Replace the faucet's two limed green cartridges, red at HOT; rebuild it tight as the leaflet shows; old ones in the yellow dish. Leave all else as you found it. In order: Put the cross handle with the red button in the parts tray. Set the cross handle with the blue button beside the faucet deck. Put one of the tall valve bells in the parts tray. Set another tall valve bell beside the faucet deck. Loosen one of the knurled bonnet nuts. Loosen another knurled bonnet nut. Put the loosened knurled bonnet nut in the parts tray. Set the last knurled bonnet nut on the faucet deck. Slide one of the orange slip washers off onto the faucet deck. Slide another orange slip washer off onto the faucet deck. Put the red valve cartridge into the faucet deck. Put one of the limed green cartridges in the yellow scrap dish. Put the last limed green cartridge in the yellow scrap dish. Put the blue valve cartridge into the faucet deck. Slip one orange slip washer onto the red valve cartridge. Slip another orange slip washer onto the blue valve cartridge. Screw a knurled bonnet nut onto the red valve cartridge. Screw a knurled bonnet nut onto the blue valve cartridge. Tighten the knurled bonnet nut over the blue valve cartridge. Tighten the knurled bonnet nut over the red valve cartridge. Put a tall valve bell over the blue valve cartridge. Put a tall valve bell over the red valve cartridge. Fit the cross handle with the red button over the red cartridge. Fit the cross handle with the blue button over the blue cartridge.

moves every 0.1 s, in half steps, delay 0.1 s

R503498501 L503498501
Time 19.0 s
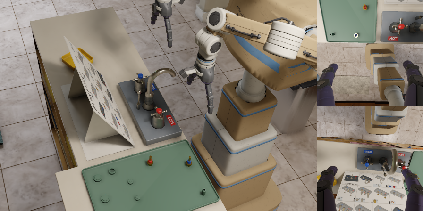C547 R513756582500600500542500409126t500426646i500574647e526675635 L545766508500600500458500591126t500575646i500426647e592682482

B503497498
B511490493
B521482487
B527476483
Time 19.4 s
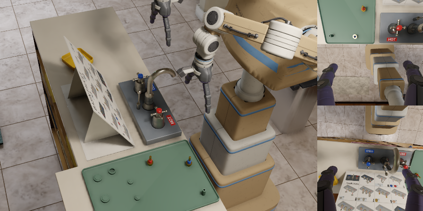C547 R510756584500600500541500409126t500426646i500574647e524675636 L542766510500600500459499591126t500575646i500426647e588682483

B528475483
B526477485
B519483488
hold
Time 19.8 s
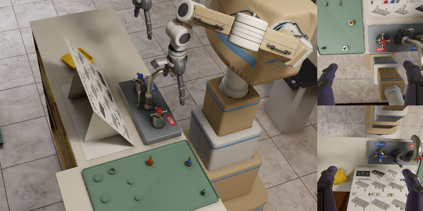C547 R493757594501600500537500407126t500426646i500574647e512675645 L522766519501600500463500593126t500575646i500426647e569682488

hold
hold
hold
hold
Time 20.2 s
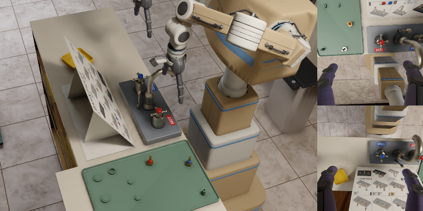C547 R495756594500600500536500407126t500426646i500574647e510675647 L522766519500600500464500593126t500575646i500426647e566682489

hold
hold
hold
hold
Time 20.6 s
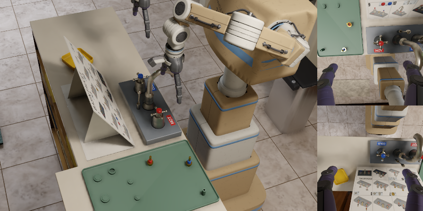C547 R493757595500600500536500407126t500426646i500574647e510675647 L521766519500600500464500593126t500575646i500426647e566682490

hold
hold
R503502501e494512496 L503502501
R503514501e484534498 L503514501e492526497
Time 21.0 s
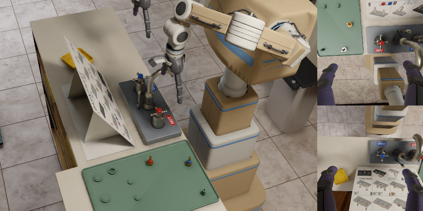C547 R493757595500600500536500407126t500426646i500574647e510675647 L521766519500600500464500593126t500575646i500426647e566682490

R503528501e478558498 L503528501e489548494
R503542501e477572496 L503542501e489560494
R503554501e477578496 L503554501e489566494
R503550501e485566495 L503552501e490562495
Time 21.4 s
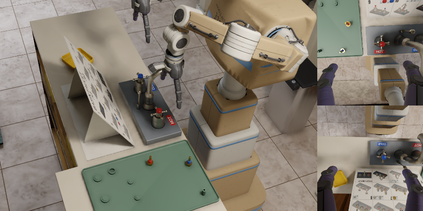C547 R493764595500600500536500407126t500426646i500574647e506686647 L521774519500600500464500593126t500575646i500426647e564690488

R504542500e494552496 L503542501e492554497
R504540500e498546494 L504538500e493552498
R504538500e499542496 L504538500e493552498
R503538501e499542496 L503538501e493552498
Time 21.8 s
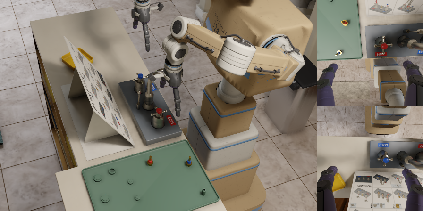C547 R493774595500600500536500407126t500426646i500574647e504698647 L521783519500600500464500593126t500575646i500426647e563702487

R503538501e499542496 L503540501e491552499
R503538501e499542496 L503538501e493552498
R503534501e500540496 L503534501e494550500
R503524501e503534497 L503524501e496542501
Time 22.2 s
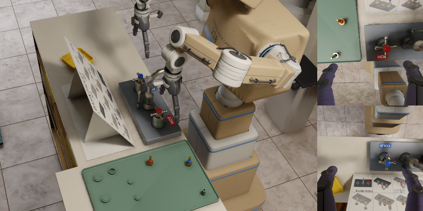C547 R493783595500600500536500407126t500426646i500574647e504706647 L521792519500600500464500593126t500575646i500426647e562712486

R503510501e503520497 L503510501
hold
hold
hold
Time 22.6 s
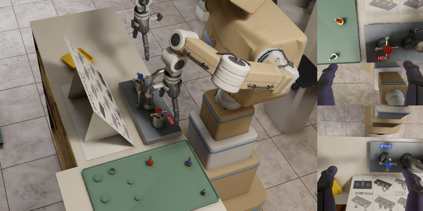C547 R493785595500600500536500407126t500426646i500574647e504710647 L521794519500600500464500593126t500575646i500426647e562718486

hold
hold
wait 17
R504512483500526500500t500504500i500496500e505496479 L495502510500526500500t500496500i500505500e498484518
R506530461500552500500t500512500i500488500e510494460 L487510522500552500500t500488500i500512500e498468537
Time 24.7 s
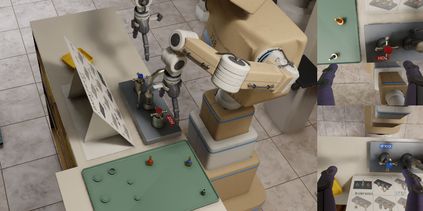C547 R493785595500600500536500407126t500426646i500574647e504711647 L521794519500600500464500593126t500575646i500426647e562718486

R507544441500572500500t500512500e512498437 L476514533500572500500t500488500i500512500e491466553
R506552433498578501500t500510499i500490499e508514428 L472518537501578502500t500490500i500511500e483482554
R503550437498576501500t500507500i500489500e500530434 L473516534501574502500t500493500i500511500
R503542447498564501500t500505500i500489500 L479514530501564502500t500495500i500511500
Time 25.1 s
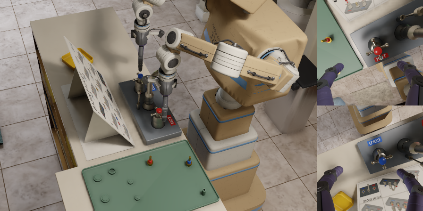C547 R494794584500600501491501400106t500439646i500561647e507710635 L517798525501600500510500600105t500561646i500439647e560712496

R505524468498538501500t500505500i500488500 L489506517501540502500t500495500i500511500
Rt500506500i500489498 L500500506t500494500i500511498
R504498499498502501500t500507500i500488494 Lt500493500i500511494
Rt500508500i500487488 L503498501t500492499i500512488
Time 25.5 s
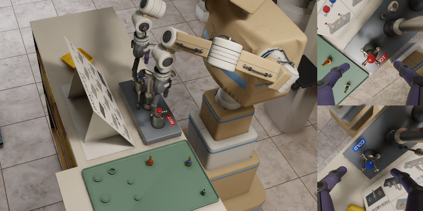C547 R494800576500600500461501408084t500446646i500547646e506715628 L513800529500600500539500592085t500554646i500453647e558712500

R503498501t500508499i500488486 Lt500492499i500512486
Rt500508496i500490490 Lt500492495i500511489
Rt500508492i500496495 Lt500492492i500505495
Rt500509489i500497498 Lt500491489i500503498
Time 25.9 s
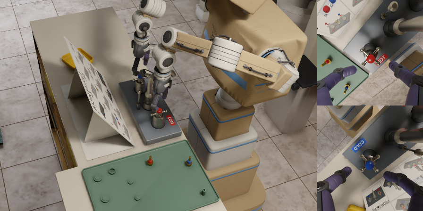C547 R494800576500600500461500408058t500456645i500531632e506715628 L513800529500600500539500592058t500544645i500469632e558712500

Rt500511488i500496500 Lt500488489i500503500
Rt500510492i500497500 Lt500490492
Rt500507496 Lt500493496
Rt500500503i500492497 Lt500501503i500508497
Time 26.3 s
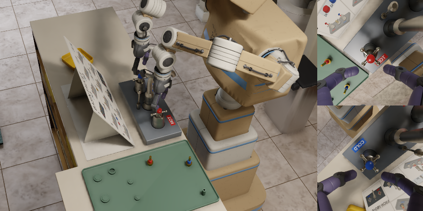C547 R494800576500600500461500408040t500469631i500527631e506715628 L513800529500600500539500592041t500530631i500473631e558712500

Rt500493504i500499500 Lt500507504i500501500
Rt500499498i500501500 Lt500501499
Rt500502496 Lt500497496
R503504501t500504497 L503504501
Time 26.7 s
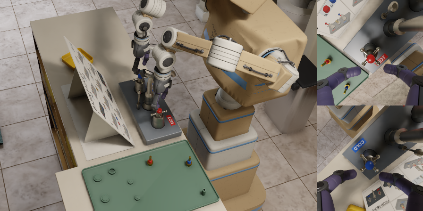C547 R494800576500600500461500408040t500467633i500524630e506715628 L513800529500600500539500592040t500533633i500476630e558712500

R501526502t500503499 L501526502t500498499i500499500
R499548503501498502500t500503500 L499548503t500498500
R499554503 L500554500t500498500
R503548501 L502550499
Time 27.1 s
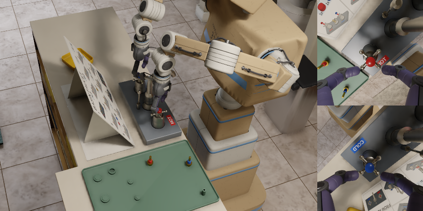C547 R494805577500600500462500408037t500472630i500526630e504719628 L513805529500600500539500592037t500528630i500474631e556715500

R503540503 L503542501
R503530503 L503530501
R503516501 L503514501
hold
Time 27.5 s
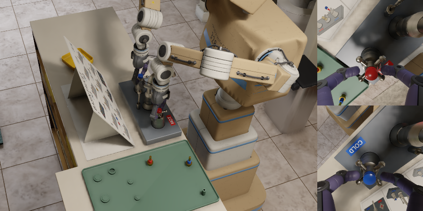C547 R494815577500600500462500407035t500473630i500526630e502724627 L513815529500600500539500592036t500527630i500474631e553721499

hold
hold
hold
R503496503
R503494503 L505494502
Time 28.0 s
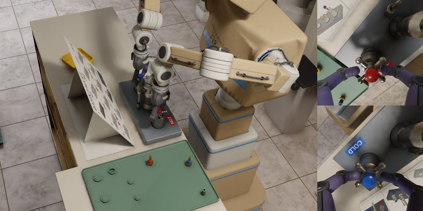C547 R494815577500600500462500407035t500473630i500526630e502725627 L513815529500600500539500592036t500527630i500474631e553721499

hold
hold
hold
Rt500504500i500495500 Lt500495500i500505500
hold
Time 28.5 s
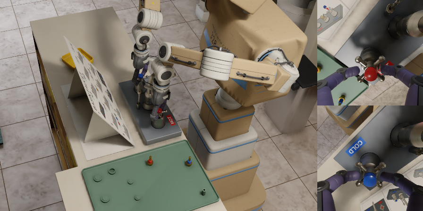C547 R494815577500600500462500407035t500474630i500526630e502725627 L513815529500600500539500592036t500527630i500474631e553721499

Rt500504500 Li500505500
Rt500503500i500495500 Lt500498500i500505500
Ri500495500 Lt500498500i500505500
Rt500503500 Lt500497500i500505500
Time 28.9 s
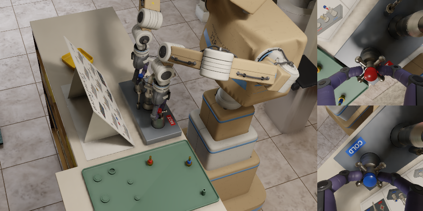C547 R494815577500600500462500407024t500479630i500520630e502725627 L513815529500600500539500592025t500522630i500481631e553721499

Rt500503500i500498500 Lt500497500i500505500
Rt500499500 Lt500500499i500502499
Rt500504497i500491496 Lt500496497i500509495
Rt500509494i500484491 Lt500491494i500516490
R503490503t500512493i500481489 L503492501t500488494i500519489
R503470503t500511494 L503470501i500517490
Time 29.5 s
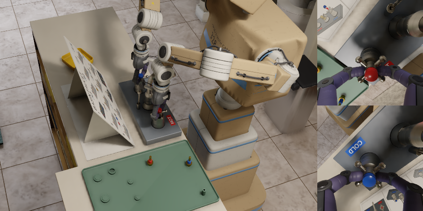C547 R494815577500600500462500407018t500481629i500516630e502725627 L513815529500600500539500592019t500520629i500484630e553721499

R498456507t500512495i500481490e511472506 L505454491500498500500t500487495i500519490
R485458521 L510456460500494500500t500487494
R469470536t500512494 L516468425500488500500i500519489
R457484545i500481489 L518482405500484500500
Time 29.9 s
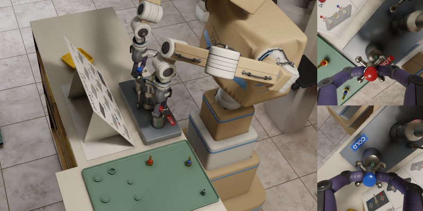C547 R492808580499600500462500407018t500481629i500516630e503720629 L514807524500600500536500593018t500519629i500484630e557717496

R449492552 L520490393499480498500
R450498554 L521494395499478498500
R452506553500502500500 L522496397500476500500
R455520550 L522502397498474501500
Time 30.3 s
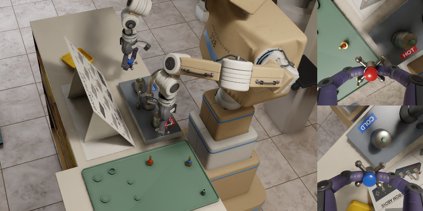C547 R481807590500600500462500408018t500481629i500516630e501719638 L518806502500600501522499598018t500519629i500484630e565716483

R461534543 L522512397498474501500
R469550536e487526510 L519526400498476501500
R477562528 L517544407500476500500
R486568518 L518564424499478498500e504556466
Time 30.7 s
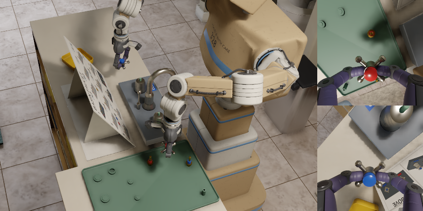C547 R473816598500600500461500408018t500481629i500516630e498724643 L522810480500600501504499600018t500519629i500484630e573719473

R492568512 L514580443497480499500e495566472
R497562508 L510588464498482501500e489574478
R500558506e487550494 L506584483498486501500e490570485
R501546504e490548495 L503562497e486548497
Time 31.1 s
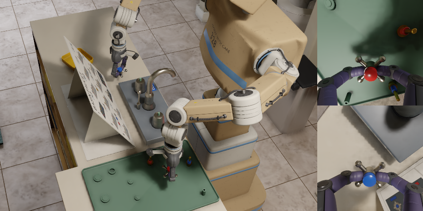C547 R471830600500600500461501408018t500481629i500516630e495732643 L524828469501600501490499599018t500519629i500484630e573732466

R501534504 L501538502499498503500
R503516501 L501514504
hold
hold
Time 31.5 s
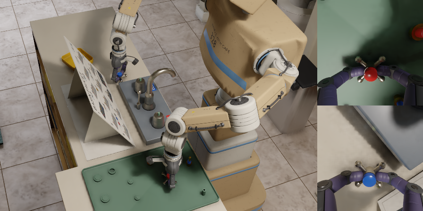C547 R471836600500600500461500408018t500481629i500516630e493739643 L524835469500600500488500599018t500519629i500484630e572738465

hold
Rt500508496i500487493 L501500502t500492496i500514493
Rt500502499i500496499 L501500502500498500500t500498499i500504499
Rt500498500i500501500 Lt500502500i500499500
Rt500496500i500503500 L501498504500500500500t500504500i500496500
Rt500494500i500508500 Lt500506500i500492500
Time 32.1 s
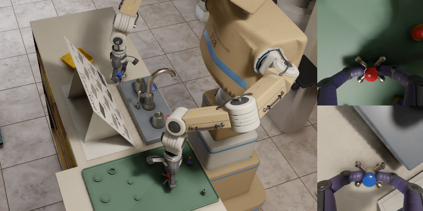C547 R471836600500600500461500408020t500480630i500517630e493739643 L524835469500600500487500599020t500520629i500483631e572739465

R503494503t500485502i500517500 L503492501t500514502i500483500
R503466503t500489502i500514500 L503466501t500510502i500486500
R503438503t500494501i500508500 L503436503t500506501i500492500
R503428501500504500500 L501416513501504502500
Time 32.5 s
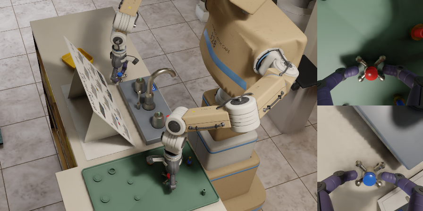C547 R471834600500600500461500408046t500467631i500530631e494737643 L524833468500600500488500599046t500532631i500470631e573737465

R506436498500506500500t500501499 L499412524500506504500t500500499
R509438494500508500500t500501499 L494418545501508508500
R515438490500508500500 L492430568501510508500
R523440482500510500500 L488448584502510510500
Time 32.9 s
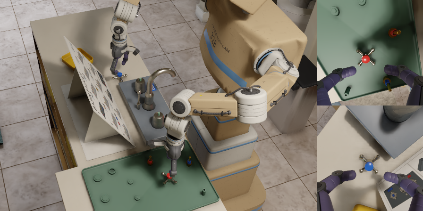C547 R472820599499600500458500409048t500467631i500532631e495730645 L523816473496600500491499600049t500533631i500468631e577728465

R530448473499510498500 L484464596500512511500
R539460463501510497500 L484478601501512513500
R544474459502510499500e516476459 L485488598501512513500e470488529
R549484455500512500500e518476459 L484494603503514512500
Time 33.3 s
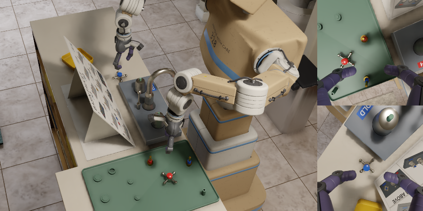C547 R477810594500600500452500413048t500467630i500532631e498724642 L519808492488599501499499600049t500533630i500468631e575723469

R549494455500512500500e514490460 L484498603503512512500
R551500454500510500500e511502457 L485502605500512511500
R547502456500508500500e510506460 L485504598500510511500
R544508459499508498500e508512460 L486512596500510511500
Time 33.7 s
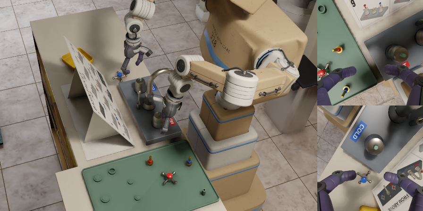C547 R487808584500600501445500417048t500467630i500532631e501721634 L516808513480598502508499600049t500533630i500468631e567721477

R536518466497508499500e504518466 L487522582501508508500
R522538480 L494538552
R509550494 L500548517
R503546501 L503546501501500502500
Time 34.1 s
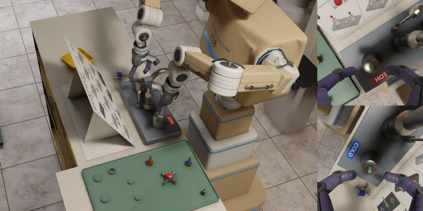C547 R494813577500600500440500420048t500467630i500532631e502724627 L513813529475597503514500599049t500533630i500468631e558724486

R503534501 L502534499
R503516503 L503516501
hold
hold
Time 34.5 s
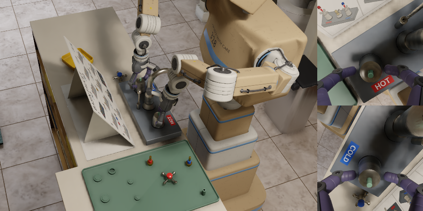C547 R494821576500600500441500420048t500467630i500532631e500729627 L513821529474597504514500599049t500533630i500468631e556729486

hold
Rt500504500i500495500 Lt500495500i500505500
hold
Ri500495500 Li500505500
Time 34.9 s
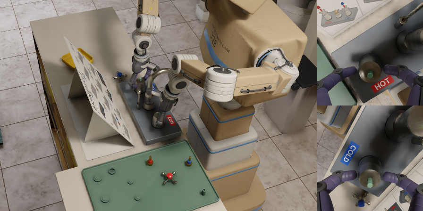C547 R494821577500600500441500420044t500469630i500530631e500729627 L513821529474597504514500599044t500531630i500470631e556729486

Rt500507500i500495500 Lt500494500i500505500
Rt500501500i500499500 Lt500498499i500501499
Rt500504498i500494498 Lt500495498i500507497
Rt500507497i500488495 Lt500492496i500513494
Rt500510495i500483492 Lt500490495i500516493
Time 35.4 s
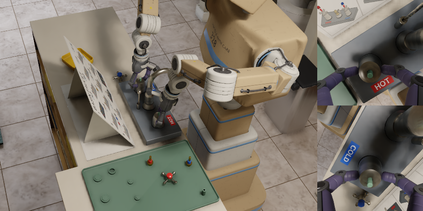C547 R494821577500600500441500420038t500473630i500527631e500729627 L513821529474597504514500599038t500527630i500473630e556729486

R503494501i500485493 L503494501t500490496
R503480501t500511496i500484494 L503480501
R503464501 L503464501
R503448503 L503448501
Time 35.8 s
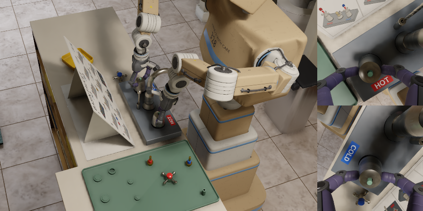C547 R494819577500600500441500420036t500473630i500526630e500729627 L513819529474597504514500599037t500527630i500473630e556728486

R503438501i500484493 L503438501
R503432501 L503432501
R501436504e520460501 L500436496
R498452522e515460516 L484450470499498498500
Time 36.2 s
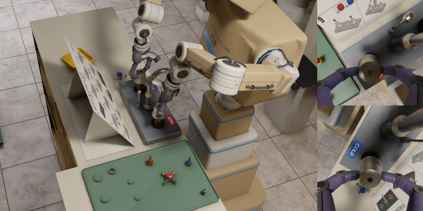C547 R494806577500600499440499420036t500473631i500526630e502722629 L513806529474596504514500599037t500527630i500473630e560721486

R497470542e507466534 L468464440499494498500
R495482560 L456478421500492500500
R494490567 L453488413500490500500
R492498572 L449494408500488500500
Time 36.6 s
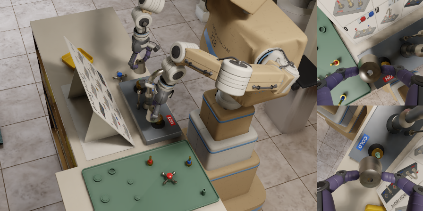C547 R493801586500600499441499420036t500473631i500526630e504714636 L505800516475597503510499600037t500527630i500473630e564718483

R493508569502500499500 L452496409498488501500
R495522564 L451502408499488503500
R497538553 L452510411499488503500
R498550539 L455526412498486501500
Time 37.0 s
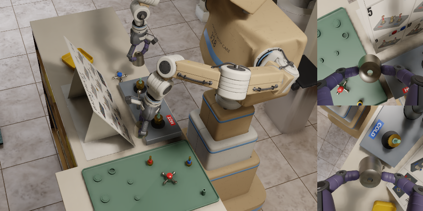C547 R491804599500600500441500420036t500473631i500526630e501716649 L494801497475597501501499600037t500527630i500473630e564721480

R499558530 L457540418498486501500
R500562522 L463562433497488503500
R501562513 L473576448497490503500
R501560508 L485586467498492501500
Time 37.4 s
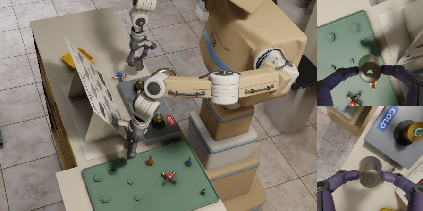C547 R491817605500600500441500420036t500473631i500526630e497723654 L485811481475597499492499600037t500527630i500473630e559729482

R502554506 L493586483498492501500
R503546503 L499570496
R503536501 L501544502499498503500
R504520500 L503522503
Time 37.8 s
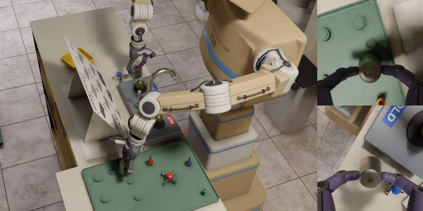C547 R490829606500600500441500420036t500473631i500526630e494731653 L483827477475597497488500599037t500527630i500473630e554741484

R503504501
hold
hold
hold
hold
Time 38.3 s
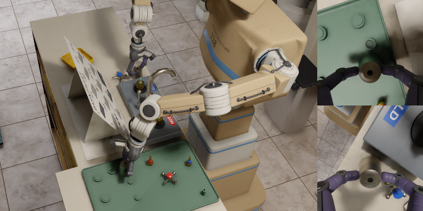C547 R490830606500600500441500420036t500473630i500526630e494733652 L483829477474597497488500599037t500527630i500473630e554743484

L503500503
L506500504
hold
hold
hold
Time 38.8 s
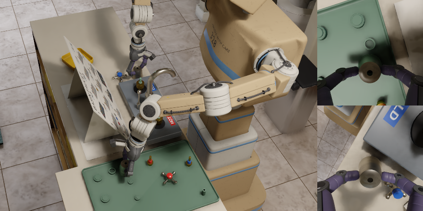C547 R490830606500600500441500420036t500473630i500526630e494733652 L483829477474597497488500599037t500527630i500473630e555743483

Rt500505498i500492497 Lt500495498i500508498
Rt500499500i500499500 Lt500501500i500501500
Rt500498500i500502500 Lt500502500i500498500
Rt500496500i500504500 Lt500504500i500497500
hold
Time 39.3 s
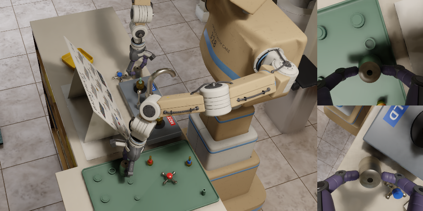C547 R490830606500600500441500420039t500472630i500527630e494733652 L483829477474597497488500599040t500528630i500472630e555743483

R503494501 L503492501
R503472501 L503470501
R503450501 L504442505500502500500
R504440499e512460504 L513422516499508496500
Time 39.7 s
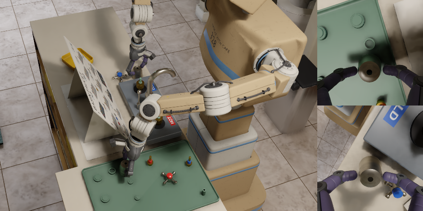C547 R490829606500600500441500420045t500469630i500530630e494732653 L483827477474597497488500599044t500531630i500470630e555742483

R504440494 L522416534497514493500t500501500
R505440485 L536428559496522489500
R505442474 L547448581497526486500
R506452461 L555470592496530484500
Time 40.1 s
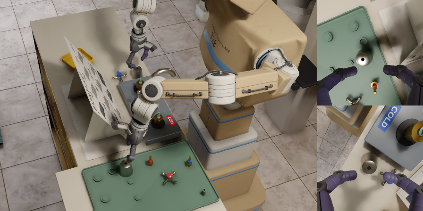C547 R491816604500600500441500420045t500469630i500531630e497724654 L487812484478597497498502600045t500531630i500470630e557730484

R509462447 L558482598496532484500
R510476438 L558492600498534484500
R510488434 L558498598500534483500
R510496434 L556500600500532483500
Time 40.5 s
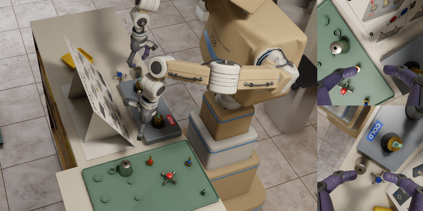C547 R492809594500600500440500420045t500469630i500531630e499720645 L498808503487599498520504598045t500532630i500470630e558723488

R510502434e514506432 L558504600500530485500
R510510444e515506440 L553512591501524487500
R509520451e510516449 L547524581502520489500
R504542473 L530546550502512493500
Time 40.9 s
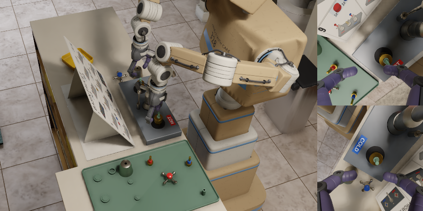C547 R494809580501600501441501420045t500469630i500531630e502721631 L510809523497600499541502591045t500532630i500470630e555721495

R503562492 L512564519
R503560501 L504562505
R503544501 L503546501
R503522501 L504522500
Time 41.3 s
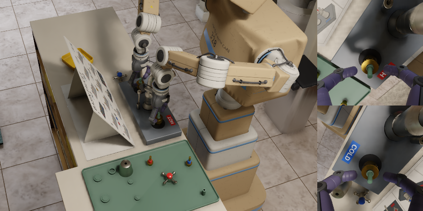C547 R494821577501600500441501420045t500469630i500531630e501728626 L513821530500600500546500589045t500532630i500470630e551728497

hold
hold
hold
hold
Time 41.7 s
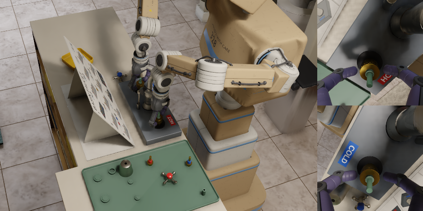C547 R494824577500600500441500420045t500469630i500531630e500730626 L513824530500600500545500589045t500532630i500470630e550730497

hold
L500496500
L499496498
hold
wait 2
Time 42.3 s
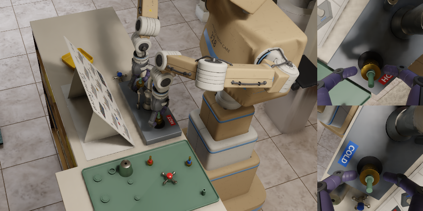C547 R494824577500600500441500420045t500469630i500531630e500730626 L513824529500600500545500589045t500532630i500470630e550730497

Rt500503500i500495500 Lt500497500i500505500
hold
Rt500505500i500495500 Lt500493500
Rt500506500i500495500 Li500504500
Ri500495500 Li500504501
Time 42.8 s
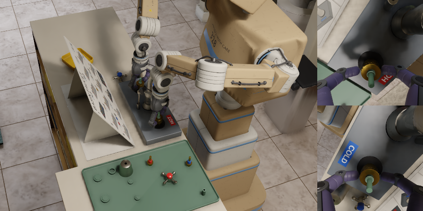C547 R494824577500600500441500420036t500473630i500526630e500730626 L513824529500600500545500589036t500527630i500474630e550730497

Ri500495500 Lt500499500i500504501
Rt500497499i500498500 Lt500503500i500505500
Rt500505497i500490495 Li500505500
Rt500513493i500480488 Lt500497498i500506497
Rt500518490i500473482 Lt500488495i500516491
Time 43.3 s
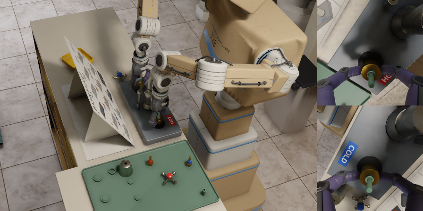C547 R494824577500600500441500420030t500475630i500522630e500730626 L513824529500600500545500589032t500527630i500479631e550730497

Rt500517491i500474484 Lt500481491i500524484
Rt500518491i500473484 Lt500482491i500526483
R503496501500476500500 L505496502500476500500t500481490i500528482
R503496501500430500500i500472483 L504496500500432500500
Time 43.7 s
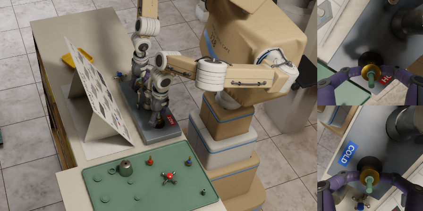C547 R494824577500600500442500419027t500477629i500521630e500730626 L513824529500600500544500590027t500523629i500480630e550730497

R504496500500398500500t500518490e512478491 L504496500500398500500
R505496502500386500500 L504496500500386500500t500482490
R505496502500386500500 L504496500498386501500e498506501
R505496502498384501500 L504496500498384501500e500496504
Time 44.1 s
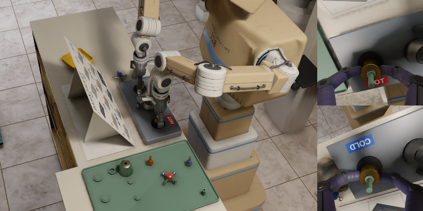C547 R494824576500600500509500400027t500477630i500521630e502727625 L513824529500600501475499597026t500523630i500480630e550733495

R505496502498382501500 L503496501500382500500e498496507
R504496505500386500500e510488492 L503498501500384500500
R504496505500386500500e501502497 L503496501500386500500e498500505
R504498505500384500500 L503496501500384500500
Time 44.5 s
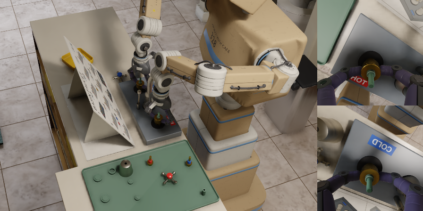C547 R494824576500600500580500439027t500477630i500521630e504723623 L513824529500600500412500547026t500523630i500480630e550733495

R504498505500384500500e499504498 L503496501500384500500e498498505
R504496505501386502500e497504499 L503498501500384500500
R502496506500386500500 L503498501500386500500e497500508
R502498506500386500500e498504501 L503496501500386500500
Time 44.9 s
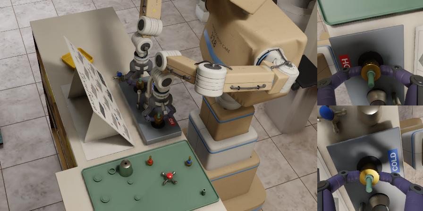C547 R495823577500600500598500519027t500477630i500520630e504723623 L514824529500600500406500465026t500523630i500480630e550733495

R502498506500386500500 L503496501500386500500e497502508
R501498504500386500500e496506501 L501498502499384498500e498498507
R500496504500386500500e494508502 L503496501500384500500e498496507
R500498504500384500500 L502496499500384500500e499500503
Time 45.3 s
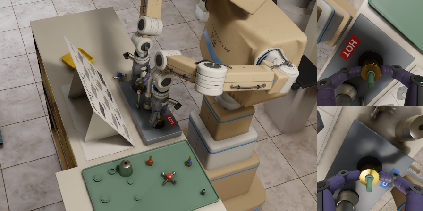C547 R495823577500600500553500585027t500477630i500520630e505722623 L513823530500600500462500408026t500523630i500480630e550733496

R500498504500384500500e498502501 L502498499500384500500e499502503
R499496503500384500500e496506501 L502498499500384500500e499504503
R501498502500384500500 L502496499500384500500e499502503
R501498502500386500500e499502498 L502496499500386500500e500504500
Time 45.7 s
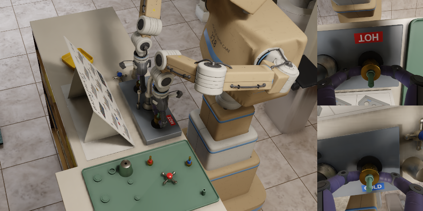C547 R494823577500600500472500596027t500477630i500520630e504722624 L513823530500600500543500410026t500523630i500480630e550733496

R501496502500384500500e496508501 L502498499500384500500e498502501
R501496502500384500500e496506501 L502498499500384500500e498502501
R501498502498412501500 L502496499500412500500e499500503
R503498501500454500500 L504498499500454500500
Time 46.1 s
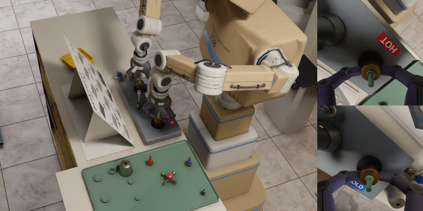C547 R494823577500600500411500545027t500477630i500520630e504722624 L513823530500600500595500469026t500523630i500480630e550733496

hold
hold
Rt500514492i500478488 L504498500500500500500t500486493i500523487
Rt500505498i500492497 Lt500495498i500509497
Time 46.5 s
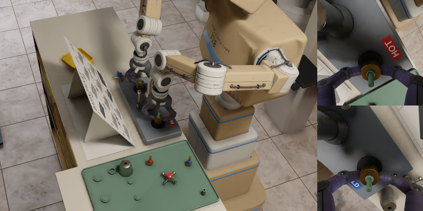C547 R494823577500600500406500535027t500477630i500520630e505722623 L513823530500600500598500481026t500523630i500480630e550733496

Rt500499500i500501500 Lt500501500i500499500
Rt500497500i500503500 L504498500500502500500t500503500i500497500
Rt500495500i500504500 Lt500505500i500496500
R503498501500508500500t500494501i500506500 L503498501500508500500t500507500i500493500
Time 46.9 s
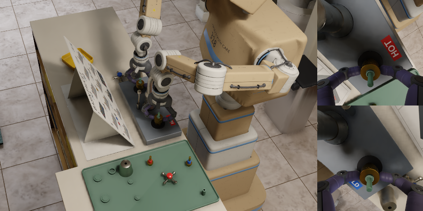C547 R494823577500600500406500535032t500474630i500523630e505722623 L513823530500600500598500481031t500525630i500477631e550733496

R503496501500546500500t500497500 L503498501500546500500t500503500
R503496501498588501500t500501500i500503500 L503496501500588500500i500497499e502480510
R503498501500610500500t500502500 L503496501500610500500
R501498504500614500500t500501500 L503496501500614500500t500499500i500501500
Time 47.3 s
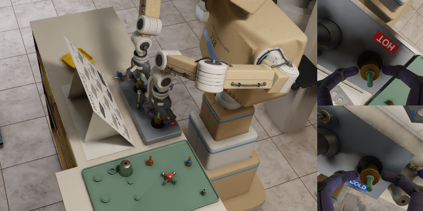C547 R494823577500600500429500570040t500471630i500528631e503724624 L513823529500600500582500443041t500529630i500472631e550731497

R503498501501616502500 L503498501500616500500e502478516
R503498501501614502500 L503498501500614500500
R504498500500612500500 L504496500500614500500
R504498500500614500500 L504496500500614500500
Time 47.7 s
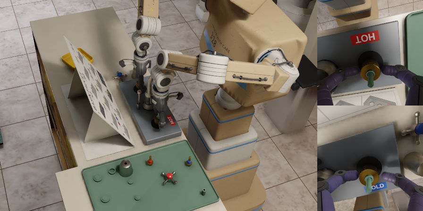C547 R494823577500600500504500600039t500472630i500528631e501728626 L513823530500600500512500401040t500528630i500472631e551726500

R503498501500614500500 L503498501500614500500e503480518
R504498500500614500500e495516498 L502498499500614500500e501490513
R504498500500616500500e500504496 L502496499500616500500e500500500
R504498499500612500500 L504498499500612500500
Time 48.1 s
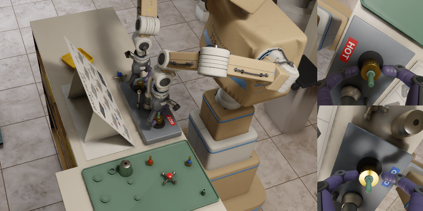C547 R494823577500600500576500565039t500472630i500528631e499733627 L513823530500600500435500424039t500528630i500472631e552722502

R502496499500616500500e502502495 L504498499500616500500e497504499
R502496499500614500500 L502496499500612500500
R502498499500614500500e502500495 L502496499500614500500e498504501
R503498501500614500500e504496494 L503498501500614500500e497508499
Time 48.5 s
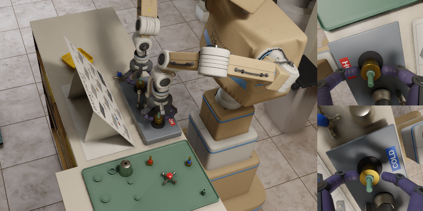C547 R494823577500600500599500486039t500472630i500528631e499733627 L514823529500600500400500497039t500528630i500472631e552722502

R503496501500614500500e502500495 L501498502501614502500
R502496499500614500500e501502497 L502498499501614502500e498504501
R500498500499616498500e499506498 L502498499500616500500
R500498500500614500500e501498497 L502498499500614500500e498506501
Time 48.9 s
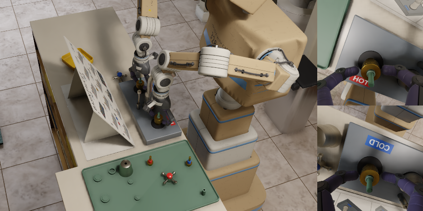C547 R494823577500600500557500418039t500472630i500528631e499733626 L513823529500600500431500572039t500528630i500472631e552722502

R501498502500614500500 L501496502500614500500e497508497
R503498501500614500500e500500500 L503498501500614500500
R501498502500614500500 L501496502500614500500e498504501
R501496504500606500500e501500497 L501496502500606500500
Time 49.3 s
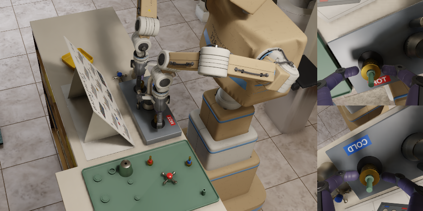C547 R494823577500600500477500403039t500472630i500528631e499733626 L513823529500600500507500600039t500528630i500472631e552722502

R501498502500568500500 L503498501500568500500
R503498501
hold
R503496501500500500500
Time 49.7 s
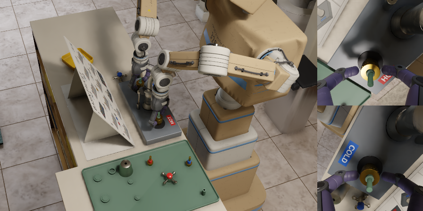C547 R494823577500600500441500419039t500472630i500528631e499733626 L513823529500600500546500589039t500528630i500472631e552721503

Rt500505500i500495500 Lt500495500i500505500
hold
Ri500495500 Li500505500
Rt500498500i500495500 Lt500502500i500505500
Ri500495500 Lt500501500i500502499
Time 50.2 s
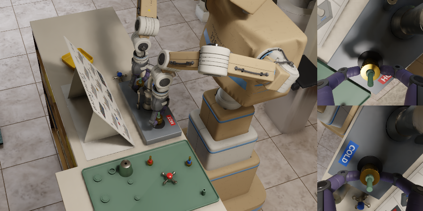C547 R494823577500600500441501420031t500476630i500524631e499733626 L513823529500600500545500589031t500525630i500476631e552721503

Rt500500499i500498499 Lt500497498i500507496
Rt500505498i500493496 Lt500493497i500512494
Rt500508497i500488494 Lt500492497i500513494
R503498503498492501500t500508497i500487494 L503496501501494502500t500491497i500514494
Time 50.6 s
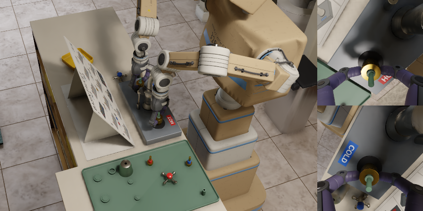C547 R494823577500600500441501419029t500475629i500521630e499733626 L513823529500600500545500589029t500524629i500479630e552721503

R503496503498454501500t500509497i500486494e505488496 L503496501501454502500i500514494
R504496500500412500500i500486494 L503496501500412500500
R504496500500390500500 L503496501500390500500
R504496500500388500500i500485493e512478491 L503496501500388500500
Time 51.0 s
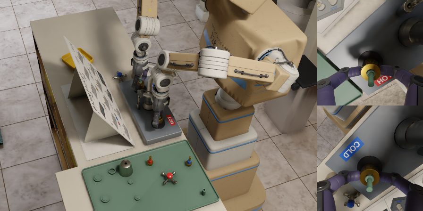C547 R494823577500600500469500405027t500477629i500521630e500731626 L513823529500600500515500599028t500524630i500479630e552723501

R505498502500386500500 L503496501500386500500
R505498502500386500500 L503496501500386500500
R503496503500384500500 L503498501500384500500
R503496503498384501500e515476490 L503496501500384500500
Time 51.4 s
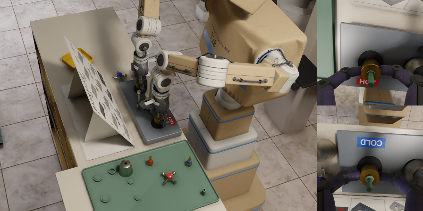C547 R494823577500600500548500412027t500477630i500520630e502726625 L513823529500600501438500579028t500524630i500479630e551728498

R503498503498386501500 L503496501497386499500
R504498505500384500500e508490493 L503498501499384498500
R504496505500384500500e499502498 L503498501500384500500e496508501
R503498503500386500500 L503496501500386500500
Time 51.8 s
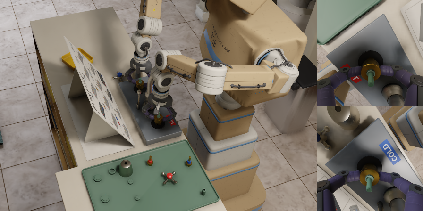C547 R494823577500600500598500478027t500477630i500520630e505722623 L514823529500600500400500506028t500524630i500479630e550733496

R501498504500388500500e500504500 L503496501500388500500e498498505
R501496504500386500500e494510502 L503496501500386500500
R501496504500386500500 L503496501500386500500e498500505
R501498504498386501500e498502501 L503498501500384500500e497502503
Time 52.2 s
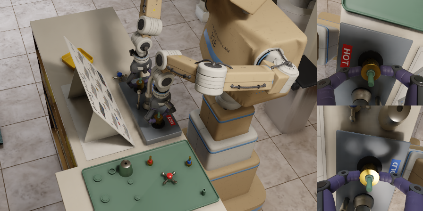C547 R495823577500600500582499557026t500477630i500520630e504722623 L513823530500600500428500431028t500524630i500479630e550733496

R501498504498386501500e498504501 L503496501500386500500e498498505
R501498504500384500500e498504501 L503496501500384500500e499500503
R501496502501386502500e499504498 L502498499500386500500e499500503
R501498502500388500500e499504498 L502498499502388499500e498502501
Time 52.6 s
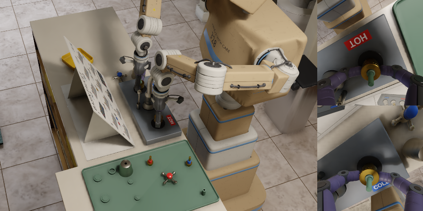C547 R494823577500600500512500599026t500476630i500520630e504722624 L513823530500600500504500400028t500524630i500479630e550732496

R501498502500386500500e499504498 L503496501500386500500e499500503
R501496502500386500500e499504498 L503496501500386500500e498504501
R501496502500386500500e501502497 L503496501500386500500e500502500
R501498502500394500500e499504498 L503496501500394500500
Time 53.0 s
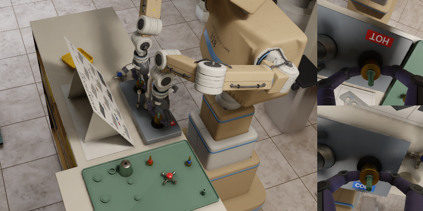C547 R494823577500600500435500576026t500476630i500520630e504722624 L513823530500600500576500435028t500523630i500479630e550733496

R503498501500432500500 L504496500500432500500
R503498501500474500500
L503498501500496500500
hold
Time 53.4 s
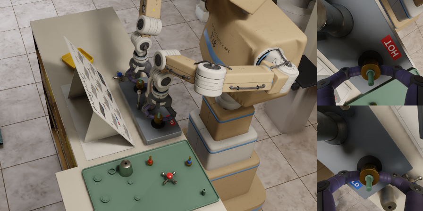C547 R494823577500600500406500535026t500477630i500520630e505722623 L513823530500600500598500481028t500523630i500479630e550734496

hold
Rt500507497i500489496 Lt500493497i500511495
Rt500502499i500496499 Lt500498499i500504499
Rt500499500i500501500 Lt500501500i500499500
Rt500497500i500503500 Lt500503500i500497500
Rt500495500i500505499 Lt500505500i500495500
R503498501498508501500t500494500i500507500 L503498501501508502500t500505501i500494500
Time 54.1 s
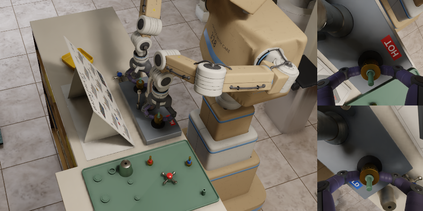C547 R494823577500600500406500535030t500475630i500522631e505722623 L513823530500600500598500481031t500525630i500477631e550734496

R503496501498546501500t500498500i500505500 L503498501501546502500t500502500
R503496501500588500500 L503496501500588500500i500498500e502480510
R501498502500610500500 L504496500500610500500
R503498503500612500500 L504496500500612500500
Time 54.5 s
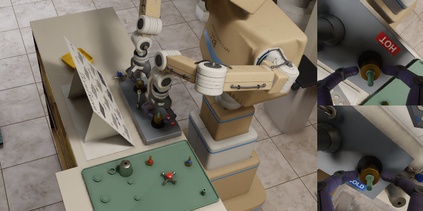C547 R494823577500600500422500563040t500471630i500528630e503724625 L513823530500600500587500450040t500529630i500472631e550732496

R505498502500612500500 L503498501500612500500
R503498501500614500500 L503498501500614500500e500480517
R503498501500616500500 L504496500500616500500
R504498500502614499500 L504496500500614500500
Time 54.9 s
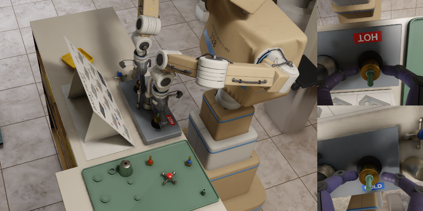C547 R494823577500600500494500600040t500471630i500528630e500729627 L513823530500600500522500403040t500529630i500472631e551727498

R504498500502614499500 L503498501500614500500
R504498500500616500500e499512496 L502498499501616502500e504478520
R503498501501612502500 L504498499500612500500e503486512
R502496499501612502500e502500495 L504496500500612500500
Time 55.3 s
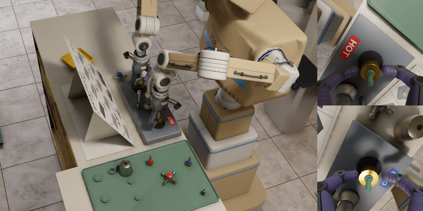C547 R494823577500600500570500571040t500471630i500528630e499733627 L513823530500600500442500418040t500529630i500472631e552723502

R504498499500614500500e502500495 L502496499500612500500e498504501
R502496499500616500500e502498495 L502496499501616502500e499506496
R502498499500614500500e500504496 L502498499501614502500e497504499
R502498499500612500500e500502496 L502498499498614501500e498504501
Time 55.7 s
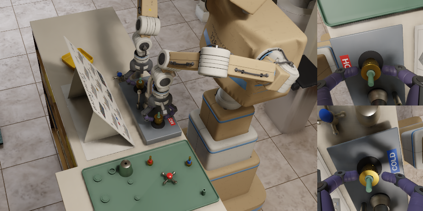C547 R494823577500600500600500496040t500471630i500528630e499733627 L514823529500600500401500487040t500529630i500472631e552722502

R503498501500616500500e501500497 L503498501500616500500
R501496502500616500500e501502497 L501498502500616500500e498504501
R501496502500614500500e499502498 L501496502500614500500e497506499
R502498499500612500500e499504498 L502498499500612500500
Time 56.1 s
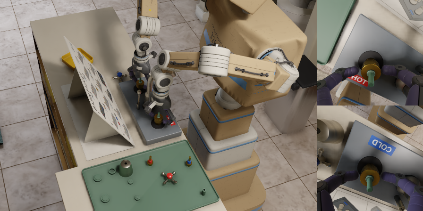C547 R494823577500600500565500424040t500471630i500528630e499733626 L513823529500600500424500565040t500529630i500472631e552722502

R502498499500614500500e501502497 L502498499500614500500e498502501
R503498501500616500500e501502497 L503496501501616502500
R501498502500616500500e500500500 L503498501500616500500e497508499
R501498502500606500500 L501496502500606500500
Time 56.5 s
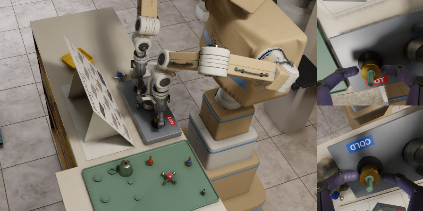C547 R494823577500600500487500401040t500471630i500528630e499733626 L513823529500600500496500600040t500529630i500472631e552721502

R501498502500568500500 L501498502500568500500
R503498501500528500500
L504498500500504500500
R503496501
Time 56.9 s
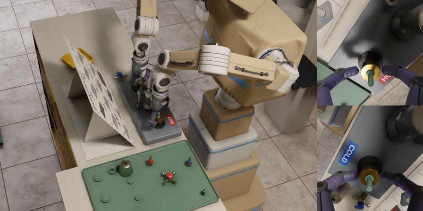C547 R494823577500600500440500420040t500471630i500528630e499734627 L513823529500600500546500589040t500529630i500472631e552721503

Rt500507500i500495500 Lt500494500i500505500
hold
Rt500506500i500495500 Li500505500
R503498501t500498500i500495500 Lt500502500i500505500
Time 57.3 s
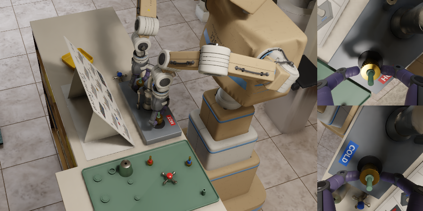C547 R494823577501600500441501420032t500476630i500525630e499734627 L513823529500600500546500589033t500525630i500475631e552721503

Ri500499500 Li500505500
Rt500502498i500494497 Lt500500499i500503498
Rt500507497i500490495 Lt500495498i500508496
Rt500509496i500487493 Lt500491497i500512494
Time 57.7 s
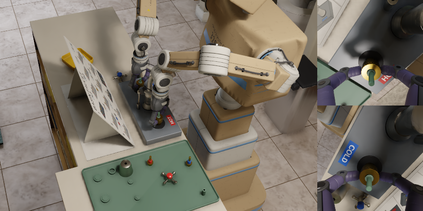C547 R494823577500600500441501420030t500475630i500522630e499734627 L513823529500600500545500589030t500526629i500479630e552721503

R503496501498492501500i500488495 L503496501500492500500t500492497i500513494
R504496500498454501500t500509497i500486495e506488493 L503496501500454500500t500491497i500514494
R504496500500412500500 L503496501500412500500i500514494
R504496500500390500500i500486494 L503496501500392500500
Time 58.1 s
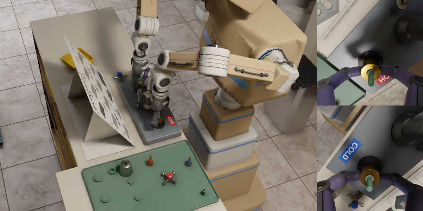C547 R494823577500600500460500408028t500477629i500521630e499733627 L513823529500600500525500597027t500523629i500480630e552722502

R504496500500386500500e512476491 L503498501498386501500i500515493
R505496502500384500500 L503498501498384501500
R505496502500384500500 L503496501500384500500
R505498502500384500500 L503498501500384500500
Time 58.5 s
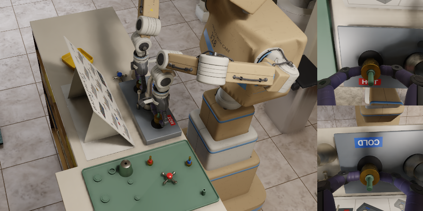C547 R494823577500600500540500408027t500477630i500521630e501728625 L513823529500600500446500584027t500523630i500480630e551726499

R503498503498384501500e513478490 L503498501500384500500
R503496503498384501500 L503498501500384500500
R504496505500384500500 L503498501500384500500
R504498505500386500500e506494493 L503498501498384501500e496512501
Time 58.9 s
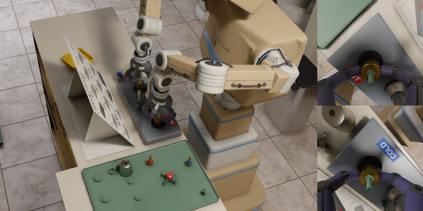C547 R494823577500600500595500468027t500477630i500521630e504723624 L514823529500600500401500517027t500523630i500480630e551731496

R504498505500386500500e498504501 L503498501499384498500e498500505
R502496506500384500500 L503496501499384498500e498496507
R501498504500386500500e499504498 L503496501500386500500e499502503
R501498504498386501500e494508502 L503498501500386500500e499502503
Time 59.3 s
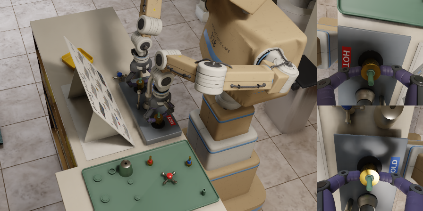C547 R494823577501600500587499549027t500477630i500521630e505721623 L513823530500600500421500438027t500523630i500480630e550732496

R501498504498386501500 L503498501500386500500e499500503
R501498504501386502500e499502498 L503498501500386500500e499500503
R501496504501384502500e496510500 L502498499500384500500
R501498504500386500500 L502498499500386500500e497506503
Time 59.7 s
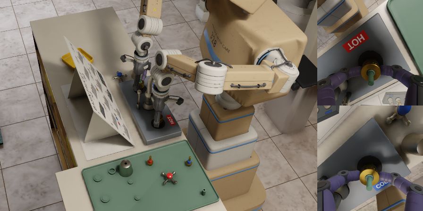C547 R494823577500600500524500597027t500476630i500521630e505721623 L513823530500600500492500400027t500523630i500480630e550732496

R499498503500384500500e499504498 L503496501500384500500e499500503
R501496502500384500500e497504499 L503496501500384500500e501498502
R501498502500386500500e497506499 L503498501502386499500e500502500
R501498502500386500500e499504498 L503498501500386500500e501498502
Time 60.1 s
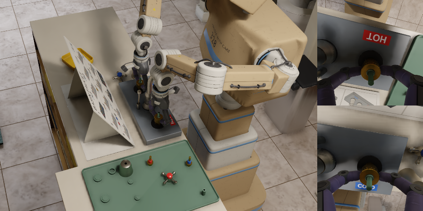C547 R494823577500600500444500583027t500476630i500521630e504722624 L513823530500600500569500427027t500523630i500480630e550732496

R501496502500394500500 L503496501500394500500
R501496502500432500500 L503498501500434500500
L504498500500474500500
R503498501
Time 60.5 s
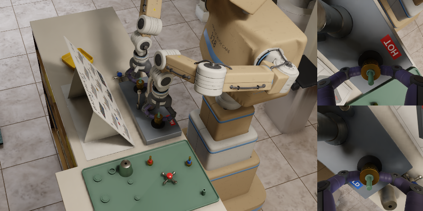C547 R494823577500600500406500535027t500476630i500521630e505721623 L513823530500600500598500480027t500523630i500480630e550733496

hold
Rt500507497i500490496 Lt500493497i500511495
Rt500502499i500496499 Lt500498499i500504499
R503498501500498500500t500499500i500501500 L503498501500500500500t500501500i500499500
Rt500497500i500503500 Lt500503500i500497500
R503498501500500500500t500495501i500505500 L503498501t500505501i500496500
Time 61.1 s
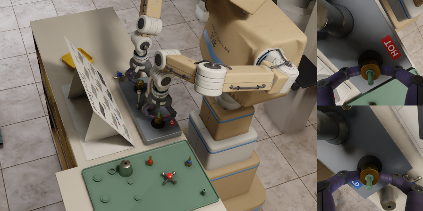C547 R494823577500600500406500534030t500475630i500522630e505721623 L513823530500600500598500481030t500524630i500478631e550733496

Rt500495500i500506500 Lt500506500i500494500
R503498501500508500500t500498500i500504500 L503498501501508502500t500503500
R503498501500546500500 L503496501501546502500i500497500e501484508
R503496501500588500500t500501500 L503496501500588500500t500499500
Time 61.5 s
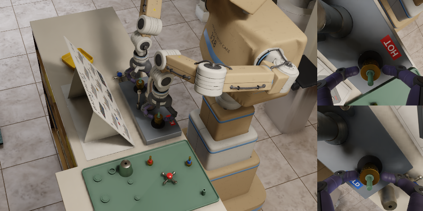C547 R494823577500600500408500540040t500471630i500528631e505721623 L513823530500600500597500475041t500530630i500472631e550733496

R503496503501610502500 L503496501500610500500
R503498503501616502500 L503498501500616500500
R503498501500616500500 L503498501500616500500
R503498501500612500500 L503496501500612500500e502478516
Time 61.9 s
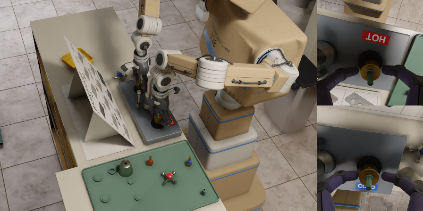C547 R494823577500600500463500593039t500472630i500528631e502725625 L513823530500600500551500414040t500529630i500472631e551729498

R503498501500614500500 L504496500500614500500
R504498500500616500500 L504496500500616500500
R504498500501616502500 L504498500500616500500
R503498501501614502500 L503498501500614500500
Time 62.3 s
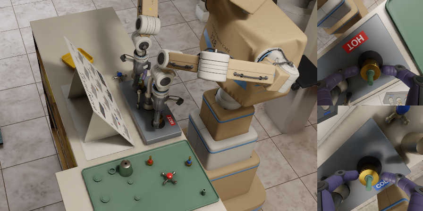C547 R494823577500600500545500589039t500472630i500528631e500730627 L513823530500600500471500404040t500529630i500472631e552724500

R503498501500614500500e499508496 L502496499500614500500
R504498499500614500500 L504498499500614500500e500496504
R504496499500616500500e503500492 L504498499501616502500
R504498499500612500500e504498494 L503498501500612500500e499508496
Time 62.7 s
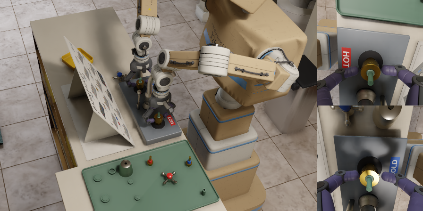C547 R495823577500600500596500528039t500472630i500528631e499733627 L514823529501600500410500457040t500529630i500472631e552721503

R502496499500614500500e502498495 L502496499500614500500e497510497
R502498499500614500500e500502496 L502498499500614500500e497506499
R501498502500616500500e499504498 L502498499500616500500e497506499
R501498502500614500500e501500497 L502496499500614500500
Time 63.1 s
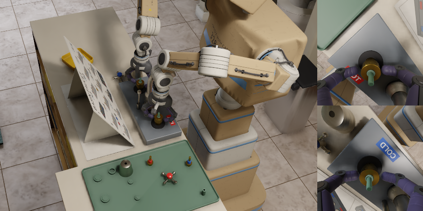C547 R494823577500600500585500448039t500472630i500528631e499732626 L514823529500600500408500538040t500529630i500472631e552722502

R501498502500614500500 L500496500501614502500e499502503
R502496499500614500500e501500497 L501498502501614502500e497506499
R503498501500614500500 L503498501500614500500
R501496502500614500500e502498499 L502496499500614500500e496504501
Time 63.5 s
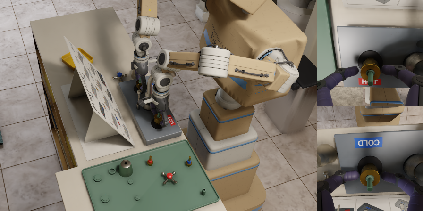C547 R494823577500600500519500402039t500472630i500528631e499733626 L513823529500600500466500594040t500529630i500472631e552722502

R501498502500614500500 L503498501500614500500
R501496502500608500500e502496499 L503498501500608500500e497508499
R503498503500568500500 L501496502500568500500
hold
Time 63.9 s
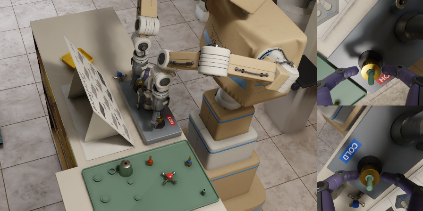C547 R494823577500600500445500417039t500472630i500528631e499733626 L513823529500600500541500591040t500529630i500472631e552721502

R503498501500504500500
hold
Rt500505500i500495500 Lt500495500i500505500
hold
Ri500495500 Li500505500
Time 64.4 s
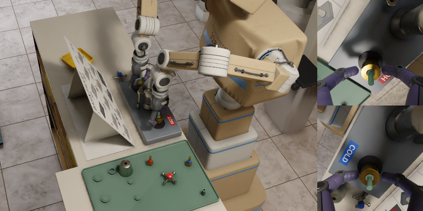C547 R494823577500600500441501420038t500473630i500527631e499732626 L513823529500600500545500589038t500528630i500473631e552722502

Rt500501500i500495500 Lt500502500i500505500
Rt500497500i500495500 Li500505500
Rt500500499i500496499 Lt500499499i500503498
Rt500506497i500490495 L504498500t500493497i500510495
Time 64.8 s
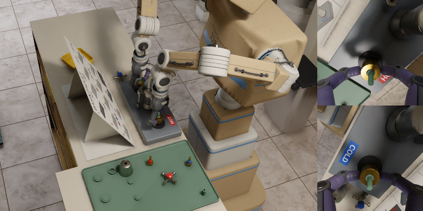C547 R494823577500600500441500420030t500475630i500522631e499732626 L513823529500600500545500589032t500526630i500478631e552722502

Rt500512494i500483490 Li500510494
R503498503498492501500t500512495i500482490 L503498501501494502500
R504496500498454501500t500513495i500480490 L503496501501454502500t500493498i500512496
R504496500500412500500e510480492 L504496500500412500500i500511496
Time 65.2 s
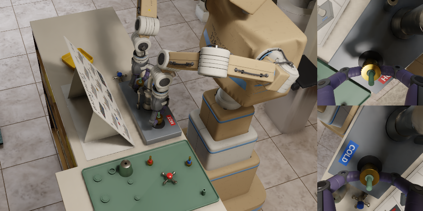C547 R494823577500600500442500418027t500477629i500520630e499732627 L513823529500600500544500590028t500524629i500480629e552722502

R504496500500390500500 L504496500500390500500t500492497i500512495
R504496500500388500500 L504498500500388500500t500491496i500514493
R504496500500386500500 L503498501500386500500t500490495i500516492
R505498502500382500500e513476490 L503496501500384500500t500489495i500518491
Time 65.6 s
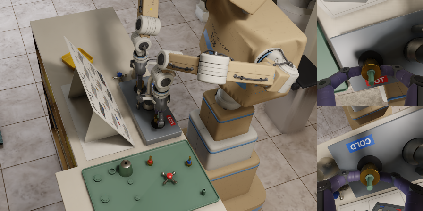C547 R494823577500600500509500400026t500477630i500521630e501728626 L513823529500600501475499597028t500524629i500480630e552726498

R505498502500384500500 L503496501500384500500t500488495i500520490
R505496502500386500500 L503496501500384500500
R506498504500386500500 L503498501499386498500t500488494
R504498505498384501500 L503498501499386498500e495510504
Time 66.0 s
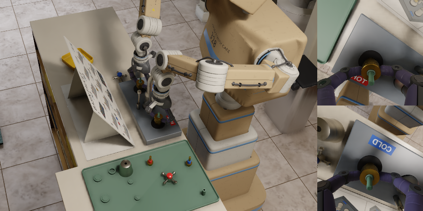C547 R494823576500600500580500440026t500477630i500520630e504723624 L514823529500600501411499546027t500524630i500480630e551731496

R504498505500384500500e502498499 L503498501498384501500
R504498505500386500500 L503498501498384501500e498500505
R502498506500386500500e496506501 L503498501500386500500
R502498506500386500500 L503498501500386500500e499500503
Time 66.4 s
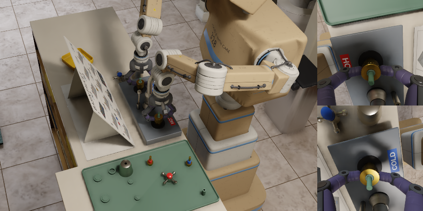C547 R494823577500600500598500519026t500477630i500520630e505721623 L514823529500600500406500465027t500524629i500480630e550732496

R502498506500386500500e496506501 L503498501500386500500e499500503
R502498506501384502500e494508502 L503498501500384500500e500498504
R500498504500388500500 L502498499500386500500
R500498504500384500500e498504501 L502498499500384500500e500498504
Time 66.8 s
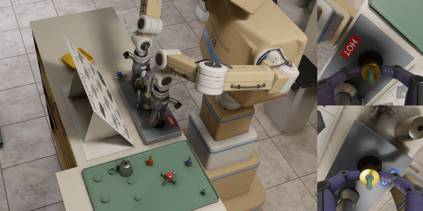C547 R494822577500600500552500585026t500477630i500520630e505722624 L513823530500600500462500408027t500523629i500480630e550732496

R500498504500386500500e496506501 L502498499500386500500
R500498504500386500500 L502498499500386500500e498500505
R501498502500386500500e499502498 L502498499500386500500
R501498502498386501500e494510502 L503498501500388500500e500498504
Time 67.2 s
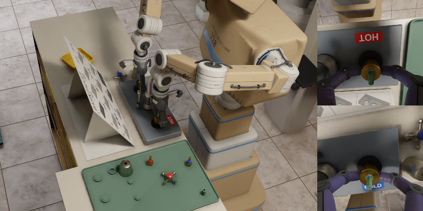C547 R494822577500600500471500596026t500477630i500520630e505721623 L513822530500600500544500410027t500523629i500480630e550732496

R500498500498384501500e496506501 L503498501500384500500
R500496500500392500500 L503496501500392500500e500496504
R502494499500432500500 L502494499500432500500
R503492501500474500500 L503492501500474500500
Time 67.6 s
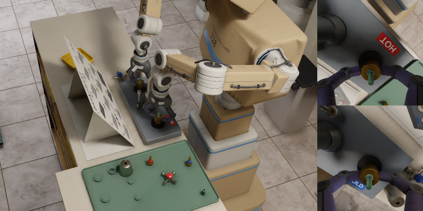C547 R494822577500600500411500545026t500477630i500520630e505721623 L513822530500600500595500470027t500523629i500480630e550732496

R501490502 L503492501
R503492501 L503492501
R503494501
hold
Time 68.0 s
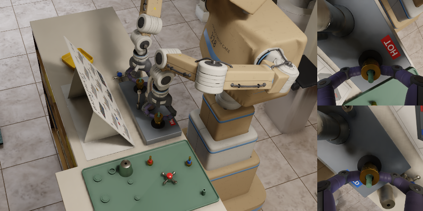C547 R494821577500600500406500535026t500477630i500520630e506720623 L513821530500600500598500481027t500523629i500480630e550731496

L503496501
hold
R503494501 L503494501
R503478501 L503478501
R503460501 L504460500
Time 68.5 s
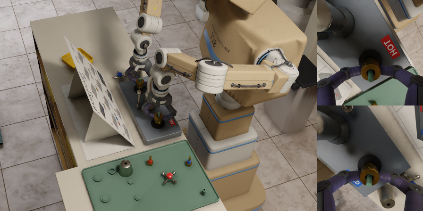C547 R494821577500600500406500535026t500477630i500520630e506719623 L513821530500600500598500481027t500523629i500480630e551731496

R503444501 L504442500e513458506
R501438502500502500500 L505436496e518446508
R488448507500512500500 L511448468e526456485
R469468514500524500500 L521464434e534474456
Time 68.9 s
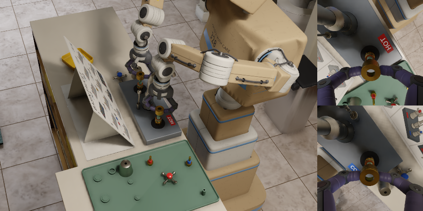C547 R493810577500600500407500536026t500477630i500520630e508713626 L514809529500600500598500481027t500523629i500480630e553723497

R455488518500534500500 L527482410e540490437
R451500517500540500500e481524507 L529496403e541498435
R457520517500544500500e472542505 L530516407500498500500e536510439
R468538517501546502500 L528536414e530524445
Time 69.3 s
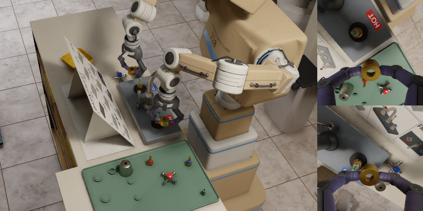C547 R484808581501600500419501559026t500477630i500520630e507714629 L519807510500600500598500481027t500523629i500480630e562719485

R479550512501544502500 L523562433e514546454
R488552507501542502500 L517582455499498498500
R493550505500536500500 L509588475
R500548504500530500500 L506586487
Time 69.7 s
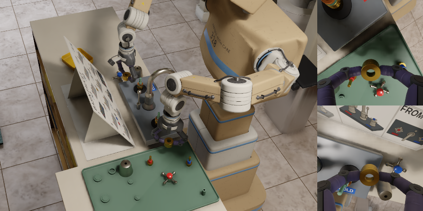C547 R479819582500600500442500581026t500477630i500520630e502723629 L523822496501600501598499482027t500523629i500480630e566727474

R501540504499518503500 L503564497
R503534503 L503544501
R503520503 L501520504
L503504503
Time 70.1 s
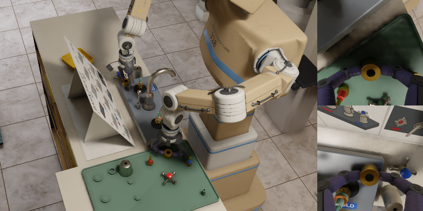C547 R479828583500600500451500587026t500477630i500520630e499730628 L523835495501600500598499482027t500523629i500480630e564737473

hold
hold
Rt500510495i500485492 L503498501500498500500t500491496i500515493
R501500502500498500500t500503499i500494498 Lt500497499i500506498
Rt500499500i500501500 Lt500501500i500499500
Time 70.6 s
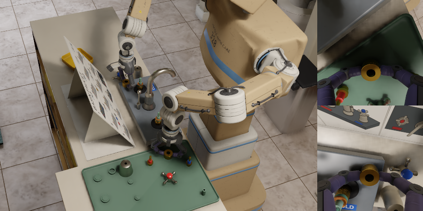C547 R479828583500600500451500587026t500477630i500520630e499731628 L523835495500600500599500483027t500524629i500480630e564738473

R501498502500500500500t500497500i500503500 Lt500503500i500497500
Rt500495500i500505500 Lt500505500i500495500
R503496503t500493500i500508500 L501494502t500506500i500493500
R503478503t500496500i500506500 L501476504t500503500i500494500
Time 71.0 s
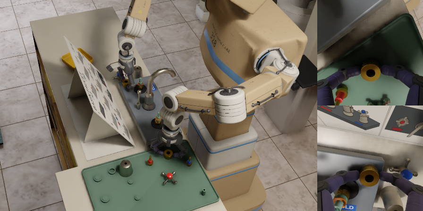C547 R479828583500600500450500587035t500473630i500524631e499731628 L523835495501600500599500483035t500528629i500476631e564738473

R503456503500498500500t500499500 L501454504i500497500
R503448503500488500500t500501500i500501500 L502432506e509454507
R504450500500478500500 L501416513e509448512
R510450498500468500500 L494412528t500499501e501450523
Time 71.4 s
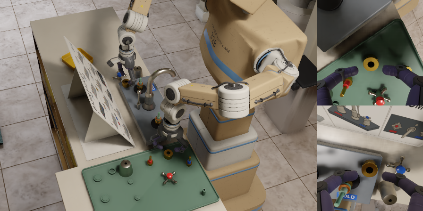C547 R479820583500600500446500584042t500470630i500529631e500726629 L523825496500600500599500483042t500530629i500471631e566732473

R516446496500460500500 L489414547500502500500
R528452494501454497500 L482434569
R537462490501454497500 L479458583
R546480486500456500500 L474480594
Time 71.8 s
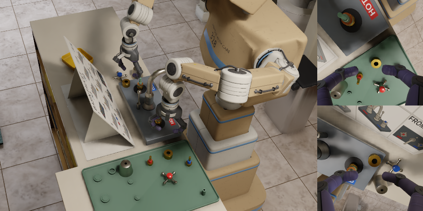C547 R483810581500600500423500564041t500471630i500529631e504718629 L520810507500600500598500482041t500529630i500471631e565722479

R550494485500458500500 L475494596
R546506486500462500500 L476508593
R536516488499470498500 L481522578
R523536493499482498500 L489540547e470524540
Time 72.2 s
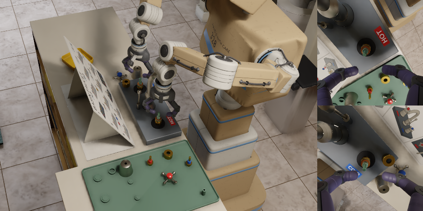C547 R492810578500600500408500539041t500471630i500529631e507715627 L514810526500600500598500482041t500529630i500471631e556723492

R508552499 L498554516
R502550499 L503548501
R503536501 L504534499
R503516501 L504518499
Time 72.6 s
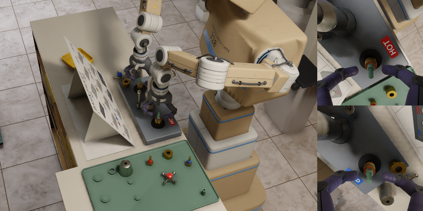C547 R494820577501600500406500535041t500471630i500529631e505720624 L513820530500600500598500482041t500529630i500471631e551728497

hold
R503498501
R503498501
Rt500506500i500495500 Lt500495500i500505500
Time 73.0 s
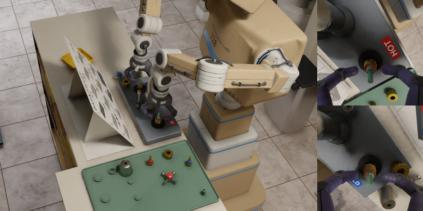C547 R494822577500600500406500535041t500471630i500529631e504722624 L513822530500600500598500482041t500529630i500471631e551730496

hold
Ri500495500 Lt500495500i500505500
Rt500502500i500495500 Li500505500
Rt500502500i500495500 Lt500498500i500505500
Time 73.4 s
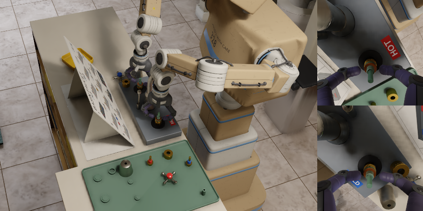C547 R494822577500600500406500535031t500476630i500524631e504722624 L513822530500600500598500482031t500524630i500476631e551730496

Ri500495500 Lt500498500i500505500
Rt500503500i500495500 Lt500497500i500505500
Rt500503500i500495500 Lt500497499i500505500
Rt500504500i500495500 Lt500496499i500505500
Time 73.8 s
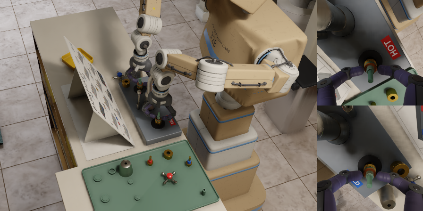C547 R494822577500600500406500535022t500479630i500518631e504722624 L513822530500600500598500482022t500521631i500482631e551730496

Rt500504500i500495500 Lt500496500i500505500
Ri500495500 Lt500501500i500501500
Rt500500499i500497498 Lt500500499i500504498
Rt500501498i500494496 Lt500498498i500505497
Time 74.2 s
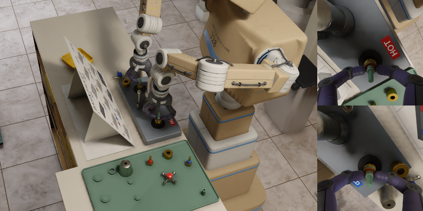C547 R494821577500600500406500535017t500482631i500515632e504722624 L513821530500600500598500482018t500519630i500485631e551730496

hold
R503496501t500504499i500494498 L503496501t500496499i500506498
R503482501t500505499i500494498 L503482501i500507497
R503464501t500505498i500493497 L503464501t500495498i500508497
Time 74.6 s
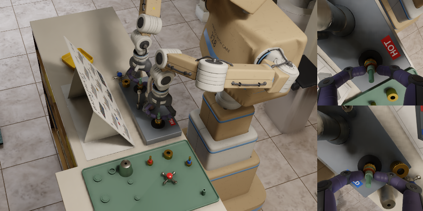C547 R494821577500600500406500535017t500481630i500514630e504722624 L513821530500600500598500482017t500519630i500485631e551730497

R503448501t500506497i500491496 L503446501t500494497i500509496
R505442507 L505440496
R510452531 L509454473
R514476552 L512478448
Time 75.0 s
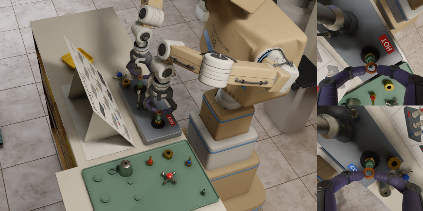C547 R494811578500600500406500535016t500481630i500514631e506716627 L513811529500600500598500482017t500519630i500486631e553724496

R515520554 L511520446
R512556542 L507556458e499530477
R508576527 L505576474
R505574513 L505574490
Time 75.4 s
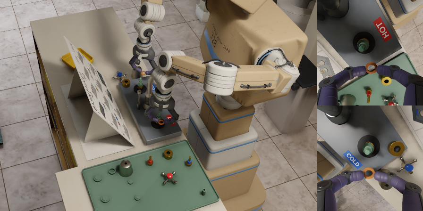C547 R497817588500600500406500535016t500481630i500514631e503716635 L515817518500600500598500482017t500519630i500486631e556726489

R504560505 L506560498
R503542501 L504542500
R503520501 L503520501
hold
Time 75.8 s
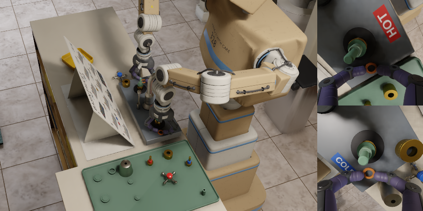C547 R497829589501600500406500535016t500481630i500514631e500724633 L515829518500600500598500482017t500519630i500486631e554734488

L503500501
hold
Rt500505498i500493497 Lt500495498i500507497
Rt500502499i500497499 Lt500498499i500502499
Rt500499500i500501500 Lt500501500i500499500
Rt500496500i500503500 Lt500504500i500497500
Rt500494500i500506500 Lt500506500i500494500
Rt500493500i500510500 Lt500507500i500490500
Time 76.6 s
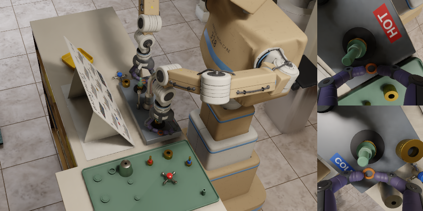C547 R497829589500600500406500535018t500480630i500515631e500725633 L515829518500600500598500482019t500521630i500485630e553735488

Ri500510500 Lt500506501i500489500
Rt500496501i500509500 Lt500505501i500491500
Rt500498500i500505500 L503498501t500503501
Rt500500501i500502500 Li500500501
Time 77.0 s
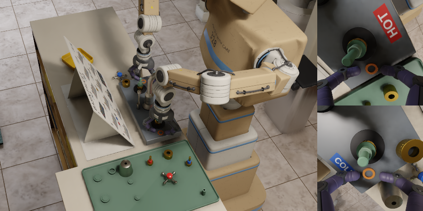C547 R497829589500600500406500535035t500473630i500525630e500725633 L515829518500600500598500482036t500527630i500475630e553735488

Rt500503500i500498500 L503498501t500498501i500503501
R503490501t500506499i500497499 L503490501t500494500i500503500
R503478501499502503500t500507498i500494498 L502482499t500492498i500505498
R504444494494506507500t500506497i500493497 L494472496t500492498i500507497
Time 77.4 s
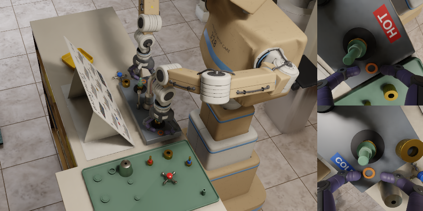C547 R497828589500600500406500535031t500477630i500525630e500724633 L515828518500600500598500482033t500525630i500475630e554734488

R506410487488512509500t500504498i500494498 L486466491t500495498
R506392478483516511500t500496501i500501501e529432531 L474466484t500504501i500500501
R508388471480520514500i500504503e533434530 L467472481t500505502i500496503
R508386465478522515500t500496502e535442529 L463476478i500496502
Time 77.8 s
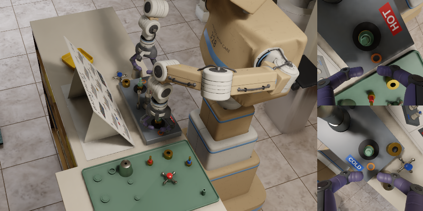C547 R497810585492599491410497544025t500479629i500520629e504714638 L511822515500600501598500482025t500522629i500480629e554731489

R509390462475522514500e534450527 L468480478
R510390460475522514500 L474484482
R510392460477520511500 L480486486
R509404462478518509500 L489492494
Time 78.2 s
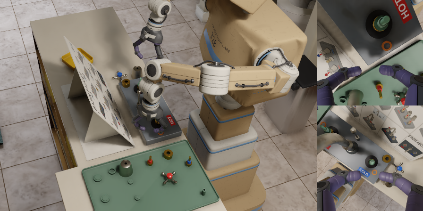C547 R499787576479595476419497558030t500476630i500523631e512702645 L504819511500600501598500482031t500524630i500477630e553730492

R507422469481514507500
R505452481489508504500
R504484494
hold
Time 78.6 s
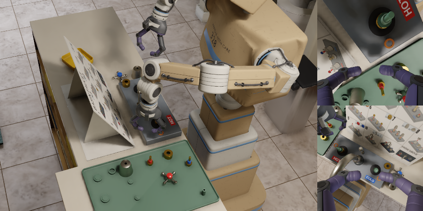C547 R499774571473591468424500565030t500476630i500523631e517696647 L503818510500600500598500482031t500524630i500477630e552730494

R503498501
B500501500
B500510500
B500524500
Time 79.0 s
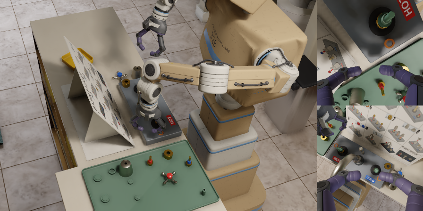C547 R499774570473591468424500565030t500476630i500523631e517696647 L503818510500600500598500482031t500524630i500477630e552730493

L506498493 B500538501
B500545501
B500544501
B500534500
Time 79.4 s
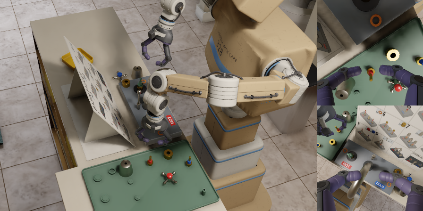C547 R506774554473591468424500565030t500476630i500523631e522696633 L509819494500600501598500483031t500524630i500477630e558730480

B500517500
hold
hold
hold
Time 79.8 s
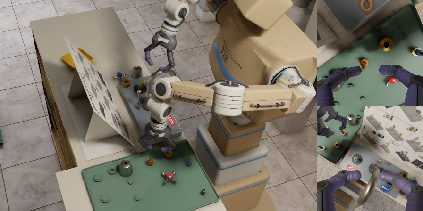C547 R507774550473591468424501565030t500476630i500523631e525696626 L511818489500600500598500482031t500524630i500477630e560730473

hold
hold
hold
hold
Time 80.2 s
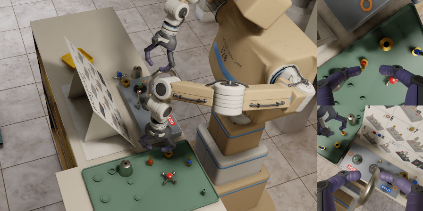C547 R508774549473591468424500565030t500476630i500523631e525696625 L511819489500600501598500483031t500524630i500477630e561730472

L479500489t500498500
L458506476i500501500
L465504482t500499500
hold
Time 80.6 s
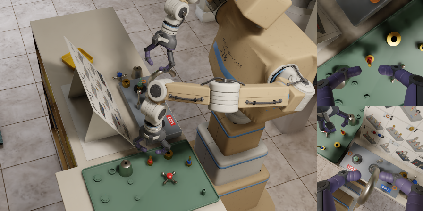C547 R508774549473591468424500565030t500476630i500523631e525696626 L506820486501600501598500483029t500522630i500477630e558732476

hold
L504498500
hold
L504500500
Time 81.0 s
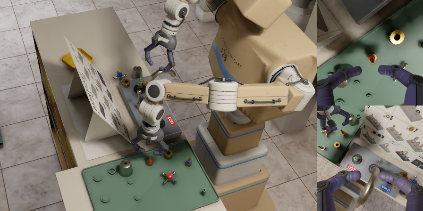C547 R508774549473591468424500565030t500476630i500523631e525696626 L505820486500600500598500483028t500523630i500478630e558733478

L508508499
L512520497
L510536498
L506546500
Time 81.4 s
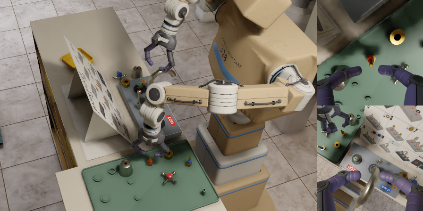C547 R508774549473591468424500565030t500476630i500523631e525696626 L506823485500600500598500482028t500523630i500478630e558734476

L504544500
L503536501
L503520501
hold
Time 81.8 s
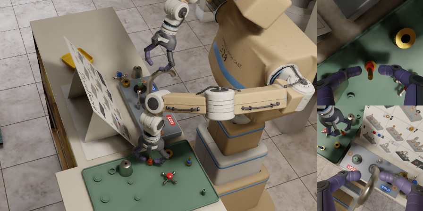C547 R508774549473591468424500565030t500476630i500523631e525696626 L506832485500600500598500483028t500523630i500478630e557740476

hold
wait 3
L504496500
hold
hold
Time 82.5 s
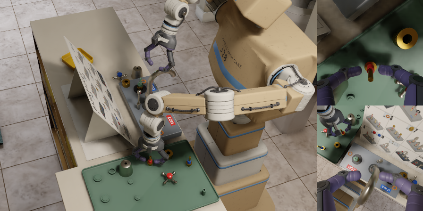C547 R508774549473591468424500565030t500476630i500523631e525696626 L506832485500600500598500483028t500523630i500478630e557741476

L504498500
hold
Rt500504500i500496500 Lt500496500i500505501
Rt500503499i500496499
Rt500503500i500496500 Lt500496500i500505500
Rt500502499i500497498 Lt500497500i500506500
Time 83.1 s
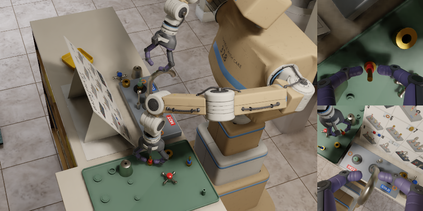C547 R508774549473591468424500565025t500479630i500521631e525696626 L506832485500600500598500483022t500520630i500481631e557741475

Rt500501500i500499500 Lt500497500i500506500
Rt500501499i500496498 Lt500497500i500505500
Rt500499501i500501501 Lt500497500i500506500
Rt500502500i500496499 Lt500496500i500503500
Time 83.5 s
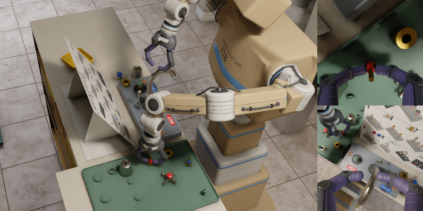C547 R508774549473591468424500565021t500480629i500518629e525696626 L506832485500600500598500483013t500516631i500487631e557741475

Rt500500501i500502501 Lt500499499i500503498
Lt500497497i500508495
Lt500495495i500512492
Ri500501501 Lt500494496
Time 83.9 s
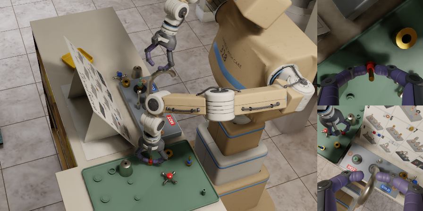C547 R508774549473591468424500565020t500481630i500518630e525696626 L506832485500600500598500483010t500515630i500488631e557741475

R503498497 L503494501t500492496i500512493
R505502479 L503480501i500512494
R508510460 L506464500
R517532444 L518456491
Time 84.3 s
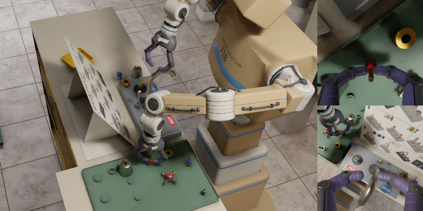C547 R508774548473591468424500565022t500481630i500519631e525696624 L506831485500600500598500483009t500514629i500489630e557740475

R525558437 L532456479
R526578440 L544462470e530466456
R524586452 L553468464e537466451
R518592469 L554470464
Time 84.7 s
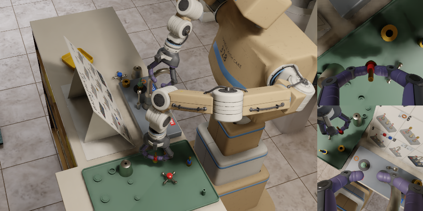C547 R511785535473591468424500565021t500481630i500519631e524702609 L511823481499600500598501482008t500514629i500489631e562733468

R511598485 L553472466
R507586502 L545478474
R507570512 L535484480
R507538512 L520490490
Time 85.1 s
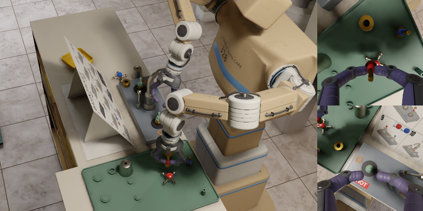C547 R514805531473591468424500565021t500481630i500519631e521712598 L522818473499600500598501483008t500514629i500489631e571728457

hold
hold
R501498504
hold
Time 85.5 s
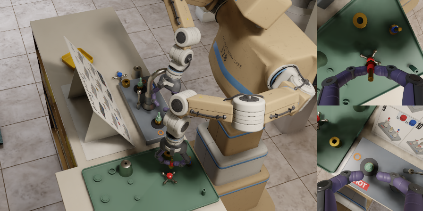C547 R515810532473591468424500565021t500481630i500519631e519715597 L524817472500600501598500483008t500514629i500489631e573727456

hold
hold
L501496504
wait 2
L501498504t500493497i500513492
hold
R500498500
R499502496 L501496504
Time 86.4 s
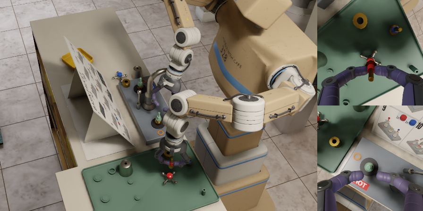C547 R515810532473591468424500565021t500481630i500519631e519715597 L524817472500600501598500483008t500514630i500489631e572727456

R496512495
R493524492
R493528492
R493526492
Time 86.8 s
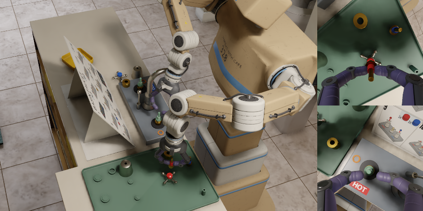C547 R513814530473591468424500565021t500481630i500519631e519718595 L524817472500600501598500483008t500514630i500489631e572727456

R496516495
R500506500
hold
hold
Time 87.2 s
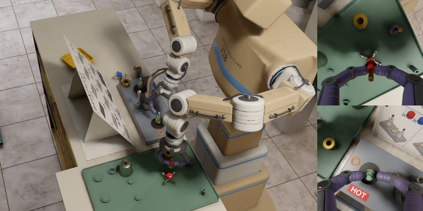C547 R512817529473591468424500565021t500481630i500519631e518721594 L524817472500600501598500483008t500514630i500489631e572727456

hold
Rt500505500i500495500
hold
Ri500495500
Rt500503500i500495500
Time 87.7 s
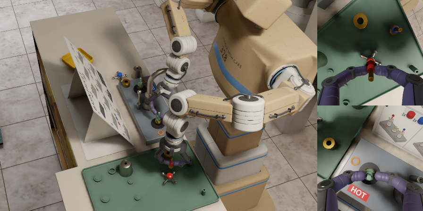C547 R512817529473591468424500565013t500485630i500515631e518721594 L524817472500600501598500483008t500514630i500489631e572727456

Rt500503500i500495500
Rt500503500i500495500
Rt500503500i500495500
Rt500499500i500497500
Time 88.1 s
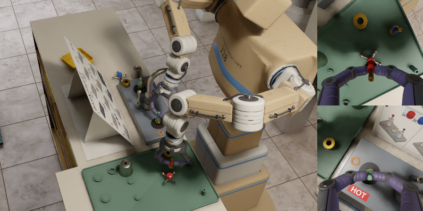C547 R512817529473591468424500565005t500488630i500510631e518721594 L524817472500600501598500483008t500514630i500489631e572727456

Rt500502498i500496497
Rt500505496i500492494
Rt500508495i500489492
Ri500490494
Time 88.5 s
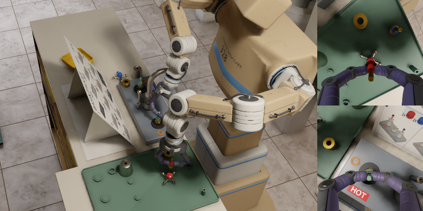C547 R512817529473591468424500565003t500488629i500508630e518721594 L524817472500600501598500483008t500514630i500489631e572727456

R501488504i500489494 L505494507
R501470504e507478508 L510492513
R487452505 L517490521
R462442508500502500500 L522488528
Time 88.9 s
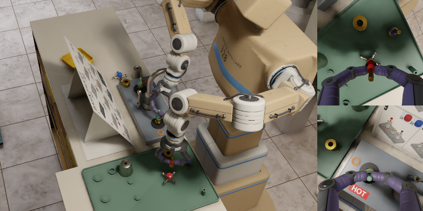C547 R512814529473591468424500564002t500489629i500508630e519719594 L525816474500600501598500483008t500514630i500489631e573727456

R437448514500506500500 L524486534
R417462519500506500500 L525484535
R406474528500508500500 L524486534
R406484535500508500500 L520488529
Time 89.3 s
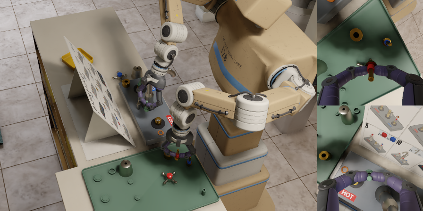C547 R497805532472591469426500567002t500489629i500508630e517715601 L530814480500600500598500483008t500514630i500489631e574725455

R410490544500508500500 L514490520
R418492554500508500500 L508494510
R423494567499508503500
R434496578499508503500
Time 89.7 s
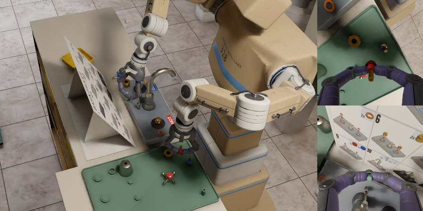C547 R479803541471591471430501571002t500489629i500508630e513716610 L532813483500600500598500483008t500514630i500489631e574724455

R443498585500508500500
R451500590500508500500e481512567
R459500587501508502500e483516567
R469500574501506502500e488516556
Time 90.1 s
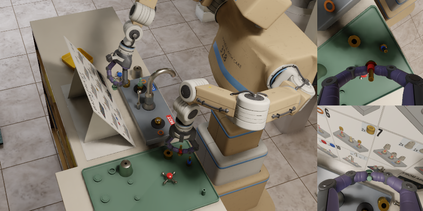C547 R466803559469591472434501575002t500489629i500508630e509717624 L532813483500600501598500483008t500514630i500489631e574724455

R479500551500504500500e491516538
R491500525
R500498506
hold
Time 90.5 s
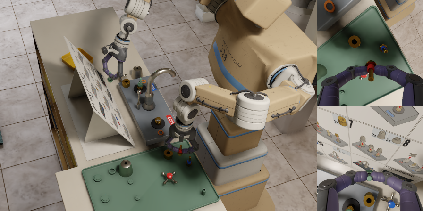C547 R462804568468591472436501577002t500489629i500508630e507720634 L532813483500600500598500483008t500514630i500489631e574724455

hold
hold
hold
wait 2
B500497500
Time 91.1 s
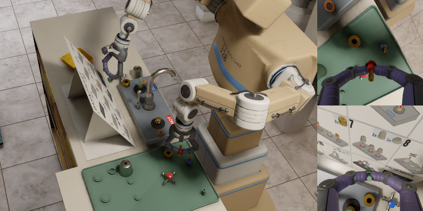C547 R462804568468591473436500577002t500489629i500508630e507719634 L532813483500600500598500483008t500514630i500489631e574724455

B500487500
B500473500
B500459500
B501449500
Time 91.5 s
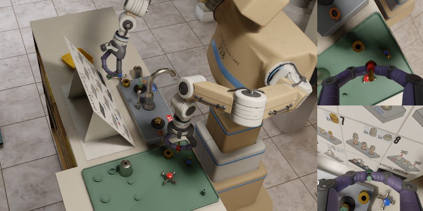C547 R460803574468591473436500577002t500489629i500508630e505719639 L529813490500600501598500483008t500514630i500489631e572724460

B501442500
R503496497 B501438500
B500439500
B500444500
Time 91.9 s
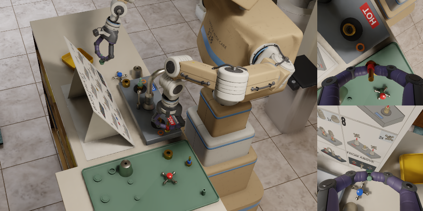C547 R450804597468591473436500577002t500489629i500508630e496719660 L520813513500600501598500483008t500514630i500489631e564724482

B500453500
B501465500
L505498496 B500480500
hold
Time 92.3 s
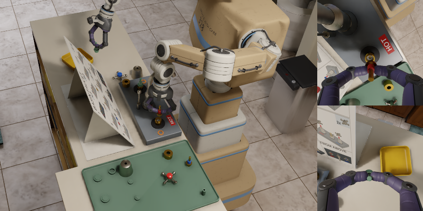C547 R444804615468591472436501577002t500489629i500508630e489719679 L513813530500600500598500483008t500514630i500489631e556724500

hold
hold
hold
hold
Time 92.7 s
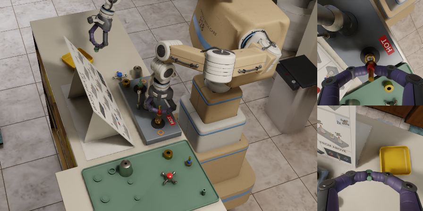C547 R444803614468591473436500577002t500489629i500508630e488719680 L513813530500600501598500483008t500514630i500489631e556724502

hold
hold
hold
R485506512 L505496496
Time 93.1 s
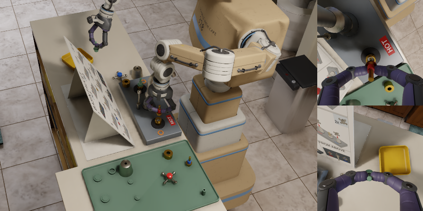C547 R444804614468591473436500577002t500489629i500508630e488719681 L513813530500600500598500483008t500514630i500489631e556724502

R467518526 L504494494
R449530539e483542517 L504498494
R439536547e481550518 L504504494t500494498i500514491
R433540554 L505510496
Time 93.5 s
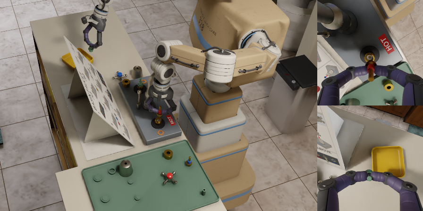C547 R435809620468591473436501577002t500489629i500508630e486724683 L514813529500600500598500483008t500514630i500489631e556724501

R436538551 L504512499
R444534543 L504508500
R456526535
R476512520
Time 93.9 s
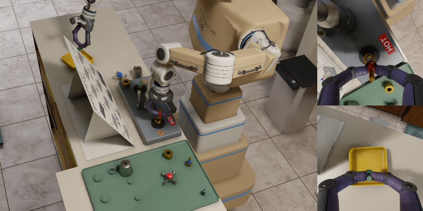C547 R422817630468591473436501577002t500489629i500508630e484732685 L514815528500600500598500483008t500515630i500490631e556726501

R495500509
hold
hold
R503508503 L499498503
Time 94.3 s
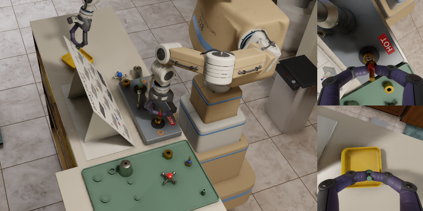C547 R420818632468591472436501577002t500489629i500508630e483734685 L514815528500600500598500483008t500515630i500490630e556726500

R503522507 L496500506
R503536507 L498508505
R503542503 L501516504
R504536500 L503520501
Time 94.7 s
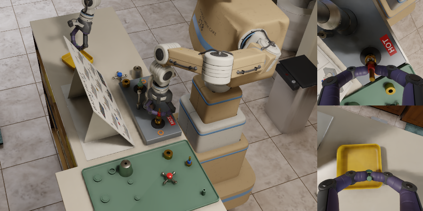C547 R420824633468591473436501577002t500489629i500508630e483737685 L513817529500600500598500483008t500515630i500490630e555726501

R502522499 L503518501
R502510499 L503514501
L503512501
hold
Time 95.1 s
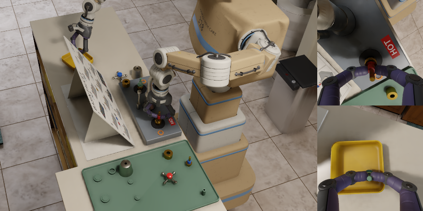C547 R420829633468591473436500577002t500489629i500508630e482740685 L513821529500600500598500483008t500515630i500490630e554729501

R504498500 L502502499
hold
hold
Rt500505498i500492496 Lt500494497i500509494
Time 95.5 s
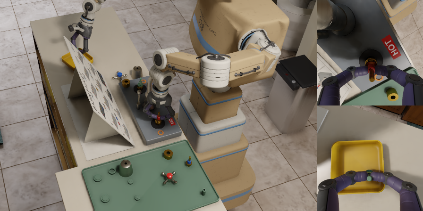C547 R420829633468591473436500577002t500489629i500508630e482740685 L513821529500600500598500483008t500515630i500490630e554730501

Rt500502499i500497498 Lt500498499i500503498
Rt500499500i500501500 Lt500501500i500499500
Rt500497500i500503500 Lt500504500i500497500
Rt500495500i500505500 Lt500505500i500496500
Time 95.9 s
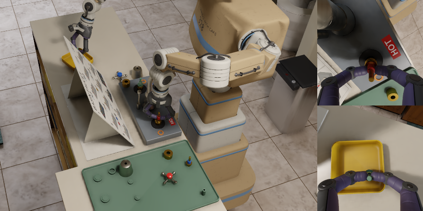C547 R420829633468591473436500577005t500488629i500509630e482740685 L513821529500600500598500483011t500516630i500488631e554730501

R503492501t500490501i500511500 L504496500t500510500i500488500
R503466501t500494501i500509501 L504482500t500510500i500490500
R506440498t500498500i500505500 L503464501t500504500i500494500
R521424488500498500500t500501500 L503452501t500498500
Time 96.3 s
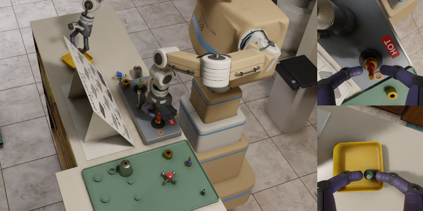C547 R420825633468591472436501577022t500480630i500518630e482739685 L513819529500600500598500483031t500526630i500479631e554729501

R537422475 L506448498t500496500
R557436458500496500500 L513458484502500499500e517474495
R574452443500496500500 L520470469504500499500e528476485
R585468437502494499500i500500501 L527484455506500500500e537488473
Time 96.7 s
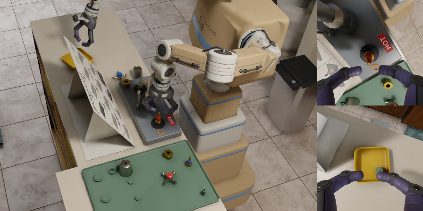C547 R429811626468590471434501575021t500481630i500519630e485729687 L514810527500600501598500483028t500523630i500478631e557724500

R588478435502494499500 L533496446508500499500e542502464
R588484433499494498500 L536504445507500497500
R588490433499494498500 L536508445507500497500
R587492436499492498500 L535510446508500499500
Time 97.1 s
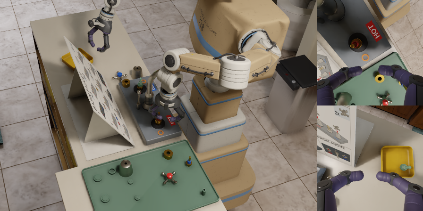C547 R446807612469590470431500573021t500481630i500519631e486724682 L521810516501600507598500482028t500523630i500478631e567723493

R585494439500492500500 L535510446508500499500
R588496435500494500500 L535510446508500499500
R588498435500494500500e513488430 L535510448510500498500
R585500439499494498500e518490431 L533512448510500498500
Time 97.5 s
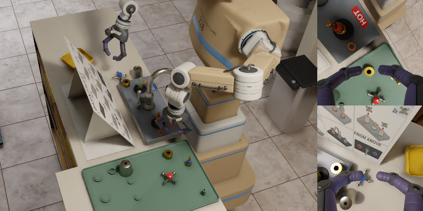C547 R464807598470590469428500569021t500481630i500519631e488721672 L527813505502599514598501482028t500523630i500478631e576727486

R587502438499494498500 L533514448507500497500
R585504439500494500500 L532514449507500497500
R584506439500494500500 L532512451508500499500
R579514443499494498500 L532512451506500500500e516510492
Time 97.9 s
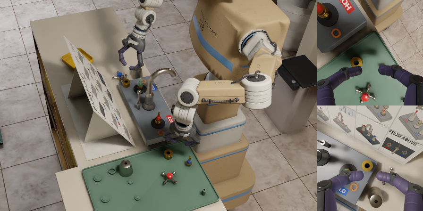C547 R482808585472590468425500566021t500481630i500519631e492719657 L534816493503598521598500482028t500523630i500478631e583730482

R569524451 L531512453506500498500e509502496
R543538472 L526510462504500499500e503508497
R517546493 L520506473504500499500e499508498
R503532503 L512502487
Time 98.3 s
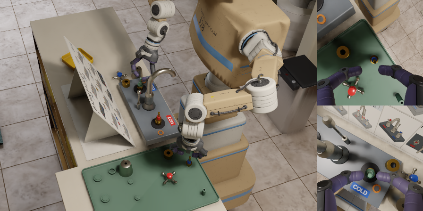C547 R494814576473591468424500565021t500481630i500519631e497723643 L540819484504597525598501482028t500523630i500478631e587732480

R500510504 L504498499
hold
hold
hold
hold
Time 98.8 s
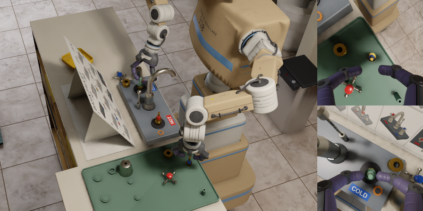C547 R494817576473591467424501565021t500481630i500519631e496726642 L541820483505596526598500482028t500523630i500478631e587733480

R500498504
R498498507 L500496504
hold
hold
R501496502
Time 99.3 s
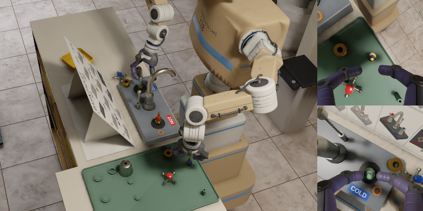C547 R493818576473591467424501565021t500481630i500519631e496726643 L540820483505596526598500482028t500523630i500478631e587733480

hold
L505502507
L509510512
L510524515
L508540516
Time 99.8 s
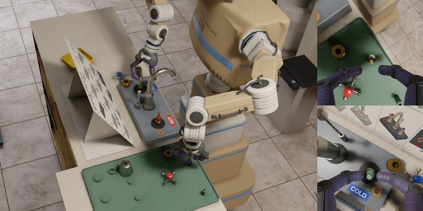C547 R493817576473591467424501565021t500481630i500519631e496725643 L541822484505596526598500483028t500523630i500478631e588733480

L504546516e497536493
L503542514e494530496
L504528511e495520498
L503510507
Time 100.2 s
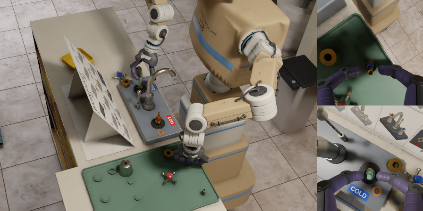C547 R493817576473591467424501565021t500481630i500519631e496726643 L542831486505596526598500482028t500523630i500478631e588739478

hold
L501498504
hold
Rt500505500i500495500 Lt500496500i500505500
hold
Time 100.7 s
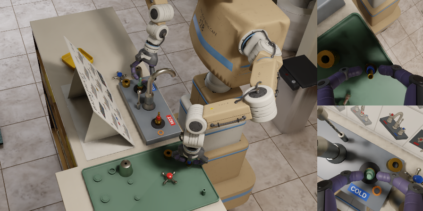C547 R493817576473591467424501565021t500481630i500519631e496725643 L542832487505596526598500482028t500523630i500478631e588740478

Ri500495500 Li500505500
Rt500503500i500494500 Lt500497500i500505500
Rt500503500i500495500 Lt500497500i500505500
Rt500503500i500494500 Lt500497500i500505500
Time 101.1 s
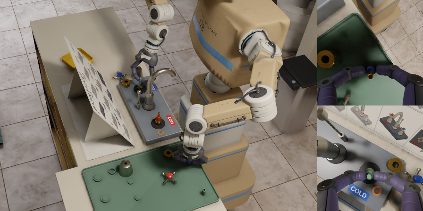C547 R493817576473591467424501565009t500486630i500512631e496725643 L542832487505596526598500482017t500518630i500485631e588740478

Rt500503500i500494500 Lt500496500i500505500
Rt500500499i500498498 Lt500496500i500505500
Rt500503497i500494495 Lt500500499i500502499
Rt500506495i500490492 Lt500498497i500507495
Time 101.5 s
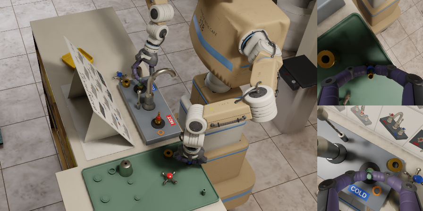C547 R493817576473591467424501565005t500487630i500509631e496725643 L542832487505596526598500482010t500515631i500488632e588740478

Ri500489493 Lt500495496i500511493
Rt500507496 Lt500493496i500511493
R503488503t500507497 L501488504t500492496i500511494
R503472503 L501472504
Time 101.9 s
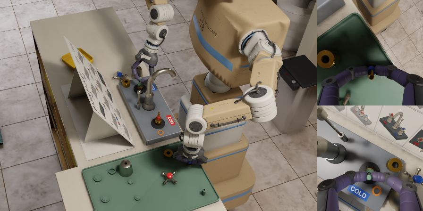C547 R493817576473591468424501565003t500488629i500508630e496725643 L542832487505596526598500482009t500515629i500490630e588740478

R494460507i500489494 L500448504
R479462517 L497418508t500493497
R465470526500502500500 L489400515
R452478532 L476394527e480442521
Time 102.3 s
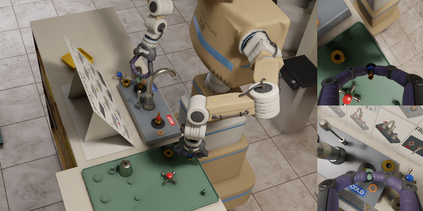C547 R490810578473591467424501565002t500489629i500508630e496722646 L542820487504597526598501483008t500514629i500489630e589736479

R445486535500502500500 L463396538e467432530
R442490538500504500500 L452404549e456428541
R444492537 L445416558e447438546
R444492537501504502500 L438426567e441444553
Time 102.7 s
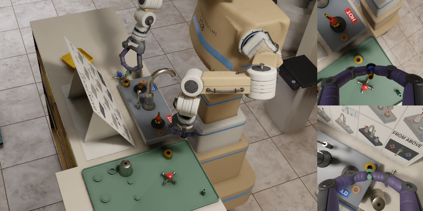C547 R479808585473591468425501566002t500489629i500508630e492720655 L533800495504597525598500483008t500514629i500489630e585723484

R444492537501504502500 L435436575e438454556
R444494537500504500500 L433448582e436468555
R446496536500504500500 L435458586e438480555
R445496535500504500500 L436466589e438486556
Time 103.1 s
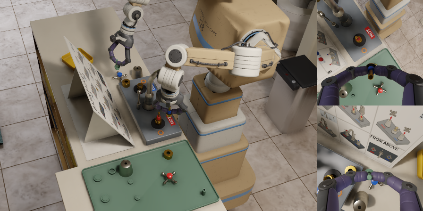C547 R467807592472591469427501568002t500489629i500508630e489721663 L519787511505597525598500482008t500514629i500489630e573713495

R443496535501504502500 L441472596
R444496537501504502500 L447476600
R446496536498506501500 L451482605e452490564
R446498536498506501500 L458486607e456492564
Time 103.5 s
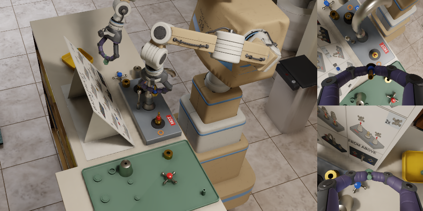C547 R454807599471591470429500570002t500489629i500508630e488722669 L506782531505597525598500482008t500514629i500489630e561710507

R444500537 L463490609e456500564
R445500535501504502500 L470492609
R445500535 L475502611
R447500534500504500500 L480516607
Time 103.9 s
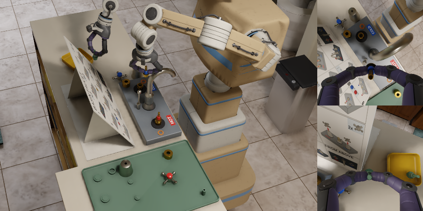C547 R442808607469591471431500573002t500489629i500508630e486724674 L498781554505597525598499482008t500514629i500489630e552709521

R447502534500506500500 L483538599
R444506533 L488564584
R446508532501504502500 L494584560
R446510532501504502500 L496600540
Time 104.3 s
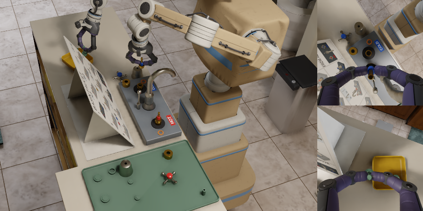C547 R430809614469591472433501575002t500489629i500508630e485727675 L495791573505597525598499482008t500514629i500489630e544715532

R452516530 L500602522
R455524528499504503500 L504594509
R462528524 L503574503
R476530516 L504544499
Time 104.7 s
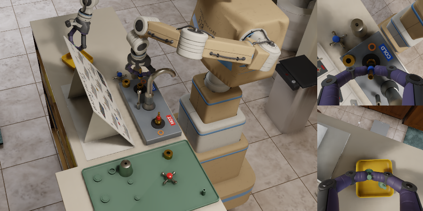C547 R419814620468591472435500576002t500489629i500508630e483732675 L494812578505597526598499482008t500514629i500489630e538729532

R492524507500502500500 L504520499
R501510502 L506506498
hold
R504496500501500502500
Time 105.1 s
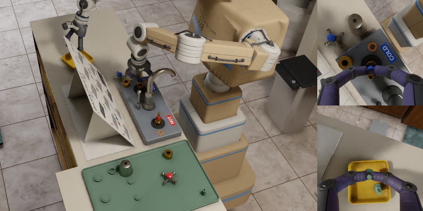C547 R416818622468591472436501577002t500489629i500508630e483737673 L494816578505596526598500482008t500514629i500489630e537733531

hold
hold
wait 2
R507496497 L504498494
L506498493
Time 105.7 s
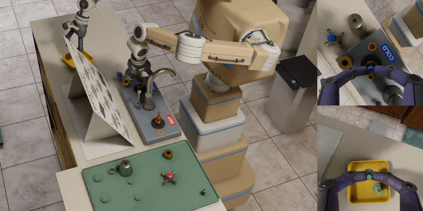C547 R416818622467590473436500577002t500489629i500508630e483737674 L494816578505597526598500482008t500514629i500489630e537733531

R506496498
hold
hold
R504498499
R504508499 L503500501
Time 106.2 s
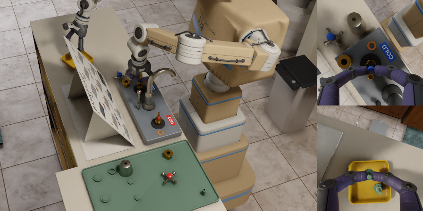C547 R417818622467590473436500577002t500489629i500508630e483736674 L494816578505597526598500482008t500514629i500489630e537733531

R504520499 L503504501
R504534499 L503510501
R504540499 L504514499
R504536500 L504518499
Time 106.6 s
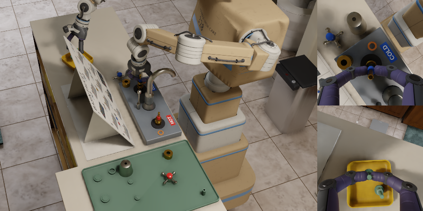C547 R417823621467591473436500577002t500489629i500508630e482739673 L494818578505597526598500482008t500514629i500489630e536734531

R504522500 L504516499
R504510500500500500500 L504510500
hold
hold
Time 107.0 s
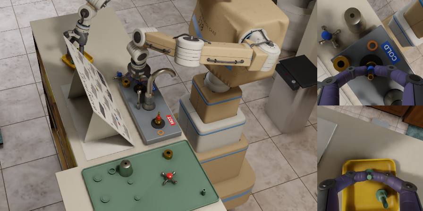C547 R417829621468591473436500577002t500489629i500508630e482743672 L494821578505597526598500482008t500514629i500489630e536736531

hold
Rt500505497i500492495 Lt500495498i500509495
Rt500502499i500497499 L504498499500498500500t500498499i500503498
Rt500499500i500501500 Lt500501500i500499500
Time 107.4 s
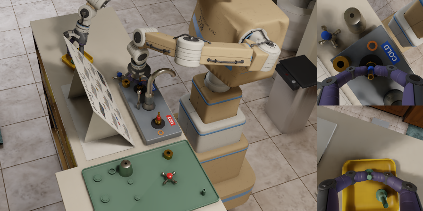C547 R417829621468591473436500577002t500489629i500508630e482743672 L494821578505597526598500483009t500515629i500489630e536736531

Rt500497500i500503500 L504498499500500500500t500503500i500497500
Rt500495500i500505500 Lt500505500i500495500
R504492499t500484502i500517500 L502494499t500512501i500486500
R504466499t500486502i500514500 L504480499t500513501i500488500
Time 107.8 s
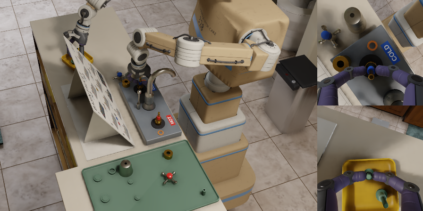C547 R417829621468591473436500577011t500484629i500512630e482743672 L494821578505597526599500483017t500519629i500485630e536736531

R508442499t500493501 L504462500t500506500i500492500
R535438497504494499500t500500499i500503500 L504448500t500499500e509464505
R568452493511490496500 L506438498
R589470491514486492500 L505420496496500501500t500498500
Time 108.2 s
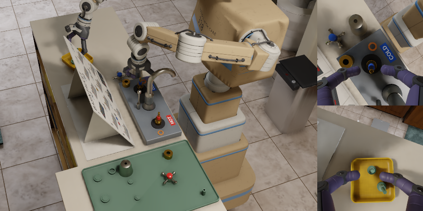C547 R421820621469591473434499575033t500474630i500524630e483737674 L494813578504597526599500483035t500526630i500475630e537732531

R601484488516482492500 L506402493494500502500
R605492489517478489500 L509392486490500502500
R607496488519476488500 L513390473487500501500
R607498488520476486500 L520400451486502501500
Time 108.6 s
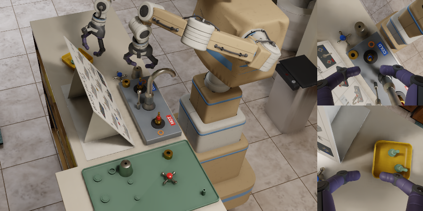C547 R441817619477595480424495565033t500475630i500524630e485728676 L495793576503598521599501483033t500525630i500475630e541720533

R604500487520476486500e513476463 L526418430486502501500e544432502
R606502486519476484500 L531452408486500501500e545446478
R606502486518476485500 L535486396486500501500e537470458
R604504487516476485500 L535524398487500501500
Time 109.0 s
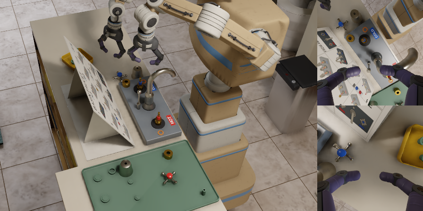C547 R463817617489599490414495551033t500475630i500524630e487723670 L499779560501599511598501483033t500525630i500475630e550706532

R601504488512478487500 L531550415487500501500
R591504490510482487500 L522568442487500501500
R575502494509486490500 L512570471489500500500
R544500498506492493500 L505544491494500500500
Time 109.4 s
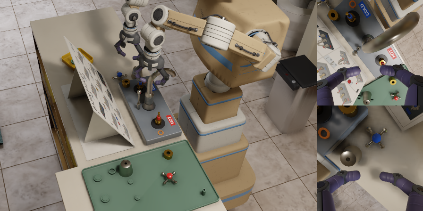C547 R482818614498600498407499537033t500475630i500524630e489721664 L504791544500600502598500482033t500525630i500475630e554708520

R517500500 L504514500
hold
hold
hold
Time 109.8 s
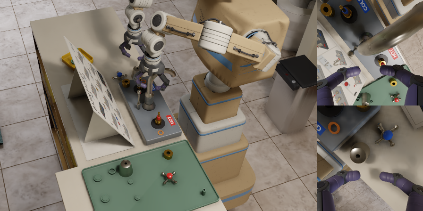C547 R486819614500600500406500535033t500475630i500524630e490721662 L505795543500600501598500482033t500525630i500475630e553710519

hold
R501498502 L501498502
hold
L501498502
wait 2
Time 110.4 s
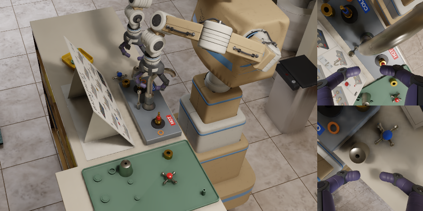C547 R486819614500600500406500535033t500475630i500524630e490721662 L504795543500600501598500482033t500525630i500475630e552710519

hold
B500504500
B499516499
B499532499
B498544499
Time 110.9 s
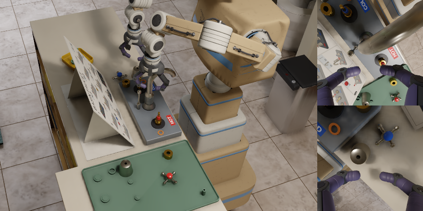C547 R486819613500600499406500535033t500475630i500524630e491721660 L505795542501600500598499482033t500525630i500475630e553710516

B498552499
B498550499
B499542499
B499527499
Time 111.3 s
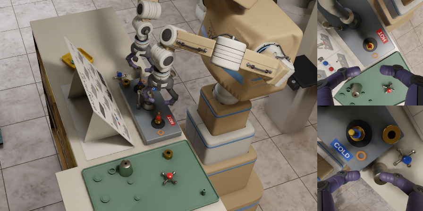C547 R495819593500600500406500535033t500475630i500524630e499721642 L513795522500600501598500482033t500525630i500475630e561710498

hold
hold
R500498506
hold
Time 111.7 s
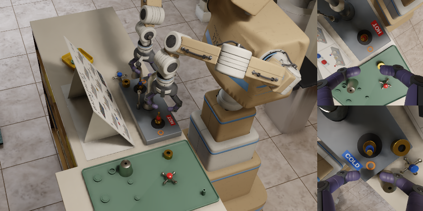C547 R497819588500600500407500536033t500475630i500524630e501721637 L515795518500600501598500482033t500525630i500475630e563710493

hold
hold
hold
hold
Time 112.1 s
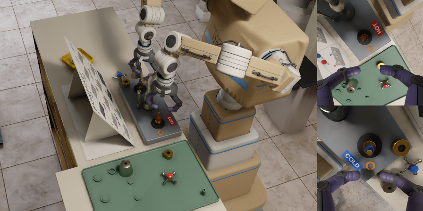C547 R498819588500600500407500536033t500475630i500524630e502721636 L516795517500600501598500482033t500525630i500475630e564710492

R500522504 L503526503500488500500
R500544504 L503558501500476500500
R499552503 L501588502500466500500
R501542502 L501600502500464500500
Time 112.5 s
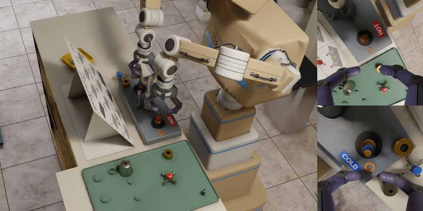C547 R497824589500600500407500536033t500475630i500524630e500724635 L516801517500600501599500490033t500525630i500475630e561714491

R503524501 L503592503501466502500
L503578503499470503500e479552495
L503544503499482503500e488526503
Rt500500501 L503514501e494512502
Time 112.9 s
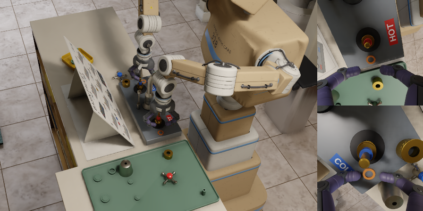C547 R497829589500600500407500536032t500475629i500524630e499728634 L515820518500600501599500514033t500525630i500475630e556727489

Ri500500501 Le498504501
hold
Ri500500502
Rt500500501
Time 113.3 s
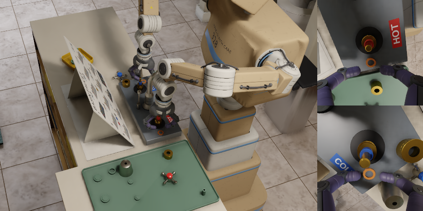C547 R497829589500600500407500536032t500475630i500524630e499728634 L515822518500600500599500517033t500525630i500475630e555728489

hold
Rt500500501i500501502
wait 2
L504514499
L503532497
L503534497
L502526499
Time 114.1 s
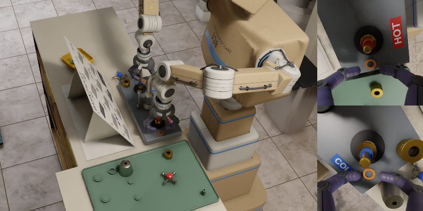C547 R497829589500600500407500536032t500475630i500524630e499728634 L516826517500600500599500517033t500525630i500475630e555731488

L503514501
hold
Rt500499501
Lt500499500i500503500
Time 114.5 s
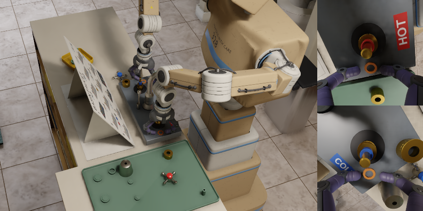C547 R497829589500600500407500536032t500475630i500524630e499728634 L516829517500600500599500517033t500525630i500475630e554733488

Rt500504500i500496501 Lt500496499i500507498
Lt500494498i500510497
Rt500504500i500495500
Rt500503500i500495500 Lt500496499i500506498
Ri500495500 Lt500497500
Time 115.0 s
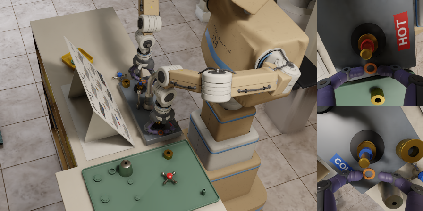C547 R497829589500600500407500536026t500479630i500521630e499728634 L516830517500600500599500517020t500520628i500483628e554733488

Rt500502501i500496501 Lt500497500i500503500
Rt500497501i500496501 Lt500496500i500504500
Ri500496501 Li500505499
Ri500495500 Lt500496499i500506498
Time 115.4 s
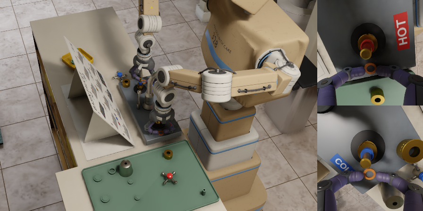C547 R497829588500600500407500536020t500480630i500517630e499728634 L516830517500600500599500517018t500518628i500484628e554733488

Lt500495499i500507498
Ri500496501
Rt500502500i500499500 Li500507497
Rt500505499i500497498 L503500501
Ri500497498
R503500503i500495498 L503498501
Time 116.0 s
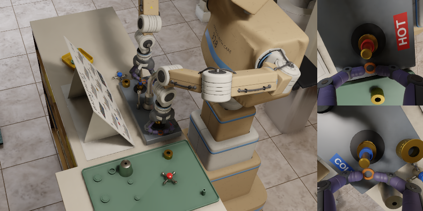C547 R497830589500600500407500536017t500480629i500514630e499728634 L516829517500600500599500517017t500517629i500484629e554733488

R503492503 L503492501
R503478501 L503480501500502500500
R502444499t500504499i500493498 L501444504500512500500t500495498i500509496
R500414496t500505498i500493497 L501412508500522500500
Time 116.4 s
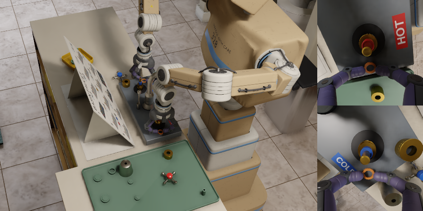C547 R497827589500600500407500536017t500480630i500513630e499727634 L515827517500600500599500516017t500517630i500484629e555732488

R498396484500498500500t500506498i500492496 L499396520500532500500
R493404471t500507497i500491495 L495404536499536498500
R486446454 L491448553499532498500
R483492446 L488494558499528498500
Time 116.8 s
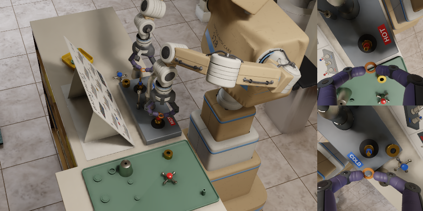C547 R496807584500600499406500535016t500480630i500513631e504716636 L514807523500600500600500492017t500518630i500485629e558720492

R490516463 L492516540502516499500
R496518484 L498518518
hold
L504502500
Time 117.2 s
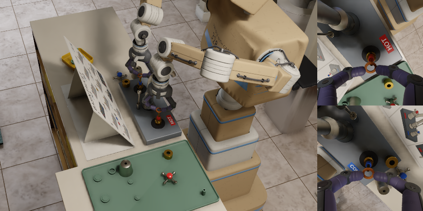C547 R493810577500600500406500535016t500480630i500513631e506718628 L513810529500600501599500483017t500518630i500485629e554721498

R505498502
hold
hold
hold
hold
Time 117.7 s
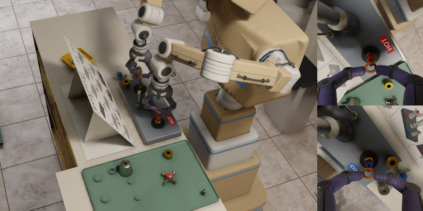C547 R493810578500600500406500535016t500480630i500513631e506718628 L513810529500600501599500483017t500518630i500485629e554721498

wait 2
R502500499 L503500501t500494496i500507497
R502506499 L504506499
R502524499 L504524499
R503540501 L502540499
R503540501 L503538501500502500500
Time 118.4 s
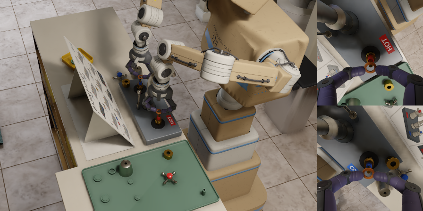C547 R494813577500600500406500535016t500480630i500513631e505720627 L513813529500600501599500483017t500517630i500484630e554723497

R503530501 L503528501
R503522501 L504522500
R503516501 L503520501
R503510501
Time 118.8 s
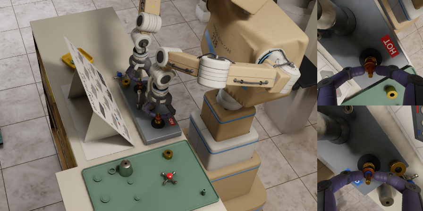C547 R493820577500600500406500535016t500480630i500513631e504724626 L513820529500600501598500482017t500517629i500484630e552728497

L503502501
hold
hold
Rt500503499i500495498 Lt500498499i500504498
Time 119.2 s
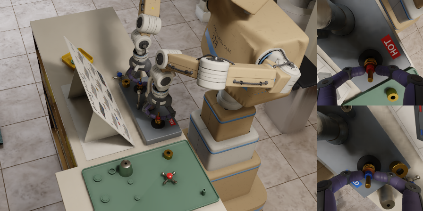C547 R494821577500600500406500535016t500480630i500514631e503725626 L513822529500600501598500482017t500517629i500484630e552729497

Rt500500501i500499500 Lt500501500i500501500
Rt500498500i500502500 Lt500502500i500498500
Rt500495500i500505500 Lt500504500i500495500
Rt500489500i500514500 Lt500511500i500488500
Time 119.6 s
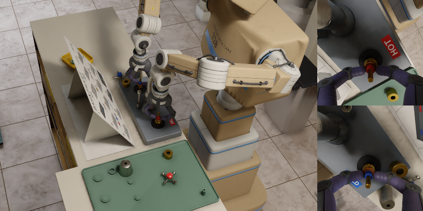C547 R493822577500600500406500535018t500479630i500514631e503725626 L513822529500600501598500482019t500519629i500483630e552729497

Rt500489500i500518500 Lt500511502i500488501
Rt500494500i500512500
Rt500499500i500505500 Lt500503500
R503488501 L503488501
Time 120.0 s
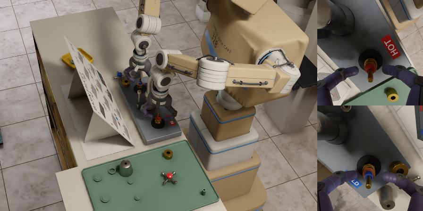C547 R494822577500600500406500535045t500469630i500530631e503725626 L513822529500600501598500482042t500530631i500471631e552729497

R503474501 L503472501e505480507
R503458501 L503458501
R503448501 L503448501
R493450505500508500500 L508460482
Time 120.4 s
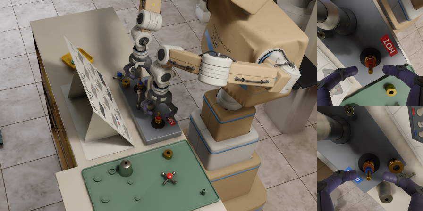C547 R493816577500600499406500535044t500469630i500530631e504722627 L513816529500600501598500482043t500530630i500471631e553725497

R475462512500524500500 L516490448
R457480517500540500500 L525518421
R446500521502550499500 L528536412
R450520520502556499500 L531544410e528520440
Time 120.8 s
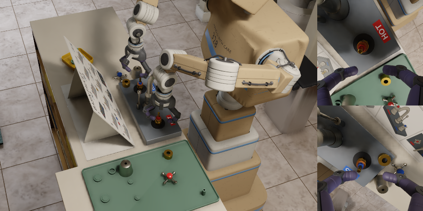C547 R487810580500600499415500553044t500469630i500530631e505719629 L516815518500600501598500482043t500530630i500471631e557723490

R465540516500558500500 L531548410
R481548512501552502500 L527544421
R492544507501546502500 L524538430
R499530503499532503500 L518526452
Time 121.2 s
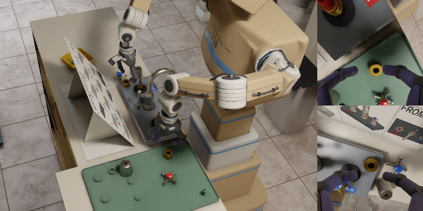C547 R480818582500600500442500582044t500469630i500530631e501726630 L521825500500600502598500482043t500530630i500471631e563728477

R503512501499516503500 L509510479498500501500
L503500497
hold
hold
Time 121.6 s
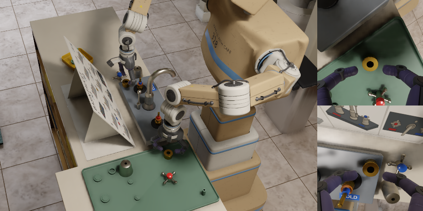C547 R480821582500600500452500588044t500469630i500530631e500730630 L523828495500600501598500482043t500530630i500471631e566730473

hold
R499502503 L501502504
R497508503 L500508506
R500518504 L500518504
R501524504 L501526504e492530497
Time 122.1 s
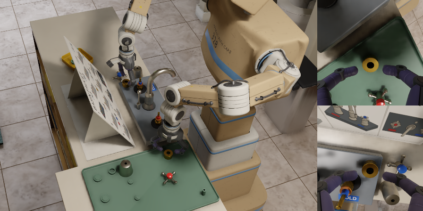C547 R479822582500600500452500587044t500469630i500530631e500730629 L523829495500600501598500482043t500530630i500471631e565731474

R503526503 L503526503e492532497
R503520501 L503518501
L503508501
hold
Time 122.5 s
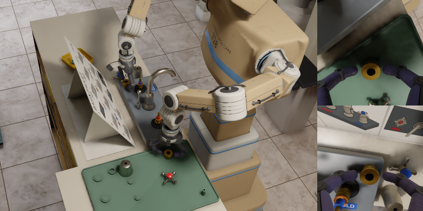C547 R479828582500600500451500587044t500469630i500530631e499734629 L523835495500600501598500482043t500530630i500471631e564736473

R501498504
hold
hold
hold
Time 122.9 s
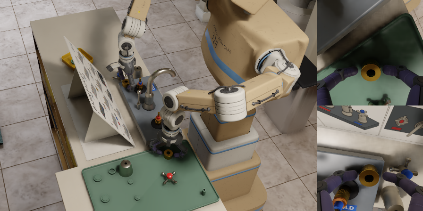C547 R479828583500600500451500587044t500469630i500530631e499734629 L523835495500600501598500482043t500530630i500471631e564736473

Rt500508500i500495500 Lt500492500i500505500
hold
Ri500495500 Li500505500
Rt500498500i500495500 Lt500502500i500505500
Ri500495500 Li500505500
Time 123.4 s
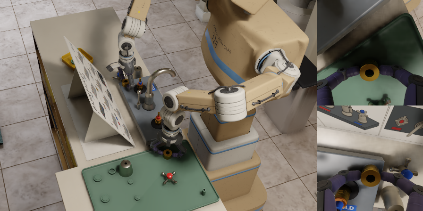C547 R479828583499600500451500587031t500477630i500525631e499734629 L523835495500600501598500482031t500523630i500475631e564736473

Ri500499500 Lt500501499i500504498
Rt500505498i500493497 L503498501t500494497i500510495
Rt500512495i500485492 Lt500488495i500516491
Rt500514493i500480489 Lt500488495i500517491
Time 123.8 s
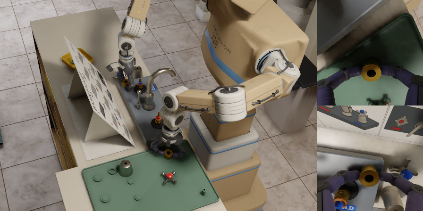C547 R479828583500600500451500587029t500476630i500521630e499734629 L523835495500600501598500482028t500524629i500480629e564736473

Rt500512494 Lt500487495i500519491
R503492501t500512495i500481491 L501488504
R503484501 L501470504
R503470503500492500500 L501444504
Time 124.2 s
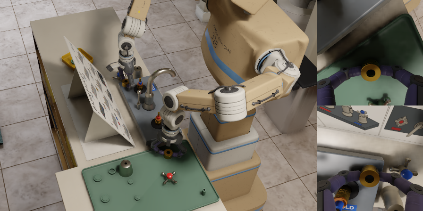C547 R479828582499600500451500587026t500477630i500520630e499734629 L523834495500600501598500482027t500523630i500479630e564736473

R503454503500480500500t500512494i500481490 L500418506
R507438502500468500500 L498404518500498500500
R511430500500458500500 L492398535500496500500
R518432497500452500500 L486410557499496498500e486450546
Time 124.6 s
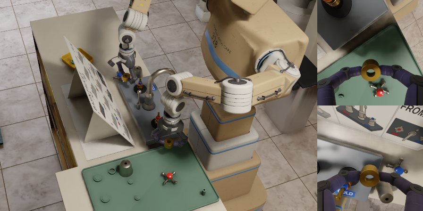C547 R480818582499600500437500578026t500477630i500520630e501728630 L522817498499600501599501483027t500523630i500480630e567728473

R528436494499450498500 L479434579499494498500e469460564
R541452488501450497500 L475462596
R553474481502450499500 L471484606500496500500
R555496481500454500500 L475502600500496500500
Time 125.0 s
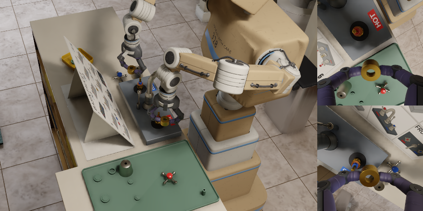C547 R486806580500600500414500550026t500477630i500520630e505718630 L517806515500600500599500486027t500523630i500480630e562719484

R545508484500462500500 L479514583500496500500
R531514490500474500500 L485518560
R514516497499488498500 L495518526
R506514500 L500512506
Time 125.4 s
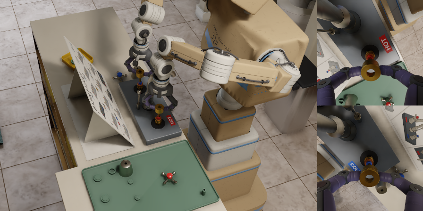C547 R494809577500600500404500528026t500477630i500520630e507717627 L513809530501600500599499489027t500523630i500480630e554722498

hold
R503498501
L504498500
hold
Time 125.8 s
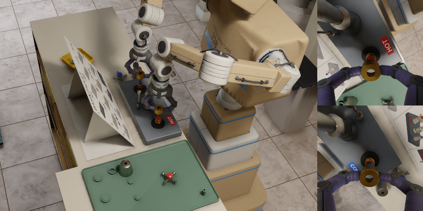C547 R494810577500600500404500528026t500477630i500520630e506718627 L513810530500600500599500489027t500523630i500480630e553723498

R503510501
R503530501 L504502499
R503542501 L504516499
R503540501 L504540499
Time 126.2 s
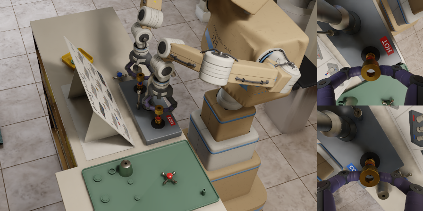C547 R494815577500600500404501528026t500477630i500520630e505720627 L513811530500600500599500488027t500523630i500480630e553724497

R503530501 L504548500e489528500
R503522501 L504542500e492522501
R503516501 L503526501
R503514501e501508491 L503520501
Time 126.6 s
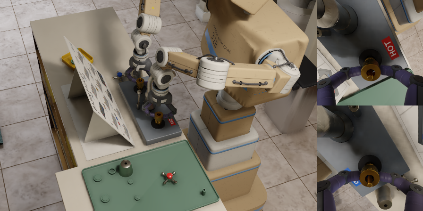C547 R494821577500600500404501528026t500477630i500520630e504724625 L513820530500600500599500489027t500523630i500480630e552728497

R503512501501526502500 L503518501500524500500
R501504502500570500500 L504516500502568499500t500487494i500518493
R503502501500602500500 L503508501500602500500
R503502501500614500500 L505504502500616500500e500482517
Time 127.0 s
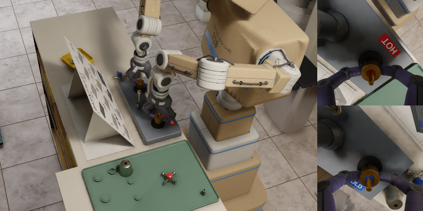C547 R494823577500600500417500556026t500477629i500520630e503726625 L513823530500600501591500459027t500523629i500480630e551729497

R503502501500616500500 L505502502500616500500
R503502501500618500500 L504502500499618498500
R503502501500616500500 L504502500499616498500
R503502501500616500500e496516500 L504502500500616500500
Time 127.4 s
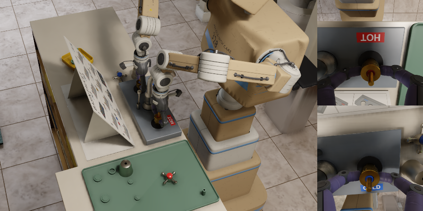C547 R494823577500600500485500599026t500477629i500520630e501731626 L513823530501600500531500405027t500523629i500480630e552725500

R503502501500616500500 L504502500500618500500
R503502501500616500500e502502495 L506502500500618500500e498500505
R503502501500618500500 L506502500498616501500
R503502501502616499500e502502495 L506502500500614500500e498504501
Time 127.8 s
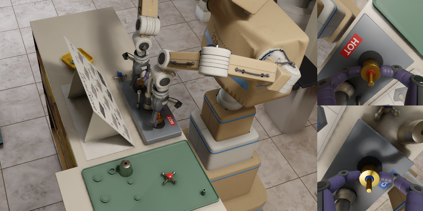C547 R494823577500600500564500577026t500477629i500520629e500733627 L513823530501600500450500413027t500523629i500480630e552722503

R503502501500616500500 L504502499500616500500e497510497
R503502501500616500500e500504496 L504502499500618500500
R503502501500616500500e500502496 L504502499498616501500e498504501
R503502501500618500500e502498495 L504502499498616501500e497508499
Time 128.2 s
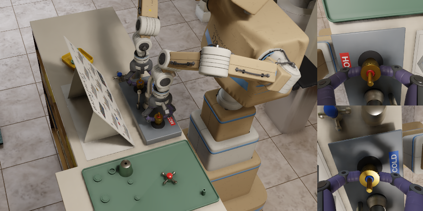C547 R494823577500600500600500505026t500477629i500520629e500734627 L514823529500600500402500479027t500523629i500480630e552722503

R503502501500614500500 L504502499500614500500e497506499
R503502501500616500500e499504498 L504502499500616500500e497506499
R503502501499614498500e500504496 L504502499500616500500
R503502501499616498500e501502497 L504502499500616500500e497506499
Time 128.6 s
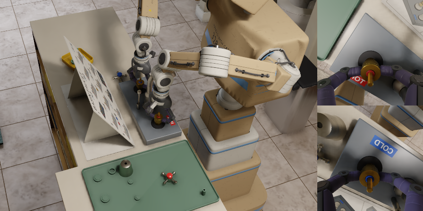C547 R494823577500600500571500429026t500477629i500520629e500733626 L513823529500600500418500557027t500523629i500480630e552722502

R503502501500616500500e499504498 L502502499500616500500e496512495
R503502501500616500500e499506498 L502502499500616500500
R503502501500616500500e499508498 L502502499500616500500e497506499
R503502501499616498500e499506498 L502502499500616500500e497510497
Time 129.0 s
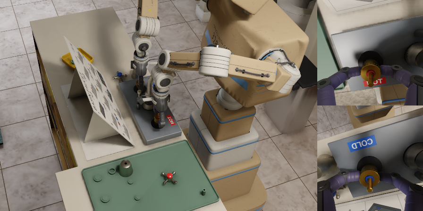C547 R494823577500600500497500400026t500477629i500520629e500733626 L513823529500600500487500599027t500523629i500480630e552722502

R503502501499592498500 L502502499500592500500e497512493
R503500501500546500500 L502502499500546500500
hold
hold
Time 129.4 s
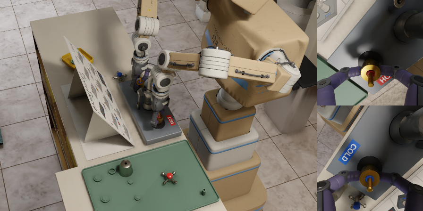C547 R494823577500600500447500415026t500477629i500520630e500734627 L513823529500600500538500592027t500523629i500480630e552723502

hold
R503502501t500506498i500490496 Lt500493497i500510496
Rt500499500i500499500 Lt500500501i500501500
Rt500498500i500502500 Lt500502500i500498500
Rt500496500i500504500 Lt500504500i500496500
Rt500495501i500506501 Lt500505500i500493500
R504498500500492500500i500506501 L504498500501492502500t500505501
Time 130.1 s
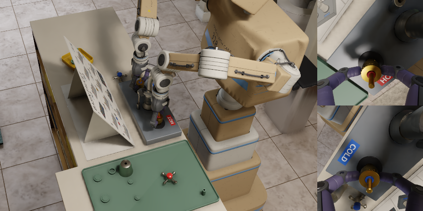C547 R494824577500600500447500415033t500474629i500523630e500734626 L513824529500600500538500592033t500526629i500477630e552723502

R505496502500454500500t500499501i500504501 L505496502501454502500t500502501i500496501
R505496502500412500500 L504496500500412500500t500499500
R503496501500390500500t500501500 L504496499500390500500
R503496501500384500500e513474489 L504498500500384500500t500499500
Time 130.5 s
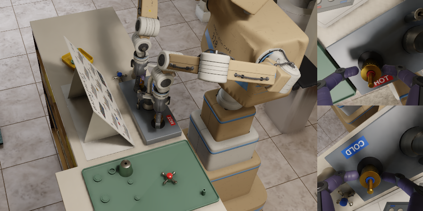C547 R494824577500600500487500401039t500472630i500528631e500733626 L513824529499600500497500600040t500529630i500472631e552725500

R503498501500386500500 L504498500500386500500
R503498501500388500500 L504498500500388500500
R503496503500386500500 L503498503499386498500
R503496503500386500500 L503498503499386498500
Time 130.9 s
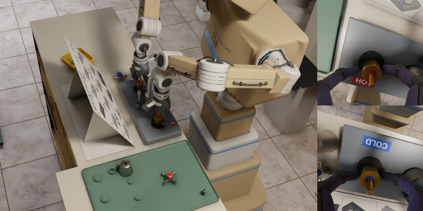C547 R494824577500600500564500423039t500472630i500528631e503728625 L514824529499600500424499565040t500528630i500472631e551730497

R503498501500388500500e515478488 L503498503500388500500e496516500
R503498501500386500500 L503498501498386501500e497506503
R503496503500386500500e505492496 L503496501498386501500e498502505
R503496503500388500500e497506503 L503498503500386500500e498500505
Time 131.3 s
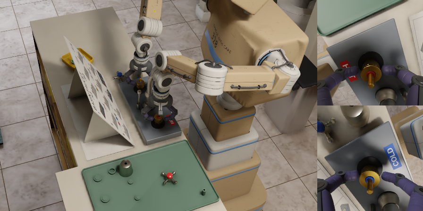C547 R494824577500600501600500495039t500472630i500528631e505723623 L514824529500600499401500488040t500528630i500472631e551733496

R501498502500384500500 L503498503500384500500e500498504
R501498502500386500500e499502498 L503498501500386500500e498502505
R501496502500384500500e494508502 L501496502500384500500e497502503
R501498502500384500500 L501496502500384500500e497506503
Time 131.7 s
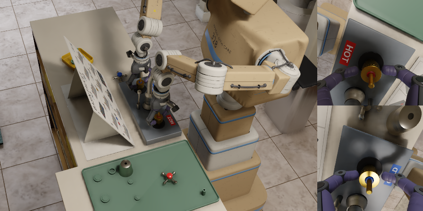C547 R494823577500600500570500571039t500472630i500528631e506723623 L514824529500600499443500418040t500528630i500472631e550733497

R501500502500388500500e500502500 L501498502500388500500e499504503
R503496501500386500500e496506501 L503498501500386500500e500504500
R503496501500384500500 L503498501500384500500e500500500
R501498502500384500500e499502498 L501498502500384500500
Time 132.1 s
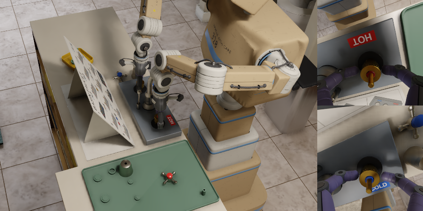C547 R494824577500600500495500600039t500472630i500528631e505723623 L514824530501600500522500402040t500528630i500472631e550733497

R500498500500386500500 L500496500500386500500e500500500
R502496499498386501500e498504501 L502496499500386500500
R503496501500386500500e494510502 L502496499500386500500e500500500
R503498501500394500500 L502498499500394500500
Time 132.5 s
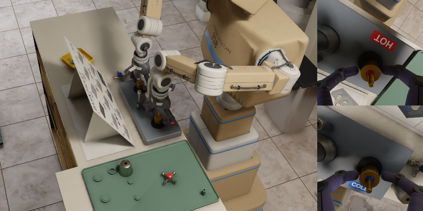C547 R494824577499600500423500564039t500472630i500528631e506722623 L513823530501600501587500450040t500528630i500472631e550733496

R500498500500432500500 L503498501500432500500
hold
R503496501
R503498503500500500500
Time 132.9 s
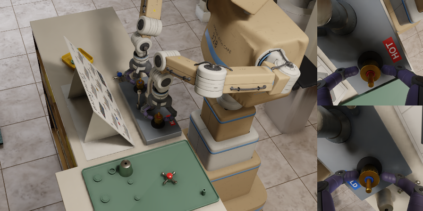C547 R494824577500600500404500528039t500472630i500528631e506722623 L513824530501600501599499489040t500528630i500472631e550735496

hold
hold
Rt500505500i500495500 Lt500495500i500505500
hold
Ri500495500 Li500505500
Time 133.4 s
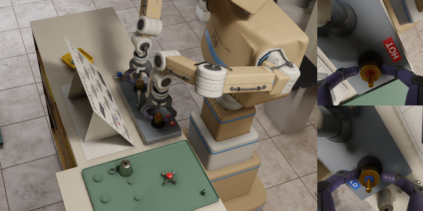C547 R494824577500600500404500528035t500474630i500526631e506722623 L513823530501600501599499488035t500526630i500474631e550735496

Rt500498500i500495500 Lt500502500i500505500
Ri500498500 Li500501500
Rt500502498i500495497 Lt500498498i500506497
Rt500507497i500490495 Lt500493497i500511495
Rt500509496i500486493 Lt500491496i500514493
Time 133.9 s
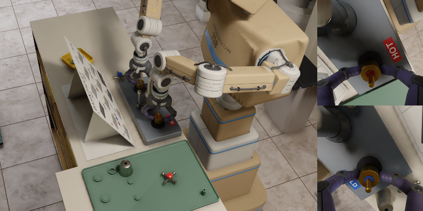C547 R494824577500600500404500528031t500474630i500522631e506722623 L513823530501600501599499488032t500526630i500477631e550735496

R503496501500508500500i500487494 L503496501500506500500
R503496501500546500500t500509497i500486494 L503496501501544502500t500491497i500515494e501486508
R504496500500586500500 L504496500501586502500
R504496500500608500500 L504496500498610501500t500494498i500510496
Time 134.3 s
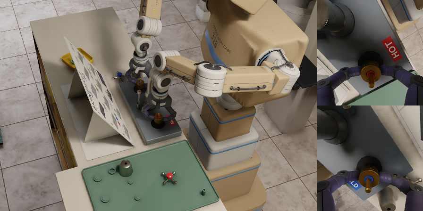C547 R494824577500600500408500540028t500476630i500520630e505723623 L513824530501600501597500477028t500524629i500479630e551733496

R503496501500614500500t500509496 L504498500500614500500i500512495
R503498501500614500500 L504498500500612500500t500493497i500513494e501478514
R503498501501614502500 L504498500500612500500t500491496i500515493
R503496501501614502500 L504498500500614500500
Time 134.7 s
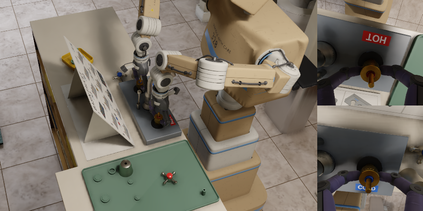C547 R494824577500600500464500593028t500476630i500521630e502728626 L513824530501600501551500414028t500523630i500479630e551729498

R503498501500612500500 L504496500500614500500t500491496
R503498501500612500500 L504498500500612500500e504476520
R503496501500612500500e497516497 L504498500500612500500
R503498501500612500500e500506496 L504496500500612500500e501492508
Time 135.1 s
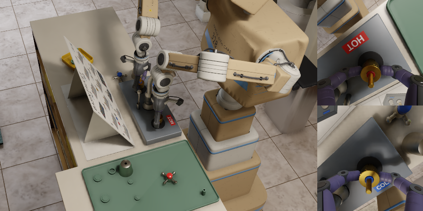C547 R494824577500600500544500590028t500476630i500521630e500733627 L514824530501600500472500404028t500523630i500479630e552724502

R503498501500614500500 L504496500500614500500e499504498
R503496501500614500500e501500497 L503498501500612500500
R503496501500612500500e504496494 L503498501500612500500e498502501
R503496501500614500500e502500495 L503496501500614500500
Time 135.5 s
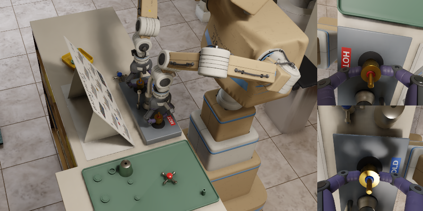C547 R494824577500600500596500530028t500476630i500521630e500734627 L514824529501600499411500454028t500524630i500479630e552722503

R501498502500612500500e500502496 L502498499500612500500e500506494
R501498502500612500500 L503498501501612502500e498510490
R503496501500612500500e500502496 L502498499500612500500e498508494
R503496501500612500500e501502497 L502498499500612500500e497506499
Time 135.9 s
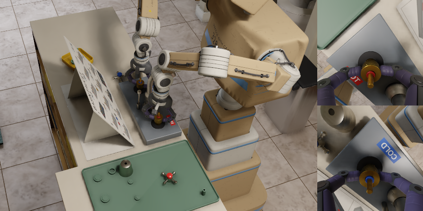C547 R494824577500600500586500450028t500476630i500521630e500734626 L513824529500600500406500535028t500524630i500479630e552722502

R503498503500612500500e501500497 L503498501500612500500e499504498
R503498501500612500500e499506498 L503498501500612500500
R503496501500614500500e502498499 L503498501500614500500e498504501
R503496501500614500500 L503496501500614500500e499506496
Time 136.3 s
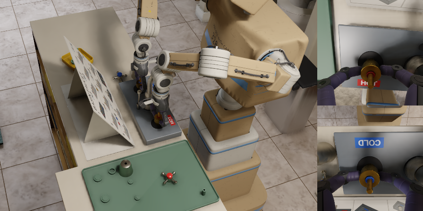C547 R494824576500600501523501403028t500476630i500521630e500734626 L513824529500600500461500592028t500524630i500479630e552722502

R503498501500606500500e500500500 L503496501501606502500e498508494
R503498501498568501500 L503498501501568502500
hold
R503496501500504500500 L504498500500504500500
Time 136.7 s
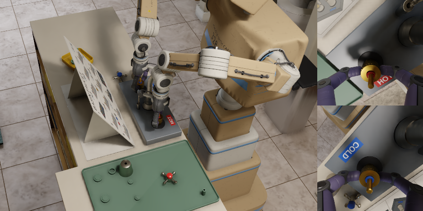C547 R494824577500600500455500411027t500476630i500521630e500733626 L513824529499600500529500596028t500524630i500479630e552723502

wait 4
R504496500
hold
hold
Rt500505498i500492497 Lt500495498i500508497
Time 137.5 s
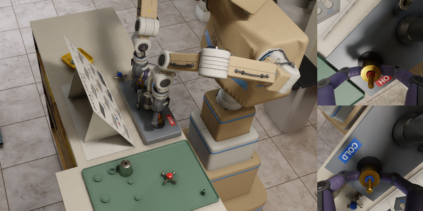C547 R494824577500600500454500411028t500476630i500521630e500734626 L513824529499600500531500595028t500524630i500479630e552723502

R504496500500498500500t500501500i500499500 L504496500500498500500t500501500i500501500
Rt500498500i500502500 Lt500502500i500498500
R504496500500500500500t500496500i500504500 L502498499500500500500t500504500i500496500
R503496501500502500500t500495499i500506499 Lt500505500i500494499
R503498501500494500500t500496500 L502498499500492500500
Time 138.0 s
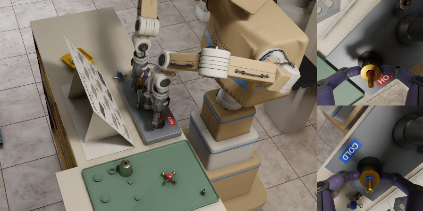C547 R494824576500600500454500411033t500474630i500523631e500733626 L513824529500600500530500595033t500526630i500477631e552723502

R503498501500456500500t500499500i500503500e506488493 L503498501500454500500t500501500i500497500
R503498501500414500500 L503498501500414500500t500499500
R503496501500392500500 L504496500500392500500
R503496501500388500500t500501500 L504496500498390501500
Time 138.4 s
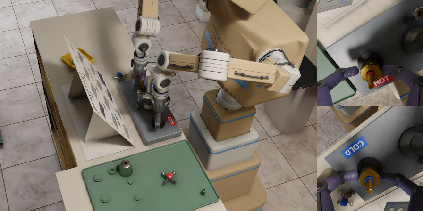C547 R494824577501600500484500401040t500471630i500528630e501731626 L513824529500600500499500600040t500529630i500472630e552725500

R503498501500388500500e512478491 L503498501498390501500
R503498503498388501500 L503498501500388500500
R503496503500388500500 L503498501500386500500
R503496501500388500500 L505498502500388500500
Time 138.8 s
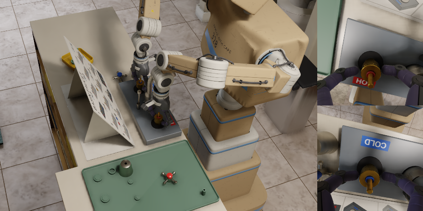C547 R494824577500600500561500421039t500472630i500528631e503727624 L513824529500600500427500568040t500528630i500472631e551729497

R503496501500388500500 L505498502500388500500
R503498503500390500500 L503498501500390500500e496512501
R501498504500388500500e501500497 L503498503500388500500e497502508
R501498504500386500500 L503496503498386501500e498496507
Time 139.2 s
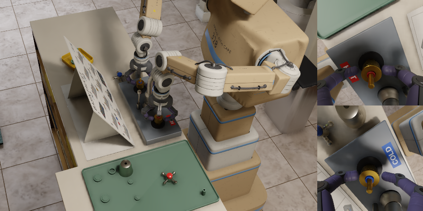C547 R494824577500600500599500490039t500472630i500528631e506723623 L514824529500600500400500494040t500528630i500472631e551733496

R501498502498388501500e498504501 L501496504500386500500
R503498501500386500500e496506501 L501498502500386500500e498500505
R503496501500388500500 L503498501500388500500
R501498502500388500500e499502498 L503496501500388500500e500500504
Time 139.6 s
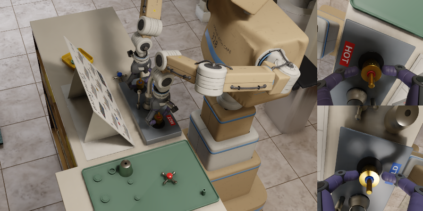C547 R494824577500600500575500566039t500472630i500528631e505723623 L514824530500600500437500422040t500528630i500472631e550733496

R503498501500386500500e498504501 L503498501500386500500
R503498501498388501500e498506501 L501498502500388500500e498498505
R501496502498388501500e498504501 L501498502502388499500
R501496502500388500500e499504498 L503496501500388500500e500500500
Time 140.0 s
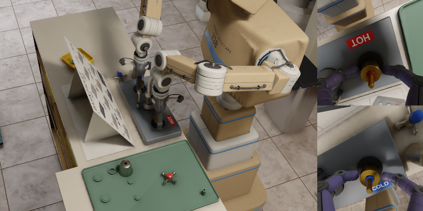C547 R494824577500600500503500600039t500472630i500528631e505723623 L513824530501600500514500401040t500528630i500472631e550733497

R500498500500388500500e499504498 L502496499500388500500
R503498501500388500500e499506498 L502498499500388500500e499500503
R503498501500386500500 L502498499500386500500
R503496501500394500500 L503498501500394500500e499504498
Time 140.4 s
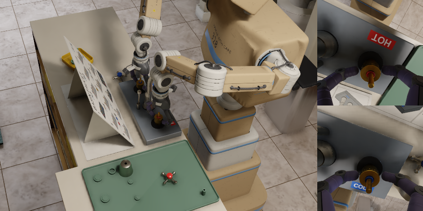C547 R494824577500600500430500571039t500472630i500528631e505723623 L513824530501600501581500442040t500528630i500472631e550734496

R502496499498432501500e504496494 L502498499500432500500
R502498499498472501500 L502498499500474500500
hold
hold
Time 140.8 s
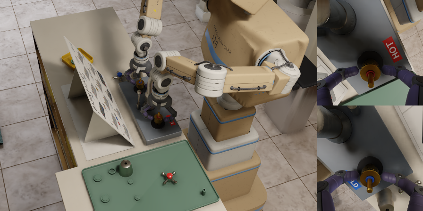C547 R494824577500600500404500528039t500472630i500528631e506722623 L513824529500600501599500489040t500528630i500472631e550734496

Rt500505500i500495500 Lt500495500i500505500
hold
Ri500495500 Li500505500
Rt500502500i500495500 Lt500502500i500505500
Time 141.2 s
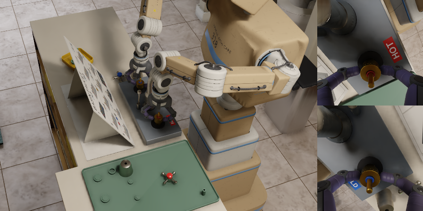C547 R494824577500600499404500527031t500476630i500524631e506722623 L513824529500600501599500488032t500524630i500476631e550734496

Rt500497500i500495500 Li500505500
Rt500499499i500497498 Lt500500499i500502499
Rt500504498i500492496 Lt500495498i500507496
Rt500508496i500488493 Lt500492497i500512494
R503496501500508500500t500508497i500487494 L505496502500506500500t500492497i500513493
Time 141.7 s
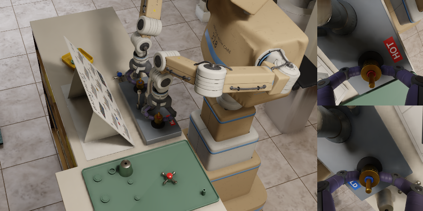C547 R494824577500600499404500528029t500475629i500521630e506722623 L513824530501600501599500488030t500525629i500479630e550734496

R503496501500546500500t500509497i500486494 L505496502500544500500t500491497i500514494
R503496501500588500500 L505496502500586500500
R503496503500610500500i500486494 L505496502501610502500i500515494e501476514
R503496503501612502500 L505496502501614502500i500515493
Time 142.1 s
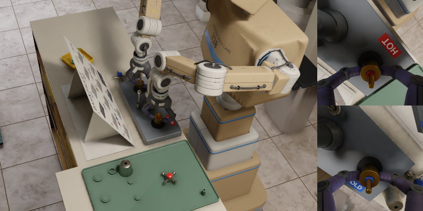C547 R494824577500600499417501556027t500477629i500521630e505723624 L513824530501600501591499460027t500523629i500479630e550733496

R503496501501612502500 L505498502500614500500
R504498500500614500500 L505498502500614500500
R504498500500614500500 L505496502500614500500
R504498500500612500500 L504498500500614500500e503476518
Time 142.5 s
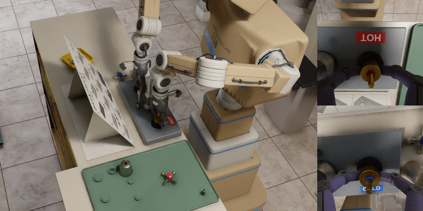C547 R494824577500600500485500599027t500477630i500521630e502728626 L513824530501600500532500405027t500523629i500479630e551728499

R504498500500612500500 L504498500500614500500
R504498500500614500500 L506498500500614500500
R504498500502610499500e499510496 L506498500500612500500e501494508
R504498500500612500500 L504498499500612500500e499500503
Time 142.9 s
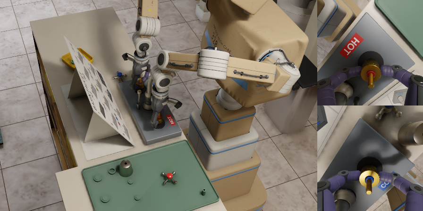C547 R494824577500600500562500579027t500477630i500521630e500733627 L513824530501600500453500412027t500523629i500480630e552723502

R504498500500612500500e500504496 L504498499501612502500
R503498501500614500500e502502495 L504498499501614502500e499502498
R503496501500614500500e503500492 L504496499500614500500e499506498
R502496499500614500500e500502496 L504498499500614500500e497506499
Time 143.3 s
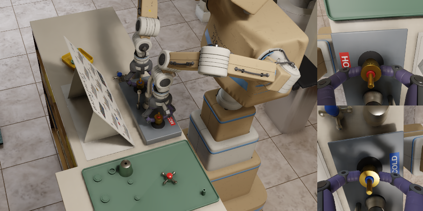C547 R494824577500600500600500510027t500477630i500520630e500733626 L514824530500600500404500474027t500524630i500480630e552722503

R503498501500612500500e502500495 L502498499498612501500e497504499
R503498501500612500500 L502498499500612500500
R503498501500612500500e501502497 L502498499500612500500e499504498
R502498499500612500500 L502498499500612500500
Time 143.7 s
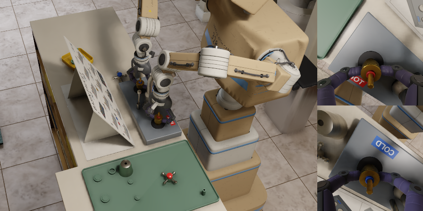C547 R494824577500600500574500433027t500477630i500521630e500734626 L514824529500600499415500553027t500524630i500480630e552722503

R502496499500614500500e501500497 L502498499500614500500e499506496
R503496501499614498500e500500500 L500498500500614500500e498510494
R503498501500612500500e502496499 L500498500500612500500
R503498501500604500500 L503496501501604502500e497506499
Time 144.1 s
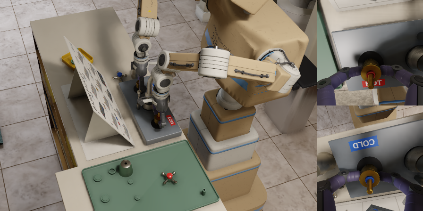C547 R494824577501600500502500400027t500477630i500521630e500734626 L513824529500600500481500598027t500524629i500480630e552723502

R503496501500564500500 L503496501501566502500
R503498501500528500500
hold
hold
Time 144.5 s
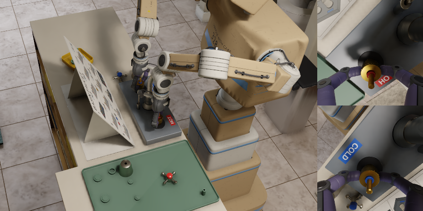C547 R494824577501600500454500411027t500477630i500520630e500734626 L513824529499600501531500595027t500524630i500480630e552723501

hold
hold
R503496501500498500500t500504498i500492497 Lt500495498i500507497
Rt500499500i500499500 Lt500500499i500501500
Rt500498500i500502500 Lt500502500i500498500
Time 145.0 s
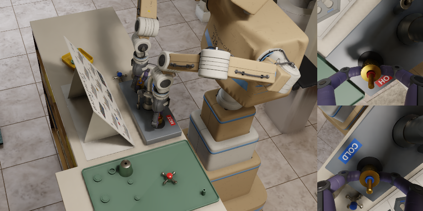C547 R494824576501600500454500411027t500476630i500521631e500734626 L513824529499600501530500595028t500524630i500479631e552723501

Rt500496500i500504500 Lt500504500i500496500
R503498501t500495500i500507499 Lt500506501i500493500
R503498501500494500500 L503498501500494500500t500505500
R503498501500456500500t500499500i500503500 L502498499500456500500t500501500
R503498501498414501500 L502498499500414500500i500499500
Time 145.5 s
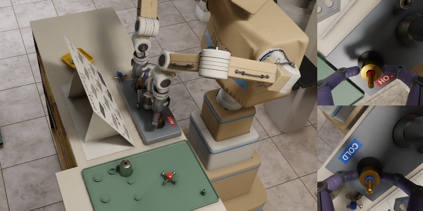C547 R494824577501600500456500410039t500471630i500527630e500734626 L513824529499600501529500596040t500530630i500473631e552723501

R503498501498392501500 L503498501500392500500t500498500
R503496501500388500500e512476491 L504498500500388500500
R505496502500388500500 L504498500500388500500
R503496503501388502500 L504498500500388500500
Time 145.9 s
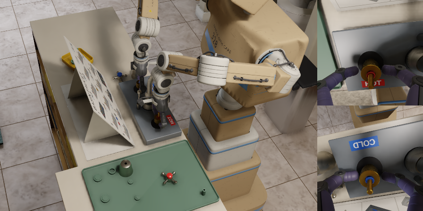C547 R494824576501600500524500403039t500471630i500528631e501731626 L513824529499600500460500592040t500528630i500472631e552727498

R503496501500388500500 L503498503500388500500
R503498501500388500500e515476488 L503496503500388500500
R501498502500386500500 L503498503499386498500
R503498503500386500500 L503498501499386498500e496506506
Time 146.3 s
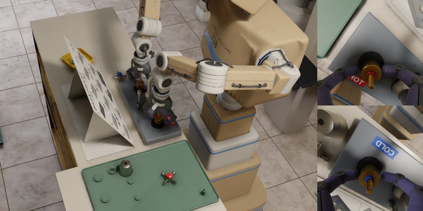C547 R494824577500600500587500451039t500471630i500528631e504726624 L514824529499600500406499534040t500528630i500472631e551732496

R503496503500388500500e505494496 L503498503500388500500
R503496503498388501500e498502501 L503496503498388501500e498498505
R501498502500388500500e496506501 L503498503500386500500
R501498502500388500500e497506499 L501498502500388500500e498500505
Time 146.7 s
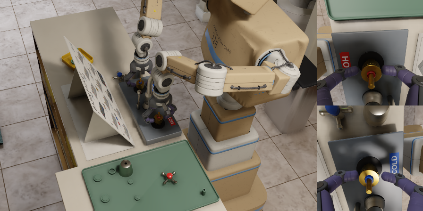C547 R495824577500600500595500531039t500471630i500528631e505723623 L514824529500600499411500454040t500528630i500472631e550733496

R501498502500388500500e499504498 L503498501500388500500
R503498501500386500500e501500497 L503496501500388500500e498498505
R503498501500388500500e499504498 L503498501500388500500e499500503
R501496502500386500500 L501496502500386500500e500496504
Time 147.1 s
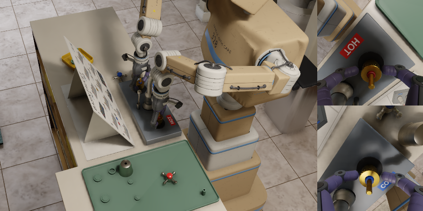C547 R494824577500600500543500590039t500471630i500528631e505723623 L514824530501600500472500404040t500528630i500472631e550734496

R501498502498386501500e500502500 L501498502500386500500
R503496501498386501500e496506501 L500498500500386500500e498502501
R503498501500386500500 L502498499500386500500
R500498500500388500500e499504496 L502496499500386500500e502502499
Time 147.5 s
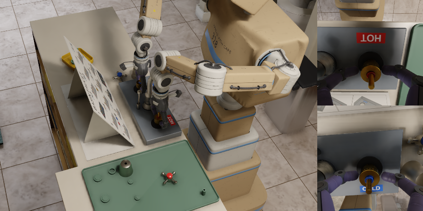C547 R494824577500600500464500593039t500471630i500528631e505723623 L513824530501600500551500414040t500528630i500472631e550734497

R502498499500386500500e496512500 L502498499500386500500
R502496499500394500500 L503498501500394500500e501496502
R501496502500432500500 L503498501500432500500
R503496501500476500500 L503496501501476502500
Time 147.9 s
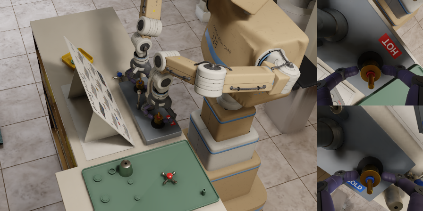C547 R494824577500600500408500538039t500471630i500528631e505723623 L513824530501600501598499478040t500528630i500472631e550734496

R503498501
L503498501500500500500
hold
hold
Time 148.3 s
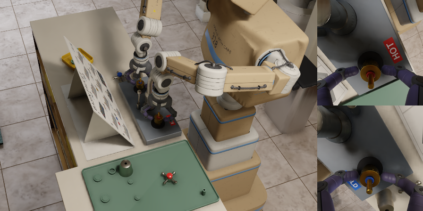C547 R494824577500600500404500528039t500471630i500528631e506723623 L513824530500600501599500489040t500528630i500472631e551734496

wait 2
Rt500507500i500495500 Lt500495500i500505499
hold
Ri500495500 Li500505500
Rt500498500i500495500 Lt500502500i500505500
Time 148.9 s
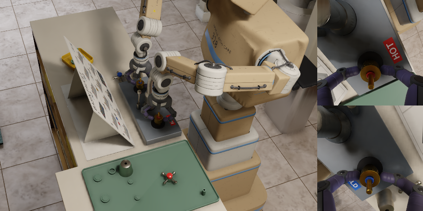C547 R494824577500600500404500528032t500476630i500524631e506723623 L513824530500600501599500489033t500525630i500475630e550734496

Rt500501499i500494498 Lt500503500i500505500
Rt500511494i500481490 Lt500498498i500506497
Rt500520488i500471480 Lt500487494i500519489
Rt500522486i500469477 Lt500479489i500529480
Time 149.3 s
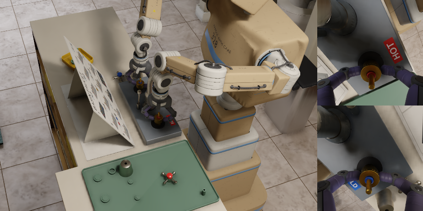C547 R494824577500600500404500528028t500476630i500521630e506723623 L513824530500600501599500489031t500526630i500479631e550734496

R503496501500524500500t500523486i500467477 L504496500500524500500t500479488i500531477
R503496501500568500500t500524486 L504496500500568500500t500477487i500533476
R503496503500600500500t500523486i500467476 L504496500500600500500
R503498503500610500500 L503496501500610500500i500534476e501476514
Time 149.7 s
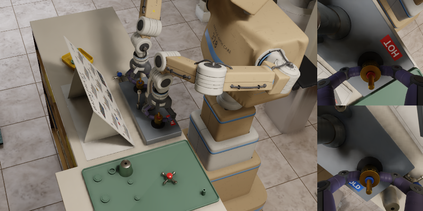C547 R494824577500600500412500548027t500477630i500521630e505724623 L513824530501600501595500467027t500523629i500479630e550733497

R503498503501614502500 L503496501500614500500i500534475
R503498503501612502500 L503498501501612502500
R503498503500614500500 L504498500501614502500
R503498503500612500500 L504498500500612500500e503478518
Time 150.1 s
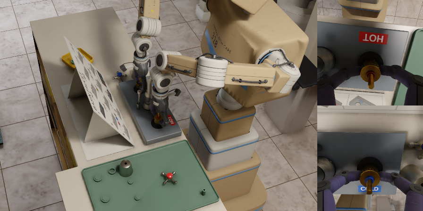C547 R494824577500600500475500597026t500478630i500521630e502728625 L513824530501600500541500409027t500522629i500479630e551728499

R505498502500614500500 L504498500500614500500
R505498502500612500500 L504498500500612500500
R504498500502612499500e499512496 L504498500500612500500e500494511
R504498500502612499500 L504498500500614500500e499502503
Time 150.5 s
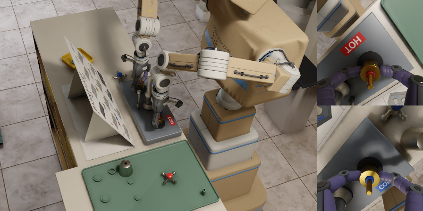C547 R494824577500600500553500585026t500478630i500521630e500733627 L513824530501600500462500407027t500522629i500479630e552723502

R504498500500612500500e503498492 L504498500500612500500
R504498500500614500500 L504498500500614500500e498502501
R504498500500612500500e502500493 L504498500501612502500e498510494
R504498500502612499500e502502495 L504498500500610500500e498508494
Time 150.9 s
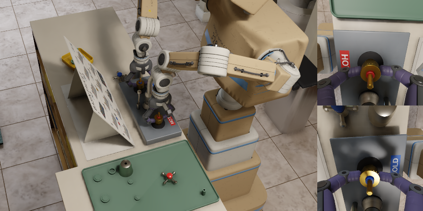C547 R494824577500600500598500519026t500478630i500521630e500734627 L514824529501600499406500465027t500523630i500479630e552722503

R504498500500610500500e502502493 L504498500500610500500e498506501
R504498500500612500500e500504496 L504498499500614500500e499504498
R502498499500614500500e500504496 L504498499500614500500e499504498
R502498499500612500500e502500495 L504498499500610500500e497506499
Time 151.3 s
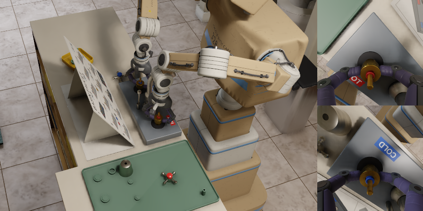C547 R494824577500600500581500441026t500478630i500521630e500734626 L513824529500600499411500545027t500523630i500479630e552723502

R502498499500614500500 L504498499500614500500
R502498499500614500500e499504498 L502498499500614500500e498504501
R502498499500614500500e500504500 L502498499500614500500e497508497
R502498499500614500500e501500497 L502498499500614500500e497506499
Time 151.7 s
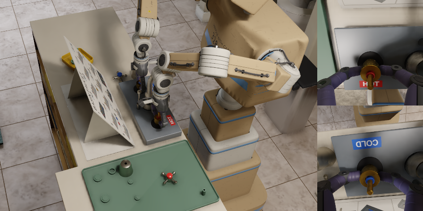C547 R494824577500600500513500401026t500478630i500521630e500734626 L513824529499600500470500596027t500522630i500479630e552723502

R502498499500588500500 L502498499500588500500
R501498502500546500500 L502498499500546500500
hold
hold
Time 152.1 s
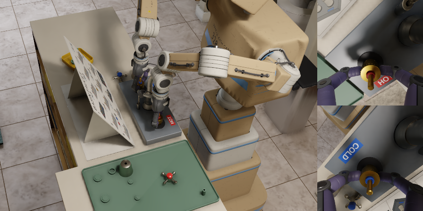C547 R494824577500600500456500410026t500478630i500521630e500734626 L513824529500600500529500596026t500522630i500480630e552723502

R503498501500504500500t500518490i500473483 Lt500483490i500527483
Rt500506497i500489496 Lt500494497i500511496
Rt500499500i500501500 Lt500501500i500499500
Rt500497500i500503500 Lt500503500i500497500
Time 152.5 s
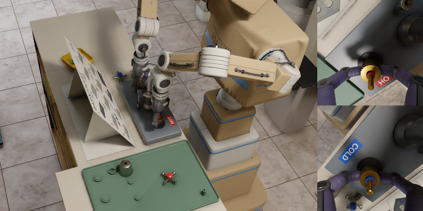C547 R494824577500600500455500411026t500478630i500521630e500735626 L513824529500600500530500595026t500523630i500480630e552723502

Rt500495500i500505500 L504498500t500505500i500495500
Rt500489501i500511500 Lt500511501i500488500
Rt500491500 Lt500509501i500490500
R503496501t500496500i500506500 Lt500504500
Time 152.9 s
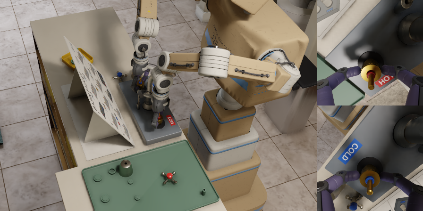C547 R494824577501600500454500411038t500471630i500526631e500735626 L513824529500600500530500595039t500529630i500474631e552723502

R503492501 L503494501i500498500
R503476501e506478500 L503476501t500498500
R503456501e513460499 L503456501t500499500
R503438501e517448500 L503440501
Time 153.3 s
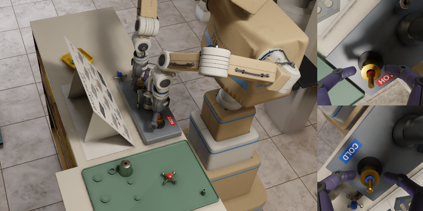C547 R494823577501600500454500411048t500467630i500532631e500733627 L513823529500600500531500595049t500533630i500468631e553721502

R503436503e515454505 L500436496
R500450515500502500500 L486450469499494503500
R497474531500504500500 L470472441498488507500
R496496545500506500500 L460492421500484511500e505520459
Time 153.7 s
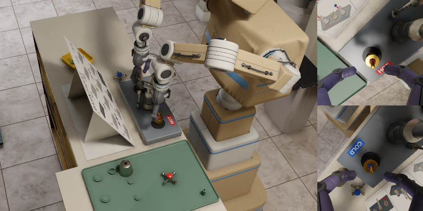C547 R494811578500600500453500412048t500467630i500532631e503723629 L512811527498600500529500596049t500533630i500468631e557714501

R495510553500508500500 L457506412501480513500e501534452
R495520558502508499500 L458518409499478513500e497546449
R495524558502508499500 L459520411500478515500
R497528557500510500500 L456522410500476515500e499548460
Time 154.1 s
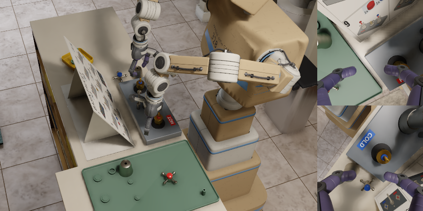C547 R493813588500600500449500414048t500467630i500532631e500724639 L502812509491600500516502599049t500533630i500468631e558720492

R497526553500510500500 L456524410500476515500e498552467
R496526551500508500500 L457526412501478514500
R497526548500508500500 L457526412502480516500
R498522539500506500500 L464522424501482514500
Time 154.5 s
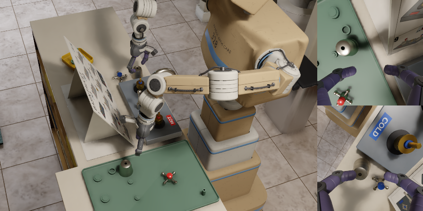C547 R491819599500600500443500418048t500467630i500532631e497728649 L492818490481598499499501600049t500533630i500468631e558729484

R499516530502506499500 L472516440500486511500
R501508519 L484508465498492507500
R501502508 L496502489
hold
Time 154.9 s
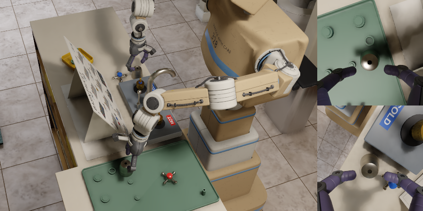C547 R491823606500600500440500420048t500467630i500532631e496730654 L486822477475597497489500599049t500533630i500468631e557735482

hold
hold
L503496501
R502500499 L501498502
R500502500 L501502502
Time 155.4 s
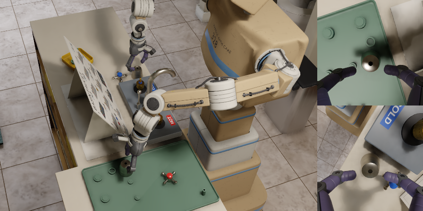C547 R490823606500600500440500420048t500467630i500532631e496731654 L486822477474596497489500599049t500533630i500468631e557735482

R500512500 L499510503
R500524500 L496522500
R501528502 L494528500
R503526501 L496526500
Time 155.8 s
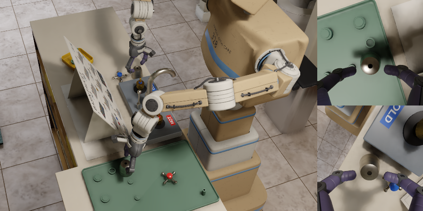C547 R490826605500600500440501420048t500467630i500532631e495733653 L484825477474597497489500599049t500533630i500468631e556738483

R503516501 L498516501
hold
R503498501
hold
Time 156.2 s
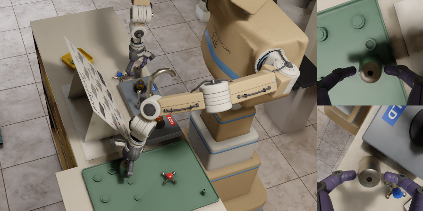C547 R490830606501600500440501420048t500467630i500532631e495735653 L483829477474597497489500599049t500533630i500468631e555741484

L504498500
hold
hold
L505498502
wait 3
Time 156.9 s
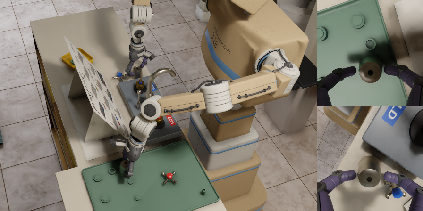C547 R490830606500600500440500420048t500467630i500532631e495735653 L483829477474596497489500599049t500533630i500468631e555741484

Rt500504500i500495500 Lt500496500i500505500
hold
Ri500495500 Li500505500
Rt500507500i500495500 Lt500493500i500505500
Rt500501500i500495500 Lt500498500i500505500
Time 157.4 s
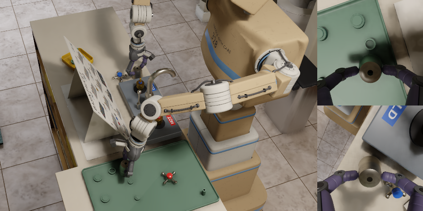C547 R490830606500600500440500420039t500472631i500527631e495735653 L483829477474596497489500599039t500528631i500472631e555741484

Rt500502499i500496499 L504498500t500496498i500505498
Rt500505497i500490495 Lt500493497i500512495
Rt500510496i500485493 Lt500489495i500516492
R503494501t500511496i500485493e501492497 L504488500
R503486501t500511496i500485494 L504470500i500516493
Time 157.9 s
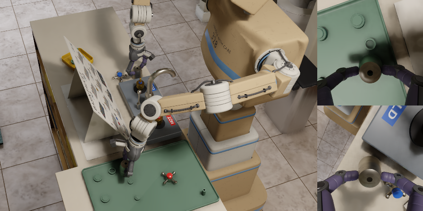C547 R490830606500600500440500420037t500472630i500526630e495735653 L483829477474596497489500599037t500527630i500474630e555741484

R504470499 L506444504
R504448499 L508418510500504500500
R503432497t500511495i500484493 L515404522500506500500
R504426494 L526404539502508499500
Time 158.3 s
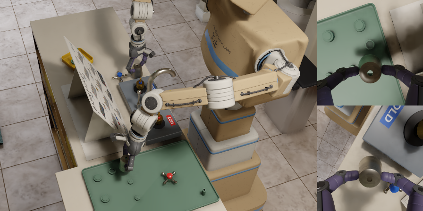C547 R490825605500600500440500420036t500473630i500526630e496731654 L484819477474596497490501599037t500527630i500474630e557734483

R505424490 L535416557502510499500
R505424481e523444482 L544434573499512498500
R507430469e527442470 L551454585499512498500
R507440458e523456459 L554474593501512497500
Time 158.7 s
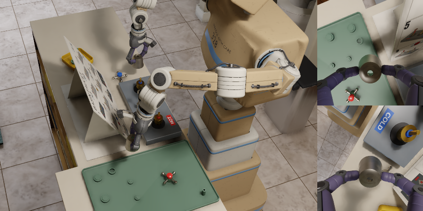C547 R490809603500600500440500420036t500473630i500526630e499721653 L490802488473596499497500600037t500527630i500474630e563721482

R510454444e517474446 L555486597502512499500
R510470434500498500500 L556494598502512499500
R513488428 L556500598501512497500
R513498428 L554504599501512497500
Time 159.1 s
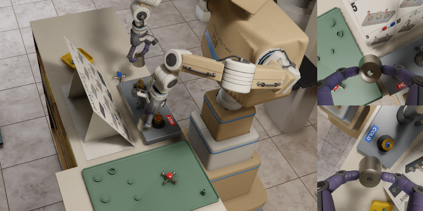C547 R492800592500600500440500420036t500473630i500526630e504714643 L501799508473596501506501600037t500527630i500474630e567716482

R512506437 L551510592502510499500
R511512451 L545516577502508499500
R507516469 L531518552
R503516486 L515518526
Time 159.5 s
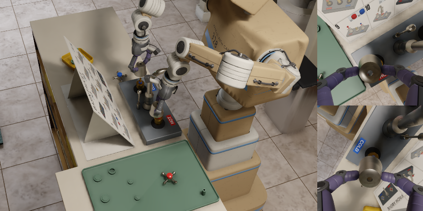C547 R494801578501600501441501419036t500473630i500526630e506716630 L511801526473596503513500599037t500527630i500474630e564714486

R502512499 L504512509500502500500
R501506502498500501500 L501506504500502500500
L503500501
R503496503
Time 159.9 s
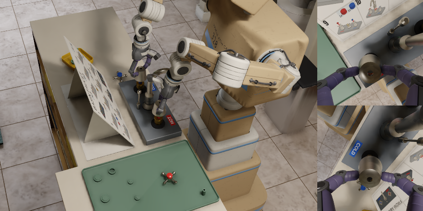C547 R494804576501600500441500420036t500473630i500526630e505719628 L513804529474596503514500599037t500527630i500474630e562716488

hold
hold
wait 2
R501498502 L501496502
hold
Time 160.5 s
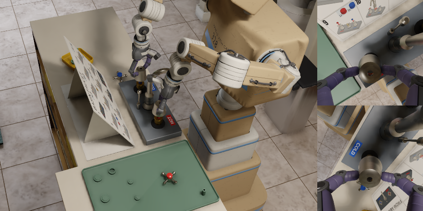C547 R494804576500600500441500419036t500473630i500526630e505718628 L513804529474596504514500599037t500527630i500474630e562716488

L501496502
hold
hold
R503500503 L503522501
R506506504 L503548501
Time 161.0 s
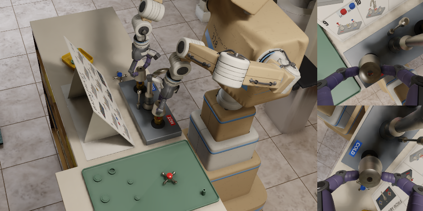C547 R494804576500600500441500419036t500473630i500526630e505719628 L512804529474596504514500599037t500527630i500474630e562716488

R503528503 L503558501
R503546501 L503550501e482530503
R503554501 L503538501e486524503
R503546503i500484494 L503526501e490518502
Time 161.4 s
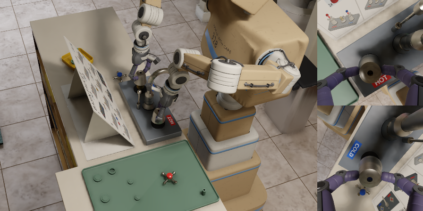C547 R494812577500600500441500419036t500473630i500526630e504722628 L512816529474597504514500599037t500527630i500474630e558722488

R503534503 L503522501
R503524503 L501518502
R503520501 L503510501
R503518501 Lt500489495i500515494
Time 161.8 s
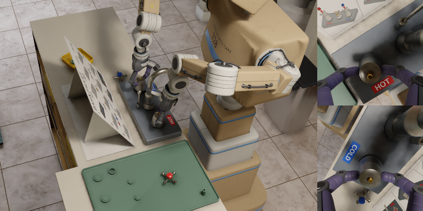C547 R494819577500600500441500419036t500473630i500526631e502727627 L512821530474596504514500599037t500527630i500474630e557726488

R501510502
R501502502
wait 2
Rt500505498i500491498 Lt500494498i500508498
Rt500501500i500499500 Lt500500501i500501500
Rt500498500i500502500 Lt500502500i500498500
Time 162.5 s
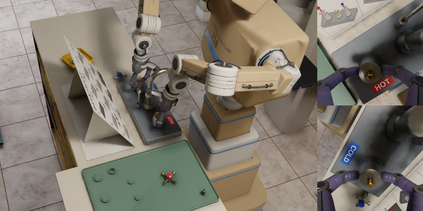C547 R494821577500600500441500419037t500473630i500527631e501729626 L512821530474596504514500599037t500527630i500473630e557726488

Rt500496500i500504500 Lt500504500i500496500
Rt500496500
R503496503 L501496502
R503482503t500499500e506488498 L503480501
R503466501i500501500e510476498 L503462501
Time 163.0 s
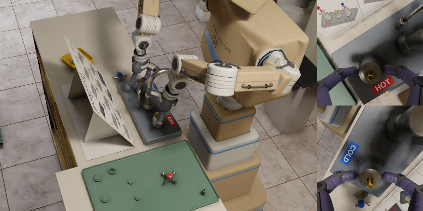C547 R494821577500600500441500419045t500469630i500530631e501729627 L512821529474596504514500599045t500531630i500470630e557726488

R503452501 L503446501
R501450504 L503444497
R488468518500498500500 L508458465500496496500
R473492530500494500500 L513478430502494493500
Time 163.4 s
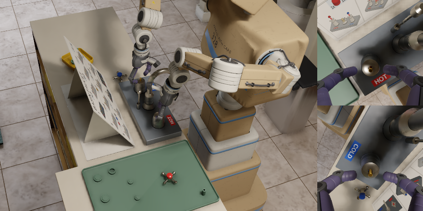C547 R494813577500600500441500419046t500468630i500531631e503723628 L512812529474596504514500599045t500531630i500469631e560720488

R463512538500492500500 L519500407500492489500
R461522543500490500500 L522514397499490487500
R462526545500490500500 L521524395500488485500
R462526545500490500500 L520528398500486485500e525518465
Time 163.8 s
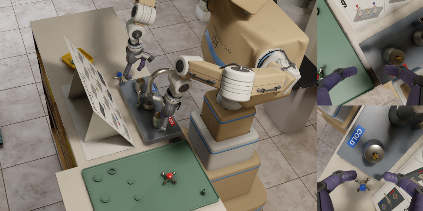C547 R487815584500600499445500416046t500468630i500531631e501724634 L516811511480598503508499600045t500531630i500469630e567721477

R462528545500488500500 L522530397499486486500
R463528542501488502500 L521530399497486486500
R463528542501490502500e492514512 L521532399497488486500e509538473
R466528539500490500500 L520532402497488488500
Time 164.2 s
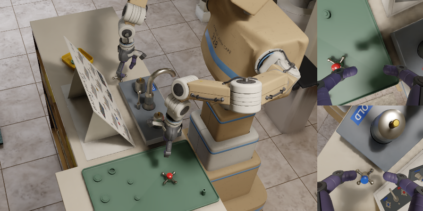C547 R479821593501600500452500412046t500468630i500531631e498728640 L520818489491600502498498600045t500531630i500469630e573725469

R472522532500492500500 L520530413498490490500
R480516527501494502500e491526510 L515524430497492493500
R489508517 L510512460498494494500
hold
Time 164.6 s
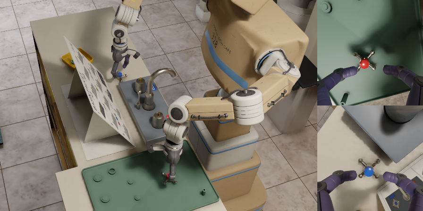C547 R472826600501600500458500409046t500468630i500531631e496731643 L523825470498600501491499600045t500531630i500469630e574731465

L503496501
hold
hold
hold
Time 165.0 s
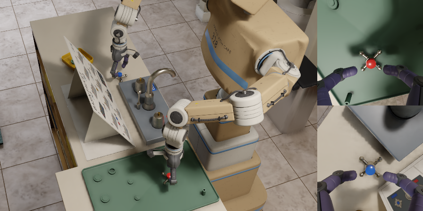C547 R472827600500600500458500409046t500468630i500531631e496732644 L524826468500600500490500599045t500531630i500469630e574732465

R499502503500498500500t500503500i500495500 L501502502t500497500i500505500
R496508501 L501508504500498500500
R498524501t500504500 L501522504t500497500i500504500
R503536501t500504499i500496498 L501536502t500496499i500502499
R503538501t500501500i500499500 L503540501t500494498i500506498
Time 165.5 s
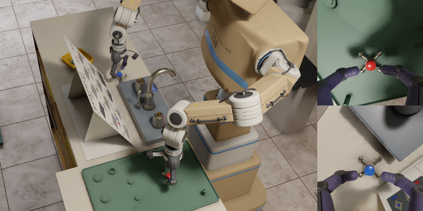C547 R471830600500600500459500409038t500471630i500527631e496734643 L524828469500600500489500599038t500528630i500474630e573733465

R501530504t500503499i500494498 L503530501t500499499i500503499
R501516504t500500501i500501501 L501514504t500501501i500499501
hold
hold
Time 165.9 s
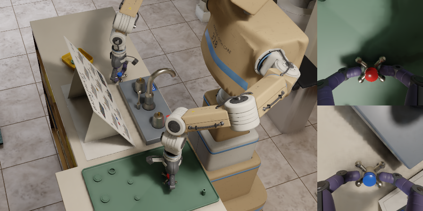C547 R471836600500600500459500409032t500474629i500523630e495738642 L524835469500600500489500599032t500525629i500477629e572737465

L503496501
R503498501t500505500i500495500 Lt500495500i500505500
Li500505500
Ri500495500 Lt500495500i500505500
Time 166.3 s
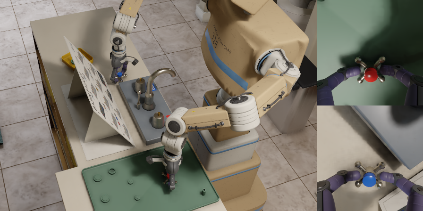C547 R471836600500600500459500409031t500476630i500524631e495738642 L524835469500600500489500599030t500524630i500477631e572738465

Rt500503500i500495500 Li500505500
Ri500495500 Lt500498500i500505500
Rt500503500i500495500 Lt500503500i500505500
Rt500498500i500498500 Lt500501500i500501500
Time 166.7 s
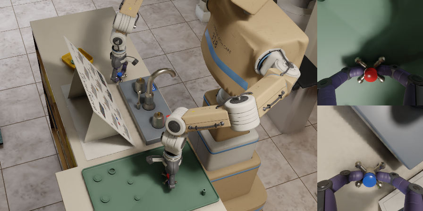C547 R471836600500600500459500409021t500480631i500518631e495738642 L524835469500600500489500599023t500522630i500483631e572738465

Rt500503497i500493496 Lt500496497i500507496
Rt500508495i500486492 Lt500490495i500514492
Rt500513493i500482489 Lt500487493i500518489
R503496503 L503494501
R503488503t500513494i500482490 L503480501t500487494i500518490
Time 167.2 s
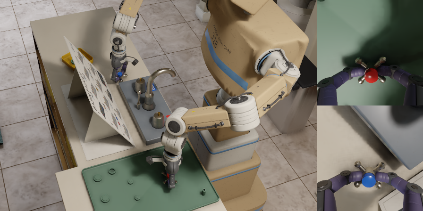C547 R471837600500600500459500409018t500480629i500515630e495738642 L524835469500600500489500599018t500520629i500485629e572738465

R503478501 L501460504e504494499
R503456501 L501430508498506501500
R504436500i500481489 L500408517500510500500i500519489
R507422497 L497398536500516500500e499438524
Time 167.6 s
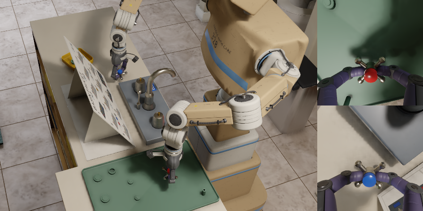C547 R471830600500600500459500409018t500481630i500516630e495736643 L523825469499600500492500600018t500519629i500484630e574735465

R510420494 L492406557500518500500e490440534
R515420488 L489420577499520498500
R522424480499498498500 L485440594499522498500
R533434470 L483462605501524497500
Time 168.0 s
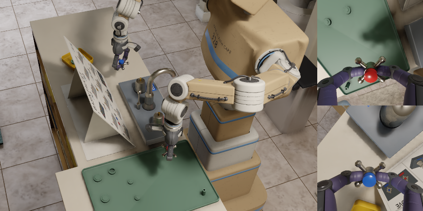C547 R473814598500600500459500409018t500481630i500516630e498726644 L521807482499600500505500600018t500519629i500484630e574723470

R543446462e519466467 L485478609502524499500
R552464452 L484490612500524500500
R558482445500498500500 L484496612500524500500
R558496445 L483502610502522499500
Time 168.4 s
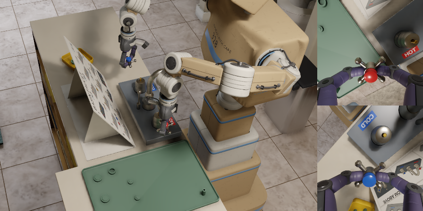C547 R482805589500600500460500408018t500481630i500516630e502719639 L517804505499600499522501597018t500519629i500484630e566718480

R558502445 L483504610503520501500
R547510456 L486512596503518501500
R536516466 L489518577500514500500
R521516483 L496520545500508500500
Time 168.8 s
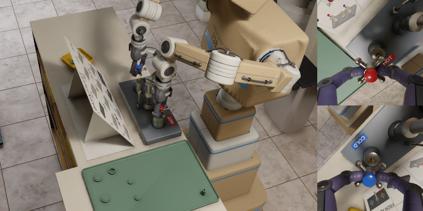C547 R493806578500600500460500408018t500481630i500516630e504720630 L514806526500600500536500593018t500519629i500484630e557719494

R509514494500500500500 L500514515
R503508501 L503508501
R503502501
hold
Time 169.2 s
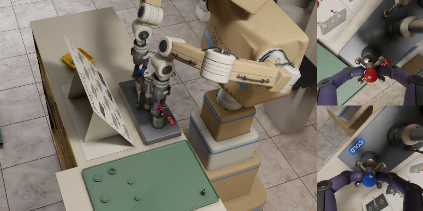C547 R494809577500600500460500408018t500481630i500516630e504722628 L513809529500600500538500593018t500519629i500484630e554721498

hold
R501500502500496500500 L502500499500502500500
R501504502500494500500 L502504499500506500500
R503508501 L503510501
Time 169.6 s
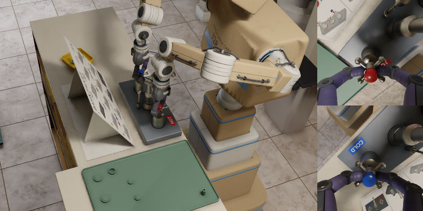C547 R494810577500600500462500407018t500481630i500516630e503722628 L513810529500600500539500592018t500519629i500484630e554721497

R503512501 L503512501
R503514501 L503514501
R503514501 L502514499
R503514501 L504514500
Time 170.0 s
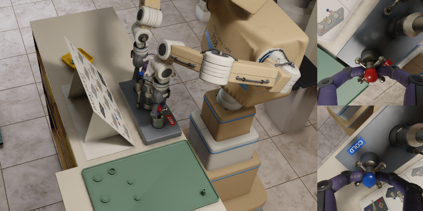C547 R494813577501600500463500407018t500481630i500516630e503724627 L513813529500600500540500591018t500519629i500484630e554723497

R503512501 L503514501
R503506501
L503500501
hold
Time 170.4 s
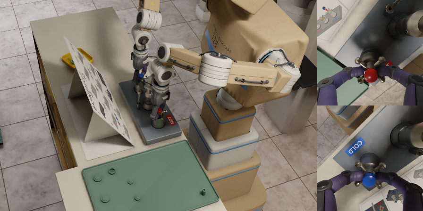C547 R494815577500600500463500407018t500481630i500516630e502726627 L513815529500600500540500591018t500519629i500484630e553725497

hold
R503500501t500506497i500489495 Lt500494497i500511495
Rt500501500i500499500 Lt500499500i500501500
Rt500498500i500502500 Lt500502500i500498500
Rt500496500i500504500 Lt500504500i500496500
Rt500490500i500511500 L502500499t500510500i500489500
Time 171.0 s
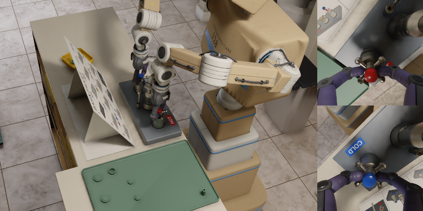C547 R494815577500600500463500407020t500480630i500517630e502726627 L513815529500600500540500591021t500520630i500483630e553725497

R503492501t500485502i500517500e506492498 L502494499t500515502i500483500
R503464501t500490500i500512500 L503464501t500509500i500488500
R504434505t500496500i500506500 L506432500i500494500
R508418525t500501499 L523418487
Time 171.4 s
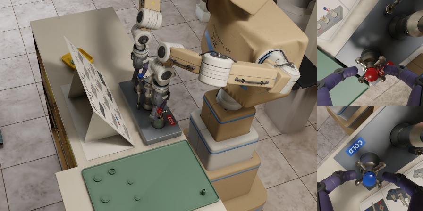C547 R494813576500600500463500407048t500467631i500531631e503724627 L513813529500600500540500592048t500533631i500469630e554724497

R513418549e516438547 L539420474e545436478
R516422569e518436568 L556424463e560434466
R519428583e516448580 L568428454
R521434591e522452588 L576432447e575454449
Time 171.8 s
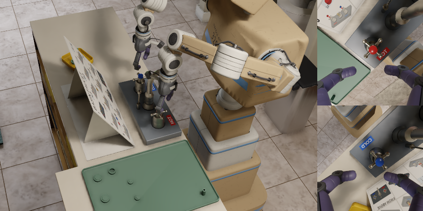C547 R496797585500600499463499407048t500467630i500532631e507711638 L520797524499600500540500591049t500533630i500468630e563711492

R521440591e531454585 L576438447e580454458
R519446583e530464576 L569446451e574464464
R517456571 L557458460
R510476541 L534476478
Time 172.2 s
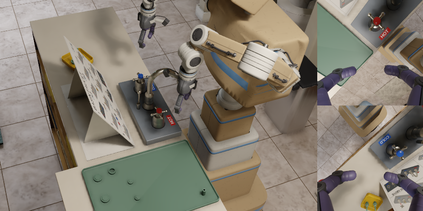C547 R500784603500600499463499407048t500467630i500532631e512702657 L535784513498600500540500591049t500533630i500468630e580702482

R504490516
hold
L500498500
hold
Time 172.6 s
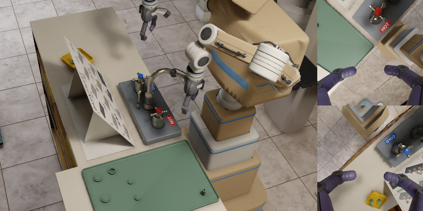C547 R500781608500600500463500407048t500467630i500532631e514701662 L538781510499600500540500591049t500533630i500468630e584701480

hold
hold
hold
hold
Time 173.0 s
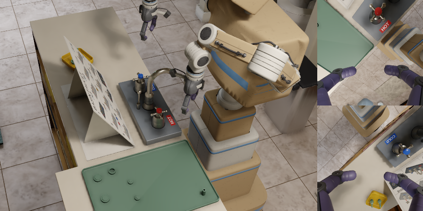C547 R501781608500600500463500407048t500467630i500532631e514701661 L538781510500600500540500591049t500533630i500468630e584701480

hold
hold
hold
hold
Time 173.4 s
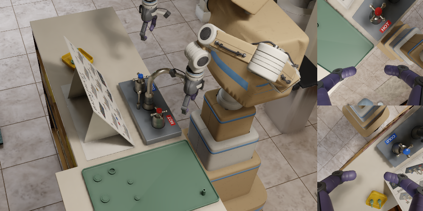C547 R501781608500600500463500407048t500467630i500532631e514701661 L538781510500600500540500591049t500533630i500468630e584701480

hold
hold
hold
hold
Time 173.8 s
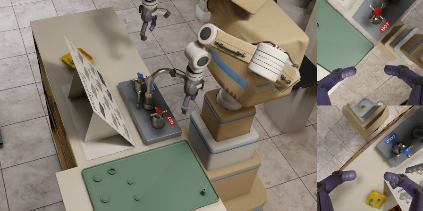C547 R501781608500600500463500407048t500467630i500532631e514701661 L538781510500600500540500591049t500533630i500468630e584701480

done
